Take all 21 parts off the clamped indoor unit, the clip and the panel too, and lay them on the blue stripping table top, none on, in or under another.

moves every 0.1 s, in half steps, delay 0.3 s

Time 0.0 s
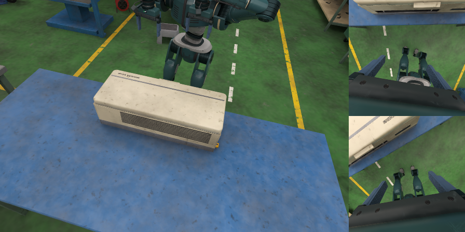C551 R471636502500600500413500549110e424594558 L536630494499600499413500549110e609589478

hold
B501501500
B502503501
B505507503
B508511505
B511515506
B513518507
B515521508
B517524510
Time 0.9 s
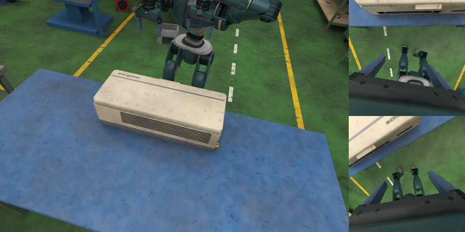C551 R473636499500600499413501548110e425594554 L538630491499600499412500548110e611589476

B519527511
B521529512
B522532513
B524534514
B526536514
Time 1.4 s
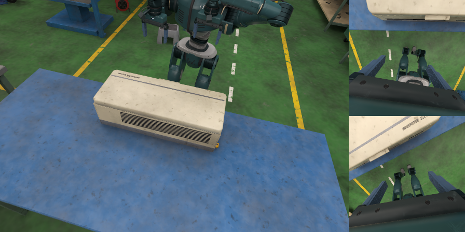C551 R482636484500600500411500546110e432594538 L547630478499600499411500545110e620589466

B527538515
B528540516
B528540517
B529541516
B529541516
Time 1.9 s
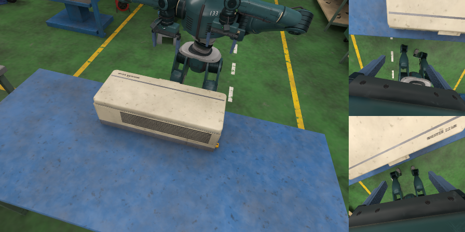C551 R496636461500600500409500541110e444594513 L562630459499600499409500541110e636589450

B529541517
B528541517
B528541516
B528540516
B527538516
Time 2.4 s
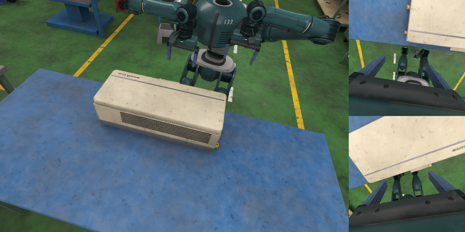C551 R515636436500600500407500536110e460594484 L581630437499600499406500535110e655589433

B526536515
B525534514
B523533513
B521530512
B519527511
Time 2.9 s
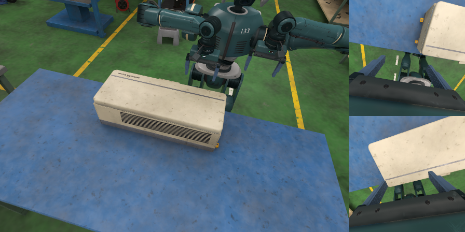C551 R535636412500600500405500530110e477594458 L600630418499600499405500530110e675589417

B518524510
B516522509
B513519507
B510515506
B508511504
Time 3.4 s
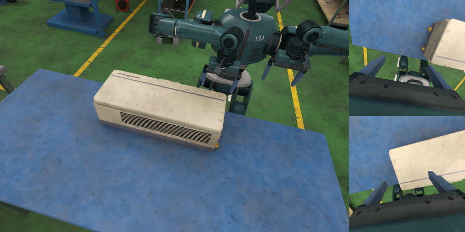C551 R550636396500600500403500526110e490594438 L615630404499600499403500526110e690589407

B506508503
hold
hold
hold
hold
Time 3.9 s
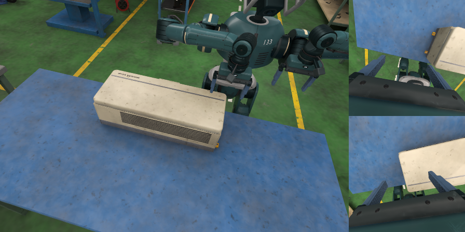C551 R558636388500600500403500524110e497594429 L623630397499600499403500524110e697589402

hold
hold
hold
hold
R500504500 L500504500
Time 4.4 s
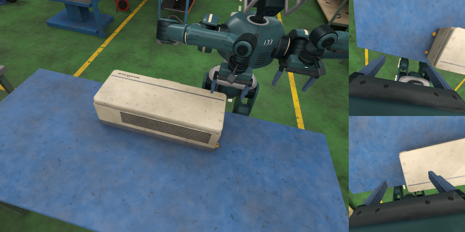C551 R558636388500600500403500524110e497594429 L623630397499600499403500524110e697589401

R500516500e500516500 L500518500e500516500
R500534500e500534500 L500534500e500534500
R500550500e500548500 L500548500e500546500
R500554500e498550500 L500554498e502550498
R500552500e498548500 L500552500e502548498
R500544500e500544500 L500544500e500544500
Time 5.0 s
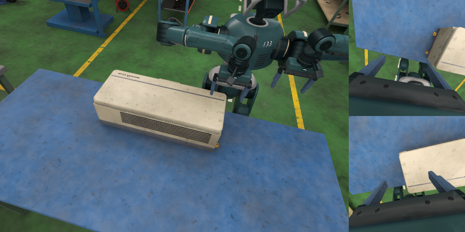C551 R558640388500600500403500524110e497598429 L623634397499600499403500524110e697592401

R500538500e502542500 L500536500e500540502
R500526500e502534500 L500526500e498534502
hold
hold
hold
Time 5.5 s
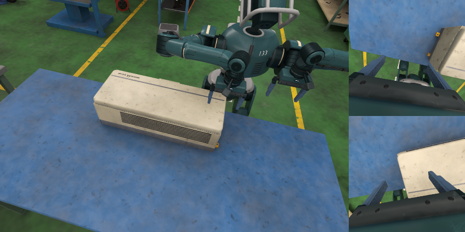C551 R558652388500600500403500524110e497610429 L623646397499600499403500524110e697604401

R500502500
hold
E496502
E479511
E456522
E442530
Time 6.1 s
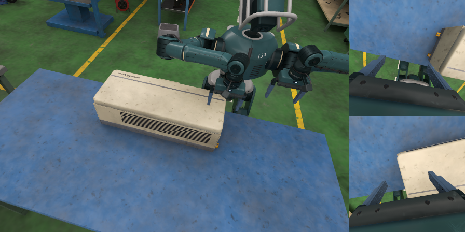C551 R558654387500600500403500524110e497612429 L623647397499600499403500524110e697606401

E447527
hold
hold
hold
hold
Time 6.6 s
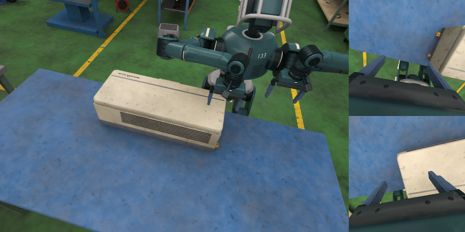C551 R558654388500600500403500524110e497612429 L623647397499600499403500524110e697606401

hold
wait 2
R482502509500512498500
R459504516497528497500
R431506527495546495500
R412506536494560493500
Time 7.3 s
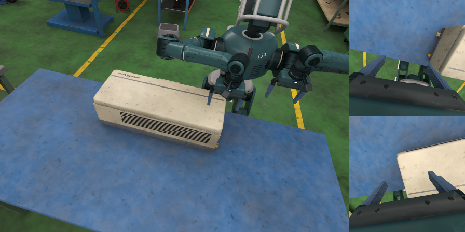C551 R558654388500600500403500524110e497612429 L623647397499600499403500524110e697606401

R403508541496566493500
R401508541498568490500e433522597
R400508539498566490500e441526601
R400508539498566490500e449532601
R401508541500566490500e459538599
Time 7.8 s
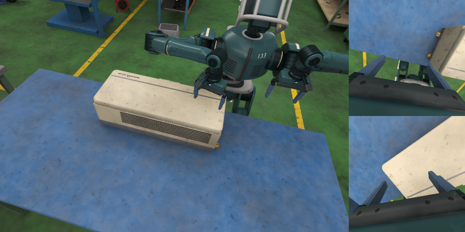C551 R540655395504600495422507562110e482616444 L623647397499600499403500524110e697606401

R403508541499566488500e467538601
R402508539499566488500e476544595
R400508539501566487500e483544591
R400508539502566485500
R402506539502566485500
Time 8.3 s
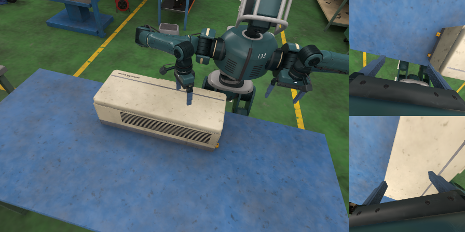C551 R515658405510599489472514595110e469625471 L623647397499600499403500524110e697607401

R401506541502564485500
R400508539502564483500
R400508539504564483500
R402508539506564482500
R402508539505564480500
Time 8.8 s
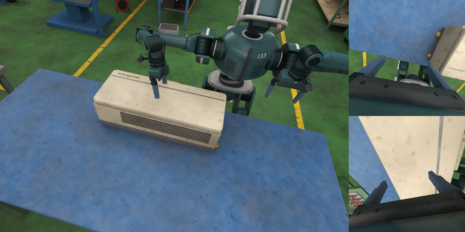C551 R489660416515597482532512594110e467636493 L623647397499600499403500524110e697607401

R401508541505564480500
R401506541507564480500
R400506539507562480500
R400508539507562478500
R400508539509562477500
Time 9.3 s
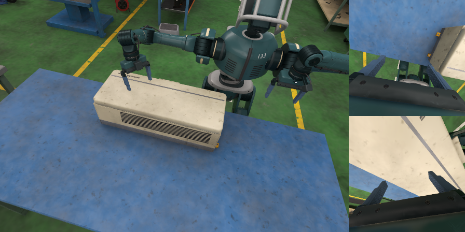C551 R463662427520595476579498561110e469642505 L623647397499600499403500524110e697607401

R402508539509562477500
R410506535509556477500
R430504526508544484500
R452502516506528490500
R477502506503514495500
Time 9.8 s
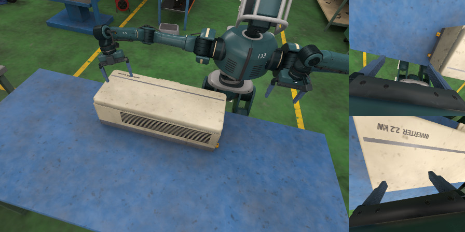C551 R437664437525592470597476508110e469642505 L623647397499600499403500524110e697607401

hold
hold
hold
R500500500
hold
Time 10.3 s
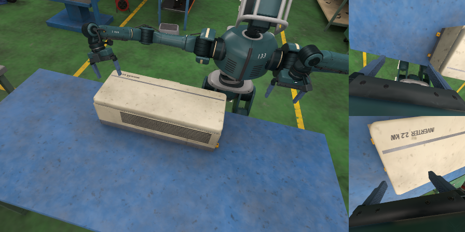C551 R427665442527591467593466484110e468640501 L623647397499600499403500524110e697607401

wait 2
L500500500500498500500
L498502499498494500500
L493504498498488500500
L491504496498484500500
L488504495498480500500e490502492
L486506495496476501500e487504489
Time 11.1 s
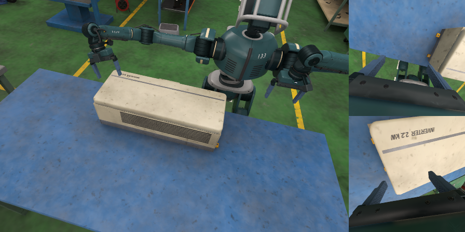C551 R427665442527591468593467485110e468640501 L623648397499600498402500521110e697606401

L484508494494470501500e485502489
L482508494494466501500e485498489
L478508493495462503500e483500488
L475510492495458503500e480500486
L473510492493456506500e478502487
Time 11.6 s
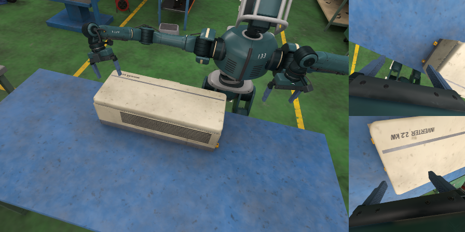C551 R427665442527591468593467485110e468640501 L619649395499600495400499499110e694606399

L471510493493454506500e478502487
L468512496494450508500e476502485
L466514494494446510500e473504484
L464514495495444512500e473504484
L462514495495444514500e471506484
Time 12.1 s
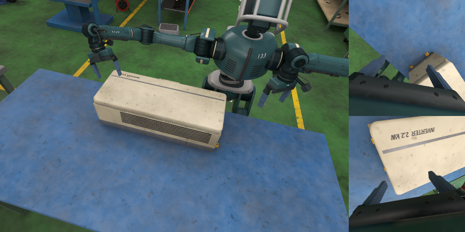C551 R427665442527591468593467485110e468640501 L612652393498599489408494461110e689607396

L460514497496442516500e471506484
L459514500496440517500e469508485
L457514500497440519500e468508485
L455514503499440519500e468508485
L456514505501440520500e468508485
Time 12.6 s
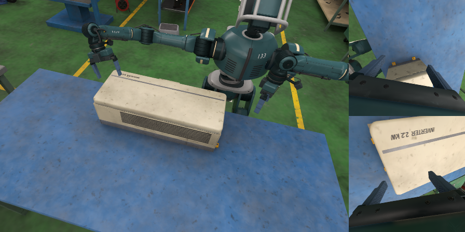C551 R427665442527591468593467485110e468640501 L602655392493598483440482422110e681608392

L454514507501440522500e468510485
L454512507504440524500e468512485
L455512509506442525500e468514487
L455512511506444525500e468512489
L456512515508446525500e469510491
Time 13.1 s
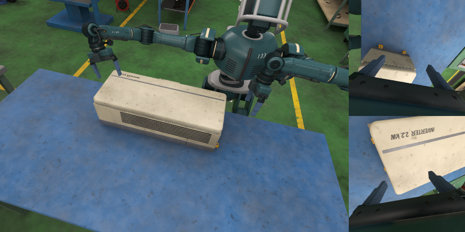C551 R427664442527591468593467485110e468640501 L591659393486596477493476403110e673610388

L457510517510446524500e468514489
L457510517512448524500e468516489
L459508516513452526500e471514493
L461508516512454524500e474512494
L463506517514458521500e474512494
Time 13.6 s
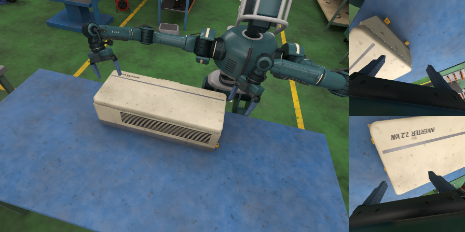C551 R427665442527591468593467485110e468640501 L579662397477594475545488411110e664613385

L466506519514460521500e474514494
L469504518514464521500
L471504517515466519500
L473504517514470515500
L477504514512474514500
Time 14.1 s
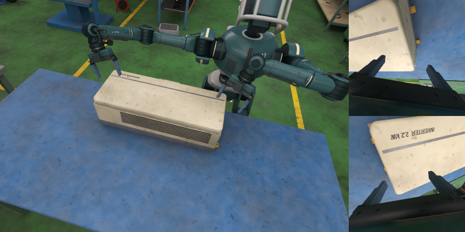C551 R427665442527591468593467485110e468640501 L569664401467591475576510435110e657616383

L481502513511478512500
L484502512511482510500
L486500510508486508500
L489500507506488507500
L495500505503492505500
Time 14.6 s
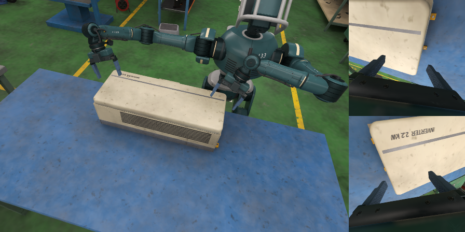C551 R427665442527591468593467485110e468640501 L563665405461589477586527457110e652618383

L499502502
hold
L500500500
hold
hold
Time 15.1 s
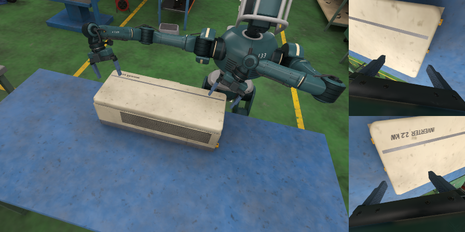C551 R427665442527591468593467485110e468640501 L562665407459588478588532465110e650619383

R501518506 L494518501
R502540510 L491536504
R502556508 L491550504
R502556501 L495550503
R508540498 L492538502
R514520497 L488518503
L490506502
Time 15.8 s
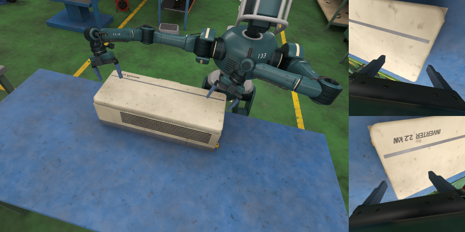C551 R427671443527591468593467485110e469642505 L560671407459588477588532465110e648622382

R504502499
hold
hold
R506500499 L496500501
R510500498 L490500502
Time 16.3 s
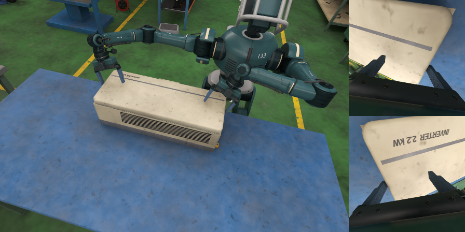C551 R429677442526591467593467484110e470642507 L558676408459588477588532465110e646625382

R516500496 L486500503
R517500496 L483498504
R519498495 L483498506
R521498495 L481496507
L481496507
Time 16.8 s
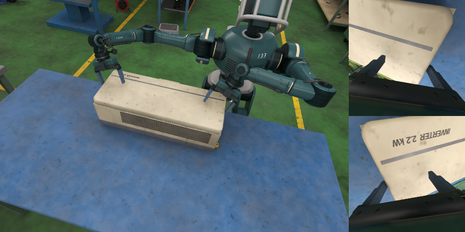C551 R429677442524591467594469484110e470643508 L558676408461589477589530465110e644624382

R524496496 L479496507
hold
R524496496
hold
hold
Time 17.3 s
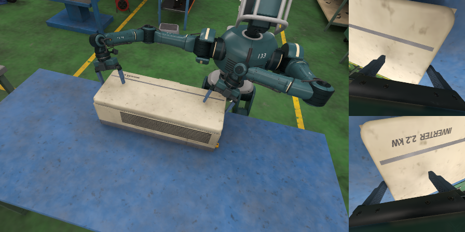C551 R429677442522592468594471483110e471643509 L558677408464590476590527466110e643624382

R524488496 L479486507
R524478496 L481478507
R528462489 L484460504
R536452479 L493450498
R556452459 L513450478
R581462443 L535460458
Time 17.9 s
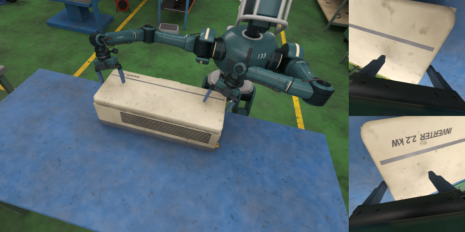C551 R429676443522592468594471482110e471643509 L558675407464590476590527466110e643623382

R599476426 L554474443
R609488417 L564486435503504512500
R615494414 L568494432
R617494415 L570496431
R619496415 L570496433
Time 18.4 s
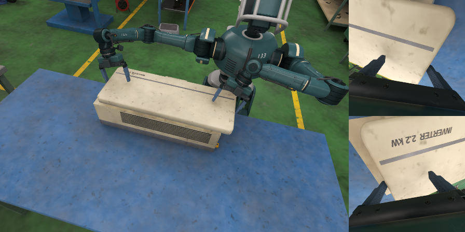C551 R439667434522592468594471481110e470642507 L568666399464590476590527466110e658621382

R619496415 L570496433
R619496415 L568494432e594526537
R619496415 L568494432e586524540
R619496415 L568494434e574522541
R619494415e496480425 L568496434
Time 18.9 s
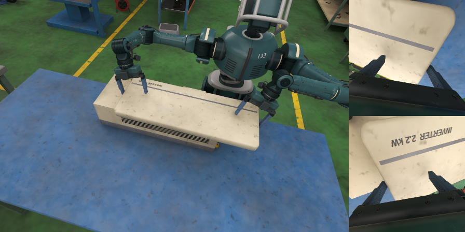C551 R462667414521592468594472481110e468640500 L592666379464590476590527466110e686629386

R620494417e499476422 L568496434
R620494417 L566496432
R620496417 L566496434
R620496417 L566496434
R620494417 L564496435
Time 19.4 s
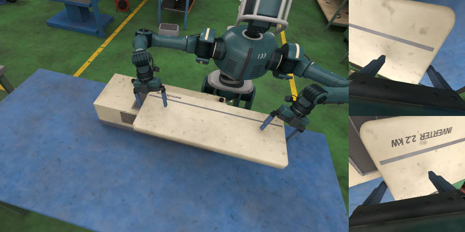C551 R485667394522592468594472481110e467636483 L615666359464590476590528466110e704633397

R620494419 L564496433
R620494419e537480400 L564496433
R620494419e544480403 L564496433
R620492417e552482403 L562496433
R620494419 L561496431
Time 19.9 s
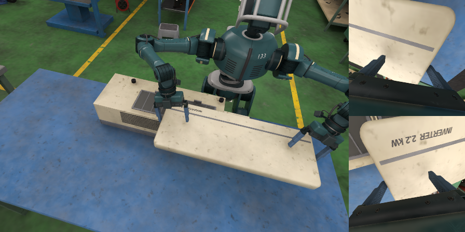C551 R509667374522592469594472482110e471631460 L638666340463590476590528466110e711637403

R620494419 L559494432
R619492421 L557494432
R612492427 L551496438
R603498435 L542502444
R586526450 L525526459
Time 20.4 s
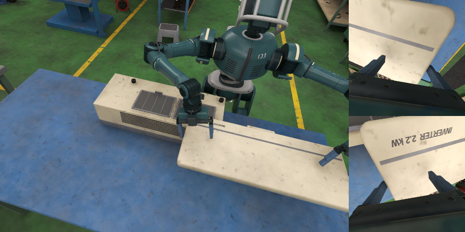C551 R532668355522593469594472482110e484626437 L662667320463590476590528467110e709637401

R569556464 L506556474
R551584481 L487588489502506510500
R539600490 L475602498
R533606498 L468608504
R531602499 L467604506
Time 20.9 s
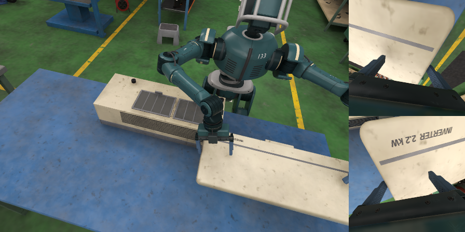C551 R548674340522593469594472482110e499629422 L678673307463590476590528467110e701638394

R531592499e508546492 L467594506
R532580496 L468584506e487534497
R532566496 L468572506e484530496
R532556496 L467560506e484524494
R530544497 L466548504e482522494
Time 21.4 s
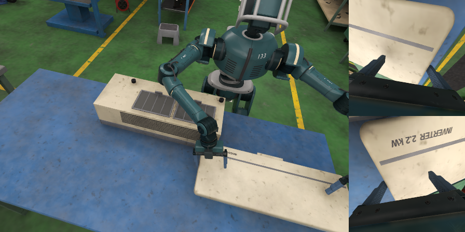C551 R549702340522592469594472482110e499641421 L679701306463590476590528467110e701649395

R530532497 L466536504e482524494
R530516497 L466522504e484520496
R530506497 L466512504e487512497
R532502496 L466506504e491504496
Le491508496
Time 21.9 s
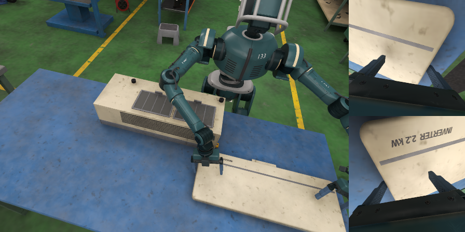C551 R549718340522592469594472482110e501649420 L679717306463590476590528467110e698655394

hold
hold
R526502498 L472506503
R522502499 L476506502
R516502500499496488500 L480506501
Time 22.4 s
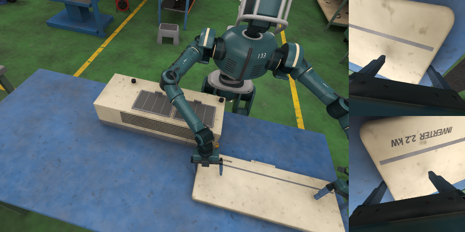C551 R549719340521592468594472483110e501649420 L679718306463590476590528467110e698656394

R511502501 L486504501
R503496503 L496498499
R493486506 L503488497
R491456504500500498500 L504470499501502504500
R493426504499500502460 L498454509500500500500
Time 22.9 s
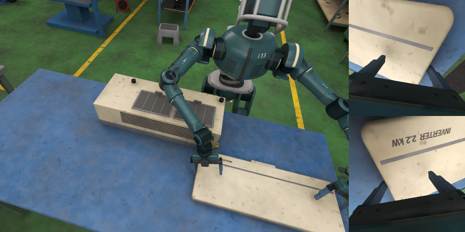C551 R549719340524592468594470484110e500649420 L679718306462589477589529466110e697656393

R502410508498502507460 L482450529500498498500
R504410516500504508460 L468454547501498496460
R510412531500504510463 L456456562500498492460
R515414546499504513500 L446456575500498492460
R526422562499502513500 L440456583500498492462
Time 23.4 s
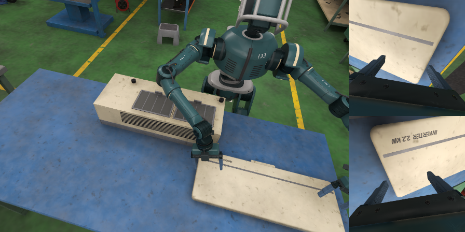C551 R548706341523591467594470484099e497643422 L678710308460589477589531465110e701653395

R533436576499504513500 L439456585500498492500
R536452588501504512500 L436458584500498492500
R538466594501504514500e501452512 L438458583500496490500
R540472595499504515500 L438458583500496490500
R541474597499504513500 L438456583500498492500
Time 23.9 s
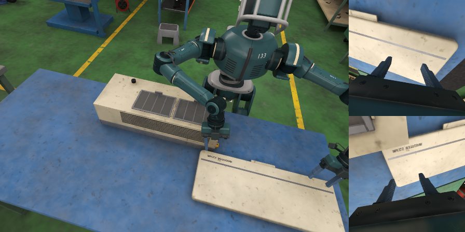C551 R553685354513593465596480481062e494629426 L665698327468592476592523467073e716646408

R541472597501504512500 L438456583500498492500e502482500
R541472597501504512500 L438458583500498490500e493482489
R542474595501502512500 L438458583500498490500e485482483
R542474593501502512500 L438458583500498492500
R533478576500504510500 L438456583502496491500
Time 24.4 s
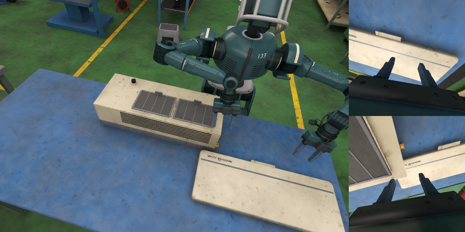C551 R564676379501593464597491477062e495617428 L649687349477594474594515470062e719642412

R524486554500502508500 L438456583501496489500
R514494530 L440458581500498490500
R505498513 L439460579500498490500
L450464566500498492500
L464476548e453470468
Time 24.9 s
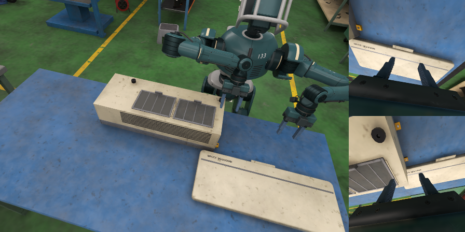C551 R573670400491592463597500475062e504607426 L633676371486595472596506473062e713637405

L482486525501498498500e473478484
L494496510
L499500502
hold
hold
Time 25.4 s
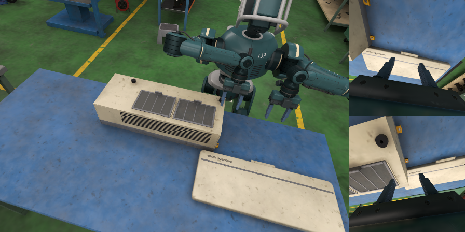C551 R573670401490593464597500475062e505607426 L622669386493596472597500475062e700630395

hold
B500499500
B499496500
B499493500
B499489500
B498485499
B498482499
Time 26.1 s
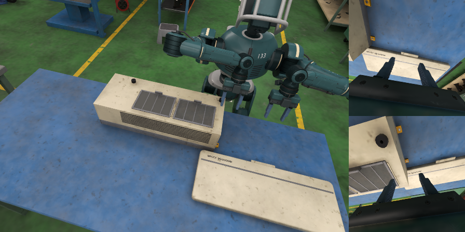C551 R573670401490593464597500475062e505607426 L622669386493596472597500475062e699630395

B497479499
B497475499
B496472499
B496470499
B496468499
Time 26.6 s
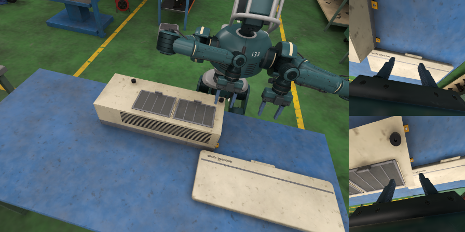C551 R565670404490593464597500475062e497607429 L614669389493596472597500475062e692630397

B496465499
B496463499
B495462499
B495461499
B495460499
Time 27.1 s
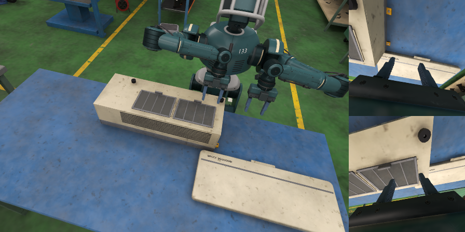C551 R550670410490593464597500474062e482607436 L599669395493596472597500475062e676630403

B495460498
B495459498
B495459499
B495460499
B495461499
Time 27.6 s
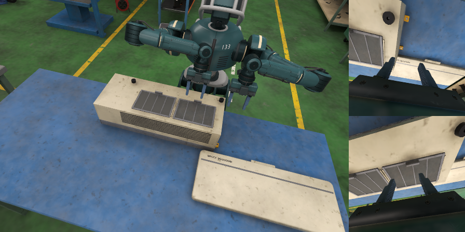C551 R530670418490593464597500474062e462607443 L579669402493596472597500474062e657630410

B495462498
B495464499
B496466499
B496467499
B496470499
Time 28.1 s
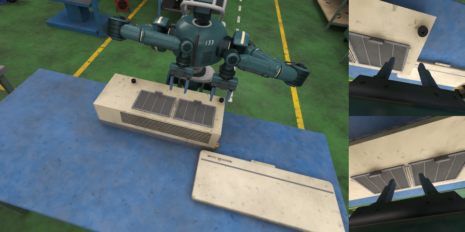C551 R510670426490593464596500474062e442607452 L559669410492596472596500474062e637630417

B496473499
B497476499
B498478499
B498482499
B498485500
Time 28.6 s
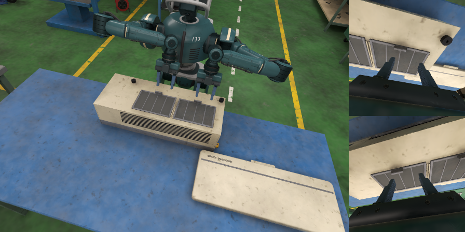C551 R495670432490593464596500473062e427607458 L543669416492596472596500473062e621630423

B498489500
B499493500
B500497500
hold
hold
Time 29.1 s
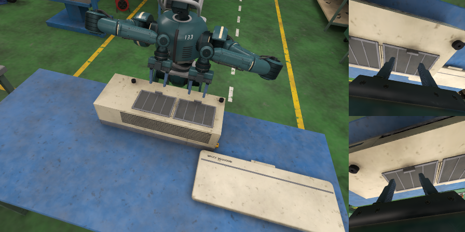C551 R486670436490593464596500473062e418607462 L535669419492596472596500473062e612630426

hold
hold
R508504490 L515504500
R516512481500498500500 L527512499500498500500
R518526481 L527528499
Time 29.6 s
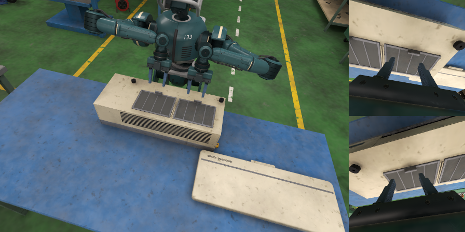C551 R485670436490593464596500473062e418607462 L534669419492596472596500473062e612630426

R511540487500498500500 L516542500
R504542493 L506546500
R501536498 L502538501
R500524500 L502526501
R500516500 L501516502
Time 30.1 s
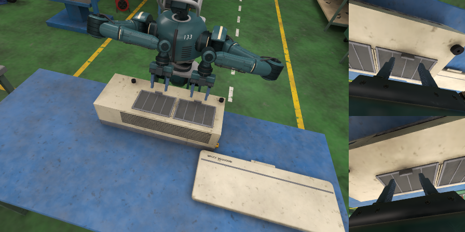C551 R488676432490593464597500474062e421609458 L539675419492596472597500474062e617633429

L500508500
hold
hold
R500500500500500500466 L500500500500498500467
hold
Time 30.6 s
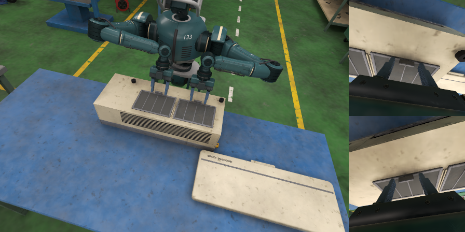C551 R488681432490593464597500474062e421613457 L539680419492596472597500474062e618636430

L500502500500500500500
hold
hold
hold
hold
hold
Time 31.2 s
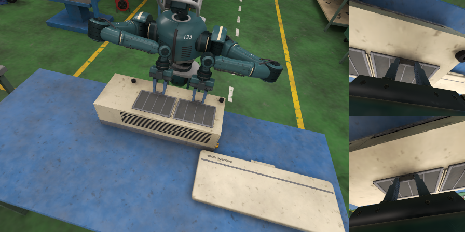C551 R488681432490593464597500474040e421613457 L539681419493596472597500474039e618636430

R502488499 L499488498
R499474496 L498474494
R489458474 L489458474
R476456450 L478456450
R465470423 L467470422
R456492406e479512508 L460492405e457494472
R454508398e484520502 L458510397e454500469
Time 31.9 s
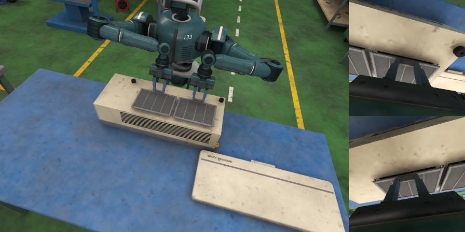C551 R488676430490593464597500474039e420611458 L538676417492596472597500474039e617635429

R454514398e489526497 L457516396e450504470
R454518398e495528491 L455520396e447508471
R452520397e501528487 L457522396
R453520397498498499500e508528483 L457522396
R454520398 L457522396
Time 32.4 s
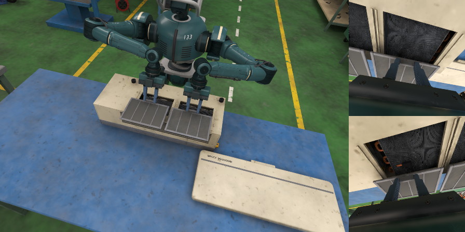C551 R477674407490593465597500474039e416615459 L528673394493596473597500474039e605634422

R454520398 L455522396
R454522398 L456524398
R457532402 L459534401
R460546407 L462548407
R467568422 L468570420
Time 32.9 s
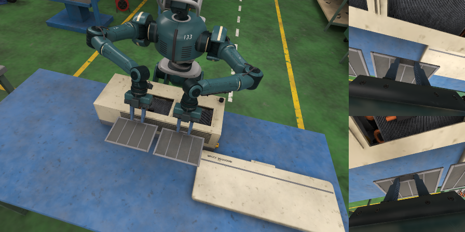C551 R464679381491593464597500475039e418622455 L517678367493596473597500474039e588636415

R473584437 L475588436
R483598453 L482600455
R489604468 L487604468
R495600481 L493600481
R497588488 L495588489
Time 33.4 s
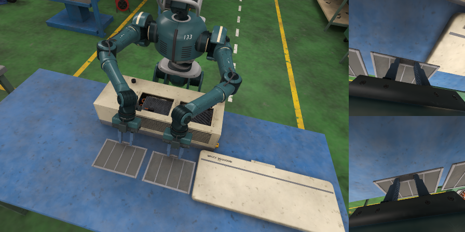C551 R454693359491593465597500475039e429635447 L508693345492596473597501475039e567643412

R501570496 L498572494498500499500
R504556499 L499556498
R502538499 L500538500
R502522499498500501515 L501524502500500500515
R500510500 L500510500
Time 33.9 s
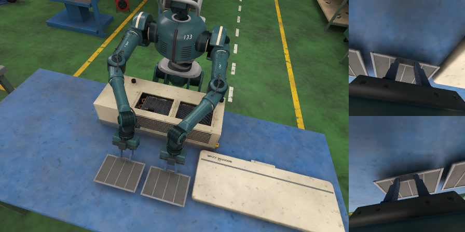C551 R451717354491593464597500475039e438649444 L506716340493596472597500475039e556654414

R500504500
hold
hold
hold
R500484500 L500486500
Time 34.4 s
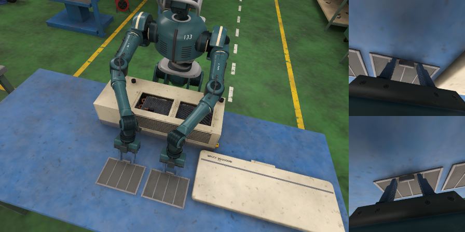C551 R452723354490593463597500475054e439653444 L506722340493596472597500475054e554657415

R500466500502500499484 L500468500500504500484
R499434504504500499500 L501438502501514496500
R501410510508500498500 L503418505502526491500
R500392516510500497500 L507404511503534489500
R499392527512500497500 L514402515505538488500
R501396543512500497500 L519402524506538490500
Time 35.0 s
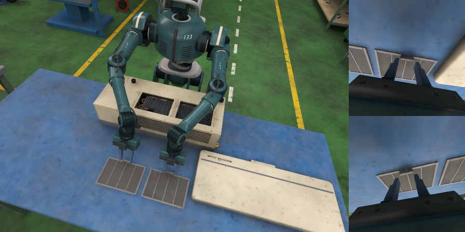C551 R452713354491593465597500475038e437649444 L506713340493596473595498468038e556654414

R498404563510500497500 L528408534506538490500
R500422583510500497500e431438537 L538420548506538490500
R500442599512500497500 L547434560506538490500
R501464612514500496500 L555454572506538490500
R501478618512500497500 L561472579506538490500
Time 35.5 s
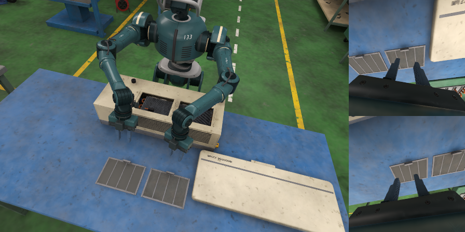C551 R452686365493596473597500475038e428633448 L511689347494597478578491438038e565641412

R499486620512500497500 L564482582506538492500
R499488620512500497500 L564486582506538492500
R501488620514500496500 L564488584508540492500
R501486620514500498500 L564488584509540494500
R502486622514502498500e459486555 L564488584509538494500
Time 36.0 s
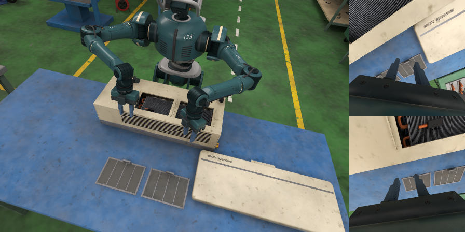C551 R452678394496598481597499475038e409624461 L526679366496598483552488415038e589636415

R502486622512502497500e460486558 L564488582507538494500
R499486620512500497500 L564488582507538494500
R501486620512500497500 L564488584507538496500
R501486618512500497500 L564488584509540495500
R501486612512500497500 L564488582509540495500
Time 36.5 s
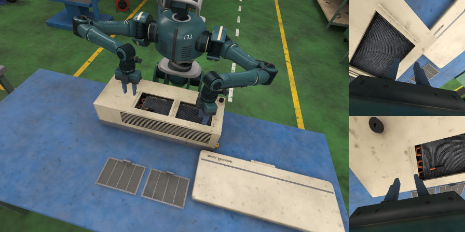C551 R452674425498600491597500475038e397620476 L542676388497599489518490402038e609635424

R501488587510500497500 L564488582507538496500
R501494558508500498500 L564488582507538496500
R502498529 L563488580507538496500
L558488576508536498500
L545490560508528498500
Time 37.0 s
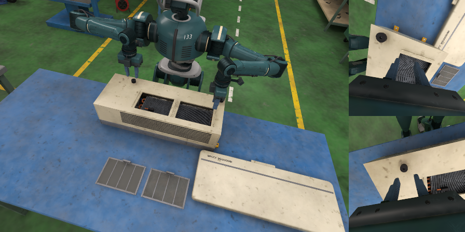C551 R453670452500600498597500475038e389620490 L559672409498600495483494402038e626636438

L529494540506518498500
L513498519504510499500
hold
hold
hold
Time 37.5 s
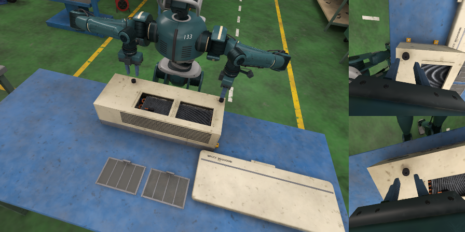C551 R453670454500600500597500475038e388621491 L570670425500600499459499409038e637637452

hold
R500520500 L502520499
R501542502e498508501 L502540501
R499554502e498516499 L502552501
R498552501 L501552502
R500540500 L500540500
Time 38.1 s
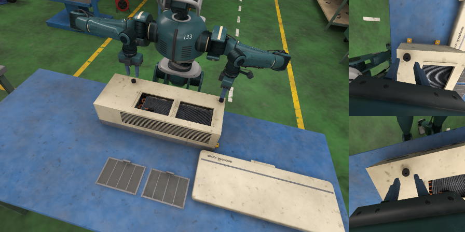C551 R453673454500600500597500475038e388621491 L571673425500600500458500409038e637637453

R500526500 L500524500
L500510500
R500504500
hold
R500500500500500500476 L500500500500500500476
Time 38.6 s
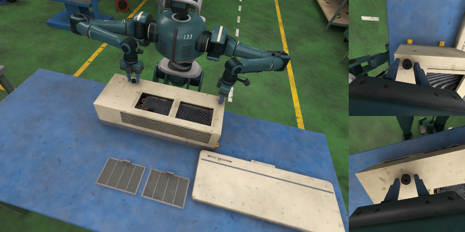C551 R453683454500600500597500475038e387625490 L571683425500600500458500409038e638640456

hold
R500502500 L500502500
hold
hold
hold
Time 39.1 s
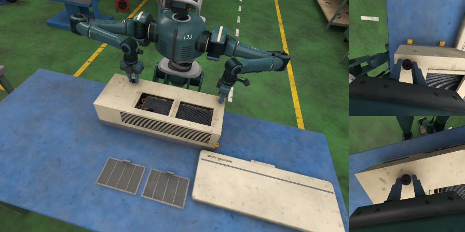C551 R452683454500600500597500475025e387625490 L571683425500600500458500409024e638640456

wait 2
R504502499500458500500 L501502502500454500500
R504502499500414500500 L501502502500408500500
R504502499500392500500e501504496 L501502502500386500500
R502502499500390500500 L501502502500384500500
R502502499499388498500 L501502502499384498500
R502502499499388498500 L501502502499382498500e501494502
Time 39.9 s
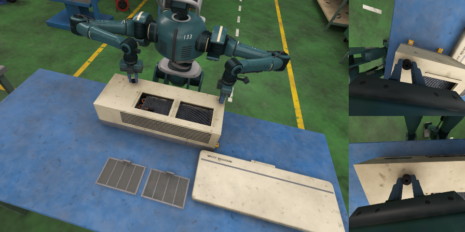C551 R452683454500600500600500503024e387626490 L571683425500600500488500401023e638640456

R499502498502390499500 L501502502499382498500
R499502498502390499500 L501502502499384498500
R499502498499390498500 L501502502501384498500
R499502496499390498500e501506502 L501502502501384498500
R499502496499390498500e501500504 L501502502501384498500e500498500
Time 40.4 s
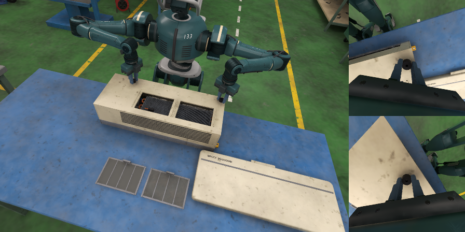C551 R453683454500600500553500585024e387628489 L571683425499600500579500439023e639639456

R498502494500390500500 L501502502501384498500
R498502494500390500500 L501502502501384498500
R498502492499390498500 L501502502501384498500
R500502492499390498500 L501502502501384498500
R500502492499390498500e503506495 L501502502501384498500
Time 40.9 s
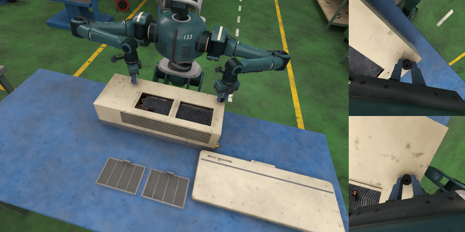C551 R453683455500600500460500592024e387629490 L571683425499600499593501536023e639639456

R500502492498390499500e501504498 L501502502501384498500
R502502491498390499500e499504498 L501502502502392499500
R501502489498390499500e501508496 L501502502502430499500
R504502491497390497500e501508498 L501502502502470499510
R504502491497390497500e501510498
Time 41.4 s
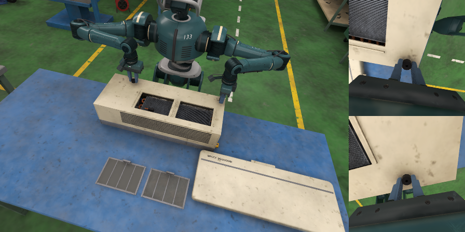C551 R452683455500600501402500518024e387632489 L571683425500600499517501598023e639639456

R506502490497396497500e499508498
R506502490499432496500
R506502492499472496510
R506502492499494496509
hold
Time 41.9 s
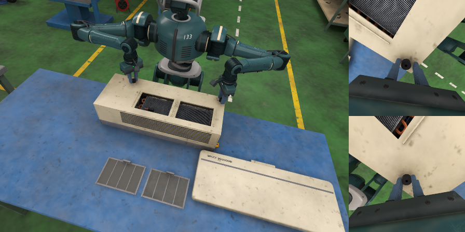C551 R452683455499600501429500430024e387633489 L571683425500600500486500599033e639639456

hold
hold
hold
hold
R500500500500546500500 L500500500500546500500
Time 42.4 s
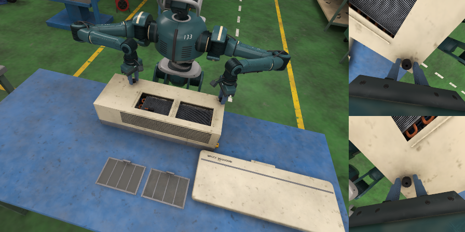C551 R453684454500600501438501422033e387634489 L571683425500600500486500599033e639639456

R500500500501592502500 L500500500500592500500
R500500500501614502500e502490499 L500500500501616502500
R500500500501616502500 L500500500501616502500
R500500500500616500500 L500500500501616502500
R500500500500616500500 L500500500500616500500
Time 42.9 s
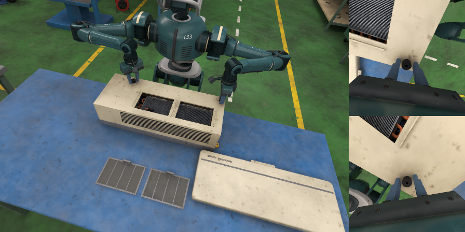C551 R453684454500600501412500453033e387634489 L571683425500600500527500596033e639639456

R500500500500616500500e501486504 L500500500500616500500
R500500500500616500500 L500500500501616502500
R500500500501616502500 L500500500501616502500
R500500500501616502500 L500500500501616502500
R500500500500616500500 L500500500500618500500e501494502
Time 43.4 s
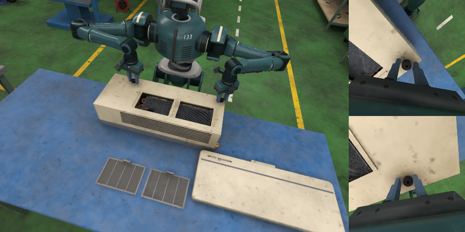C551 R453683454500600500415500553033e387631489 L571683425500600500597500525033e638640456

R500500500500616500500 L502500499500618500500
R500500500500616500500 L500500500501616502500
R500500500501616502500e501492502 L500502500501616502500
R500500500501616502500 L500500500501616502500
R500500500501616502500e502498499 L500500500501616502500e500496500
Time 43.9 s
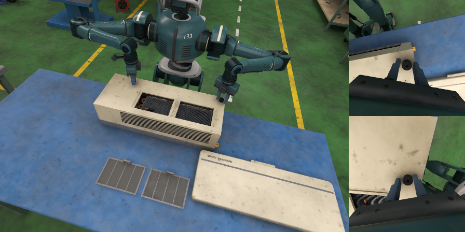C551 R453683454500600500502500600033e387629490 L571683425500600500570500429033e639639456

R500500500500616500500e501488504 L500498500501616502500
R500500500500616500500 L500498500500616500500
R500500500500616500500 L501500502500616500500
R500500500501616502500 L500502500501616502500
R500500500501616502500e502490499 L500502500501616502500
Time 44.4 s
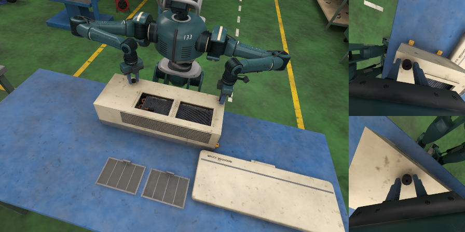C551 R453683454500600500587499549033e387627490 L571683425500600500474500403033e639639456

R500500500501616502500 L500500500501616502500
R500500500500616500500 L500500500500616500500
R500500500500616500500e501488504 L500500500500616500500
R500500500501616502500 L500500500500618500500
R500500500501616502500 L500500500501618502500
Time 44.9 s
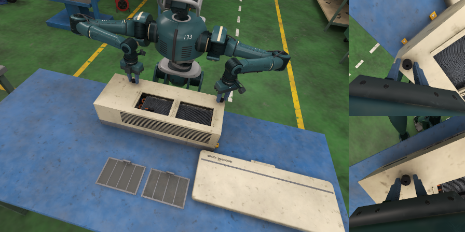C551 R453683454500600500586500449033e387625490 L571683425499600500404499473033e639640456

R500500500500616500500 L500500500502616499500
R500500500500608500500e501488504 L500500500500608500500
R500500500501570502500 L500500500500570500500
L502500499500528500500
R500500500500504500500
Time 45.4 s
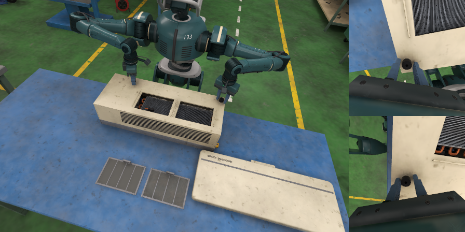C551 R453683454501600500500500400033e388623491 L571683425500600500428500570033e639640456

R498500501500500500482 L500500500500500500481
hold
L500500500
hold
hold
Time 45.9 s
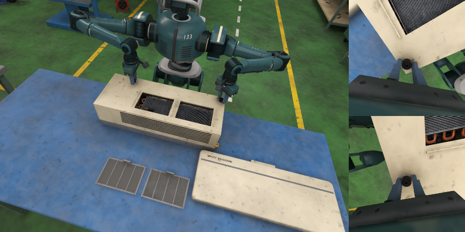C551 R453683455500600501479501402023e388622491 L571683425500600500445500584024e639640456

hold
R501498496499454498490 L498500501500454500500
R501498496499406498500 L498500501500406500500
R501498496499384498500 L500500500500384500500
R500498494499384498500e499508498 L500500500500384500500
R500498494499384498500 L500500500499384498500e498496501
R500500494499382498500 L500500500499384498500
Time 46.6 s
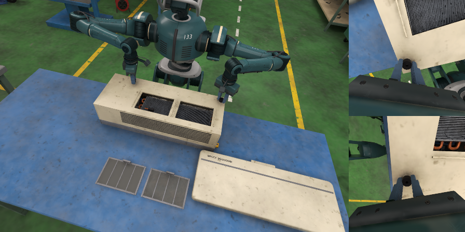C551 R453683455500600501510501401022e388623491 L571683425500600500422500562022e639640456

R500500494499382498500 L500500500499384498500
R500500494499382498500 L502500499499382498500
R502500493499382498500e499508498 L502500499499382498490
R502500493499382496500e502502499 L502500499501384498500e499496498
R502500493499382496500 L502500499501384498500
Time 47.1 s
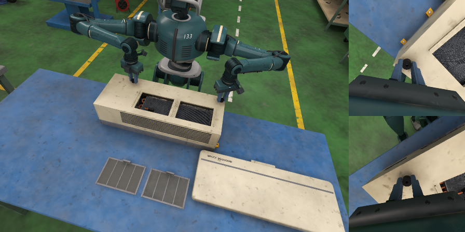C551 R452683455499600501591501458022e387625490 L571683425499600500407499464022e639640456

R502500493499382496500 L502500501501384498500
R504500493499382496500 L502500501501382498500
R504500493499382496500 L504500501501384498500
R504500493499382496500e500508500 L502500501501384498500
R504500493499382496500 L503500503501384498500e498500499
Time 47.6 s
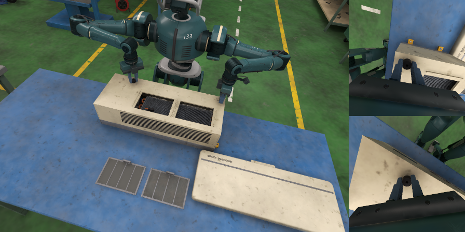C551 R452683455499600501582500557022e387627490 L570683425499600499484499401022e639639456

R505500495501382496500 L503500503501382498500
R505500495501382496500 L503500503501384498500
R505500495501382496500 L503500503501384498500
R505500495499382498500e499506498 L503500503503384497500
R505500495499384498500 L501500504503384497500e498496501
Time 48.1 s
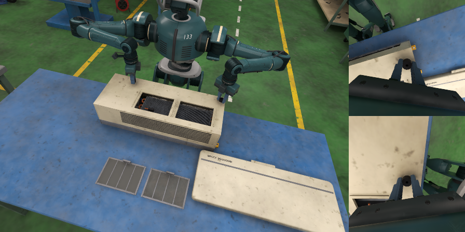C551 R452683455499600500493500600022e387629490 L571683424499600499578500437022e639640456

R505500497499382498500 L501500504502384499500
R505500497499382498500 L501500504501384498500
R505500497501382498500 L501500504501384498500
R503500497501382498500 L499500504502384499500
R503500497501382498500e501504498 L499502504501384498500
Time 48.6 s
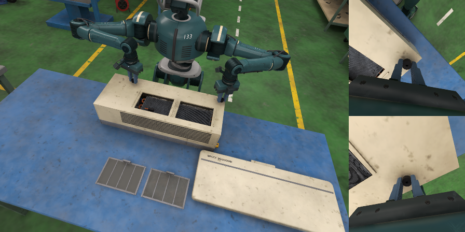C551 R452683454499600500410499545022e387631489 L571683424500600499594501535022e639639456

R503500497499382498500 L499502504501382498500
R503500497499390498500e500506500 L499502502502390499500e500496500
R503500497499428498500 L499502502502430499500
R503500495501470498511 L499502502502474499511
L499500502502496499500
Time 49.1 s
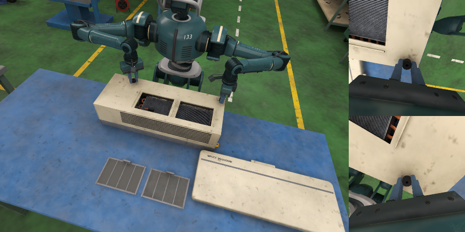C551 R452683455499600500416499445022e387633489 L571683425500600499516501599022e639640456

hold
hold
hold
hold
R498500501500546500500 L500500500500546500500
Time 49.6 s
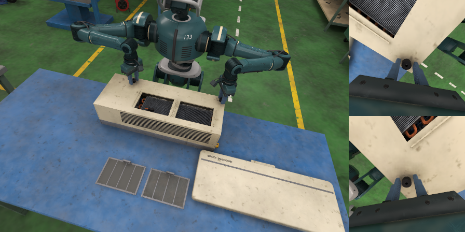C551 R453683454500600501438500422033e387634488 L571683425500600500485500599033e639639456

R498500501500592500500 L500500500500592500500
R500500500500614500500e499490504 L500500500501616502500
R500500500501614502500 L500500500501616502500
R501500502501616502500 L502500499501616502500
R500500500500616500500 L500500500500616500500
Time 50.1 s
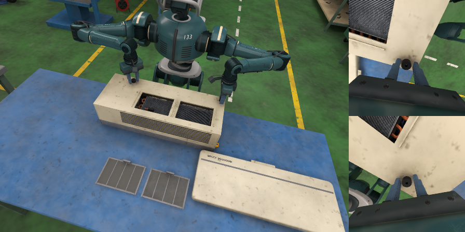C551 R453683454500600500411500454033e387634489 L571683425500600500527500596033e638639456

R500500500500616500500e502490501 L500500500500616500500
R500500500500616500500 L500500500501618502500
R500500500501616502500 L500500500501618502500
R500500500501616502500 L500500500501616502500
R500500500500616500500e501488504 L500500500500616500500
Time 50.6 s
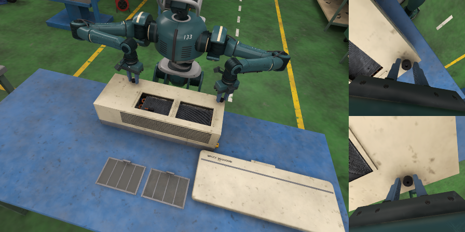C551 R453683454500600500415500553033e387631489 L571683425500600500597500525033e638640456

R500500500498616501500 L500500500500616500500e499496502
R500498500500616500500 L500500500501616502500
R500500500500616500500 L500500500501616502500
R500500500500616500500 L500502500501616502500
R500500500501614502500 L500500500500616500500
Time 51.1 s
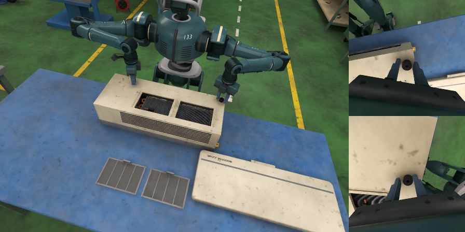C551 R453683454500600500502500600033e387629490 L571683425500600500570500429033e638640456

R500500500501616502500e504488499 L500500500500616500500
R500500500500616500500 L500500500501618502500
R500500500500616500500 L500500500502618501500e501496502
R500500500500616500500 L500500500501616502500
R500500500501616502500 L499500498500616500500
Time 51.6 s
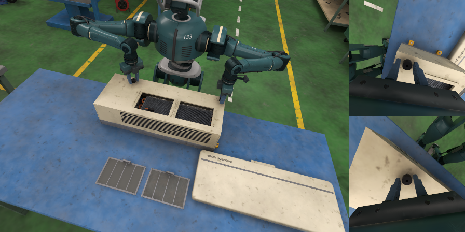C551 R453683454500600500587500549033e387627490 L571683425500600500474500403033e639640456

R500500500501616502500 L500500500500616500500
R500500500500616500500e502488506 L500500500500616500500
R500500500500616500500e502488506 L500500500501616502500e501498502
R500500500500614500500 L500500500502616501500
R500500500501614502500 L500498500501616502500
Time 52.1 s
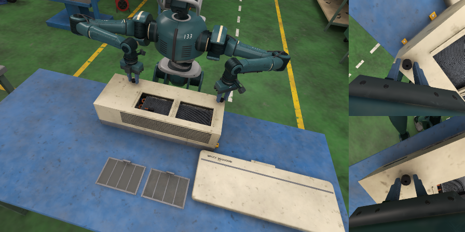C551 R453683454500600500586500450033e387625490 L571683425500600500404500474033e639640456

R500500500501616502500e501486502 L500500500500618500500
R500500500500610500500 L500500500500610500500
R500500500500570500500 L500500500500570500500
L500500500500528500500
R500500500500504500500
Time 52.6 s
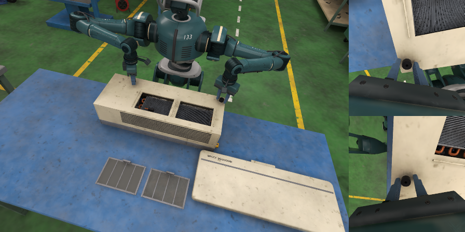C551 R453683454500600500501500400033e388623491 L571683425500600500429500570033e639640456

R500500500500500500482 L500500500500500500481
hold
R500498500
hold
hold
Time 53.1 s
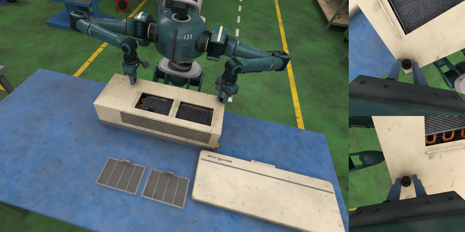C551 R453683454500600500480500402028e388622491 L571683425500600500445500584026e639640456

hold
R499498496498454501500 L500500500500452500500
R499498496500408500500 L500500500500406500500
R499498496499386498500e501506498 L500500500500386500500
R498498494499384498500 L500500500499384498500
R500498494499382498500 L500500500499384498500
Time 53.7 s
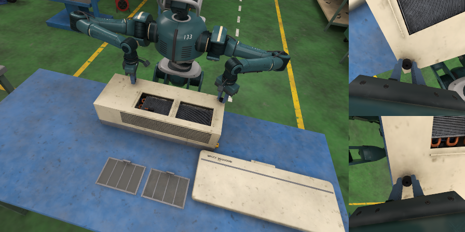C551 R453683455500600501501501400024e388622491 L571683425500600500428500570024e639640456

R500498494498382499500e499508498 L500500500499384498500
R500498494498384499500 L500500500499384498500
R500498492498384499500 L502500499499382498500
R502498491498382499500e498508499 L502500499501382498500
R502498491498382499500e499504498 L502500499501384498500
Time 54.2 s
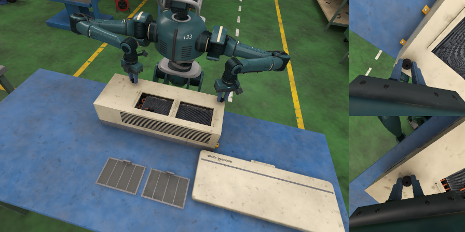C551 R453683455500600501586501449024e387625490 L571683425499600500403499474024e639640456

R502498491497382497500e500508500 L502500501501384498500
R504498493499384496500e496508501 L502500501501384498500
R504498493499384496500 L502500501501384498500
R504498493497382497500e501508498 L502500501501384498500e499492498
R504498493497382497500 L502500501501382498500
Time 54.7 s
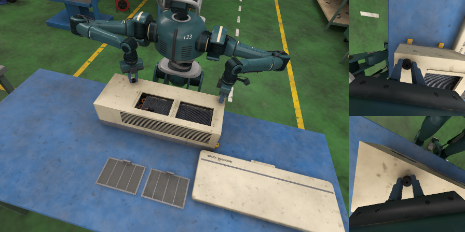C551 R452683455499600501588500548024e387626490 L571682425499600499474499403024e639640456

R504498493499382496500 L502500501501382498500
R505498495499382496500 L503500503501384498500
R505498495499382496500e500506500 L503500503501384498500
R505498495499382496500 L503502503501384498500
R505498495499382498500 L503502503501384498500
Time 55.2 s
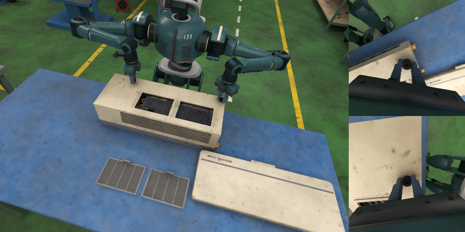C551 R452683455499600501503499600024e387629490 L571682425499600499571500429024e639639456

R505498495499384498500e501506496 L501502504501384498500
R505498497499384498500 L501502504501384498500
R505500497499382498500 L501502504502384499500
R505500497499382498500e501506496 L501502504502384499500
R503500497499382498500 L501502504501382498500
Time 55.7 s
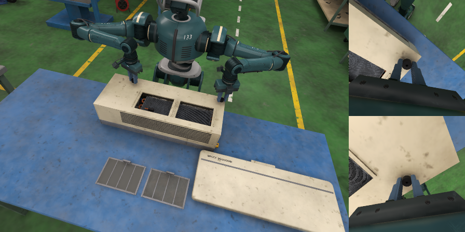C551 R452683455499600500416499554024e387631489 L571682425499600499597501525024e639640456

R503500497499382498500 L501502504502384499500
R503500497499382498500e501506498 L501502502502384499500
R503500497499390498500e502500499 L501502502502392499500e499494498
R503500497499428498500 L501502502502430499500
R501500496499470498510 L501502502502472499510
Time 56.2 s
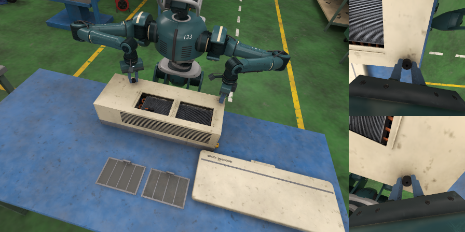C551 R452683455499600500411500455024e387633489 L571682425499600499527501596024e639640456

L501502502502494499509
R501498498 L500500500
hold
hold
hold
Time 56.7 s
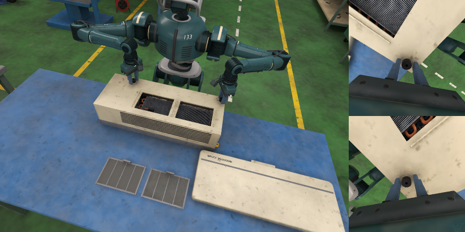C551 R453683454500600500437500422034e387633489 L571683425500600500485500599033e639639457

R500500500500542500500 L500500500500544500500
R500500500500584500500 L500500500500588500500
R500500500500604500500 L500500500501608502500
R500500500500606500500 L500500500501608502500
R500500500500606500500e501492502 L500500500501610502500
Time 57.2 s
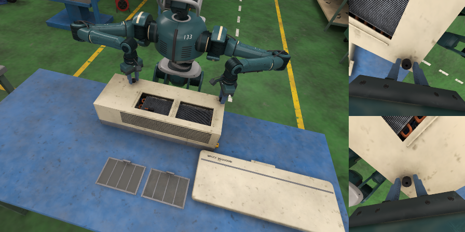C551 R453683454500600500423500436034e387633489 L571682425500600500505500600033e639639456

R500500500500606500500 L500500500500610500500
R500500500500606500500 L500500500500610500500
R500502500502606499500e501490502 L500500500500608500500
R500500500502606499500 L500500500501608502500
R500500500501606502500 L500500500501610502500
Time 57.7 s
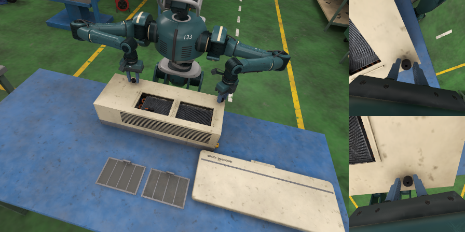C551 R453683454500600500403500525034e387632489 L571682425500600500586500551033e639639456

R500500500501606502500 L500500500501610502500
R500500500500606500500e501488504 L500500500500608500500
R500500500500606500500 L500500500500608500500
R500500500500606500500 L500500500501610502500e499496502
R500500500501606502500 L500500500501610502500
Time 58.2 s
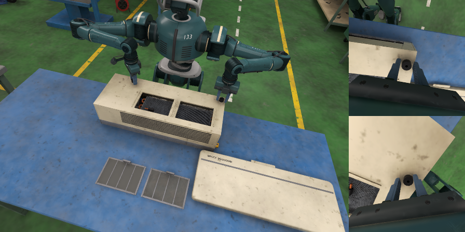C551 R453683454500600500464500593034e387630489 L571682425500600500590500457033e639640456

R500500500501606502500 L500500500501608502500
R500500500500606500500 L500500500500608500500
R500500500498606501500 L500500500500610500500
R500500500500606500500e501492504 L500500500500610500500
R500500500500606500500e501492504 L500500500501610502500e500496500
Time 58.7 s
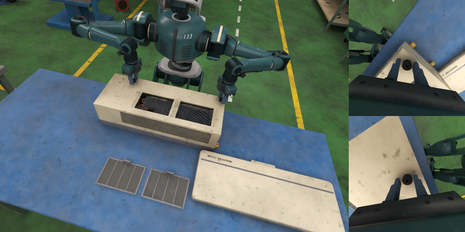C551 R453683454500600501555500584034e387628489 L571682425500600500516500401033e639639456

R500500500501606502500 L500500500501608502500
R499500502501600502481e502488501 L500498500501608502500
R500500500500564500500 L500500500502610499500
R500498500 L500500500500602500500
R504498499500504500500 L500500500500566500500
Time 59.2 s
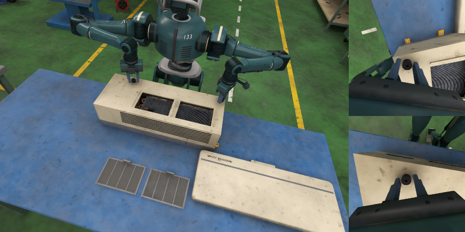C551 R453683454500600500600500504033e387626490 L571682425500600500427499432033e639639456

hold
hold
L502502499500500500482
L502500499
hold
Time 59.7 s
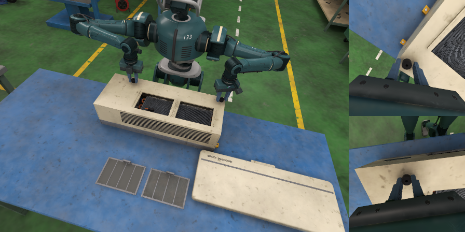C551 R452683454500600500599500484024e387625490 L571682425500600500401500484033e638640456

hold
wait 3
R504498499499454498500 L502498499500454500500
R504498499499410498500 L502498499500408500500
R502498499499388498500 L502500499500386500500
R502498499499388498500e498508501 L502500501499386498500
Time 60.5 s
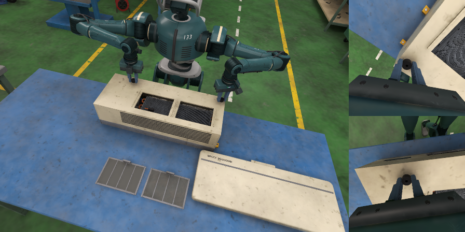C551 R452683454500600500599500484024e387625490 L571682425500600500401500485024e638640456

R502498499499388498500 L502500501499384498500
R500498500499388498500 L502500501499384498500
R499498498501388498500e500506500 L502500501499384498500
R499498498499388498500e501500502 L502500501499386498500e500494500
R499498496500388500500 L502500501501384498500
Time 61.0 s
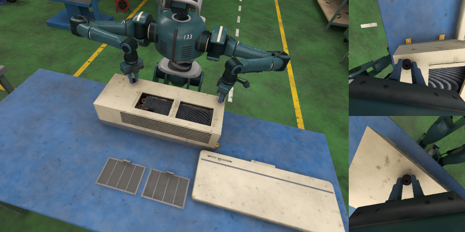C551 R453683454499600500574500568024e387627490 L571682425499600500452500412024e639640456

R499498496500388500500 L502500501501384498500
R498498494499388498500 L502500501501384498500
R498498494499388498500 L503500503501386498500
R498498492500388500500e499504498 L503500503501384498500
R498498492498390501500e501502498 L503500503501384498500
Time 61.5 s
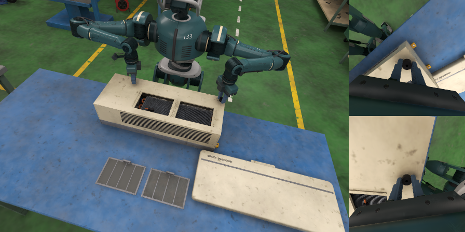C551 R453683455500600500483500599024e387629489 L571682425499600499551500414024e639639456

R500498492498390499500e501506498 L501500504501384498500
R500498492498388499500e501504498 L501500504503386497500
R501498489498388499500 L501500504503386497500
R501498489498396499500 L501500504501386498500
R504496491497432497500e500506500 L501500504501384498500e499494498
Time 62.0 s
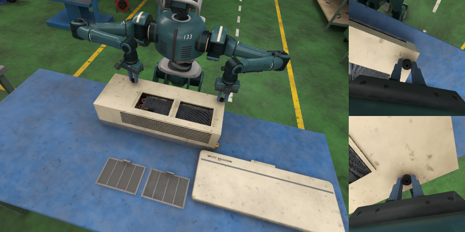C551 R453683455500600501408499540024e387631489 L571682425499600499600501499024e639640456

R504492491 L501500502502392499500
L501496502502430499500
R504494491496500499500 L501494502
hold
hold
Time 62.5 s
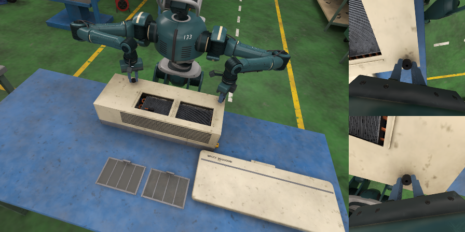C551 R452683455500600502404500471024e387632489 L571682425500600499555501584024e639639456

hold
R503486495 L500488500
R498476499496502499500 L506478500500504500500
R479474508498510499500 L529476500500512500500
R456480520500518500500 L554486502500522500500
R428488534500526500500 L578500506502532499500
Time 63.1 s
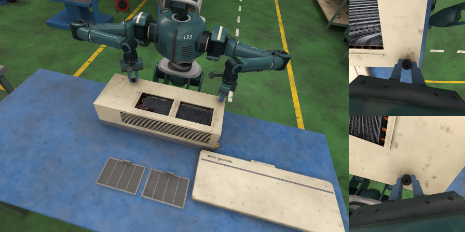C551 R452682455499600502404500471024e387632489 L571681425500600500544500590024e638639456

R411496540500530500500 L591518509502538499500
R402504545500534500500 L585546506500540500500
R398508546501536502500 L566572505500540500500
R398512546501536502500 L547590504500540500500
R402518545501536502500e507514571 L532598504500540500500e504504536
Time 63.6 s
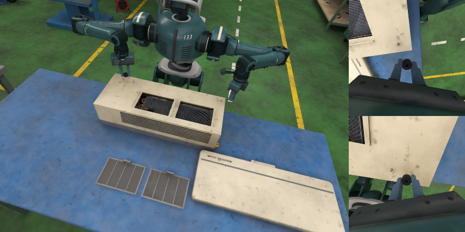C551 R439677461501600500401501488024e381634508 L586679426500600501562500578024e644640471

R410540541501536502500 L519602503498540501500
R419562536498536501500 L513600501498540501500
R436584530498536499500 L509592502500536500500
R454596521500534500500 L504582501500532500500
R470604512500534500500e511504524 L502568501498524501500e501498487
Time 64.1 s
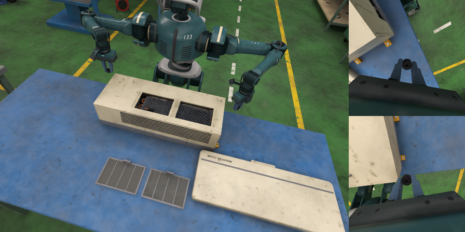C551 R414682472500600501402500520024e383641539 L598702426500600501586500552024e646641484

R480604510500534500500e505504509 L501552502498518501500e500502484
R489594505500532500500e502502501 L500534500e499504488
R495582503500528500500 L499522498500504500515
R498568501501520502500
R500554500500514500500 L500504500
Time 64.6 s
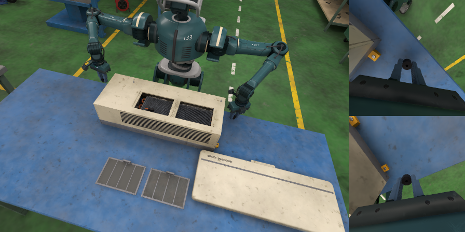C551 R402707478501600500413500550024e387643551 L599722427500600500596500528024e646641480

R500536500498508501500
R500522500498504501515
R500510500
hold
hold
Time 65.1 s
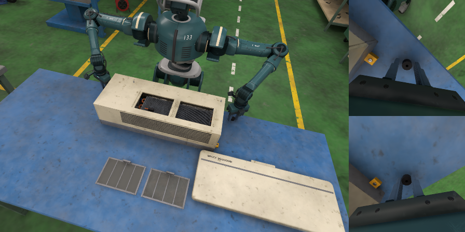C551 R401724479500600500423500564024e385642547 L599725427500600500597500526039e645641478

hold
hold
R500486500
R500468500
R500440500500508500500
R502418499502516499540
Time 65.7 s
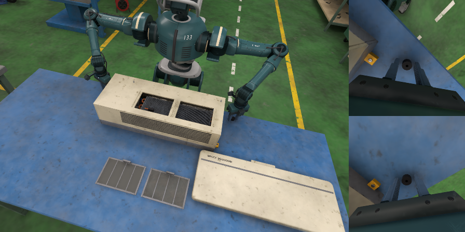C551 R401725479500600500423500564039e385642546 L599725427500600500597500526039e645641478

R505402497502522499540
R509394495500526500540
R515392494500526500540e499508496
R521392492502526499540
R532396487502526499540
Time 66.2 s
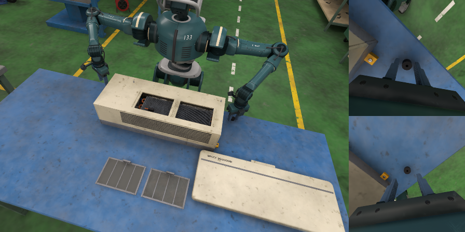C551 R402706478500600500431500573056e387642551 L599725427500600500597500526039e645641478

R545404482502526499532
R564422475502526499500
R580440468502526499500e476474409 L500500500
R594466464500526500500e482468395
R599488461500526500500e487466390 Le502504499
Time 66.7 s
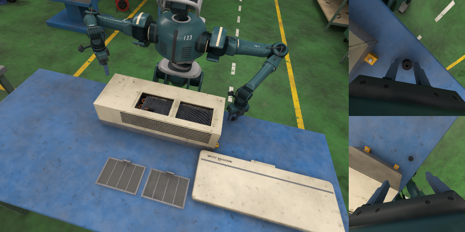C551 R410679475500600500450500587101e385642545 L599725427500600500597500526039e645642479

R601502460500526500500e497466381
R603502460500526500500
R604502462500526500500
R603504460499526498500
R605504459499526498500
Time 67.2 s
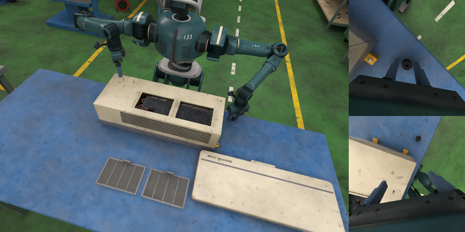C551 R435673465499600500472500596110e380634518 L599725427500600500597500526039e645642479

R604502457499526498500e556466379
R604502457499526498500e569466386
R603502458499526498500e576472397
R603504460499526498500e584476405
R603504458499526498500e589478416
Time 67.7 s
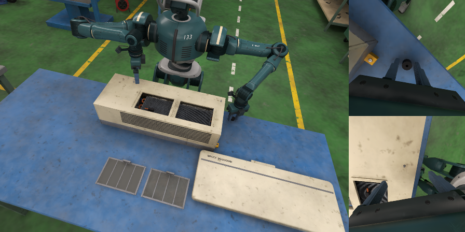C551 R461674454499600500495500600110e390626484 L599725427500600500597500526039e645642479

R601502458499526498500
R595502462499524498500
R573502470498518501500
R548502479498512501500
R522500490
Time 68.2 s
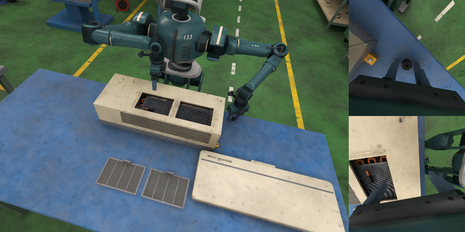C551 R488674444500600501518499598110e412619460 L599725427500600500597500526039e645642479

R507500496
hold
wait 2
R500516500
R502532499
R502546499
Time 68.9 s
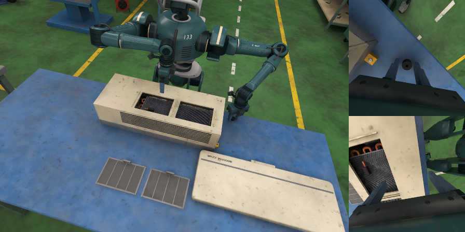C551 R496674441500600500526500597110e423618453 L599725427500600500597500526039e645642479

R502552501
R501548502499500498500
R500540500
R498526499
R500516500
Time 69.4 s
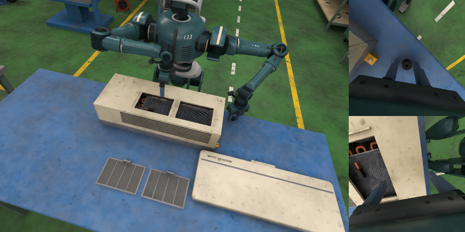C551 R497683441500600500525500597110e423622452 L599725427500600500597500526039e645642479

hold
R500502500
hold
R500500500500500500475
R500502500
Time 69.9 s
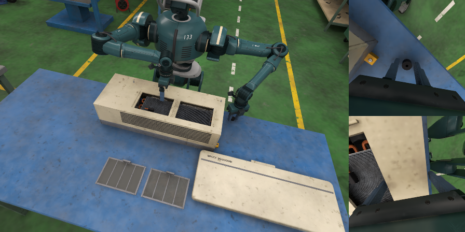C551 R497689441500600500526500597110e423626451 L599725427500600500597500526039e645642479

hold
hold
hold
hold
hold
hold
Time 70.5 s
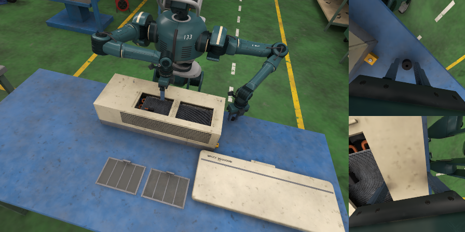C551 R497690441500600500526500597095e423626451 L599725427500600500597500526039e645642479

R500490500
R500478500
R500456500
R501436498
R501408498
R499392498e505440517
R499390496e505440519
R499398498e507446519
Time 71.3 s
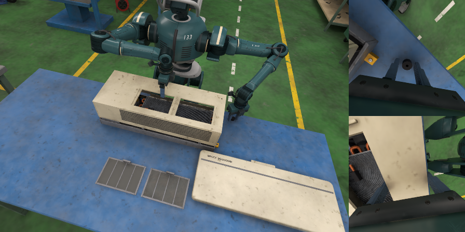C551 R497682441501600502526498597095e423623452 L599725427500600500597500526039e645642479

R499408498e507456517
R493420498e503462518
R469442492496504501500e482476524
R441462487496508501500e458492530
R412482482496510501500e436506540
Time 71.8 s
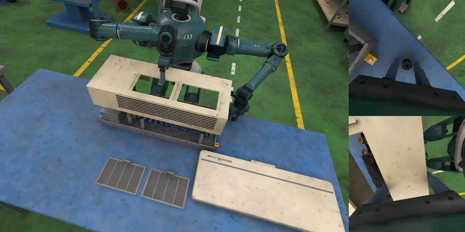C551 R496657441501600502525498597095e424611456 L599725427500600500597500526039e645641479

R397494480494510502500
R390504478495510503500
R390508478497512505500
R391510480497512505500
R390510478497512503500
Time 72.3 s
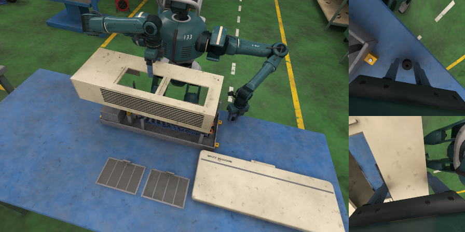C551 R480649438502600502530498595095e412611464 L599725427500600500597500526039e645642479

R390510478495512503500e449524557
R390510478497512503500e456524553
R390510478497510503500e464522549
R392510477495510503500e469520546
R390510478495512503500e475514544
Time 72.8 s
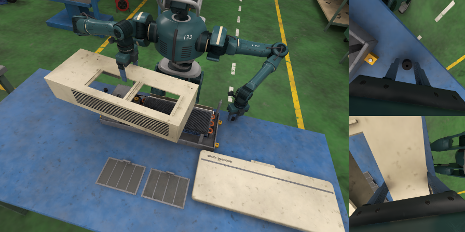C551 R451653432502600502539498592095e396619478 L599725427500600500597500526039e645642479

R390508476495512503500
R390508476497512503500
R392508475495512505500
R390510478495512505500
R390508478495512505500
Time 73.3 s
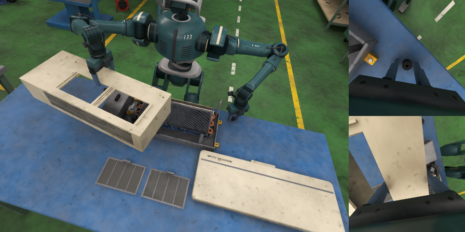C551 R422657427502600502547497588095e388625489 L599725427500600500597500526039e645642479

R390508476497512503500
R392508475497512505500
R392508475495510505500
R392510475495510505500
R396522474495512505500
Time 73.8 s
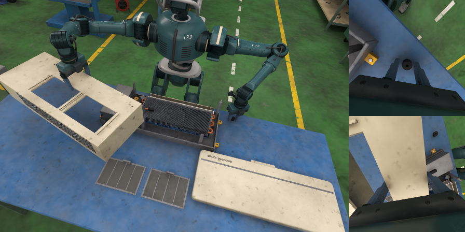C551 R394661422502600502555497584095e386628492 L599725427500600500597500526039e645642479

R402538475495512505500
R416558479496512507500
R433574483496510507500
R455582485498510507500
R472582487497508505500
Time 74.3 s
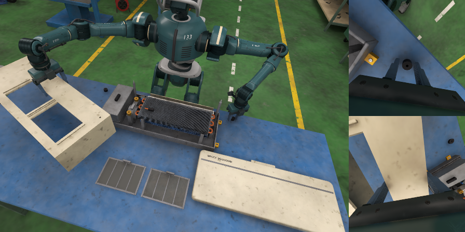C551 R366668417503600502562497578095e389630485 L599725427500600500597500526039e645642479

R485574490497506505500
R492562494497504505500
R498546494497504505500
R499536496
R499522496
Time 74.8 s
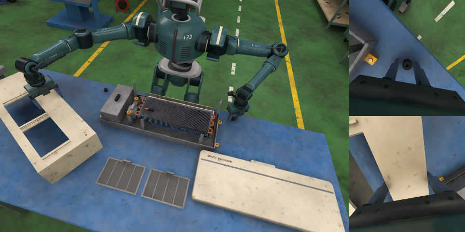C551 R355690415502600502569497573095e391638479 L599725427500600500597500526039e645642479

R498516499497500505515
R500506500
hold
hold
hold
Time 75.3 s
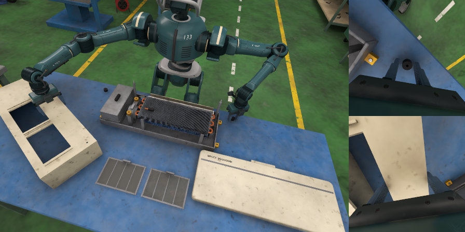C551 R355699414501600501570499571096e391643479 L599725427500600500597500526039e645642479

hold
R500486500 L500486500
R500472500 L500468500500502500495
R507458502500504500500 L499442498500512500500
R518458505500510500460e489474520 L498424499500524500500e501500512
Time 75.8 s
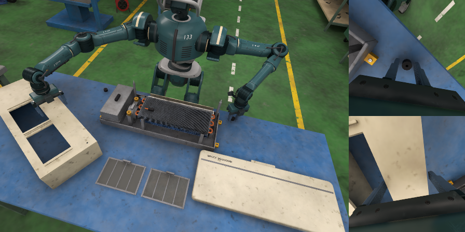C551 R355700414500600501570500571110e391643480 L599725427500600500597500526039e645642479

R545466515500520500460 L496410499500534500500
R573478524499530498460 L491404498501538502500
R591488531499536498460 L487402497501538502500
R598492532500538500460 L482404495500538500500
R600496531502538499460 L474406495502538499500
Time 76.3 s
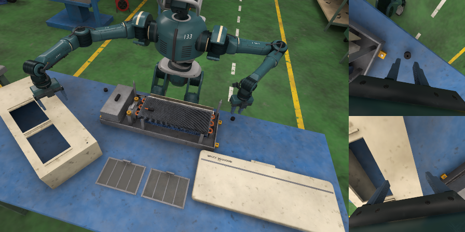C551 R361691416500600500577500564091e388638484 L598707426500600500600500508034e646641483

R601498531501540498468 L463410493502540499500
R602500533501540498500 L450418491500540500500
R600500533499540498500 L435430491500538500500
R600498533500540500500 L420452488502538499500
R601498531502540499500 L409474485502538501500
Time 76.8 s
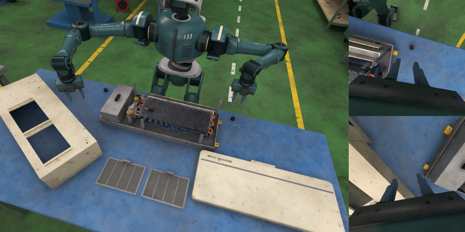C551 R386689424500600500594500534046e383638498 L592682425500600500596500474034e645641479

R601498531501538498500e501492498 L403494485502538501500
R600500531501538498500 L401502485501538502500
R598498532501538498500 L401504487500538500500e442486406
R593498529501536498500 L401504487499538502500e431482413
R572498522500528500500 L403504487501538502500e426486418
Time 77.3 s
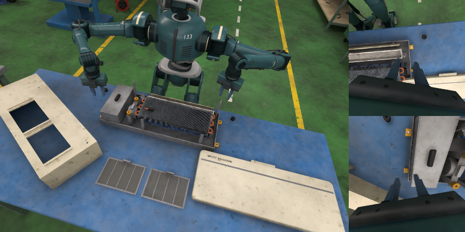C551 R412688432500600500600500500036e382638501 L569674422500600501582500442034e638638454

R547498514500518500500 L401504485501538502500e419488422
R522500506 L401506485500538500500
R507500502499504498500 L401506487498538501500
L403504487499538502500
L403504485499538502500
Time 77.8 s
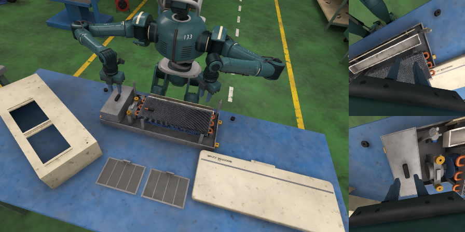C551 R431688438500600500597500475036e384636496 L544675419500600501557500418034e619634431

L403504485501538502500
L401504487501538502500
L401504487501538502500
L403504487498538501500
L403504485498538501500
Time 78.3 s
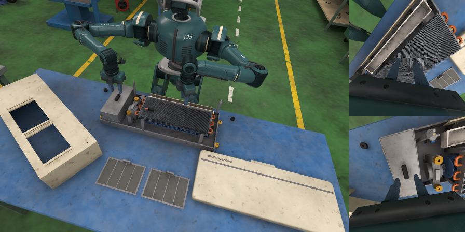C551 R431688438500600500597500474036e384636496 L518676415500600501526501403034e595633417

L403504485499538502500
L405506486501536502500
L411504487500534500500
L431502490498526501500
L455500494499518502500
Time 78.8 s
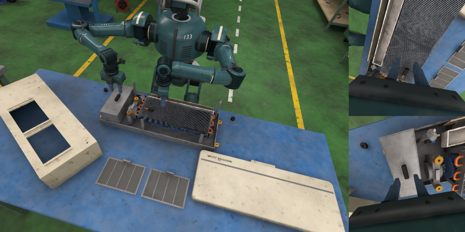C551 R431688438500600500597500474036e384636496 L493677412500600500492500400034e569633412

L480500495
hold
hold
hold
hold
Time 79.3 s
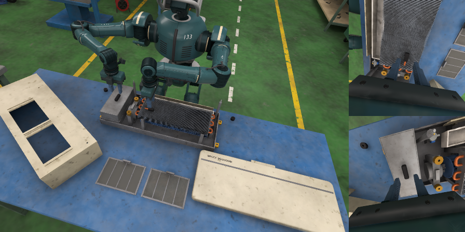C551 R431688438500600500597500474036e384636496 L479677410500600500475500403034e554633414

R498522501 L498520501
R497542503 L496540501
R497554503 L497552503
R498552501 L499548502
R500542500 L500536500
R500526500 L500524500
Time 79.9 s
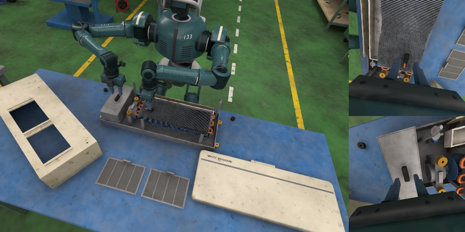C551 R431693438500600500597500474036e384638496 L479682410500600500475500403034e554635413

R500512500500500500500 L500512500
hold
hold
R500498500500500500471 L502500499500500500473
R500500500
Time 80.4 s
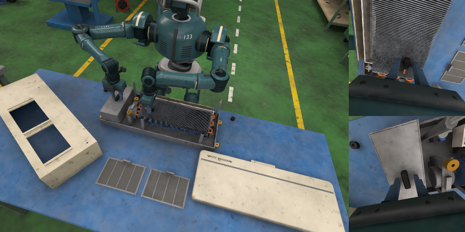C551 R430701438500600500597500474036e383641496 L479690410500600500475500403034e554640413

L500500500
hold
hold
hold
hold
hold
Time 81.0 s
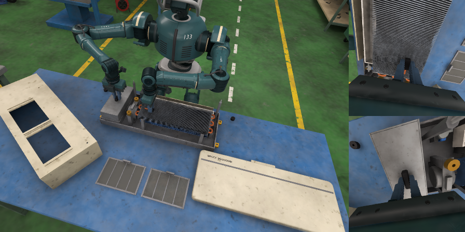C551 R430701438500600500597500474016e383641496 L479690410500600500475500403013e554640413

R500488500 L502490499
R500472500 L506480500
R502452499 L531476500500498500500
R498438501500498500500 L560480500500496500500
R492442502500496500500 L587486499500494500500
R484458509500492500500 L604492501502492499500e599490498
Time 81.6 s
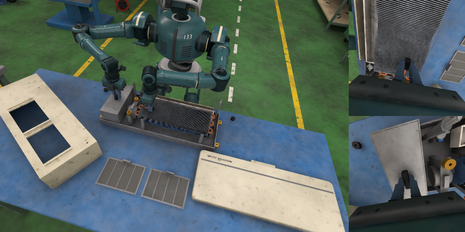C551 R430698438500600500597500475015e383640496 L480687410500600500475500403013e555639413

R458480522500482500500e490490540 L612498501501492498500e612494507
R434494532500472500500 L615502502501492498500
R416506541500466500500 L615502502500492500500
R409512547500464500500 L615502502500492500500
R405516548501462502500 L616502500501492498500
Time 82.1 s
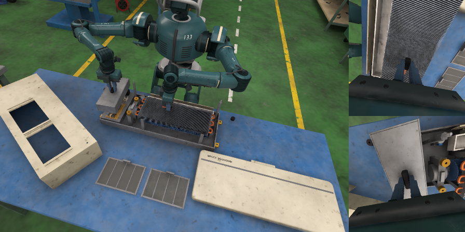C551 R424687441500600500599500484015e382637501 L505685410500600500481500402013e577637412

R403516547501462502500 L614502500501492498500
R405518548500462500500 L614502500501492498500
R405516548500462500500 L615502502500492500500
R405516548500460500500 L615502502500492500500
R405516546500460500500 L614502500500492500500
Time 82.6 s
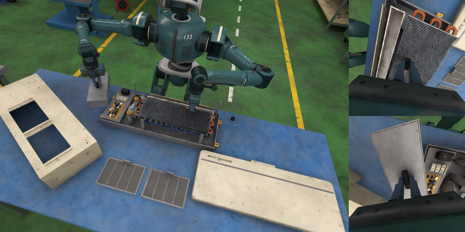C551 R400691454500600500598500518015e380640523 L534685410500600500488500401013e606639421

R405518546501462502500 L614502500501492498500
R405518548501462502500 L614504500501492498500
R405518548498460501500 L612512501501492498500
R405516548498460501500 L608526500500492500500
R405516546501462502500e506506515 L594550502500492500500
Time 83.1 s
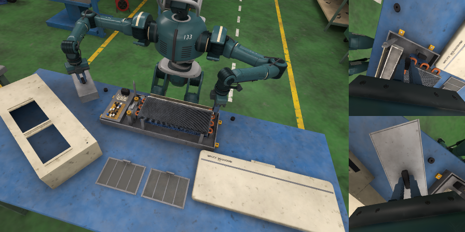C551 R375696466500600501586500550015e383641539 L564686411500600500495500400013e629640442

R405518546501462502500e502508506 L579574501500492500500e519508540
R405518546500460500500 L558594501499492498500e515500541
R405516546500460500500 L540600502498492499500
R405518546501462502500 L523598502498492501500
R409520545501462502500 L513588501500494500500
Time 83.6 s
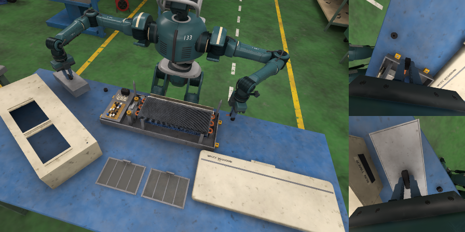C551 R351701479501600500564500577015e385642545 L588698411500600501503501400013e641642462

R418520541501466502500 L506570500500496500500
R428522534501470502500 L502554501500496500500
R448526522501476502500 L500536500
R467528515501482502500 L500522500498498501515
R485524506500490500500 L500510500
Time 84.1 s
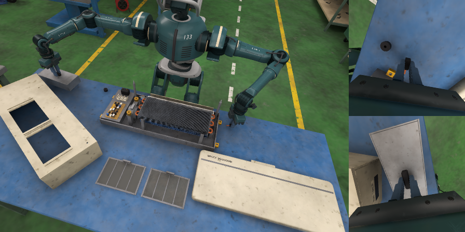C551 R327706491500600500536500593015e383641541 L593721411500600501508501400013e642643464

R496520501500496500515 L500504500500500500500
R500512500500500500500 L500502500
hold
hold
R501500498
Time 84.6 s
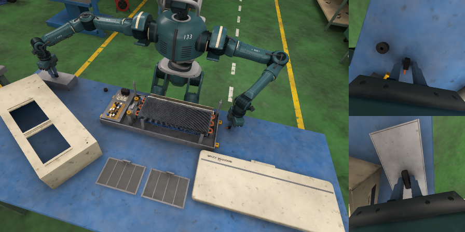C551 R321713494500600500525500597023e382642535 L593725411500600500509500400028e641644462

hold
hold
hold
R500486500 L500486500
R504472499500498500540 L500472500500498500540
R522464490499492498540 L498458499501488504540
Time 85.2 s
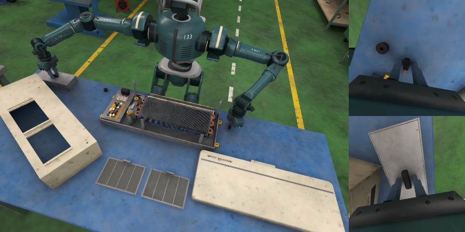C551 R321713494500600500525500597030e382642535 L593725411500600500509500400028e641644462

R548464477499484496540 L493450498502478508540
R574468461498476494540 L489442497503470510540
R595472454498472492540e509502533 L482436496505466509540
R604476449496468493540e509508527 L475434492506462509540e501500502
R606478449496468493540 L468436490507462511540e497496488
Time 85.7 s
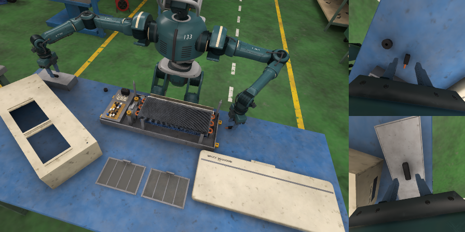C551 R326706491501600500520500598049e383641538 L592717411497600501517501401050e642642465

R606480449495470491534 L461440488507462511533
R608482446495470491500 L455446485507464511500
R608482446495468491500 L450450484508464508500
R608480446495468491500 L445454482508464508500
R606482449495470491500 L441460481511464510500
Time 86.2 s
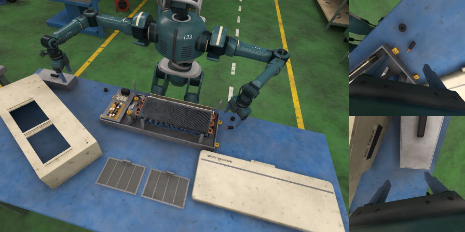C551 R352700478507600498493503600094e384641545 L585700409487599503548509413095e642641464

R606482449494470493500e496502485 L439464481511464510500e478492456
R606480449494470493500 L438466479511464510500
R606478447494468491500 L438464479511464510500
R606480447494468491500 L438466479513464509500
R604482447492470492500 L438466479515464508500
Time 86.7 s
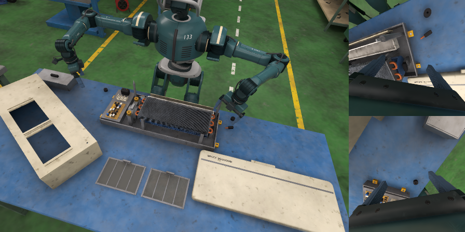C551 R379695465514599497466508594110e383641540 L571689405478597506572521434110e637641454

R604480447490470494500 L439466481514466507500
R604480449490470494500 L443468482512468507500
R606480447492470492500e498486424 L457474487510476506500
R606480449492470492500e501484421 L473484491507484504500
R604480447490470494500e506482415 L486492495503492503500
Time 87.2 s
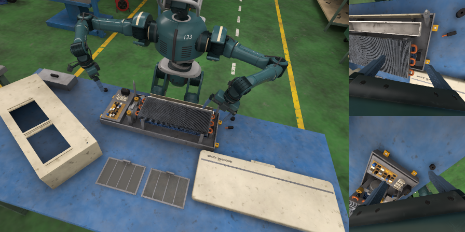C551 R407690451520598495442516580110e381640527 L555680399468594509587533463110e630639442

R604480449490470494500
R604478447488472495500
R604480449488472493500
R604480449488470493500
R604480447488470495500e538486409
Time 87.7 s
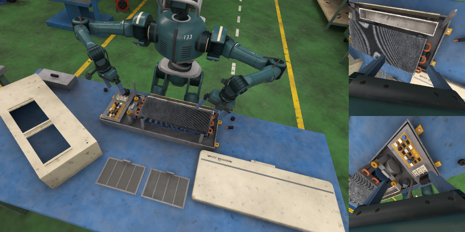C551 R434685437527596494424525560110e382637505 L548676397464593510590538476110e627639438

R604480447488472495500
R597480451488474495500
R575486463491480496500
R549490474493486498500
R524494487
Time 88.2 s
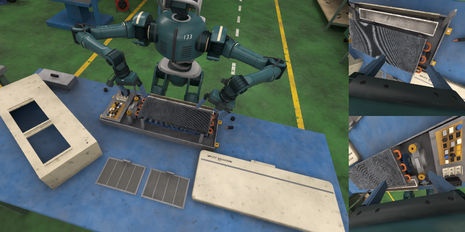C551 R461679423533594492413534535110e391634480 L549676397463593510589538476110e627639438

R507498496498498499500
hold
hold
hold
R498522499 L499514498
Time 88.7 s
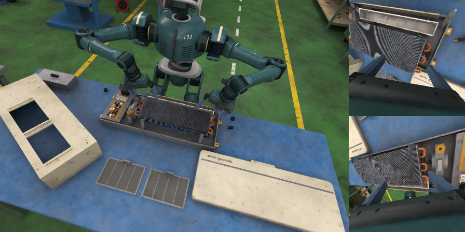C551 R473677417536593491410537524110e397633471 L549676397463593510589538476110e627639438

R495546497 L499530496
R497564497 L499550496
R502566499e498520501 L499560498
R508548500e503514495 L498558501e499510498
R514524496 L494544502
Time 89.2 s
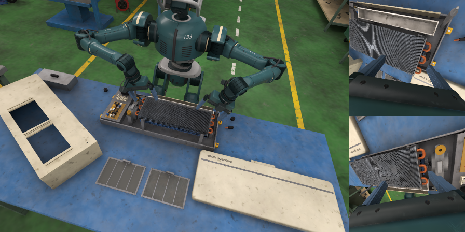C551 R473681417536593491410537523110e397636471 L548678397463593510589538476110e627639438

L490524503
R504504499 L490512503
L492502502
hold
hold
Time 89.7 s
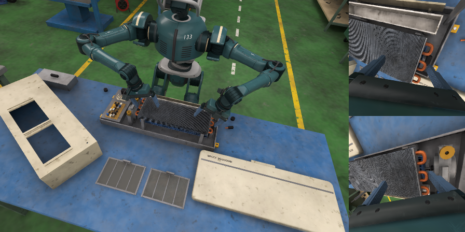C551 R474692416536593491410537523110e398639470 L547691397463593510589538476110e627642438

hold
R504500499 L498500501
R508500498 L492500502
R512500497 L486500504
R515498496 L483500505500500500500
R519498495 L481498505
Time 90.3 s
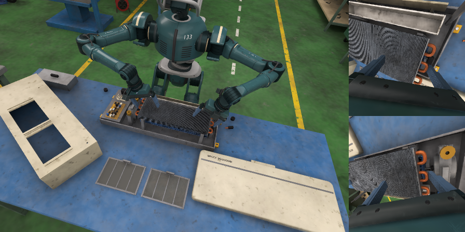C551 R475692416536593491410537523110e398639470 L546691397463593510589538476110e626642438

R521496494 L479498506
L477496506
hold
R524494496
hold
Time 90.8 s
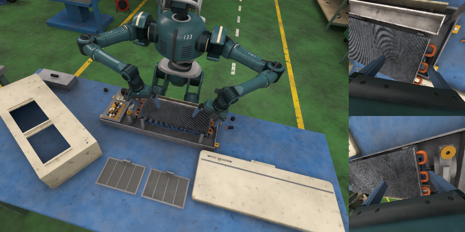C551 R475692416533594492409534524110e399639468 L546692397467594509591534477110e625642437

hold
R522486496 L475488507
R521478494 L475480507
R520470490 L474472503
R515468486 L468468498
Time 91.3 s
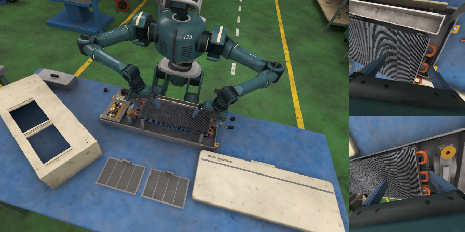C551 R475693416532594492409533525110e400639467 L546692397468594509591533477110e625642436

R502472468 L456474483
R488478449 L441480464
R473486429 L426488441
R462492411 L415494423
R453496401 L406500411
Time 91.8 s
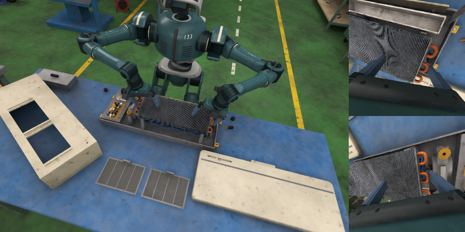C551 R473688414533594493409533526110e400637468 L544687395468594510592533479110e623641434

R451500403 L405502416
R460486413494496493500 L411492425
R464488421 L415494432
R466506426 L418510441
R466526437 L420530457
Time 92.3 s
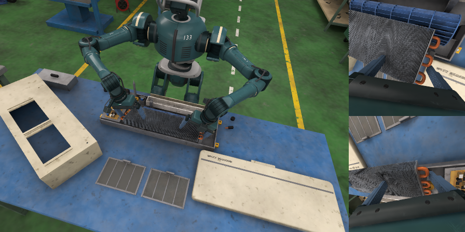C551 R457688393534594492409534525110e403639464 L527687374466593510591536477110e605641421

R478556456 L431558483
R507578480 L459578492
R525584491e512538492 L476584502
R526578495 L477576506
R525572500 L475564509
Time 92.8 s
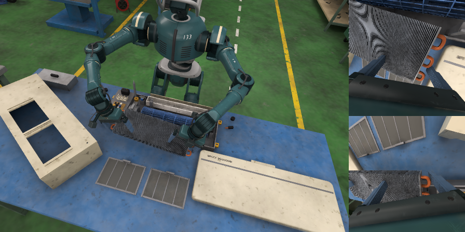C551 R446696379534594492410535526110e411643457 L516696361467594510591534476110e584644413

R525568501 L476560511
R526556503 L476548511
R526538505498488501500 L476532513
R529526509 L479526514
R532522510 L479528514
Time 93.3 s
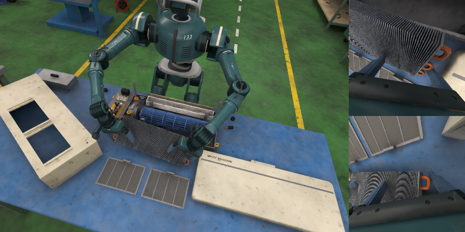C551 R446715377536593489412538528110e412652457 L516715360464593509591538482110e582654414

R532516510 L481526515
hold
R532508510
L483522515
hold
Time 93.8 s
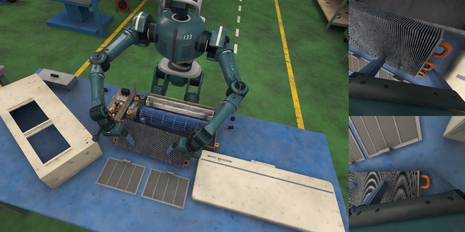C551 R445719377538591487413540527110e413655457 L516716359463593508591538480110e581656414

hold
R528506511 L487520514
R522504513 L491520513
R518504514 L497520511
R512504515 L501518512
R503498518 L511512510
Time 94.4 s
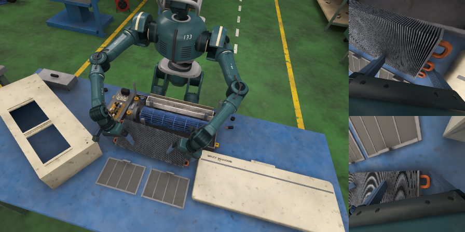C551 R445719377538592487413540527110e413656457 L515717359462592508590539480110e581656414

R493488519 L521502507
R486470508503498505500 L516476498497508497500
R491462505505506505500 L506456498495510497500e507468496
R497462503509518504500 L500450508493518496500
R497464503512528505460 L502448516488528495460
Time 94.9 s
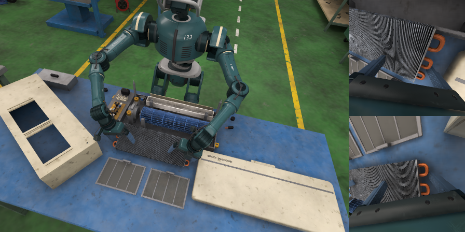C551 R445718380537592490411539524110e412655458 L517718361463592510590538478110e583656415

R499468504514532505460 L502452531486534495460
R500466506514534505460 L499458542486536495460
R501466510514536505460 L500468552488536495460
R501468512514538507460 L499476558488536493460
R502470516514538507460 L498484563488536493460
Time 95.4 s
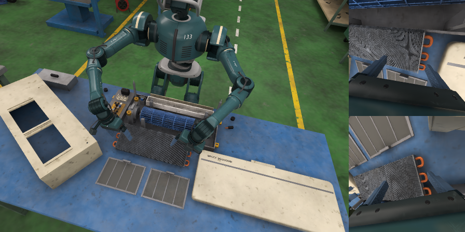C551 R444709380532594491416533543100e410649458 L518705364468594508585532458097e587649415

R503470520514536505460 L496490563488536495460
R504472522512536505500 L496494563490538494461
R505476526512538505500 L499496565492538494500
R505478528510538506500 L499496565492536494500
R506480529510538506500 L499496565492536494500
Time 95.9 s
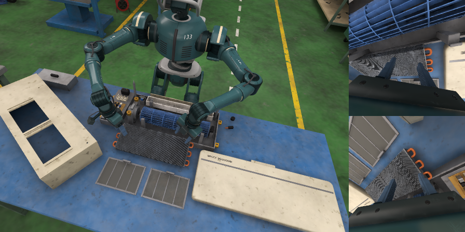C551 R444700384525597493434522571055e408642459 L518700379476597506568521430052e594645416

R508482531510538506500 L497496565492538492500
R506486531510538508500 L498498563492538492500
R506488531510538508500e492476510 L498498563494538493500
R507490533508538506500 L499496565494538493500
R509490535508538506500 L497496565494538493500
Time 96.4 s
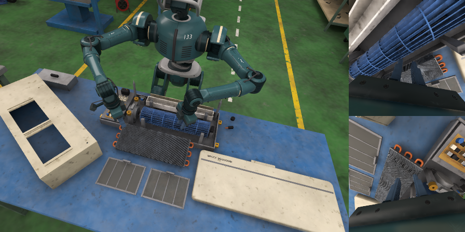C551 R446695391518598495461512591033e405637462 L517699396484599504542511410022e598643418

R507492535508538506500e495490505 L497498565495538491500e488486495
R507492533508538506500e492486510 L499500565495538491500
R507492533506538507500e494480510 L499500565496538493500
R507490535504538507500e494480510 L498502563498536492500
R507492535504538507500 L497506559498534492500
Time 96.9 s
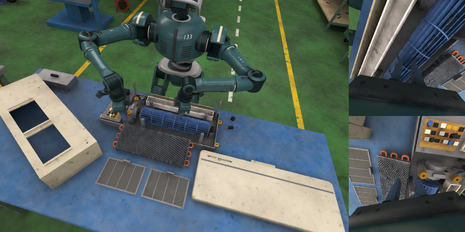C551 R448692400511599497494504600033e403632465 L517698412492600502509503400022e596641417

R507490533504538507500 L497508542498526494500
R508490531504536507500 L499510525499518496500
R506492523504528507500 L501508510
R502496516503518503500
R502500508501508502500
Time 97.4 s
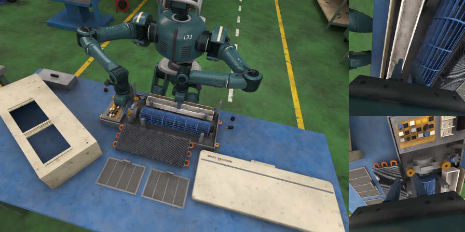C551 R450690409504600498528501596033e401628467 L516699427499600500478500402022e591639415

R501500502
L500500500
hold
hold
R499518496 L499516498
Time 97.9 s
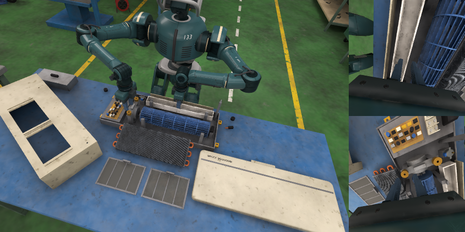C551 R451688412500600500542500591033e401626468 L516700429500600500475500403022e590640415

R497538490 L499530496
R497550490502500499500 L499540496
R498546494 L499538496
R499534498 L500528500
R500522500 L501516502
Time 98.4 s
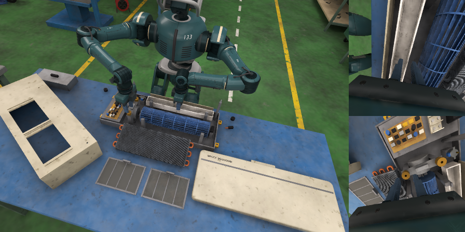C551 R450693411500600500542500591033e401628467 L516704428500600500475500403022e590642415

R500512500 L500508500
hold
hold
R500500500500500500480 L500500500500500500478
hold
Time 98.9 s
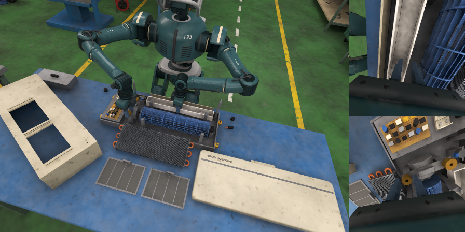C551 R450700411500600500542500591033e402632466 L516710428500600500475500403022e590645415

hold
hold
hold
hold
hold
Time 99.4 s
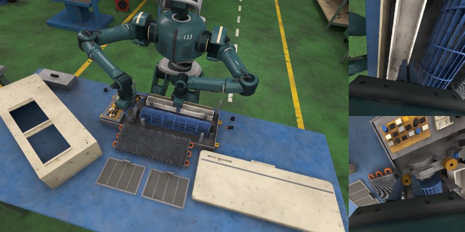C551 R450700411500600500542500591024e402632466 L516710428500600500475500403004e590645415

hold
R500500500500460500500 L500488500
R500500500499418498500 L500470500
R500500500499398498500e497502503 L500440500
R500500500499398498500 L499416498
R499500498498398501500 L501396498
R499500498498398499500 L505388497
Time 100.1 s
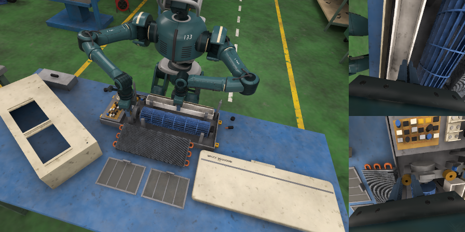C551 R450700411500600500506499600023e402633466 L516706428500600500475500403003e590644415

R499500498498398499500e500500500 L509384495
R501500498500398500500 L516386491
R501502496500398500500 L527390491e524444518
R501502496498398499500 L540396487
R501502496498398499500 L561414479
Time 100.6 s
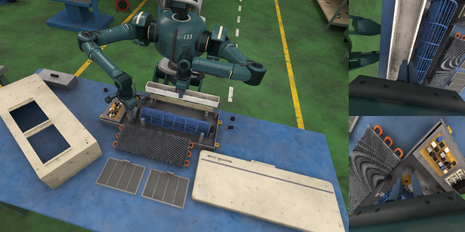C551 R450700411500600500425500566023e401633466 L518678427500600500475500403003e592631416

R503502495498396499500 L582436474
R503502495499396498500 L599470469501500498500
R503502497500404500500e503498497 L608498469
R504502499500438500500 L610518468
R504502499500476500511 L611522468
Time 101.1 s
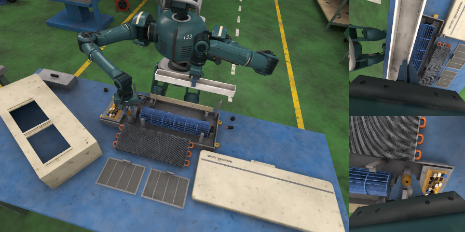C551 R450700411500600500402500480023e401635466 L533655423499600500475500403003e603622423

L611522468e579530570
R502500499 L611520468
L610520468
L610520468
L610520468
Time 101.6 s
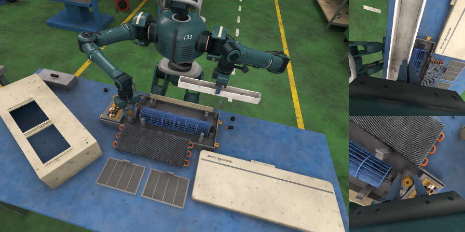C551 R450700411500600500416500446033e401634466 L562660415500600500475500403003e626630438

L610520468500500500500
L610520468
L610520468
L610520468
L609520466
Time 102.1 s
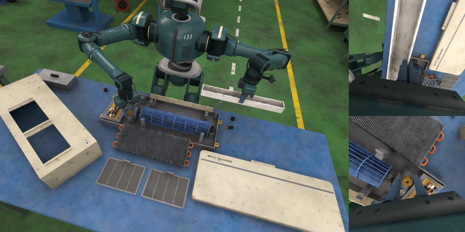C551 R450700411500600500415500447033e401634466 L590665407500600500474500403003e638637456

L609520466
L609520466
L609522466
L607528467
L598546472
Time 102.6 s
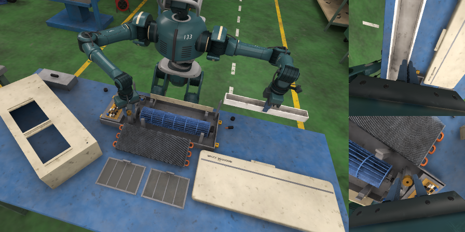C551 R450700411500600500415500447033e401634466 L619670398500600500474500403003e642639465

L586566475
L569586479
L551598482
L534608487
L523610492
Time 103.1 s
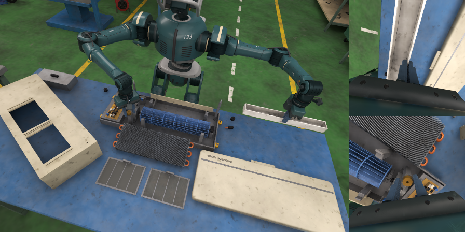C551 R450700411500600500415500447033e401634466 L644682391500600500475500403003e642640466

L513604494
L507592496
L503574497
L500556500
L500538500
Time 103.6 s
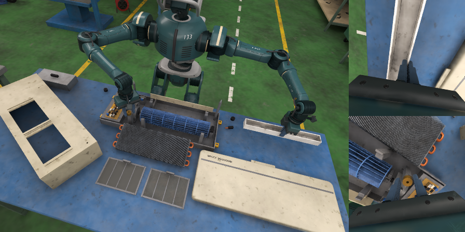C551 R450700411500600500415500447033e401634466 L652709389500600500475500403003e642642463

L498524501500500500515
L500510500
L500504500
hold
hold
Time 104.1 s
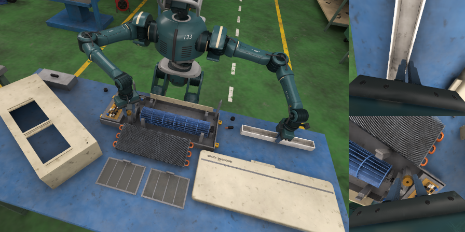C551 R450700411500600500415500447033e401634466 L652721389500600500475500403013e640644460

hold
R500500500500546500500 L500484500
R500500500500592500500 L500464500
R500500500500614500500 L498434501
R500500500500616500500 L494412500500500500504
R500500500500616500500e499492502 L488394503
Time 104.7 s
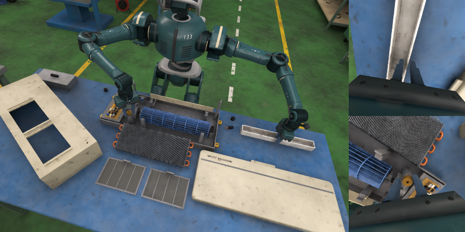C551 R450700411500600500410500457033e401634466 L652720389500600500475500403018e640644460

R500500500500616500500 L479390506
R500500500500616500500 L466394513
R500500500500616500500 L449404520
R500500500500616500500e502492499 L429422528
R500500500500616500500 L412442534
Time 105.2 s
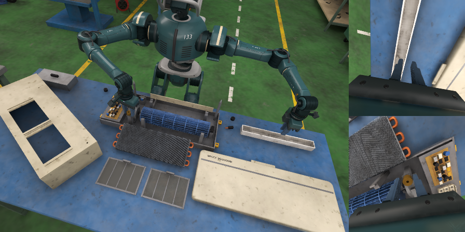C551 R450700411500600500416500555033e401633466 L650697390500600499475499403022e642641465

R500500500500616500500 L399468540
R500500500500616500500 L394486543
R500500500500616500500e502490499 L390496546
R500500500500616500500 L392498546
R500500500500616500500 L390498544
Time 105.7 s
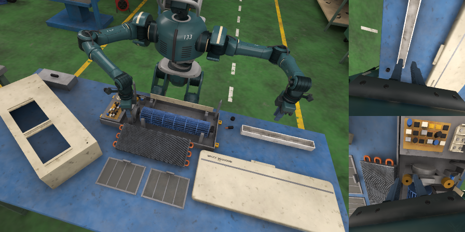C551 R450700411500600500505500600033e402632466 L631679397501600499475499403022e644640470

R500500500500616500500 L390498544
R498500501500616500500e502492499 L388498545
R500500500500616500500 L388498545
R500500500500616500500 L390496544
R500500500502616499500 L390496544
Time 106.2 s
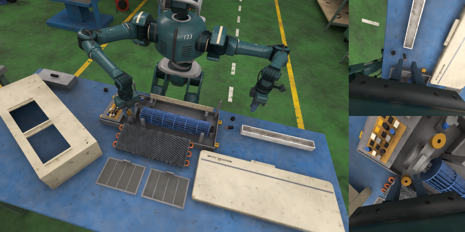C551 R450700411500600500589500546033e402631466 L603678409501600499475499403022e644639470

R500500500502616499500e504488499 L390496544e468496428
R500500500501616502500 L390498544
R500500500501616502500 L392496544
R500500500500616500500 L392498546
R500500500500616500500 L390496544e420488403
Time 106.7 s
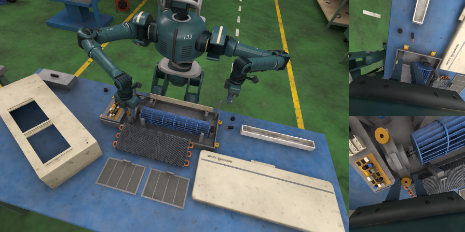C551 R450700411501600500585500447033e402629466 L575676420501600500475500403022e639640456

R500500500500616500500 L390496544e406484405
R500500500500616500500e506486498 L392498544e396482412
R500500500500610500481 L394506543
R500498500500570500500 L399526542
R498500501502528499500 L411550539
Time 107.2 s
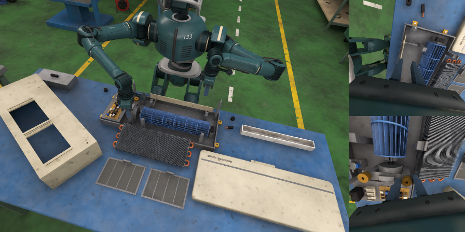C551 R450700411500600500497500400033e403627466 L547675432501600500475500403022e620637432

L433576528
L455590518
L478578510
L493554504
L498526501
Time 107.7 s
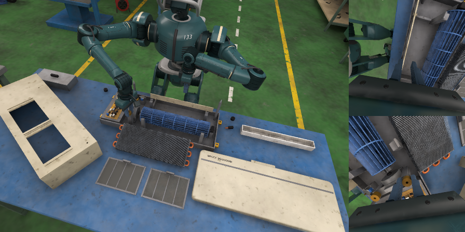C551 R450700411500600500447500415024e404625465 L523685442501600500475500403022e593639416

hold
hold
L500500500
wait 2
R499500502500454500500 L501520502
R501500502500408500500 L502540501e503518503
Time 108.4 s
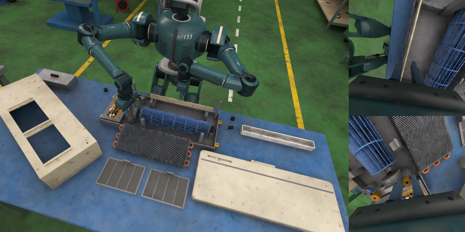C551 R450700411500600500447500415024e404625466 L520697443500600500475500403022e590646415

R498500501500384500500 L502552501e501520504
R498500501500382500500 L500550500e503524503
R499500498500384500500 L501538502e501524504
R499500498500384500500 L500524500500500500478e501512502
R499500498500384500500
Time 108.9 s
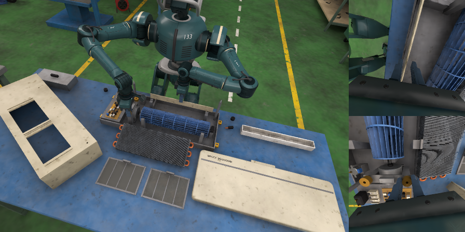C551 R450700411500600500507500400024e403626466 L520705443500600500475500403022e590649416

R499500496499384498500 L499504498
R501500496499384498500
R501500496498384499500e500502500
R501500496498384499500 L500502500500500500500
R503500495498384499500
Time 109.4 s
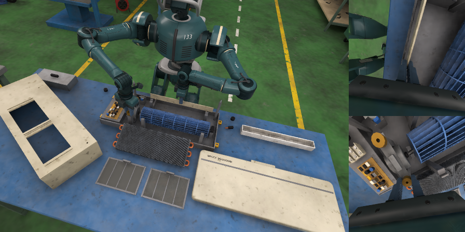C551 R450700411500600501589500455024e402629466 L520709443500600500475500403003e590652416

R503500497499384498500
R503500497499382498500
R503500497499382498500e498506501
R504500499499384498490
R504500499499384498500
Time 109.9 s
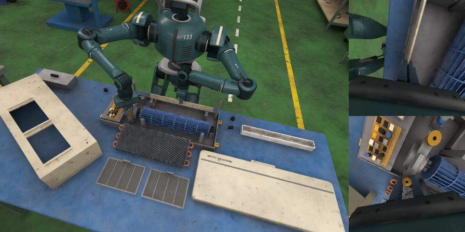C551 R450700411500600500584500554022e402631466 L520709443500600500474500403003e590652416

R504500499499384498500
R506500498499384498500e500502500
R506500498501384498500
R506500498501382498500
R504500499501382498500
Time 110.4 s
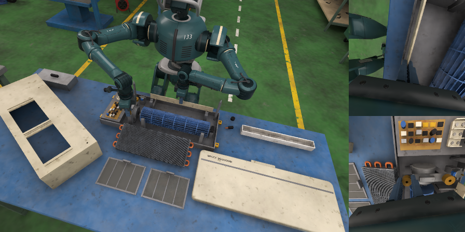C551 R450700411499600500496500600022e401632466 L520709443500600500474500403003e590652416

R504500499501384498500e500500500
R504500499501384498500
R504500499501384498500
R504500501499384498500
R504500501499384498500
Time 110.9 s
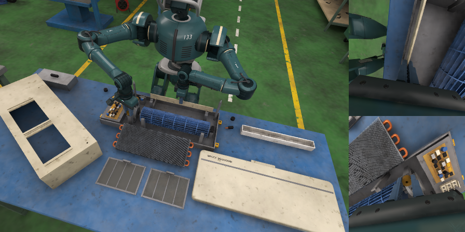C551 R450700411500600500412500547022e401633466 L520709443500600500474500403003e590652416

R504500499499390498500
R504500499499430498500
R504500499500472500511
hold
hold
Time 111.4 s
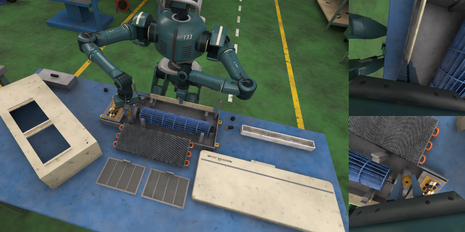C551 R450700411500600500412500452022e401635466 L520709443500600500474500403003e590652416

hold
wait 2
R500500500500546500500e499492502 L500488500
R500500500500592500500 L499470498
R500498500500614500500 L501440498
R500500500500616500500 L504416499
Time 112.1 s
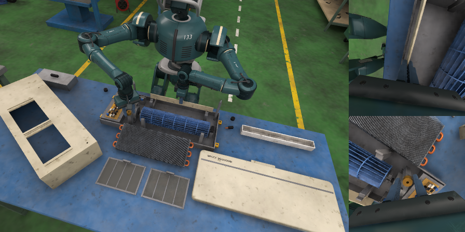C551 R450700411500600500415500448033e401635466 L520709443500600500474500403003e590652416

R500500500500616500500e499492502 L508398498
R500500500500616500500 L515392496
R500498500500616500500 L527390491
R501502502500616500500 L539396490
R500500500500616500500e502490499 L560410484
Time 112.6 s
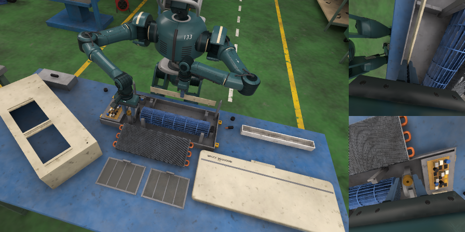C551 R450700411500600500407500538033e401634466 L521693443500600500475500403003e591643415

R500500500500616500500 L580430481
R500498500500616500500 L597460476
R500500500500616500500 L607488473
R500500500500616500500 L613506472
R500500500500616500500e502490499 L615510473
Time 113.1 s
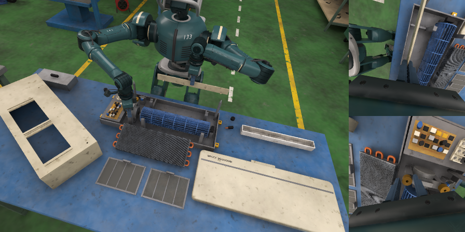C551 R450700411500600500486500599033e402632466 L534668440500600500474500403003e605631422

R500500500500616500500 L613510474
R500500500500616500500 L613510474
R500502500502616499500 L613512472
R500500500502616499500 L613512472
R500500500501614502500e504488499 L613510472
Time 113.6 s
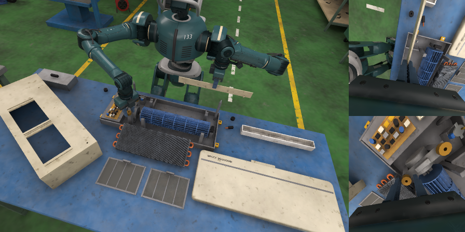C551 R450700411500600500578500563033e402630466 L562667433500600500474500403003e632637446

R500500500501614502500 L613510474
R500500500500616500500 L613512474
R500500500500616500500 L613512472e510504561
R500500500500616500500e504488499 L613510472e507506548
R500500500501616502500 L613510472e504504536
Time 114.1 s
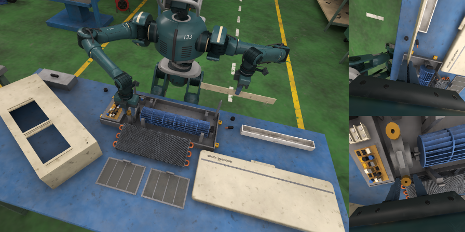C551 R450700411500600500594500465033e402629466 L591670426500600500474500403003e644639474

R500500500502616501500 L613510472e502498529
R500500500500616500500 L613512472e502502514
R500500500500616500500 L614514471
R500500500500608500481 L611518472
R500500500500570500500 L603538474
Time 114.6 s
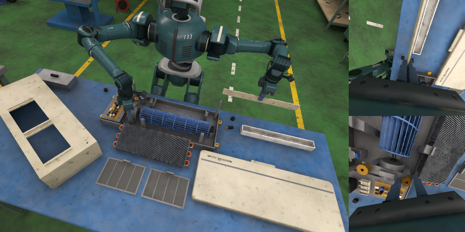C551 R450700411500600500517500402033e403626466 L620672419499600500474500403003e646639486

R498498501500528500500 L593560475
L575582480
L557598487
L539608492
L526610495
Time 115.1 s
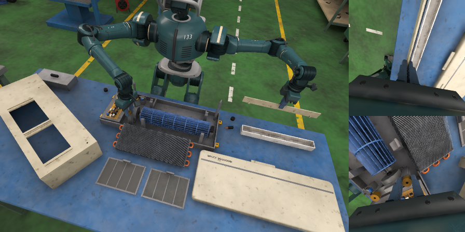C551 R450700411500600500447500415024e404625466 L647680412499600500474500403003e646639487

L515602496e501510481
L508592498
L504574499500500500500
L502558501
L500538500
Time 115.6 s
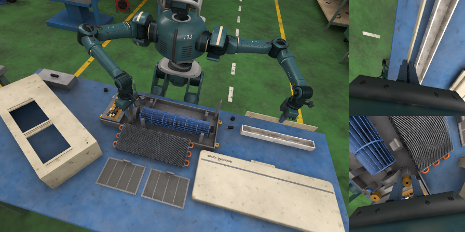C551 R450700411500600500447500415024e404625466 L657707410500600500475500403003e646639484

L500522500500500500515
L501510502
hold
L498500501
hold
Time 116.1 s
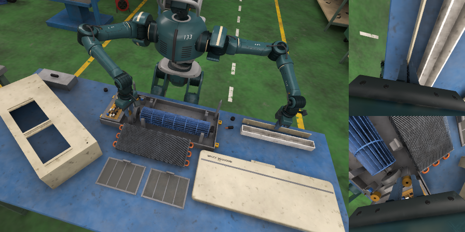C551 R450700411500600500447500415024e403625466 L658720410500600500475500403003e645640480

hold
hold
R499498502502454499500 L500486500
R499498502500408500500 L498470501
R498498501500386500500 L489460499
R498498501500384500500e498506501 L474460497499500498536
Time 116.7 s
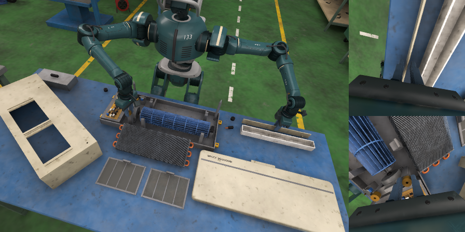C551 R450700411500600500447500415024e404625466 L657721410500600500475500403018e645640480

R499498498500382500500 L444464492
R499498498500382500500 L415470486500500500500
R499498498500384500500 L396476484
R499498496499384498500e498506501 L392480484
R499498496499384498500 L390482484
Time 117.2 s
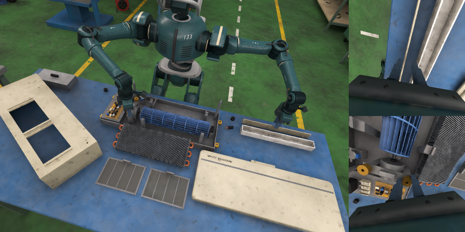C551 R450700411500600500537500407024e403627466 L652712409501600500475500403032e646639482

R501500496498384499500 L390482482
R501500496498384499500 L388484483
R503500495498382499500e500502500 L390484482
R503500495498382499500 L390484482
R505500495498384499500 L390482482
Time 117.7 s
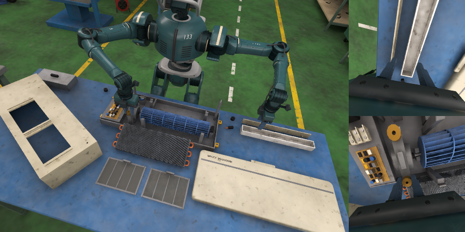C551 R450700411500600501599500484024e402630466 L624706405501600500475500403054e645639476

R505500495499384496500 L390482484
R504500499499384498500 L390484484e469504423
R504500499499384498500 L390484482e462500419
R504500499499384498500 L391482482e456498421
R504500499499382498500 L394484483
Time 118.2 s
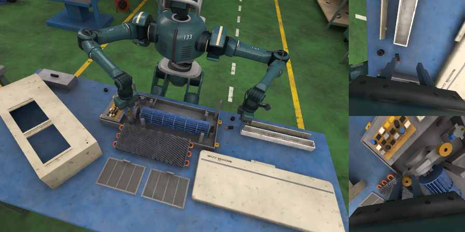C551 R450700411499600500563500577022e402631466 L595701401501600500475500403054e640642460

R504500499499382498500 L399484486
R504500499501384498500e500500500 L422488488
R504500499501384498500 L450492493
R504500499499384498500 L476496496
R504500499499384498500
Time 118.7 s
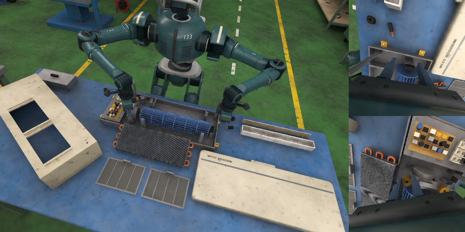C551 R450700411499600500465500594022e401633466 L567697397501600500475501403054e628642440

R504500499499384498500
R504500499499384498500e500502500
R504500499499384498500
R504500499499390498500
R504500499499428498500
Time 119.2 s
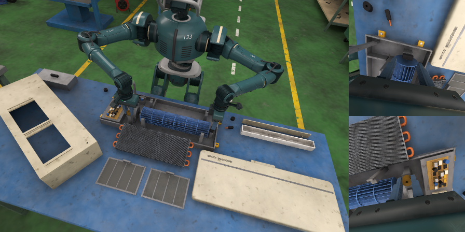C551 R450700411500600500402500518022e401634466 L560696396500600500475500403054e624642435

R504500499499472498511
hold
hold
hold
R500500500500500500500
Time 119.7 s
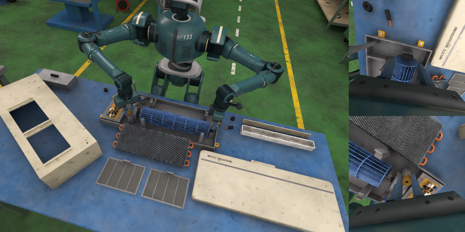C551 R450700411500600500415500447025e401635466 L560696396500600500475500403054e624643435

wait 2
R500500500500546500500 L499520498
R500500500502592499500e503492497 L499540496
R500500500502614499500 L499552496
R499498498500616500500 L499550498
R500500500501616502500 L501538502
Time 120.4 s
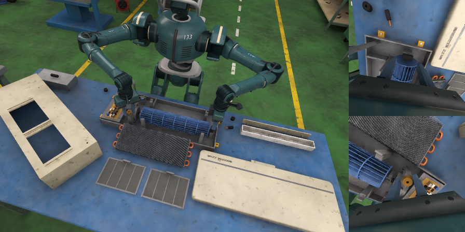C551 R450700411500600500410500457033e401635466 L560697395500600500475500403054e624643435

R500500500501616502500 L500524500498500501471
R500500500500616500500e502492499
R500500500500616500500 L500504500
R501500502500616500500
R500500500500616500500
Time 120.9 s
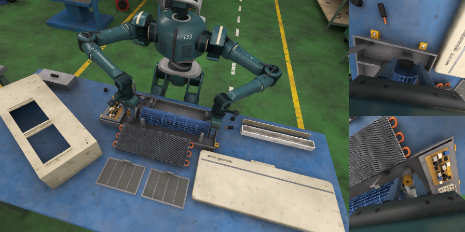C551 R450700411500600500417500555033e402634466 L560708395500600500475500403049e623646435

R498500501500616500500
R500500500500616500500e502490499
R500500500500616500500
R500500500500616500500
R500500500500616500500
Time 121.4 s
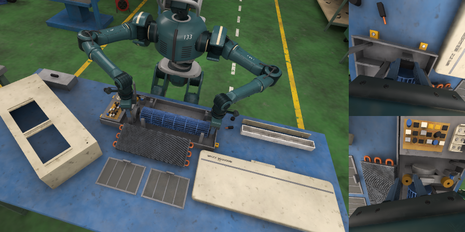C551 R450700411500600500506500600033e402632466 L560708395500600500475500403035e624647435

R500500500500616500500
R500500500500616500500e504486499
R500500500502616499500
R500500500502616499500
R500500500501616502500
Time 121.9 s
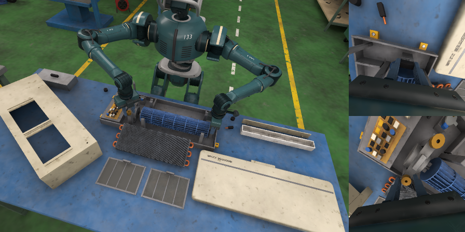C551 R450700411500600500589500546033e402631466 L560708395500600500475500403035e623646435

R500500500501616502500
R500500500500616500500
R499500498500616500500
R500500500500616500500e504486499
R500500500500616500500
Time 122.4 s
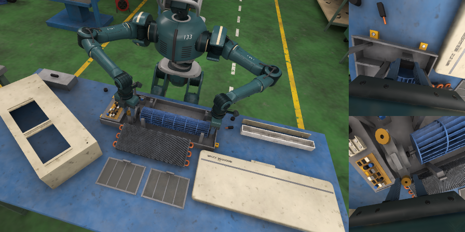C551 R450700411500600500584500446033e403629466 L560708395500600500475500403035e623647435

R500500500500616500500
R500500500502616499500
R500500500502608499500
R500502500500570500500
R500500500500528500500
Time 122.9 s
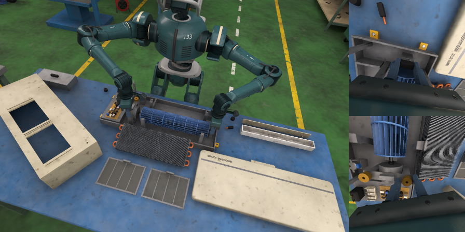C551 R450700411500600500496500400033e403626466 L560708395500600500475500403035e623646435

R500500500
R499500498500500500481
R500500500
hold
hold
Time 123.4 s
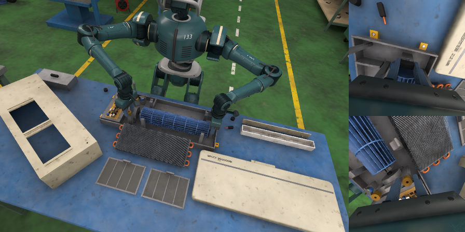C551 R450700411501600500447500415033e403625466 L560708395500600500475500403035e623646435

hold
hold
R500500500500454500500 L500490500
R500500500500408500500e500502500 L502480499
R500500500500388500500 L513478501
R500500500500388500500 L531488498
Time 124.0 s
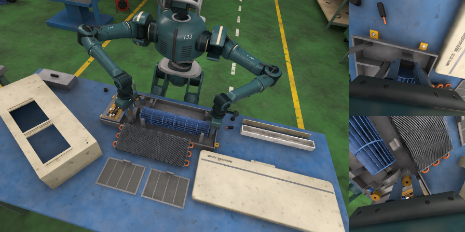C551 R450700411500600500447500415024e403625466 L560708395500600500475500403035e623646435

R500500500500386500500 L554508494
R499500498500386500500 L572528491
R499500498500386500500e498504501 L583542492
R499500498500386500500 L583548492
R501500498499386498500 L570552491
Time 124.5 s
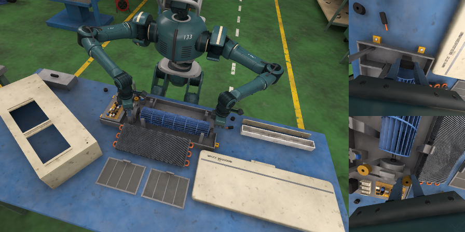C551 R450700411500600500535500406024e403627466 L566705394500600500475500403035e627645439

R501500496499386498500 L554554494
R501500496499386498500 L532548497
R503500495498386499500e500502500 L516542500
R503500495498386499500 L506532498
R503500497499386498500 L501520498500500500515
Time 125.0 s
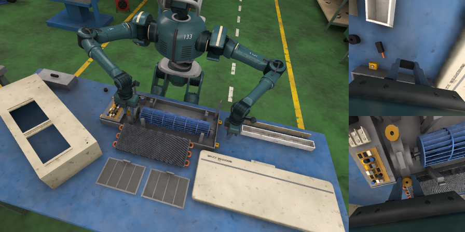C551 R450700411500600501598500481024e402629466 L585718392500600500475500403035e633647447

R505500497499386496500 L499510498
R505500497499386496500 L500504500
R505500497499386496500e501504498
R505500497499386498500
R506500498499386498500
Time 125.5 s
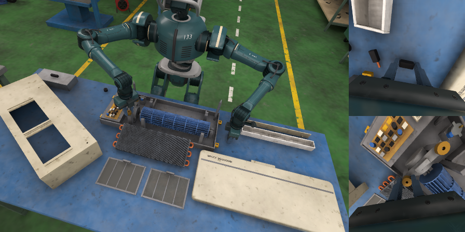C551 R450700411499600500568500574024e402631466 L587725392500600500475500403046e633648447

R506500498499386498500
R506500498501386498500
R506500500501386498500e500500500
R506500500501386498500
R506500500501386498500
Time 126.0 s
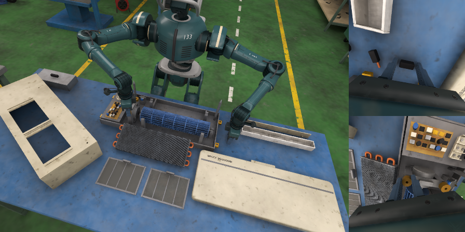C551 R449700411499600500473500596024e401632466 L587725392500600500475500403050e633648447

R506500500501386498500
R504500501499392498500
R504496501499430498500
R504494501
R502494501
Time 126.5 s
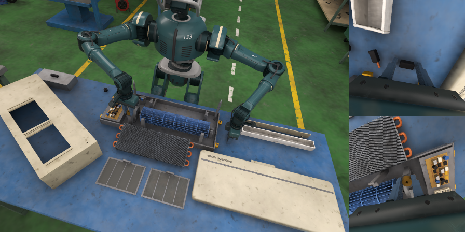C551 R450699411500600500404500528024e401634466 L587725392500600500475500403050e633648447

hold
hold
hold
R502488499
R500478500
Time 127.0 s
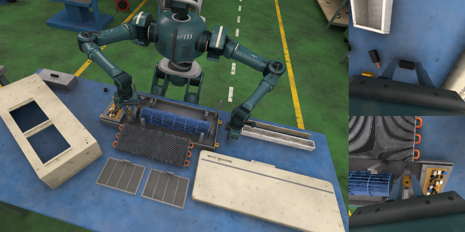C551 R450699411500600500400500497024e401634466 L587725392500600500475500403050e633648447

R493472496500510500500
R483478490500520500500
R470492481502530499500
R458508474502536499500e499498502
R453520473501538502500
R455526473499538502500
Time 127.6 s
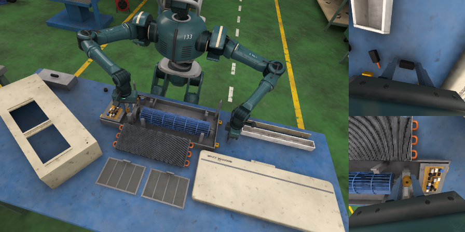C551 R449694410500600500400500504024e401632467 L587725392500600500475500403050e633648447

R458530474498538501500
R456532475500538500500
R458534474500538500500
R460536476500538500500
R465542478500538500500
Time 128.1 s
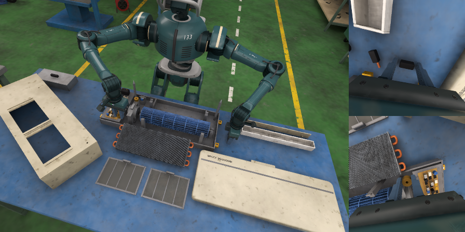C551 R438699403500600500407500536024e400634467 L587725392500600500475500403050e633649447

R468546480498538501500
R473550483499538502500
R478550487501538502500
R485548492500534500500
R492542494500528500500
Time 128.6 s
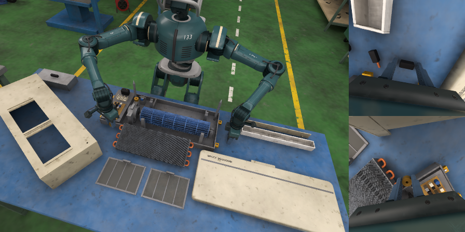C551 R427709397500600500425500566024e401640465 L587725392500600500475500403050e633649447

R495536497498522501500
R500532500500516500500
R500524500
R500518500500502500515
R500510500
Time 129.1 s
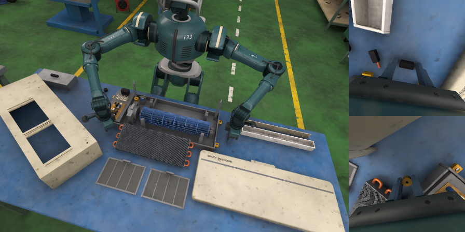C551 R424721395500600501446499584024e403646464 L587725392500600500475500403050e633649448

hold
hold
hold
hold
R500486500 L500486500
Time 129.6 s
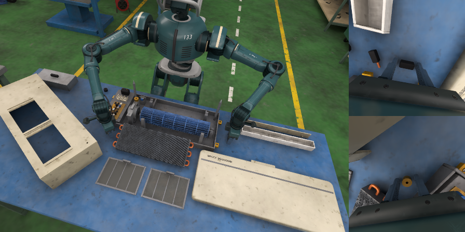C551 R424725395500600500449500586039e404648463 L587725392500600500475500403050e633649448

R500470500500502500500 L500466500e502484501
R502444506500512500500 L496436499
R503426518500520500505 L492412500500500500540
R505418542500526500500 L480398503500500500540
R511426565500530500500e460450550 L467396507502500499540
R514444583502530499500e456462560 L443408511502500499540
R517462595502530499500e456478566 L423426515500500500538
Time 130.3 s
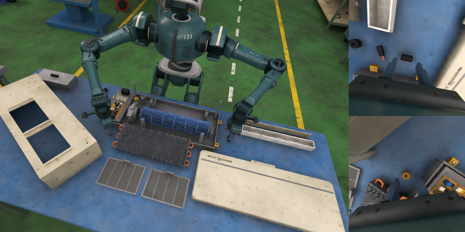C551 R424715396500600500456500590041e401642465 L586713392500600500475500403050e634645449

R517476603502532499500e459484569 L403452518
R518486605502532499500 L394480522
R520488604502530499500 L390496523
R520488606502530499500 L388502524
R520488606502532499500 L388504524
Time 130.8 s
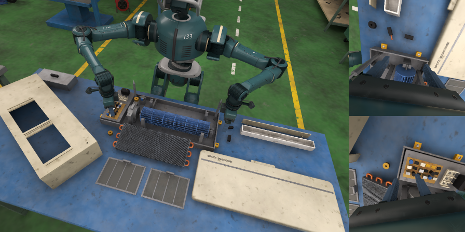C551 R428701418500600500481500598044e390634481 L570692395500600499475499403095e630641442

R520490604502532499500 L388506522e419498439
R519490601502530499500 L388506522500500500500e416496444
R517490595502528499500 L388504522e409496448
R513492573502520499500 L390504523
R509494547502514499500 L398504521
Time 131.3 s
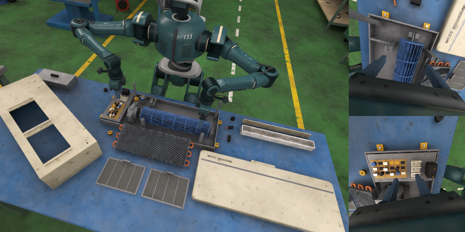C551 R433698445500600500509500600044e383634499 L541692401500600500475500403106e612642426

R504498524 L421504515
L447502510
L474500505
L492500502
hold
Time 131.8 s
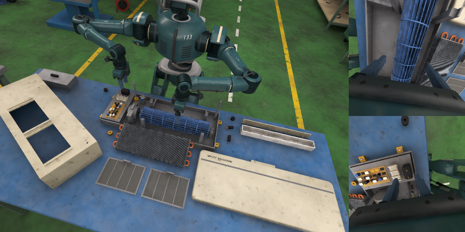C551 R436696461500600500526500597044e381635511 L515693407501600500475500403106e589642415

hold
L500500500
hold
hold
R502520499 L501522502
R502540499e498504494 L501544502
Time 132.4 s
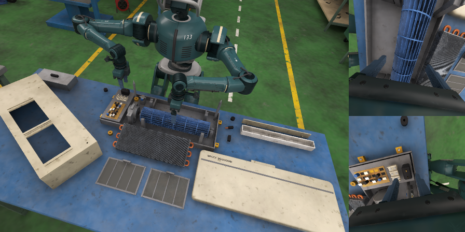C551 R436696461500600501525499597044e381636511 L511693408500600500475500403106e586642414

R502552499 L502566501
R502550499 L502572499
R502540501 L502568501
R500524500498500501473 L500552500
R500512500 L498536501
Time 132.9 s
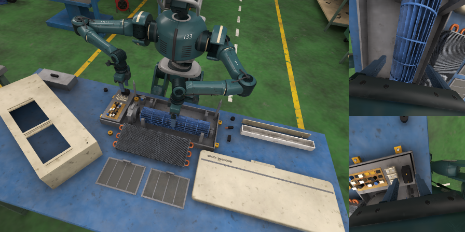C551 R437704461500600501525499597044e381636509 L512703408500600500475500403106e586645414

L500522500
L501510502
hold
L500500500
L499500498500500500470
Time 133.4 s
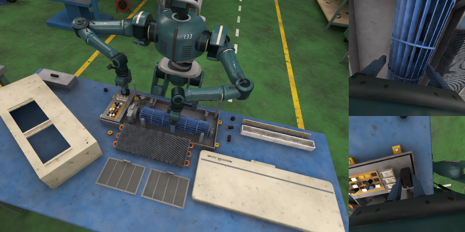C551 R437709461500600500525500597027e381639508 L512714408500600500475500403106e586651415

hold
hold
hold
L500502500
hold
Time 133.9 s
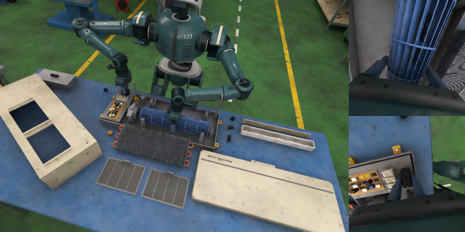C551 R437709461500600500525500597027e381639508 L512714408500600500475500403091e586652415

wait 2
R498490501 L500488500
R494482502 L500470500
R478478510 L499438498
R458484522 L504416499
R432490533 L525414491
R415498539 L552426484
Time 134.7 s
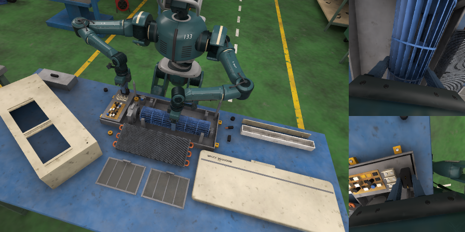C551 R436707461500600500525500597027e381638509 L512711408500600500475500403085e586651415

R406504542 L583452476
R404508543e526524611 L602474470
R404510543e528526598 L609490466
R406512542 L609496466
R406518542 L610500468
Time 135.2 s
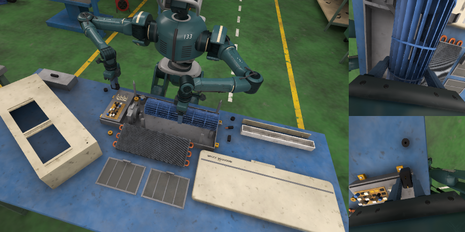C551 R418705469500600500525500597027e382641534 L522693405500600500475500403085e596642417

R411524539 L611502468
R426534532 L611502466
R443542526 L611500466e558492553
R467544515500500500500e505504511 L611500466
R483540507e500504500 L611500466
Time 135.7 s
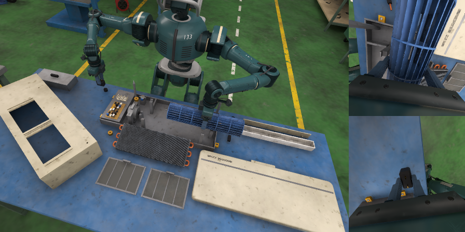C551 R394709481500600500525500597027e389646555 L550692396500600500474500403085e618642430

R494530502e497500497 L610502468
R500520500500500500515e498496499 L610502468
R502510499e499504496 L611502468
Re501504502 L611500466
L609502466
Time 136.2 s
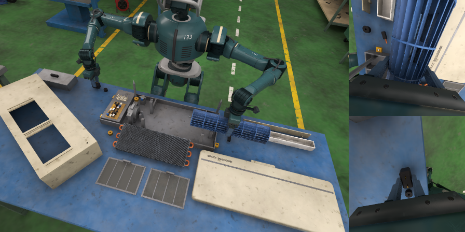C551 R386720484500600500525500597027e390646557 L579693387500600500474500403085e631642443

L609500466
L611500468
L609500466
L609504466
L607512467
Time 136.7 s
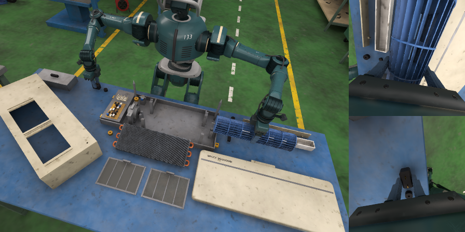C551 R386721484500600500525500597031e390647556 L608694379500600500474500403085e635641449

L599532469
L586552473
L563568481
L540574487499500498500
L519568493
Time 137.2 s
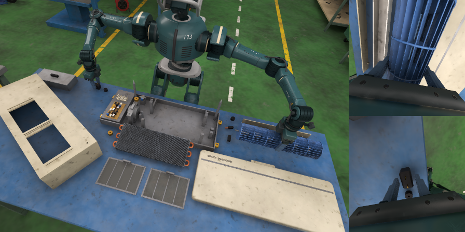C551 R386721484500600500525500597042e390647556 L636697371500600500475500403085e633643446

L505556497
L499536498500500500500
L498522499500500500515
L498510499
hold
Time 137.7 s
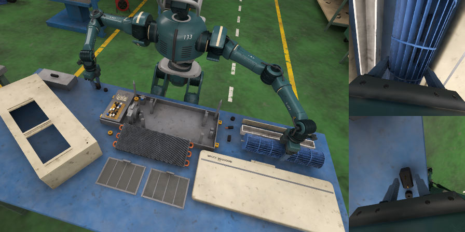C551 R386721484500600500525500597042e390647556 L646715368500600500475500403085e628649440

hold
hold
hold
hold
hold
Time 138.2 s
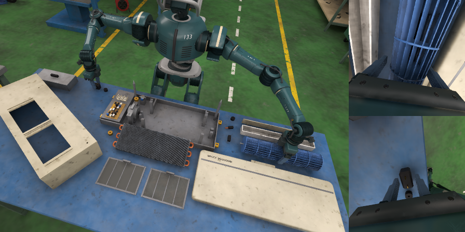C551 R386721484500600500525500597042e390646556 L646718367500600500475500403100e627650439

hold
hold
hold
R500498500 L500498500
R500488500 L500486500
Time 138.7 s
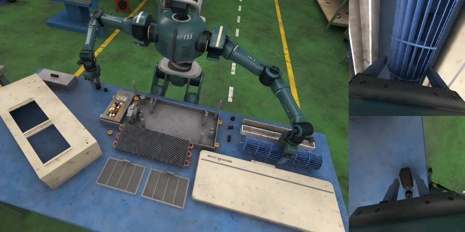C551 R386721484500600500525500597042e390647556 L646718367500600500475500403100e627650439

R502478499 L500468500
R511468493 L500442500
R526466481 L499424502
R548466464 L490428509
R567468451 L477442521
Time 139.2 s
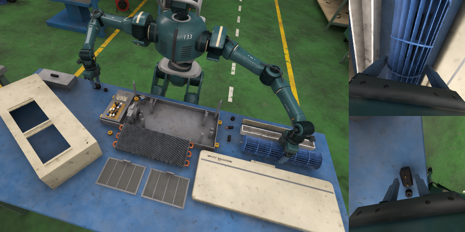C551 R386719484500600500525500597042e390647557 L646715367500600500475500403100e627649440

R578472444 L458450543
R582476443 L438450560
R584478442 L426454572
R584478442 L421456575
R583478440500500500500 L421458577
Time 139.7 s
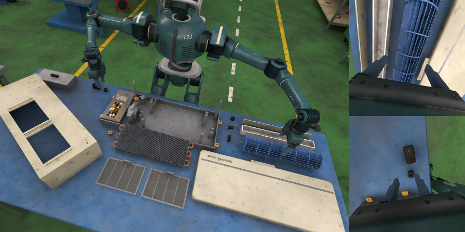C551 R399710474500600500525500597042e385644547 L641698372501600500475500403100e634643447

R581478441e493472388 L421458577
R578480444 L421458577
R571480448 L421458575
R556486460 L421458575
R536492474 L426460570
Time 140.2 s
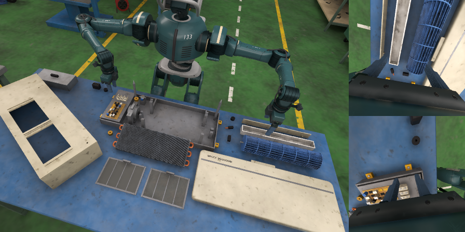C551 R421704459500600500525500597042e380639520 L622687391501600499475500403100e642640464

R517496487 L442470555
L462480537
L480490518
R500500500
hold
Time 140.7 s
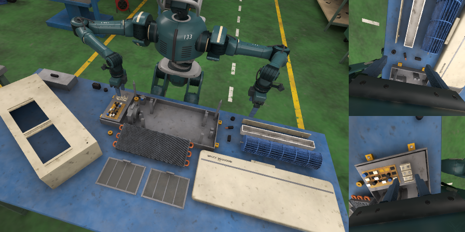C551 R433701450500600500525500597042e382635503 L603677409501600499475500403100e644639471

hold
hold
R500520500
R501540502
R501550502
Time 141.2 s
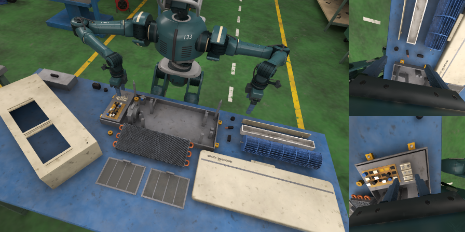C551 R433701450500600500525500597042e382635503 L601675412500600500475500403100e644639471

R500548500
R500536500
R500522500
R500510500
hold
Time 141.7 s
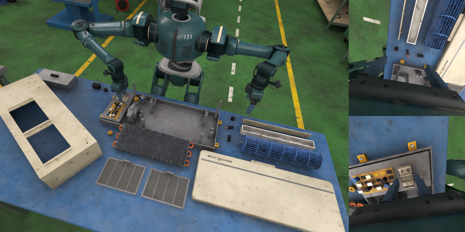C551 R434711450500600500525500597042e382638501 L601675412500600500474500403100e644639471

hold
R500500500500500500479
hold
R500502500
hold
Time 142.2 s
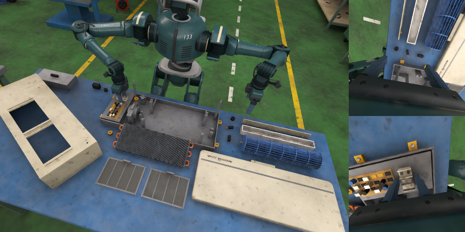C551 R434713450500600500525500597041e382639501 L601675412500600500474500403100e644639471

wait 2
R498490501
R494478502
R473474507
R448478516
R421488523
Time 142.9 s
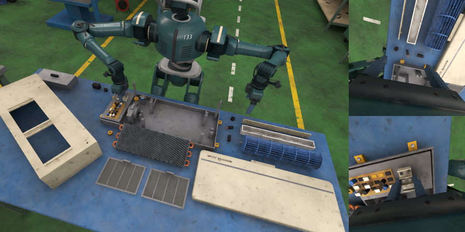C551 R433712450500600500525500597031e382639501 L601675412500600500474500403100e644639471

R406498527
R400512529
R406526527
R427544522
R450556515
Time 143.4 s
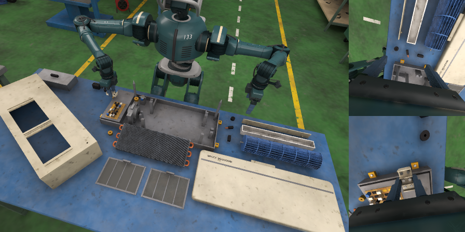C551 R416709455500600500525500597031e380640517 L601675412500600500474500403100e644639471

R475556507
R488548503
R498534501
R500522500498500501515
hold
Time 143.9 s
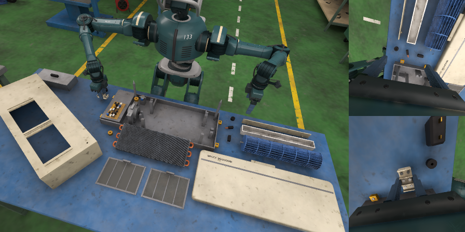C551 R401721460500600500525500597031e381642527 L601675412500600500475500403100e644639471

hold
R500500500
hold
hold
R500486500
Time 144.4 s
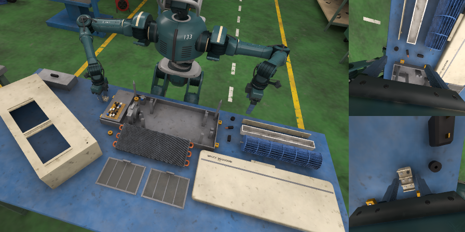C551 R401725460500600500525500597046e381643526 L601675412500600500474500403100e644639471

R502468499
R505440497501500502500
R513420494503500505503
R531412485502500508500
R553418475502500508500e496476454 Le500502500
R572434466504500507500
R583450461505500509500
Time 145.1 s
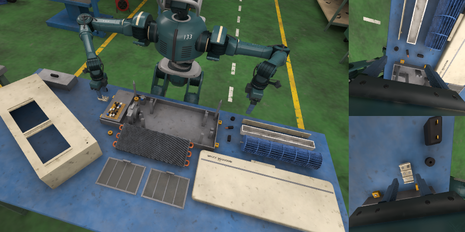C551 R403714459498600500525500597048e381642528 L601675412500600500474500403100e644639471

R592464459503500510500
R594470458502500508500
R597472459502500506500e533464383
R598474463502500508500e542462385
R599472469502500508500e555462388
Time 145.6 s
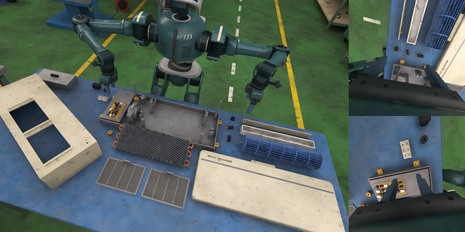C551 R421697450490600502525500597049e381635508 L601675412501600500474500403100e644640470

R600472477502500508500
R596470495502500508500
R590472517502500506500
R569486539502500506500
R543506551502500506500
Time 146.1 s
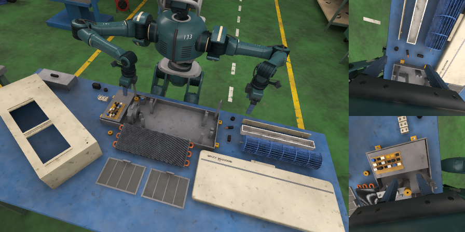C551 R447690441483599504525500597049e393626478 L601675412501600500474500403100e644640470

R522544544502500506500
R512572530503500505500
R506570515503500503500e515530477
R502548506501500502500
R500522500
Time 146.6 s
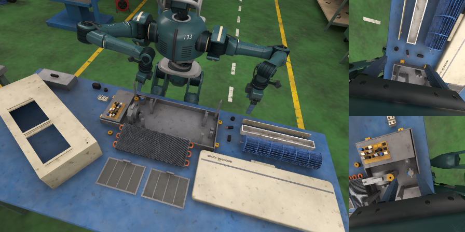C551 R463690450477597505526501597049e404623466 L601675412500600500474500403100e644640470

R500508500
hold
hold
hold
R501520498
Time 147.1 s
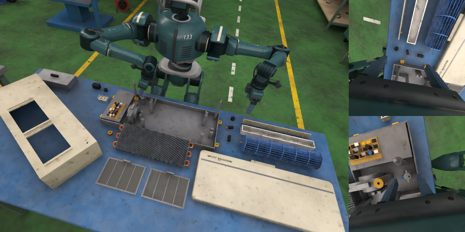C551 R463701452475597507526500597049e406628462 L601675412500600500475500403100e644640470

R503540495
R501552498
R502550499
R500540500
R500524500
R500510500
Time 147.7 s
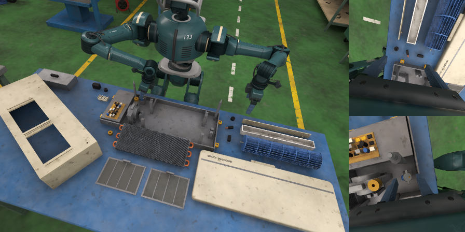C551 R464708451475597507526500597049e407632461 L601675412500600500474500403100e644640470

hold
hold
R500500500500500500472
hold
R500502500
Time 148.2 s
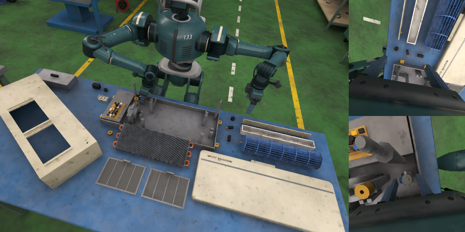C551 R464714451475597506526500597049e408636460 L601675412500600500474500403100e644640470

hold
hold
hold
hold
hold
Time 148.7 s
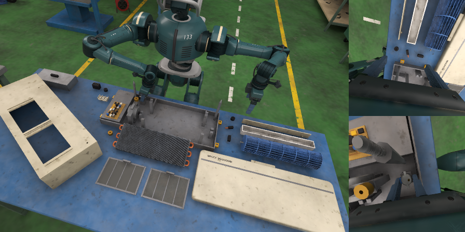C551 R464714452475597507526500597031e408636460 L601675412500600500474500403100e644640470

R499488498
R499472498
R499444498
R497424497
R493412489e493444519
R488418478
R479444462
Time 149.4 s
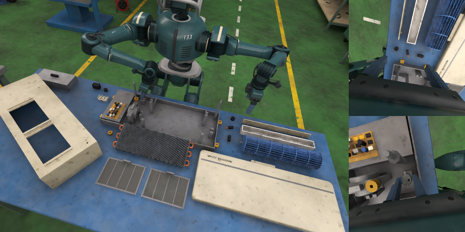C551 R464706451475597506526500597031e407633461 L601675412500600500475500403100e644640470

R464476450
R439502457
R414516473
R399520500
R396520520
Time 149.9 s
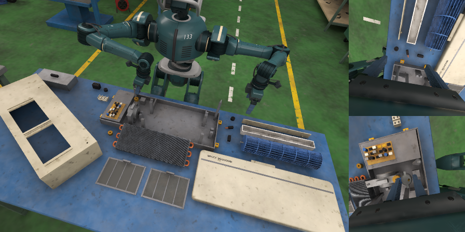C551 R458691443475597507526500597031e404624466 L601675412500600500474500403100e644640471

R397520532
R398518536e450516600
R399518540
R401518541
R400518544 L500500500
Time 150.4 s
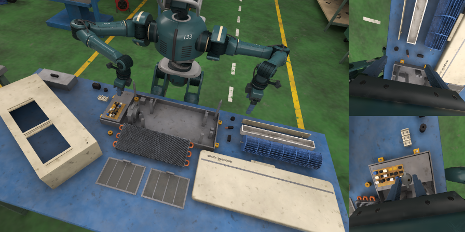C551 R431696445475597506526500597031e389629485 L601675412500600500474500403100e644640471

R400520544
R402522543
R404528543
R411542539
R421556536
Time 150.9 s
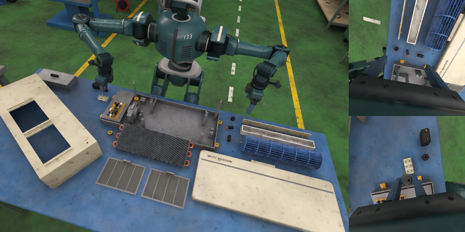C551 R405701457475597507526500597031e380636513 L601675412500600500474500403100e644640471

R441566526
R463568516
R481562507
R492550502
R498534501
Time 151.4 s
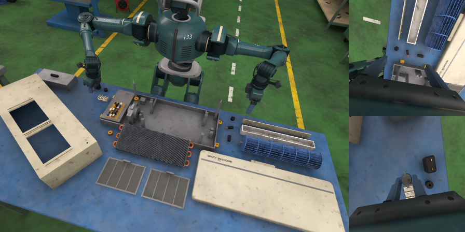C551 R385715466475597507526499597031e381642531 L601675412500600500475500403100e644640471

R500522500498500501515
R502510499
hold
R502500499
hold
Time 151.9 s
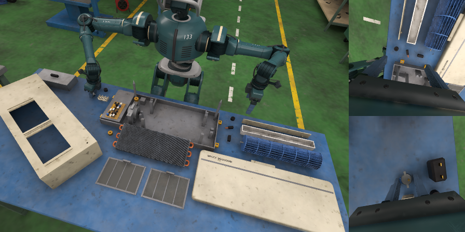C551 R383725467474596507526500597040e381643530 L601675412500600500475500403100e644640471

hold
R500486500
R502470499
R509458495499506498500
R520454490497514497487
R545456482493524496500
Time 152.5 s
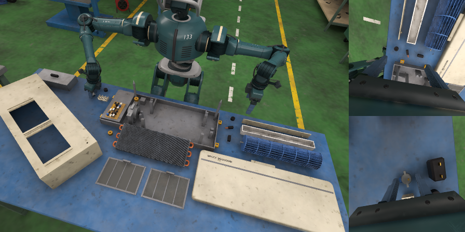C551 R384723466475596506526501597046e381643530 L601675412500600500474500403100e644640471

R566458474491532496500
R578464468490536494500
R582466465492538494500e497482443
R582468466492538494500e499478436
R582470465492538494500e501478434
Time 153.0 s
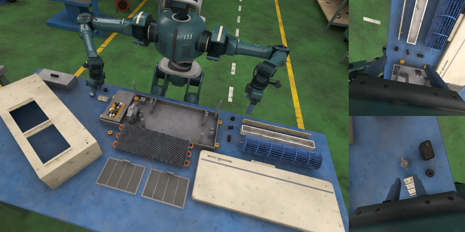C551 R394712462478598505543505590033e381641528 L601675412500600500475500403100e644640470

R582470466492538492500e505480434
R584468465492540492500
R584470467494540493500
R582470467494538493500
R582470465494538491500
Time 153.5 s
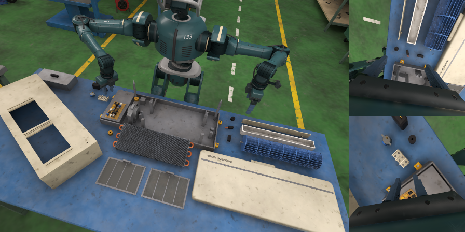C551 R416704453486599504571507570033e381636512 L601675412500600500474500403100e644640471

R582470465494540491500
R582470465496540493500e527474431
R582470465496538493500e533470431
R582470465496538493500
R576472467496536493500
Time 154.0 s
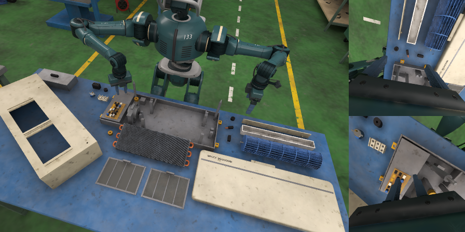C551 R438696444493600502591505540033e385632494 L601675412501600500474500403100e644640470

R558478476498528494500
R539486483498518494500
R519492493
R505498497
R500500500500500500500
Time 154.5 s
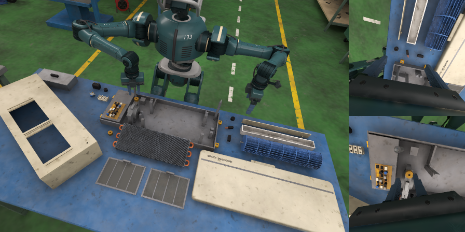C551 R456689436499600501599501511033e394626477 L601675412500600500474500403100e644640470

hold
hold
R498518501
R498538499
R498548501
R500546500
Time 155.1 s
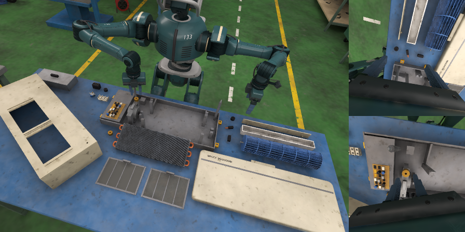C551 R457689435500600500600500509033e395625476 L601675412500600500474500403100e644640470

R500534500
R500524500
hold
hold
hold
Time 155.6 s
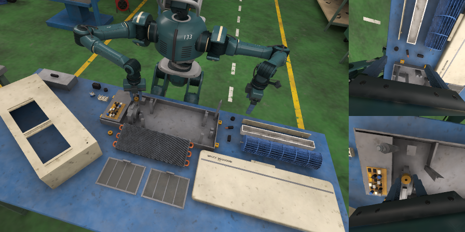C551 R457699435500600500600500509033e395630474 L601675412500600500474500403100e644640470

R500500500500500500481
hold
R500502500
hold
hold
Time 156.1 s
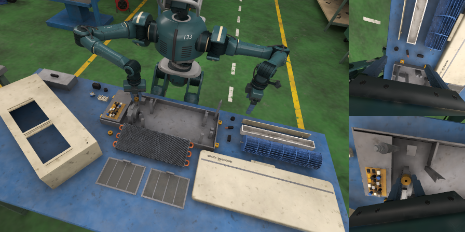C551 R457700435500600500600500509024e395631474 L601675412500600500474500403100e644640470

hold
R502502499500458500500e503496497
R502502499500414500500
R502502499499392498500
R502502499499390498500
R502502499499390498500e500500500
R501502498499390498500
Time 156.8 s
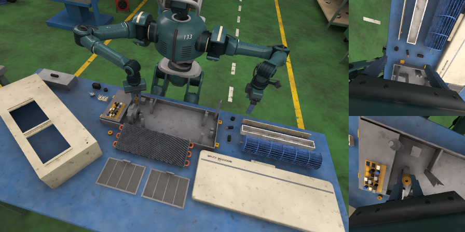C551 R457700435500600500593500537022e395631474 L601675412500600500474500403100e644640470

R499502498499390498500
R499502498499390498500
R499502496499390498500e502500499
R499502496499390498500
R499502496499392498500
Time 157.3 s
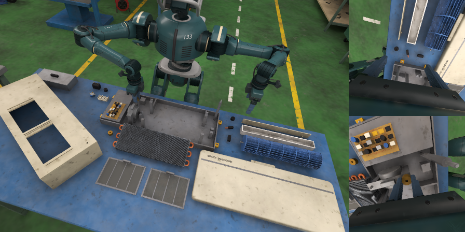C551 R457700436499600500521500598022e395631474 L601675412500600500474500403100e644640470

R500502494499392498500
R500502494500390500500
R500502494500390500500e501498498
R500502494499390498500
R502502493499390498500
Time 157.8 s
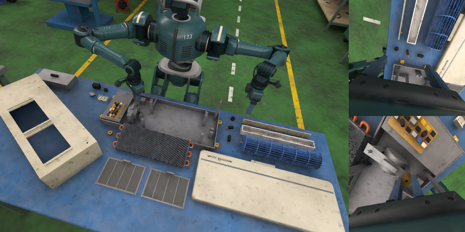C551 R457700436500600500431500573022e395632475 L601675412500600500474500403100e644640471

R502502493499390498500
R504502493499392498500e501498498
R504502493499392498500
R504502493499398498500
R506502492499432496500
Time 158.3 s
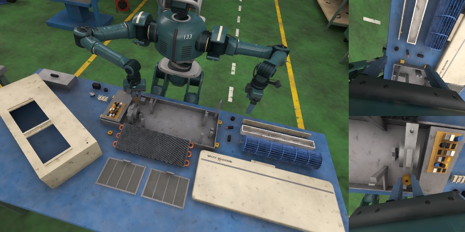C551 R457700436499600501401500484022e394633475 L601675412500600500474500403100e644640470

R506502492499472496511
hold
hold
hold
hold
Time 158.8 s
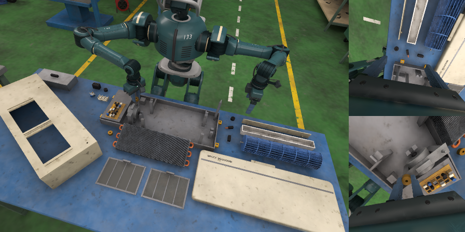C551 R456700436499600501434500425022e395633475 L601675412500600500474500403100e644640470

hold
hold
R500500500500546500500
R500500500501592502500e498496501
R500500500501614502500
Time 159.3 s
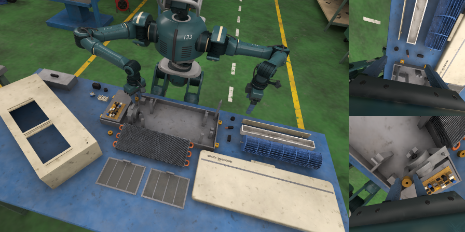C551 R457700435500600500434500425033e395633474 L601675412500600500475500403100e644640470

R500500500500616500500
R500500500500618500500e499492502
R500500500500616500500
R500500500501616502500
R500500500501616502500
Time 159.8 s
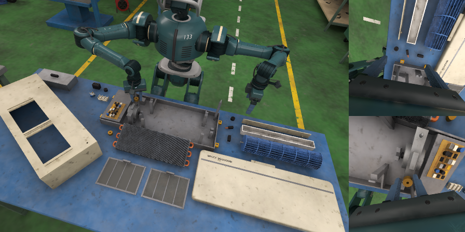C551 R457700435500600500401500488033e395633474 L601675412500600500474500403100e644640470

R500500500500616500500
R500500500500616500500e502494499
R500500500500616500500
R500500500500616500500
R500500500500616500500
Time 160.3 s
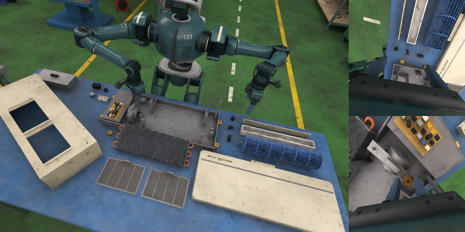C551 R457700435500600500440500580033e395632474 L601675412500600500475500403100e644640470

R500500500501616502500e503494497
R500500500501616502500
R500500500500618500500
R500500500500618500500
R500500500500616500500e502494499
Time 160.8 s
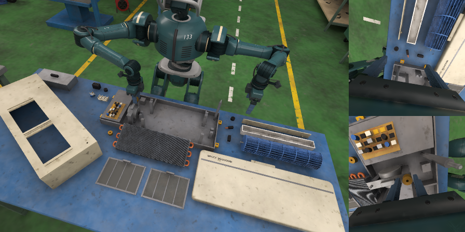C551 R457700435500600500538500592033e395631474 L601675412500600500474500403100e644640470

R500500500501616502500
R500500500501616502500
R500500500500616500500
R500500500500616500500e499494502
R501500502500616500500
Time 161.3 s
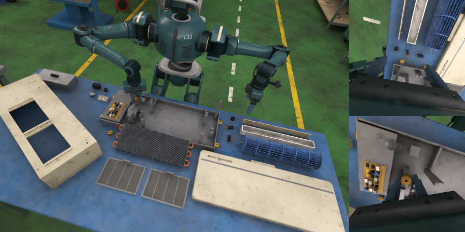C551 R457700435500600500599500513033e395630474 L601675412500600500474500403100e644640470

R500500500501616502500
R500500500501616502500
R500500500500616500500e502494499
R500500500500616500500
R500500500500610500500
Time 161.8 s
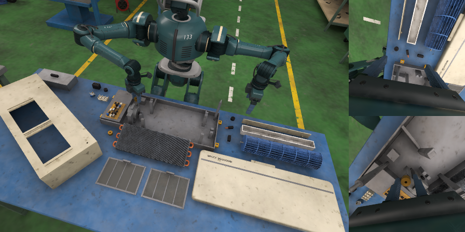C551 R457700435500600500562500421033e395630474 L601675412500600500475500403100e644640470

R500500500500570500500
R500500500500528500500
hold
R500500500500500500481
hold
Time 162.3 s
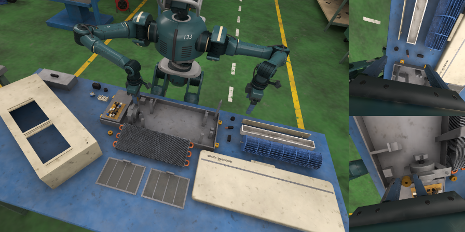C551 R457700435500600500475500403033e395629474 L601675412500600500474500403100e644640470

hold
hold
hold
hold
R499498498500454500500
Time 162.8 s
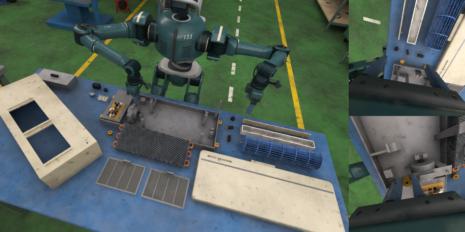C551 R457700436500600500473500404024e395629474 L601675412500600500474500403100e644640470

R499498498500406500500e500498500
R499498496500384500500
R499498496500382500500
R498498494500382500500
R498498494500382500500e498500501
R500500494499382498500
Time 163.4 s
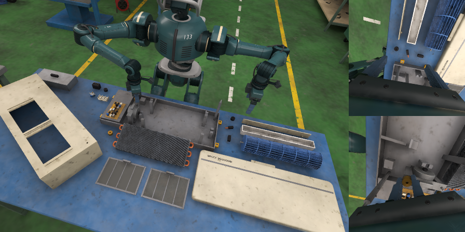C551 R457700436500600500534500406024e395629474 L601675412500600500474500403100e644640470

R500500492498382499500
R502500491498382499500e503498497
R502500491498382499500
R504500491498382499500
R504500491497382497500
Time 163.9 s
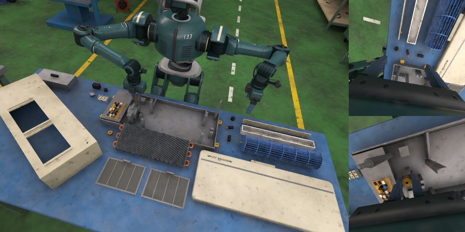C551 R457700436500600501598501482024e395631474 L601675412500600500474500403100e644640470

R504500493499382496500e500502500
R506500492499382496500
R506500492499380496500
R507500494499380496500e498504501
R507500494499382496500
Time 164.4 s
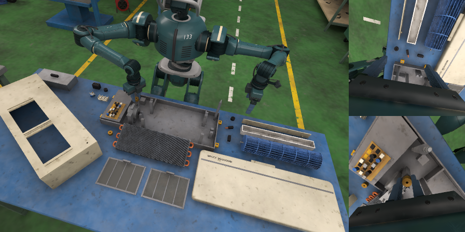C551 R456700436499600501565500576024e395631474 L601675412501600500474500403100e644640470

R507500496499382496500
R507500496499382496500e500500500
R507500496499382496500e500500500
R507500496499382498500e501500498
R506500498501380498500e501504498
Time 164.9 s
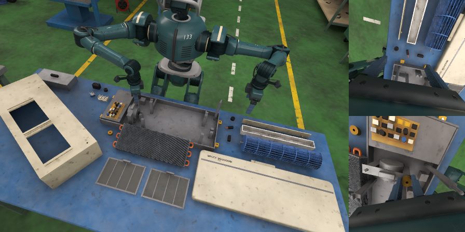C551 R456700436499600500467499594024e395632474 L601675412500600500475500403100e644640470

R506500498501380498500
R506500498501382498500
R504500499499382498500e500502500
R504500499499382498500
R504500499499380498500
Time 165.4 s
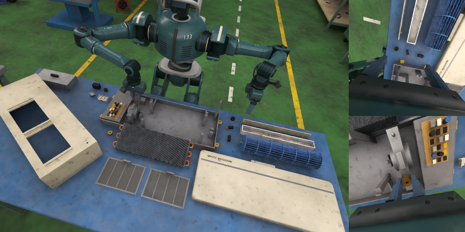C551 R457700435499600500402499519024e395632474 L601675412500600500474500403100e644640470

R504500499499390498500e500498500
R502500499499428498500
R501500498499470498510
hold
hold
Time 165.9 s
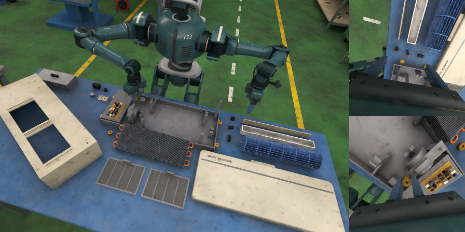C551 R457700436500600500430500428024e395633474 L601675412500600500475500403100e644640470

hold
hold
hold
R500500500500548500500
R500500500501594502500
R501500502501614502500
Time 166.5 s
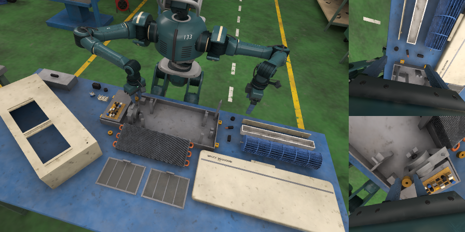C551 R457700435500600500435500424034e395633474 L601675412500600500474500403100e644640470

R500500500500616500500e502492499
R500500500500616500500
R500498500500616500500
R500500500500616500500
R500500500500618500500
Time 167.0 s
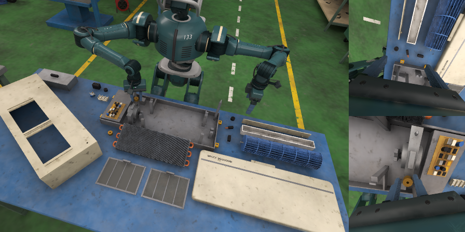C551 R457700435500600500400500498034e395632474 L601675412500600500474500403100e644640470

R500500500500618500500e502492499
R500500500500616500500
R500500500500616500500
R500500500500616500500
R500500500500616500500
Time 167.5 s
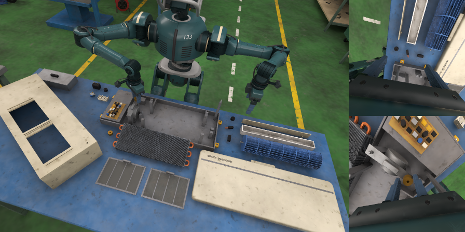C551 R457700435500600500448500585034e395632474 L601675412500600500474500403100e644640470

R500500500500616500500e502494499
R500500500500618500500
R500500500501616502500
R500500500501616502500
R500500500500616500500e502494499
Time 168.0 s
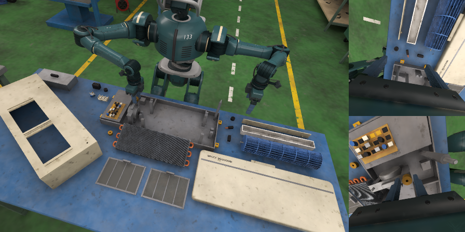C551 R457700435500600500547500588034e395631474 L601675412500600500474500403100e644640470

R500500500500618500500
R500500500500618500500
R500500500500616500500
R500500500500616500500e502494499
R500500500501616502500
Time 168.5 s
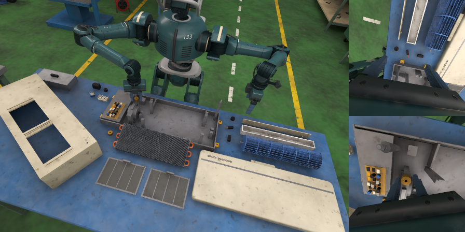C551 R457700435500600500600500503034e395630474 L601675412500600500474500403100e644640471

R500500500501616502500
R500500500500616500500
R500500500500618500500e499492502
R500500500500618500500
R500500500500608500500
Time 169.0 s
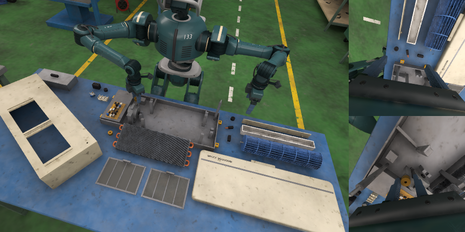C551 R457700435500600500553500415034e395630474 L601675412500600500474500403100e644640471

R500500500500570500500
hold
R500500500
R500500500502500499481
hold
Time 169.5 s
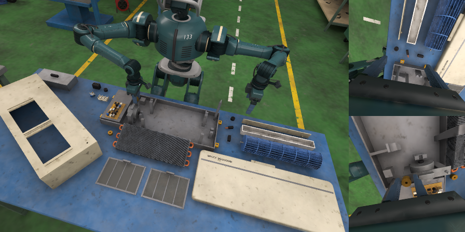C551 R457700435500600500473500404034e395629474 L601675412500600500475500403100e644640471

R500500500500500500500
hold
hold
hold
R499498498500454500500
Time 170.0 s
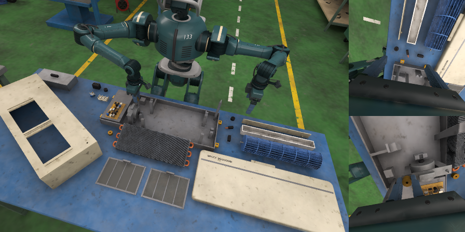C551 R457700436500600500472500404023e395629474 L601675412500600500474500403100e644640471

R499498498500406500500e500498500
R499498496499384498500
R499500496499382498490
R499500496498382499500e502500499
R500500494498382499500
R500500494498382499500
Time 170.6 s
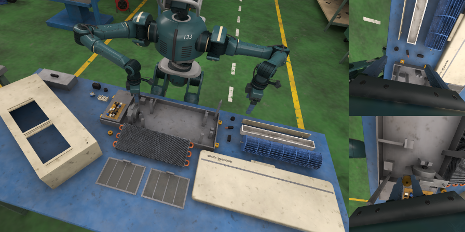C551 R457700436500600501524501403022e395629474 L601675412500600500474500403100e644640470

R500500494498382499500
R502500493498382499500
R502500493499382498500e498500501
R502500493499382496500
R504500493499382496500
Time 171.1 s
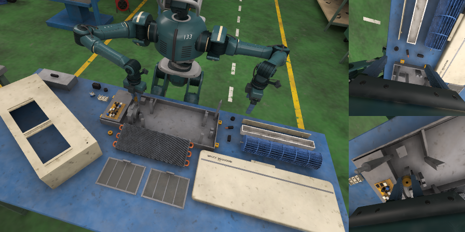C551 R457700436499600501596501471022e395630474 L601675412500600500474500403100e644640470

R504500493499380496500e500502500
R506500492499380496500
R506500492499382496500
R507500494499382496500
R507500494499382496500e500500500
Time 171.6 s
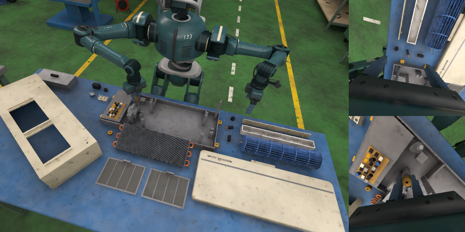C551 R456700436499600501573500568022e395631474 L601675412501600500474500403100e644640470

R507500496499380496500e500498500
R507500496501380496500e503498497
R507500496501382496500
R508500498501382498500
R506500498499382498500
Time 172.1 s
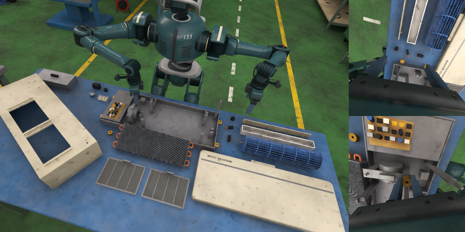C551 R456700436499600500478500597022e395631475 L601675412500600500474500403100e644640470

R506500498499380498500
R506500498501382498500e501502498
R506500498501382498500
R504500499501382498500
R504500499499380498500e500502500
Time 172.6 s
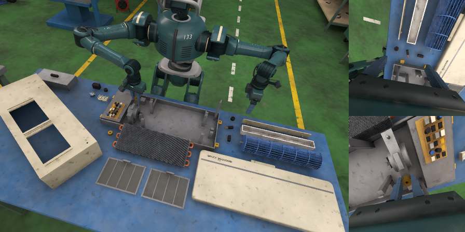C551 R457700435499600500404499530022e395633475 L601675412500600500475500403100e644640470

R502500499499388498500
R502500499499428498500
R501500498499472498511
hold
hold
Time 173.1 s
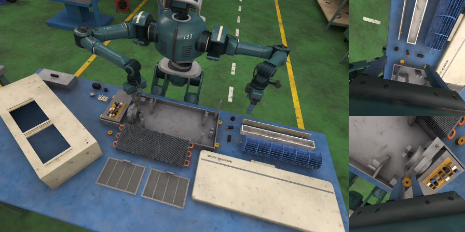C551 R457700436499600500426500433022e395633474 L601675412500600500474500403100e644639471

hold
hold
hold
R501500502500544500500
R501500502500590500500e502494499
R500500500500614500500
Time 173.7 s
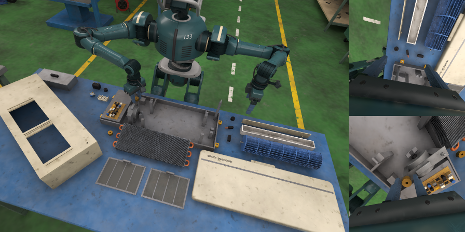C551 R457700435500600500434500425033e395633474 L601675412500600500475500403100e644640471

R499500498502614499500
R500500500502614499500
R500500500501614502500e503494497
R500500500501614502500
R500500500500614500500
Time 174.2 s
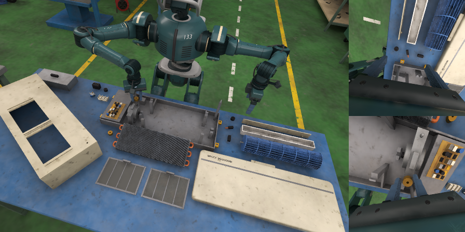C551 R457700435500600500401500486033e395633475 L601675412500600500475500403100e644640471

R500500500500614500500e497496503
R500500500500614500500
R500500500500614500500
R500500500500616500500e502498499
R500500500500614500500
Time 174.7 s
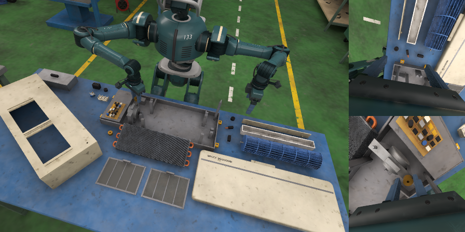C551 R457700435500600500436500577033e395632474 L601675412500600500475500403100e644640470

R500500500501614502500
R500500500501614502500e503494497
R500500500500614500500
R500500500500614500500
R500500500500616500500
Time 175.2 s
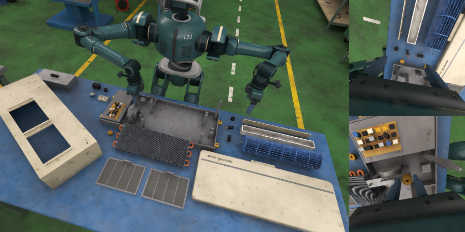C551 R457700435500600500533500594033e395632474 L601675412500600500474500403100e644640470

R500500500501616502500e500492500
R500500500501614502500
R500500500500614500500
R500500500500606500500
R500500500500568500500
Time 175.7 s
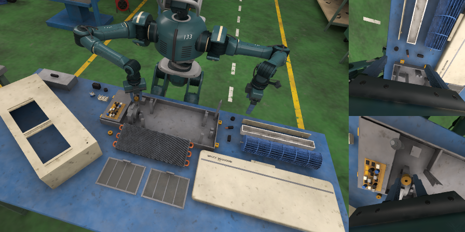C551 R457700435500600500598500520033e395631474 L601675412500600500474500403100e644640471

R500500500500528500500
R500500500
R500500500500500500481
hold
hold
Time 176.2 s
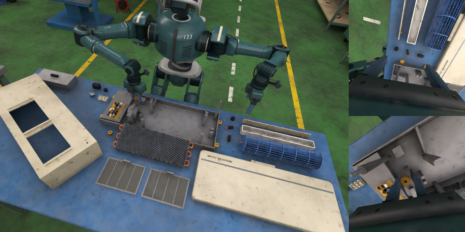C551 R457700435500600500587500451033e395630474 L601675412500600500475500403100e644640471

hold
hold
hold
R504498499500456500500e503494497
R504498499499412498500
R504498499499390498500
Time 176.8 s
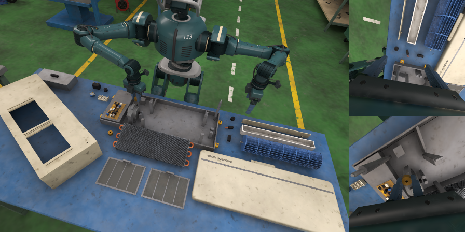C551 R457700436500600500587500451023e395630475 L601675412500600500474500403100e644640470

R504498499499390498500e503500497
R504498499499390498500
R504500499499388498500
R503500497499388498500
R501500498499388498500e500502500
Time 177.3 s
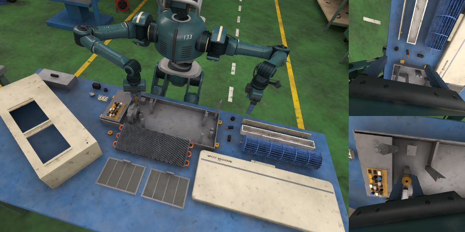C551 R457700436500600500599500516023e395630474 L601675412500600500475500403100e644640470

R501500498499390498500
R501500498499390498500
R501500498499390498500
R501500496499388498500e502496499
R501500496499388498500
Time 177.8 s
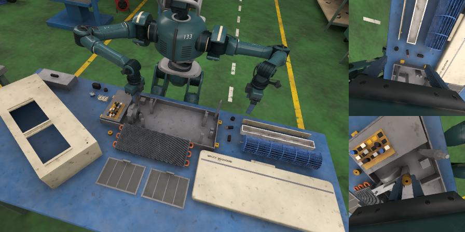C551 R457700436499600500541500591023e395631474 L601675412500600500474500403100e644640471

R501500496500390500500
R501500496500390500500
R500500494499388498500
R500500494499388498500e500498500
R503500495498390499500
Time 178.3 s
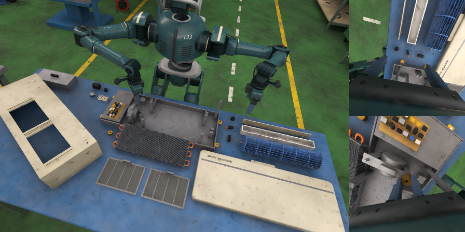C551 R457700436500600501448499585023e395632475 L601675412500600500475500403100e644640470

R503500497498390499500
R503500495498396499500
R503496495499432498500
R503492495
hold
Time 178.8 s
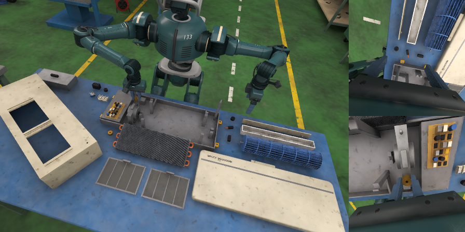C551 R457699436500600500400500504022e395632475 L601675412500600500474500403100e644640470

R503496497498498499500
hold
hold
R501486498
R497474495498504501500
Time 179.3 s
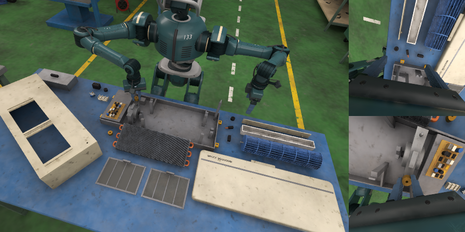C551 R457699436500600501403500475022e395633475 L601675412500600500474500403100e644640470

R481470482498512501500
R461476469500522500500e490486517
R438494455500530500500e490496517
R427512445500536500500e490506515
R422524440500538500500
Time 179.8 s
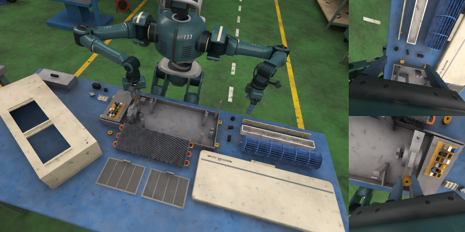C551 R456695434500600500402500478022e394631476 L601675412500600500475500403100e644640470

R422528440500538500500
R420530443498538501500
R422530442498538501500
R422534442498538501500
R424538442498538501500
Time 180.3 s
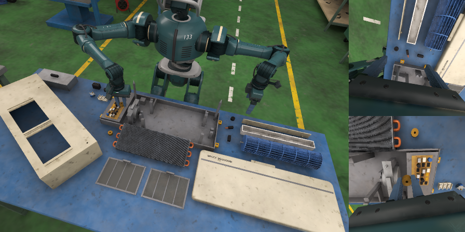C551 R437698421500600501400500509022e392633479 L601675412500600500474500403100e644640470

R429546445499538502500
R437552451501536502500
R452560461500534500500
R466562472498530501500
R481558484498522501500e512522484
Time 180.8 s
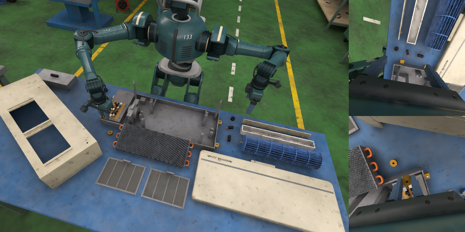C551 R417707406500600500410500543022e393638476 L601675412500600500474500403100e644640470

R492548492498516501500
R499534498
R502520499500502500516
R502510499500500500500
hold
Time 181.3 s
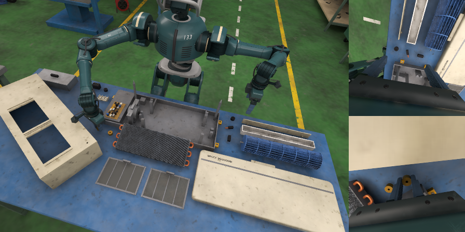C551 R409722400500600500422500563022e397645471 L601675412500600500474500403100e644640470

hold
hold
hold
R500484500
R502466501500498500496
R515442508500492500500
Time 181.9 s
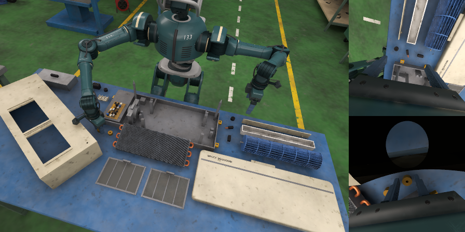C551 R409725400500600500423500564038e398646470 L601675412500600500474500403100e644640470

R532424518500484500500
R556422530500480500500
R575430540500478500500
R587440545502476501500
R590448548502476501500
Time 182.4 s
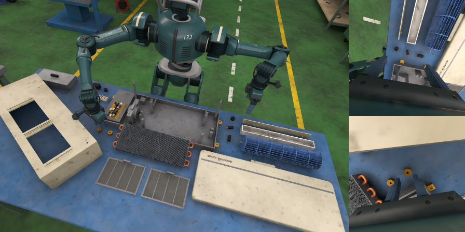C551 R412714402500600499419500559034e395641473 L601675412500600500474500403100e644640470

R594452549502476499500e504468499
R592454550501478498500
R592454548502478499500
R586458543500478500500
R567466534500484500500
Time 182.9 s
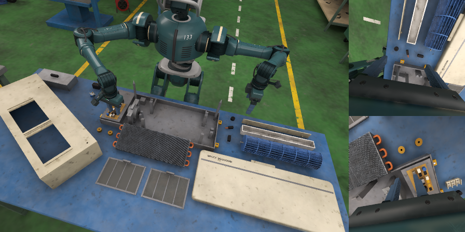C551 R434699413499600500409500541034e394633475 L601675412500600500475500403100e644640470

R544478523502490499500
R522490511502494499500
hold
R500500500
hold
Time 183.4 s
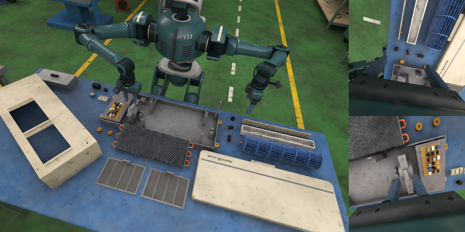C551 R453689423499600499403499526034e397628472 L601675412500600500474500403100e644640470

hold
hold
R499520502
R497540503
R497552503
R499548502
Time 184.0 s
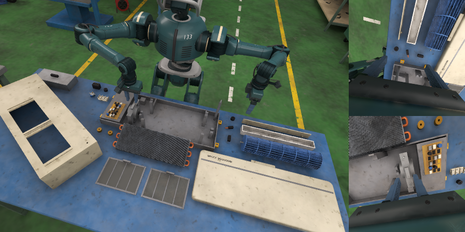C551 R454689423500600500403500525034e398627472 L601675412500600500474500403100e644640470

R501538502
R500524500
R500512500
hold
hold
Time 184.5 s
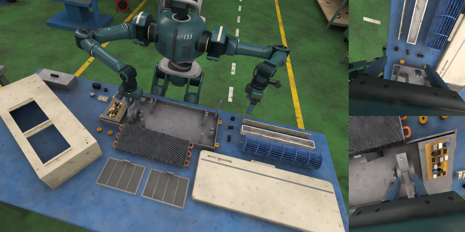C551 R453700424500600500403500525034e397633471 L601675412500600500475500403100e644640470

R500500500499500498472
hold
hold
hold
hold
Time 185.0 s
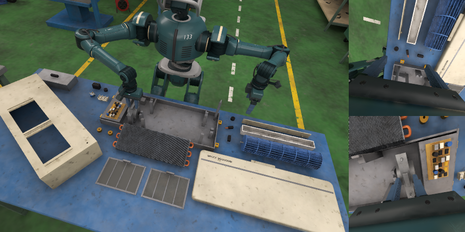C551 R453701424500600500403500525027e397634471 L601675412500600500474500403100e644640470

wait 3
R499488498
R498476501
R486462504501506502500e495474512
R470460510501512502500
R441476520500518500500
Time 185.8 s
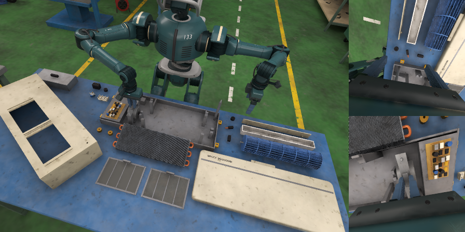C551 R453700424500600500403500525013e397633471 L601675412500600500474500403100e644640470

R417498529500524500500
R401516533500530500500
R399524533502530499500
R400528535502530499500
R400530535501530502500
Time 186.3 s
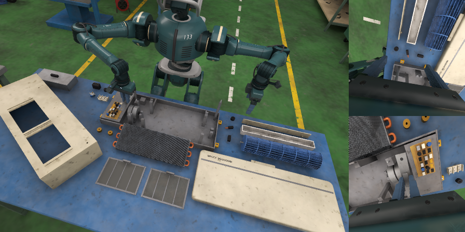C551 R442694427500600499407500537013e391631481 L601675412500600500474500403100e644640470

R400530535501530502500
R399530533500528500500e484512573
R399530533500528500500
R399530533500530500500
R399530533501530502500
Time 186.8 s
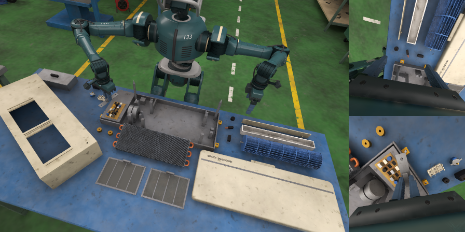C551 R416701437500600500421500561013e382636502 L601675412500600500474500403100e644640471

R399530533501530502500
R399528533499530502500
R400530535500530500500
R401530533500528500500
R405532532500528500500
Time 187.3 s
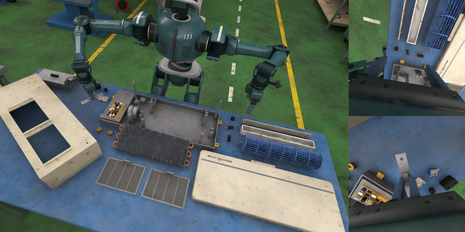C551 R389709445500600500439500579013e380640518 L601675412500600500474500403100e644640471

R414530527499526502500
R428530526501522502500
R449532518501516502500
R470532510500512500500
R486526504
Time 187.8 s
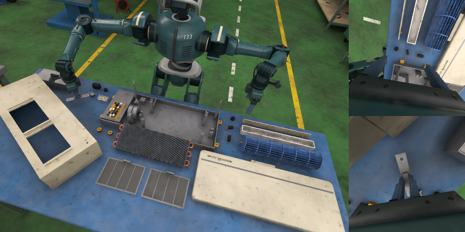C551 R365717454500600500462500592013e380642524 L601675412500600500474500403100e644640471

R494518502500502500515
R500510500
hold
hold
hold
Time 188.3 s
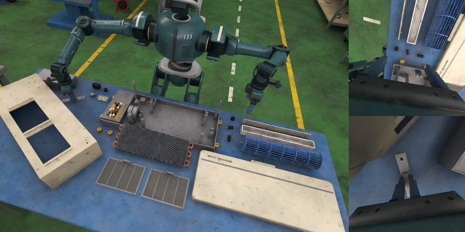C551 R357725457500600500470500595014e380643523 L601675412500600500475500403100e644640471

hold
R500488500
R504474499500498500540
R525464491500490500500
R552462484500482500500
R578462473500476500500
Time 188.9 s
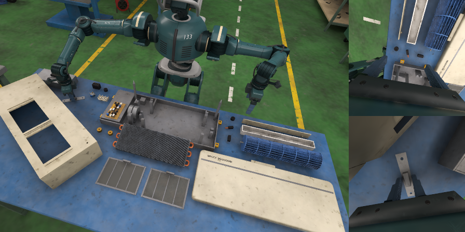C551 R357724457500600500470500595028e380643523 L601675412500600500474500403100e644640471

R595466468500472500500e499488490 Le500502500
R604470464500470500500
R604470464500468500500
R605474466500468500500
R605474466499470498500
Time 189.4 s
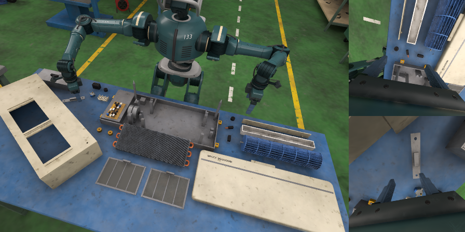C551 R372715452500600500455500589068e380641524 L601675412500600500475500403100e644640470

R605472466501470498500
R602472464502470499500e505482441
R604472464500468500500e510478429
R605472466500468500500e512480430
R603474466499470498500e519482424
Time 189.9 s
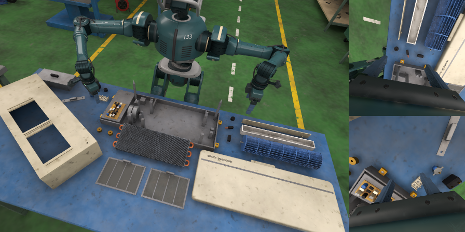C551 R399708442500600500432500573068e380639513 L601675412501600500474500403100e644640470

R602474464499470498500
R604472464500468500500
R605472466500470500500
R601474467500470500500
R593476469499472498500
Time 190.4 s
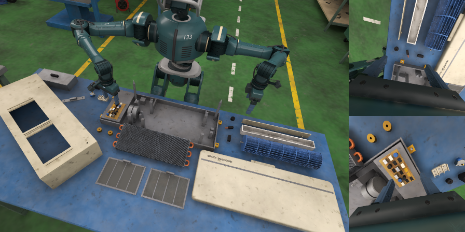C551 R426700433500600500414500552068e385634494 L601675412501600500474500403100e644640470

R572482474499478498500e539484444
R547488483500486500500
R523494492
R508496498499498498500
hold
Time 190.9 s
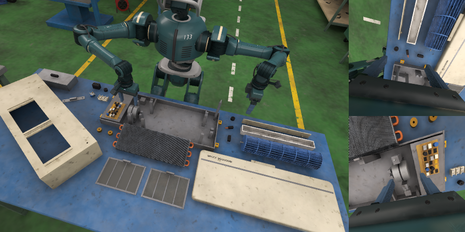C551 R450694425500600500404500528068e395630474 L601675412501600500475500403100e644640470

hold
hold
R499516498
R501532498
R502548499
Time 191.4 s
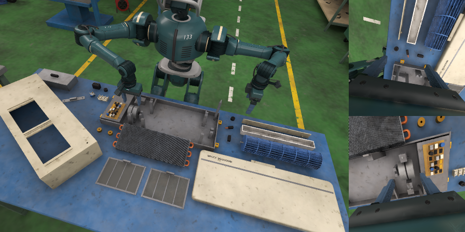C551 R453693424500600500403500525068e397629472 L601675412500600500474500403100e644640470

R501552502
R500548500
R500538500
R500526500
R500516500
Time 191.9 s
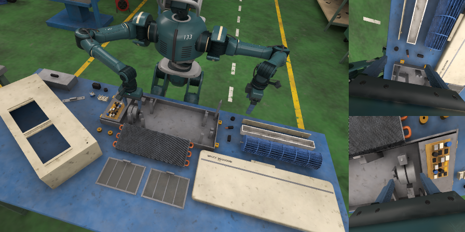C551 R453702423500600500403500526068e397633471 L601675412500600500474500403100e644640470

hold
hold
hold
R500500500500500500472
hold
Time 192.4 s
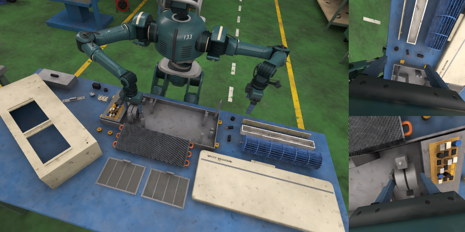C551 R453708423500600500403500526068e397636470 L601675412500600500474500403100e644640470

R500502500
hold
hold
hold
hold
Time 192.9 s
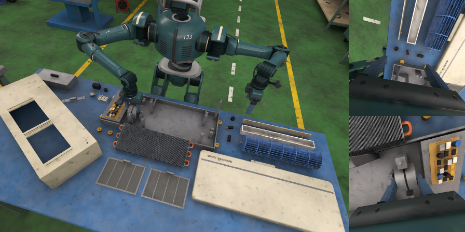C551 R453708423500600500403500526050e397636470 L601675412500600500474500403100e644640470

hold
R500488500
R500470500
R499436498500504500500
R494414502500510500500
R474408517501522502500e480458534
R447424535501532502500e466464559
R426454549500538500500e453482581
R414484556500540500500e449504595
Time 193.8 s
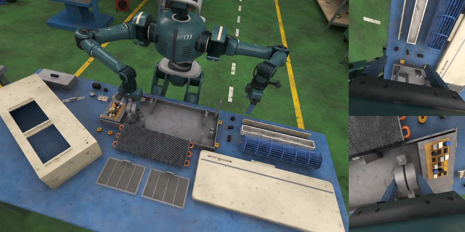C551 R453698424500600500404500529050e397632472 L601675412500600500475500403100e644640470

R410504559500540500500e453514602
R408512560500540500500
R410516559500540500500
R410516559501538502500
R411516561501538502500
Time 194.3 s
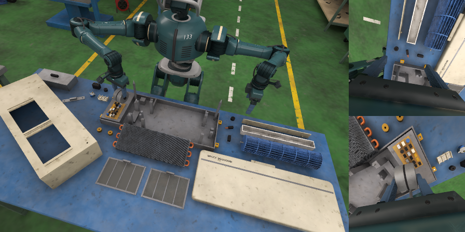C551 R434689436500600500418500558050e386629492 L601675412500600500474500403100e644640470

R412516559500540500500
R412516559500540500500
R410516559500540500500
R410514559500538500500
R410514559501538502500
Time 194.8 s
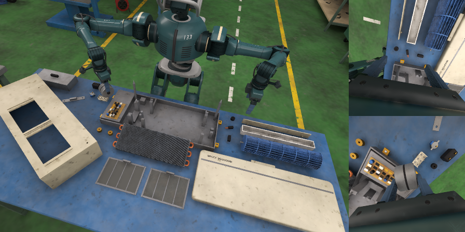C551 R411694452500600500444500583050e380637520 L601675412500600500474500403100e644640470

R410514557501540502500
R410516559500540500500
R412518559500538500500e523522554
R416520556500538500500
R424524548500534500500
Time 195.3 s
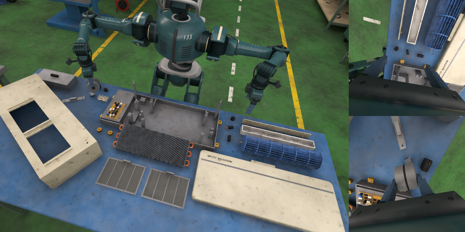C551 R387699467500600500476500597050e384643542 L601675412500600500475500403100e644640470

R437530542501530502500
R456534530501524502500
R476534517500518500500
R491526506500510500500
R498520501500504500515
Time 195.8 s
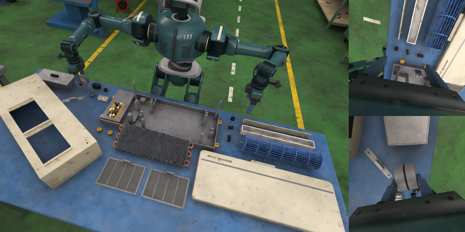C551 R367707481500600500508500600050e388647553 L601675412500600500474500403100e644640470

R502510499
R502504499
hold
hold
hold
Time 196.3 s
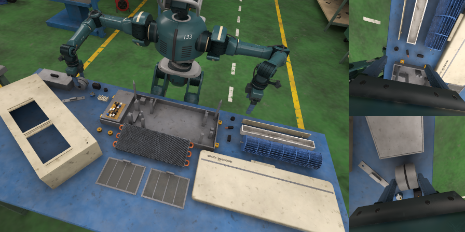C551 R363714484500600500517500598063e388646553 L601675412500600500475500403100e644640470

R500486500
R500470500500498500500
R501458498500494500500
R509456494500490500521
R525460479500480500500
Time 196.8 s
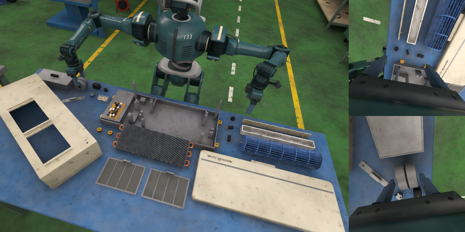C551 R363712483500600500517500599065e388646553 L601675412500600500474500403100e644640470

R543468466500468500500e491500482
R554480454500462500500e486496471
R559488449500462500500e486496462
R561494448500462500500
R559498449500462500500
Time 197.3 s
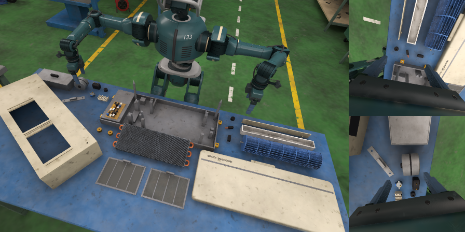C551 R369702478500600500499500600086e387646552 L601676412500600500474500403100e644640470

R561504450502462499500
R560502446500460500500
R561502448500460500500
R561500448499462498500
R561500448499462498500
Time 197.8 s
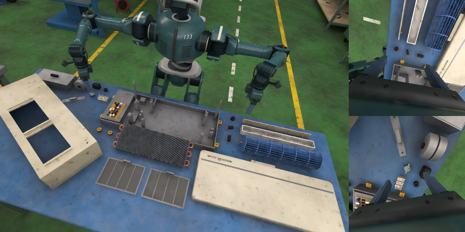C551 R385701465499600501465499594086e383643540 L601675412500600500474500403100e644640470

R561502448499462498500
R561502448500462500500
R559502449500462500500
R559500449500460500500
R559500449499460498500
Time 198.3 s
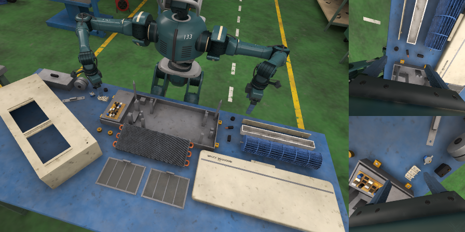C551 R401702451500600501435500576086e380639524 L601675412501600500474500403100e644640470

R561502448499462498500e513482424
R561502448500462500500e515484425
R558500447498462501500e519488426
R556502454500464500500
R542502464499474498500
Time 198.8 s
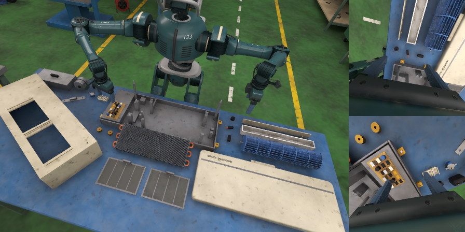C551 R416702437500600501413500549086e382636504 L601675412501600500474500403100e644640470

R527500476499482498500
R511500489
hold
hold
R500500500
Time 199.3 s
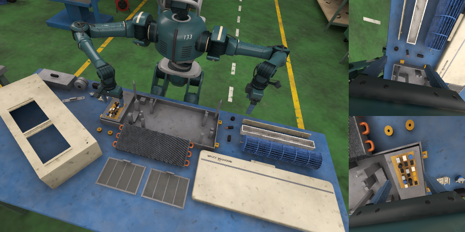C551 R427702428500600501403500526086e386634489 L601675412500600500474500403100e644640470

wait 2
R498520501
R496540501
R496552501
R498550501
R500538500
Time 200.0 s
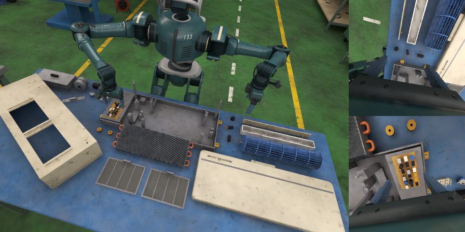C551 R427705428500600500403500526086e387634488 L601675412500600500475500403100e644640470

R500522500
R500510500
hold
hold
R500500500500500500473
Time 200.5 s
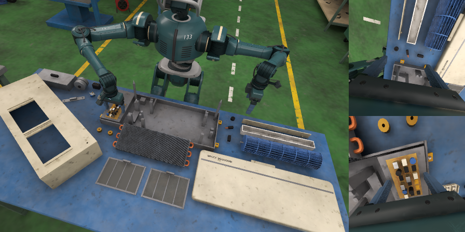C551 R427715428500600500403500526086e387639487 L601675412500600500475500403100e644640470

hold
R500502500
hold
hold
hold
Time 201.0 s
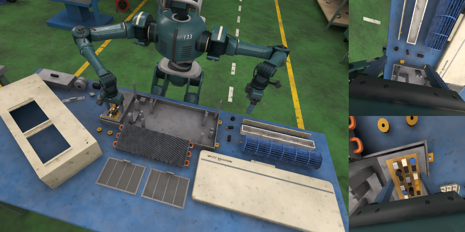C551 R427715428500600500403500526070e387639487 L601675412500600500475500403100e644640470

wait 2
R498490501
R492478502500502500500
R466474505500506500500
R438478506500510500500
R409486510500514500500e482494550
R393494512500518500500e482496557
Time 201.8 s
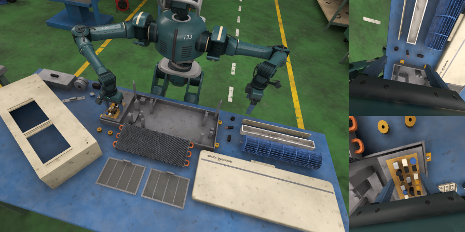C551 R426712428500600500404500527069e387638488 L601675412500600500474500403100e644640470

R386506514500518500500e486502549
R390520515501518502500
R410538512499516502500
R432554508499514502500
R460558505500512500500
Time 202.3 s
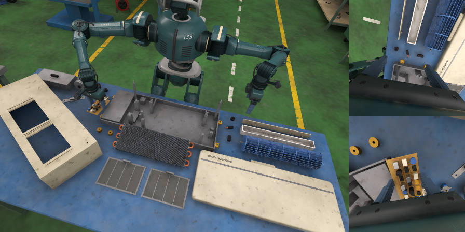C551 R400711431501600501408500540069e382637500 L601675412500600500474500403100e644640470

R482552503500508500500
R496538501
R500524500500502500515
R501512498
hold
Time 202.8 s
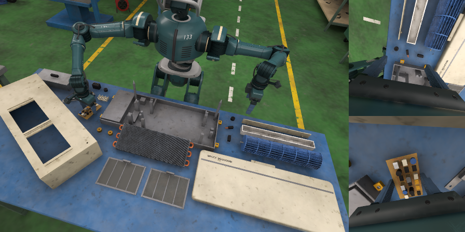C551 R388724433500600500413500549069e382642503 L601675412500600500475500403100e644640470

hold
hold
hold
R498486501
R499468502
R501438504
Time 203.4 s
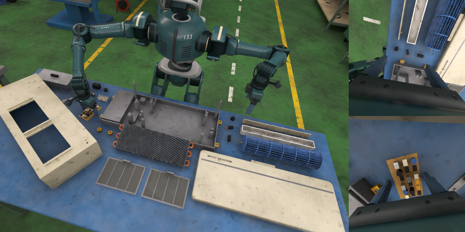C551 R388726433500600500413500550084e382643502 L601675412500600500474500403100e644640470

R502414508
R503400520
R506400536
R506406554501500502500
R508414568
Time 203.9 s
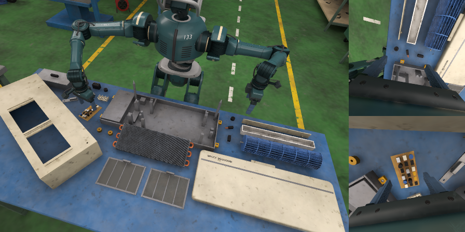C551 R388712434500600500413500550084e381640506 L601675412500600500474500403100e644640470

R511422580
R513428586
R513434586
R511438580
R508452562
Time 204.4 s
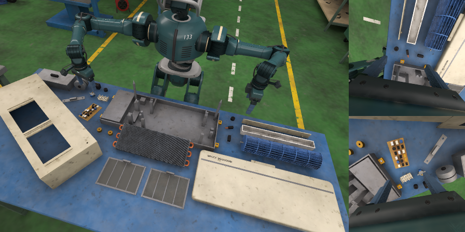C551 R390689451499600499413500550084e380638523 L601675412500600500474500403100e644640470

R505468540
R503486520
hold
hold
hold
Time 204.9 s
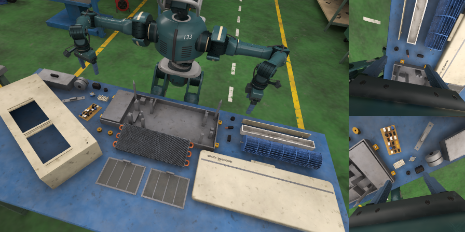C551 R393676466499600500413500550084e382641538 L601675412500600500475500403100e644640470

hold
hold
hold
hold
hold
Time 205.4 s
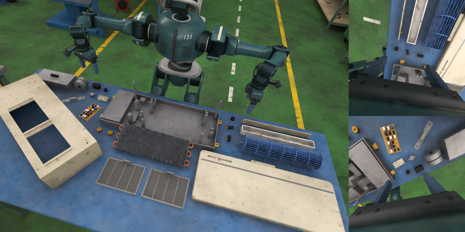C551 R393676467500600500413500550084e383641538 L601675412500600500474500403100e644640470

hold
hold
hold
hold
hold
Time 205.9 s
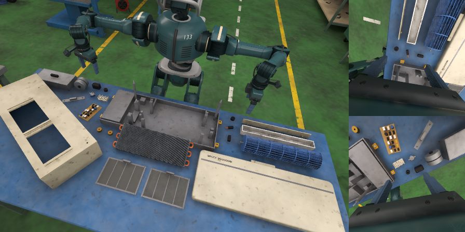C551 R393676467500600500413500550084e383641538 L601675412500600500474500403100e644640470

done
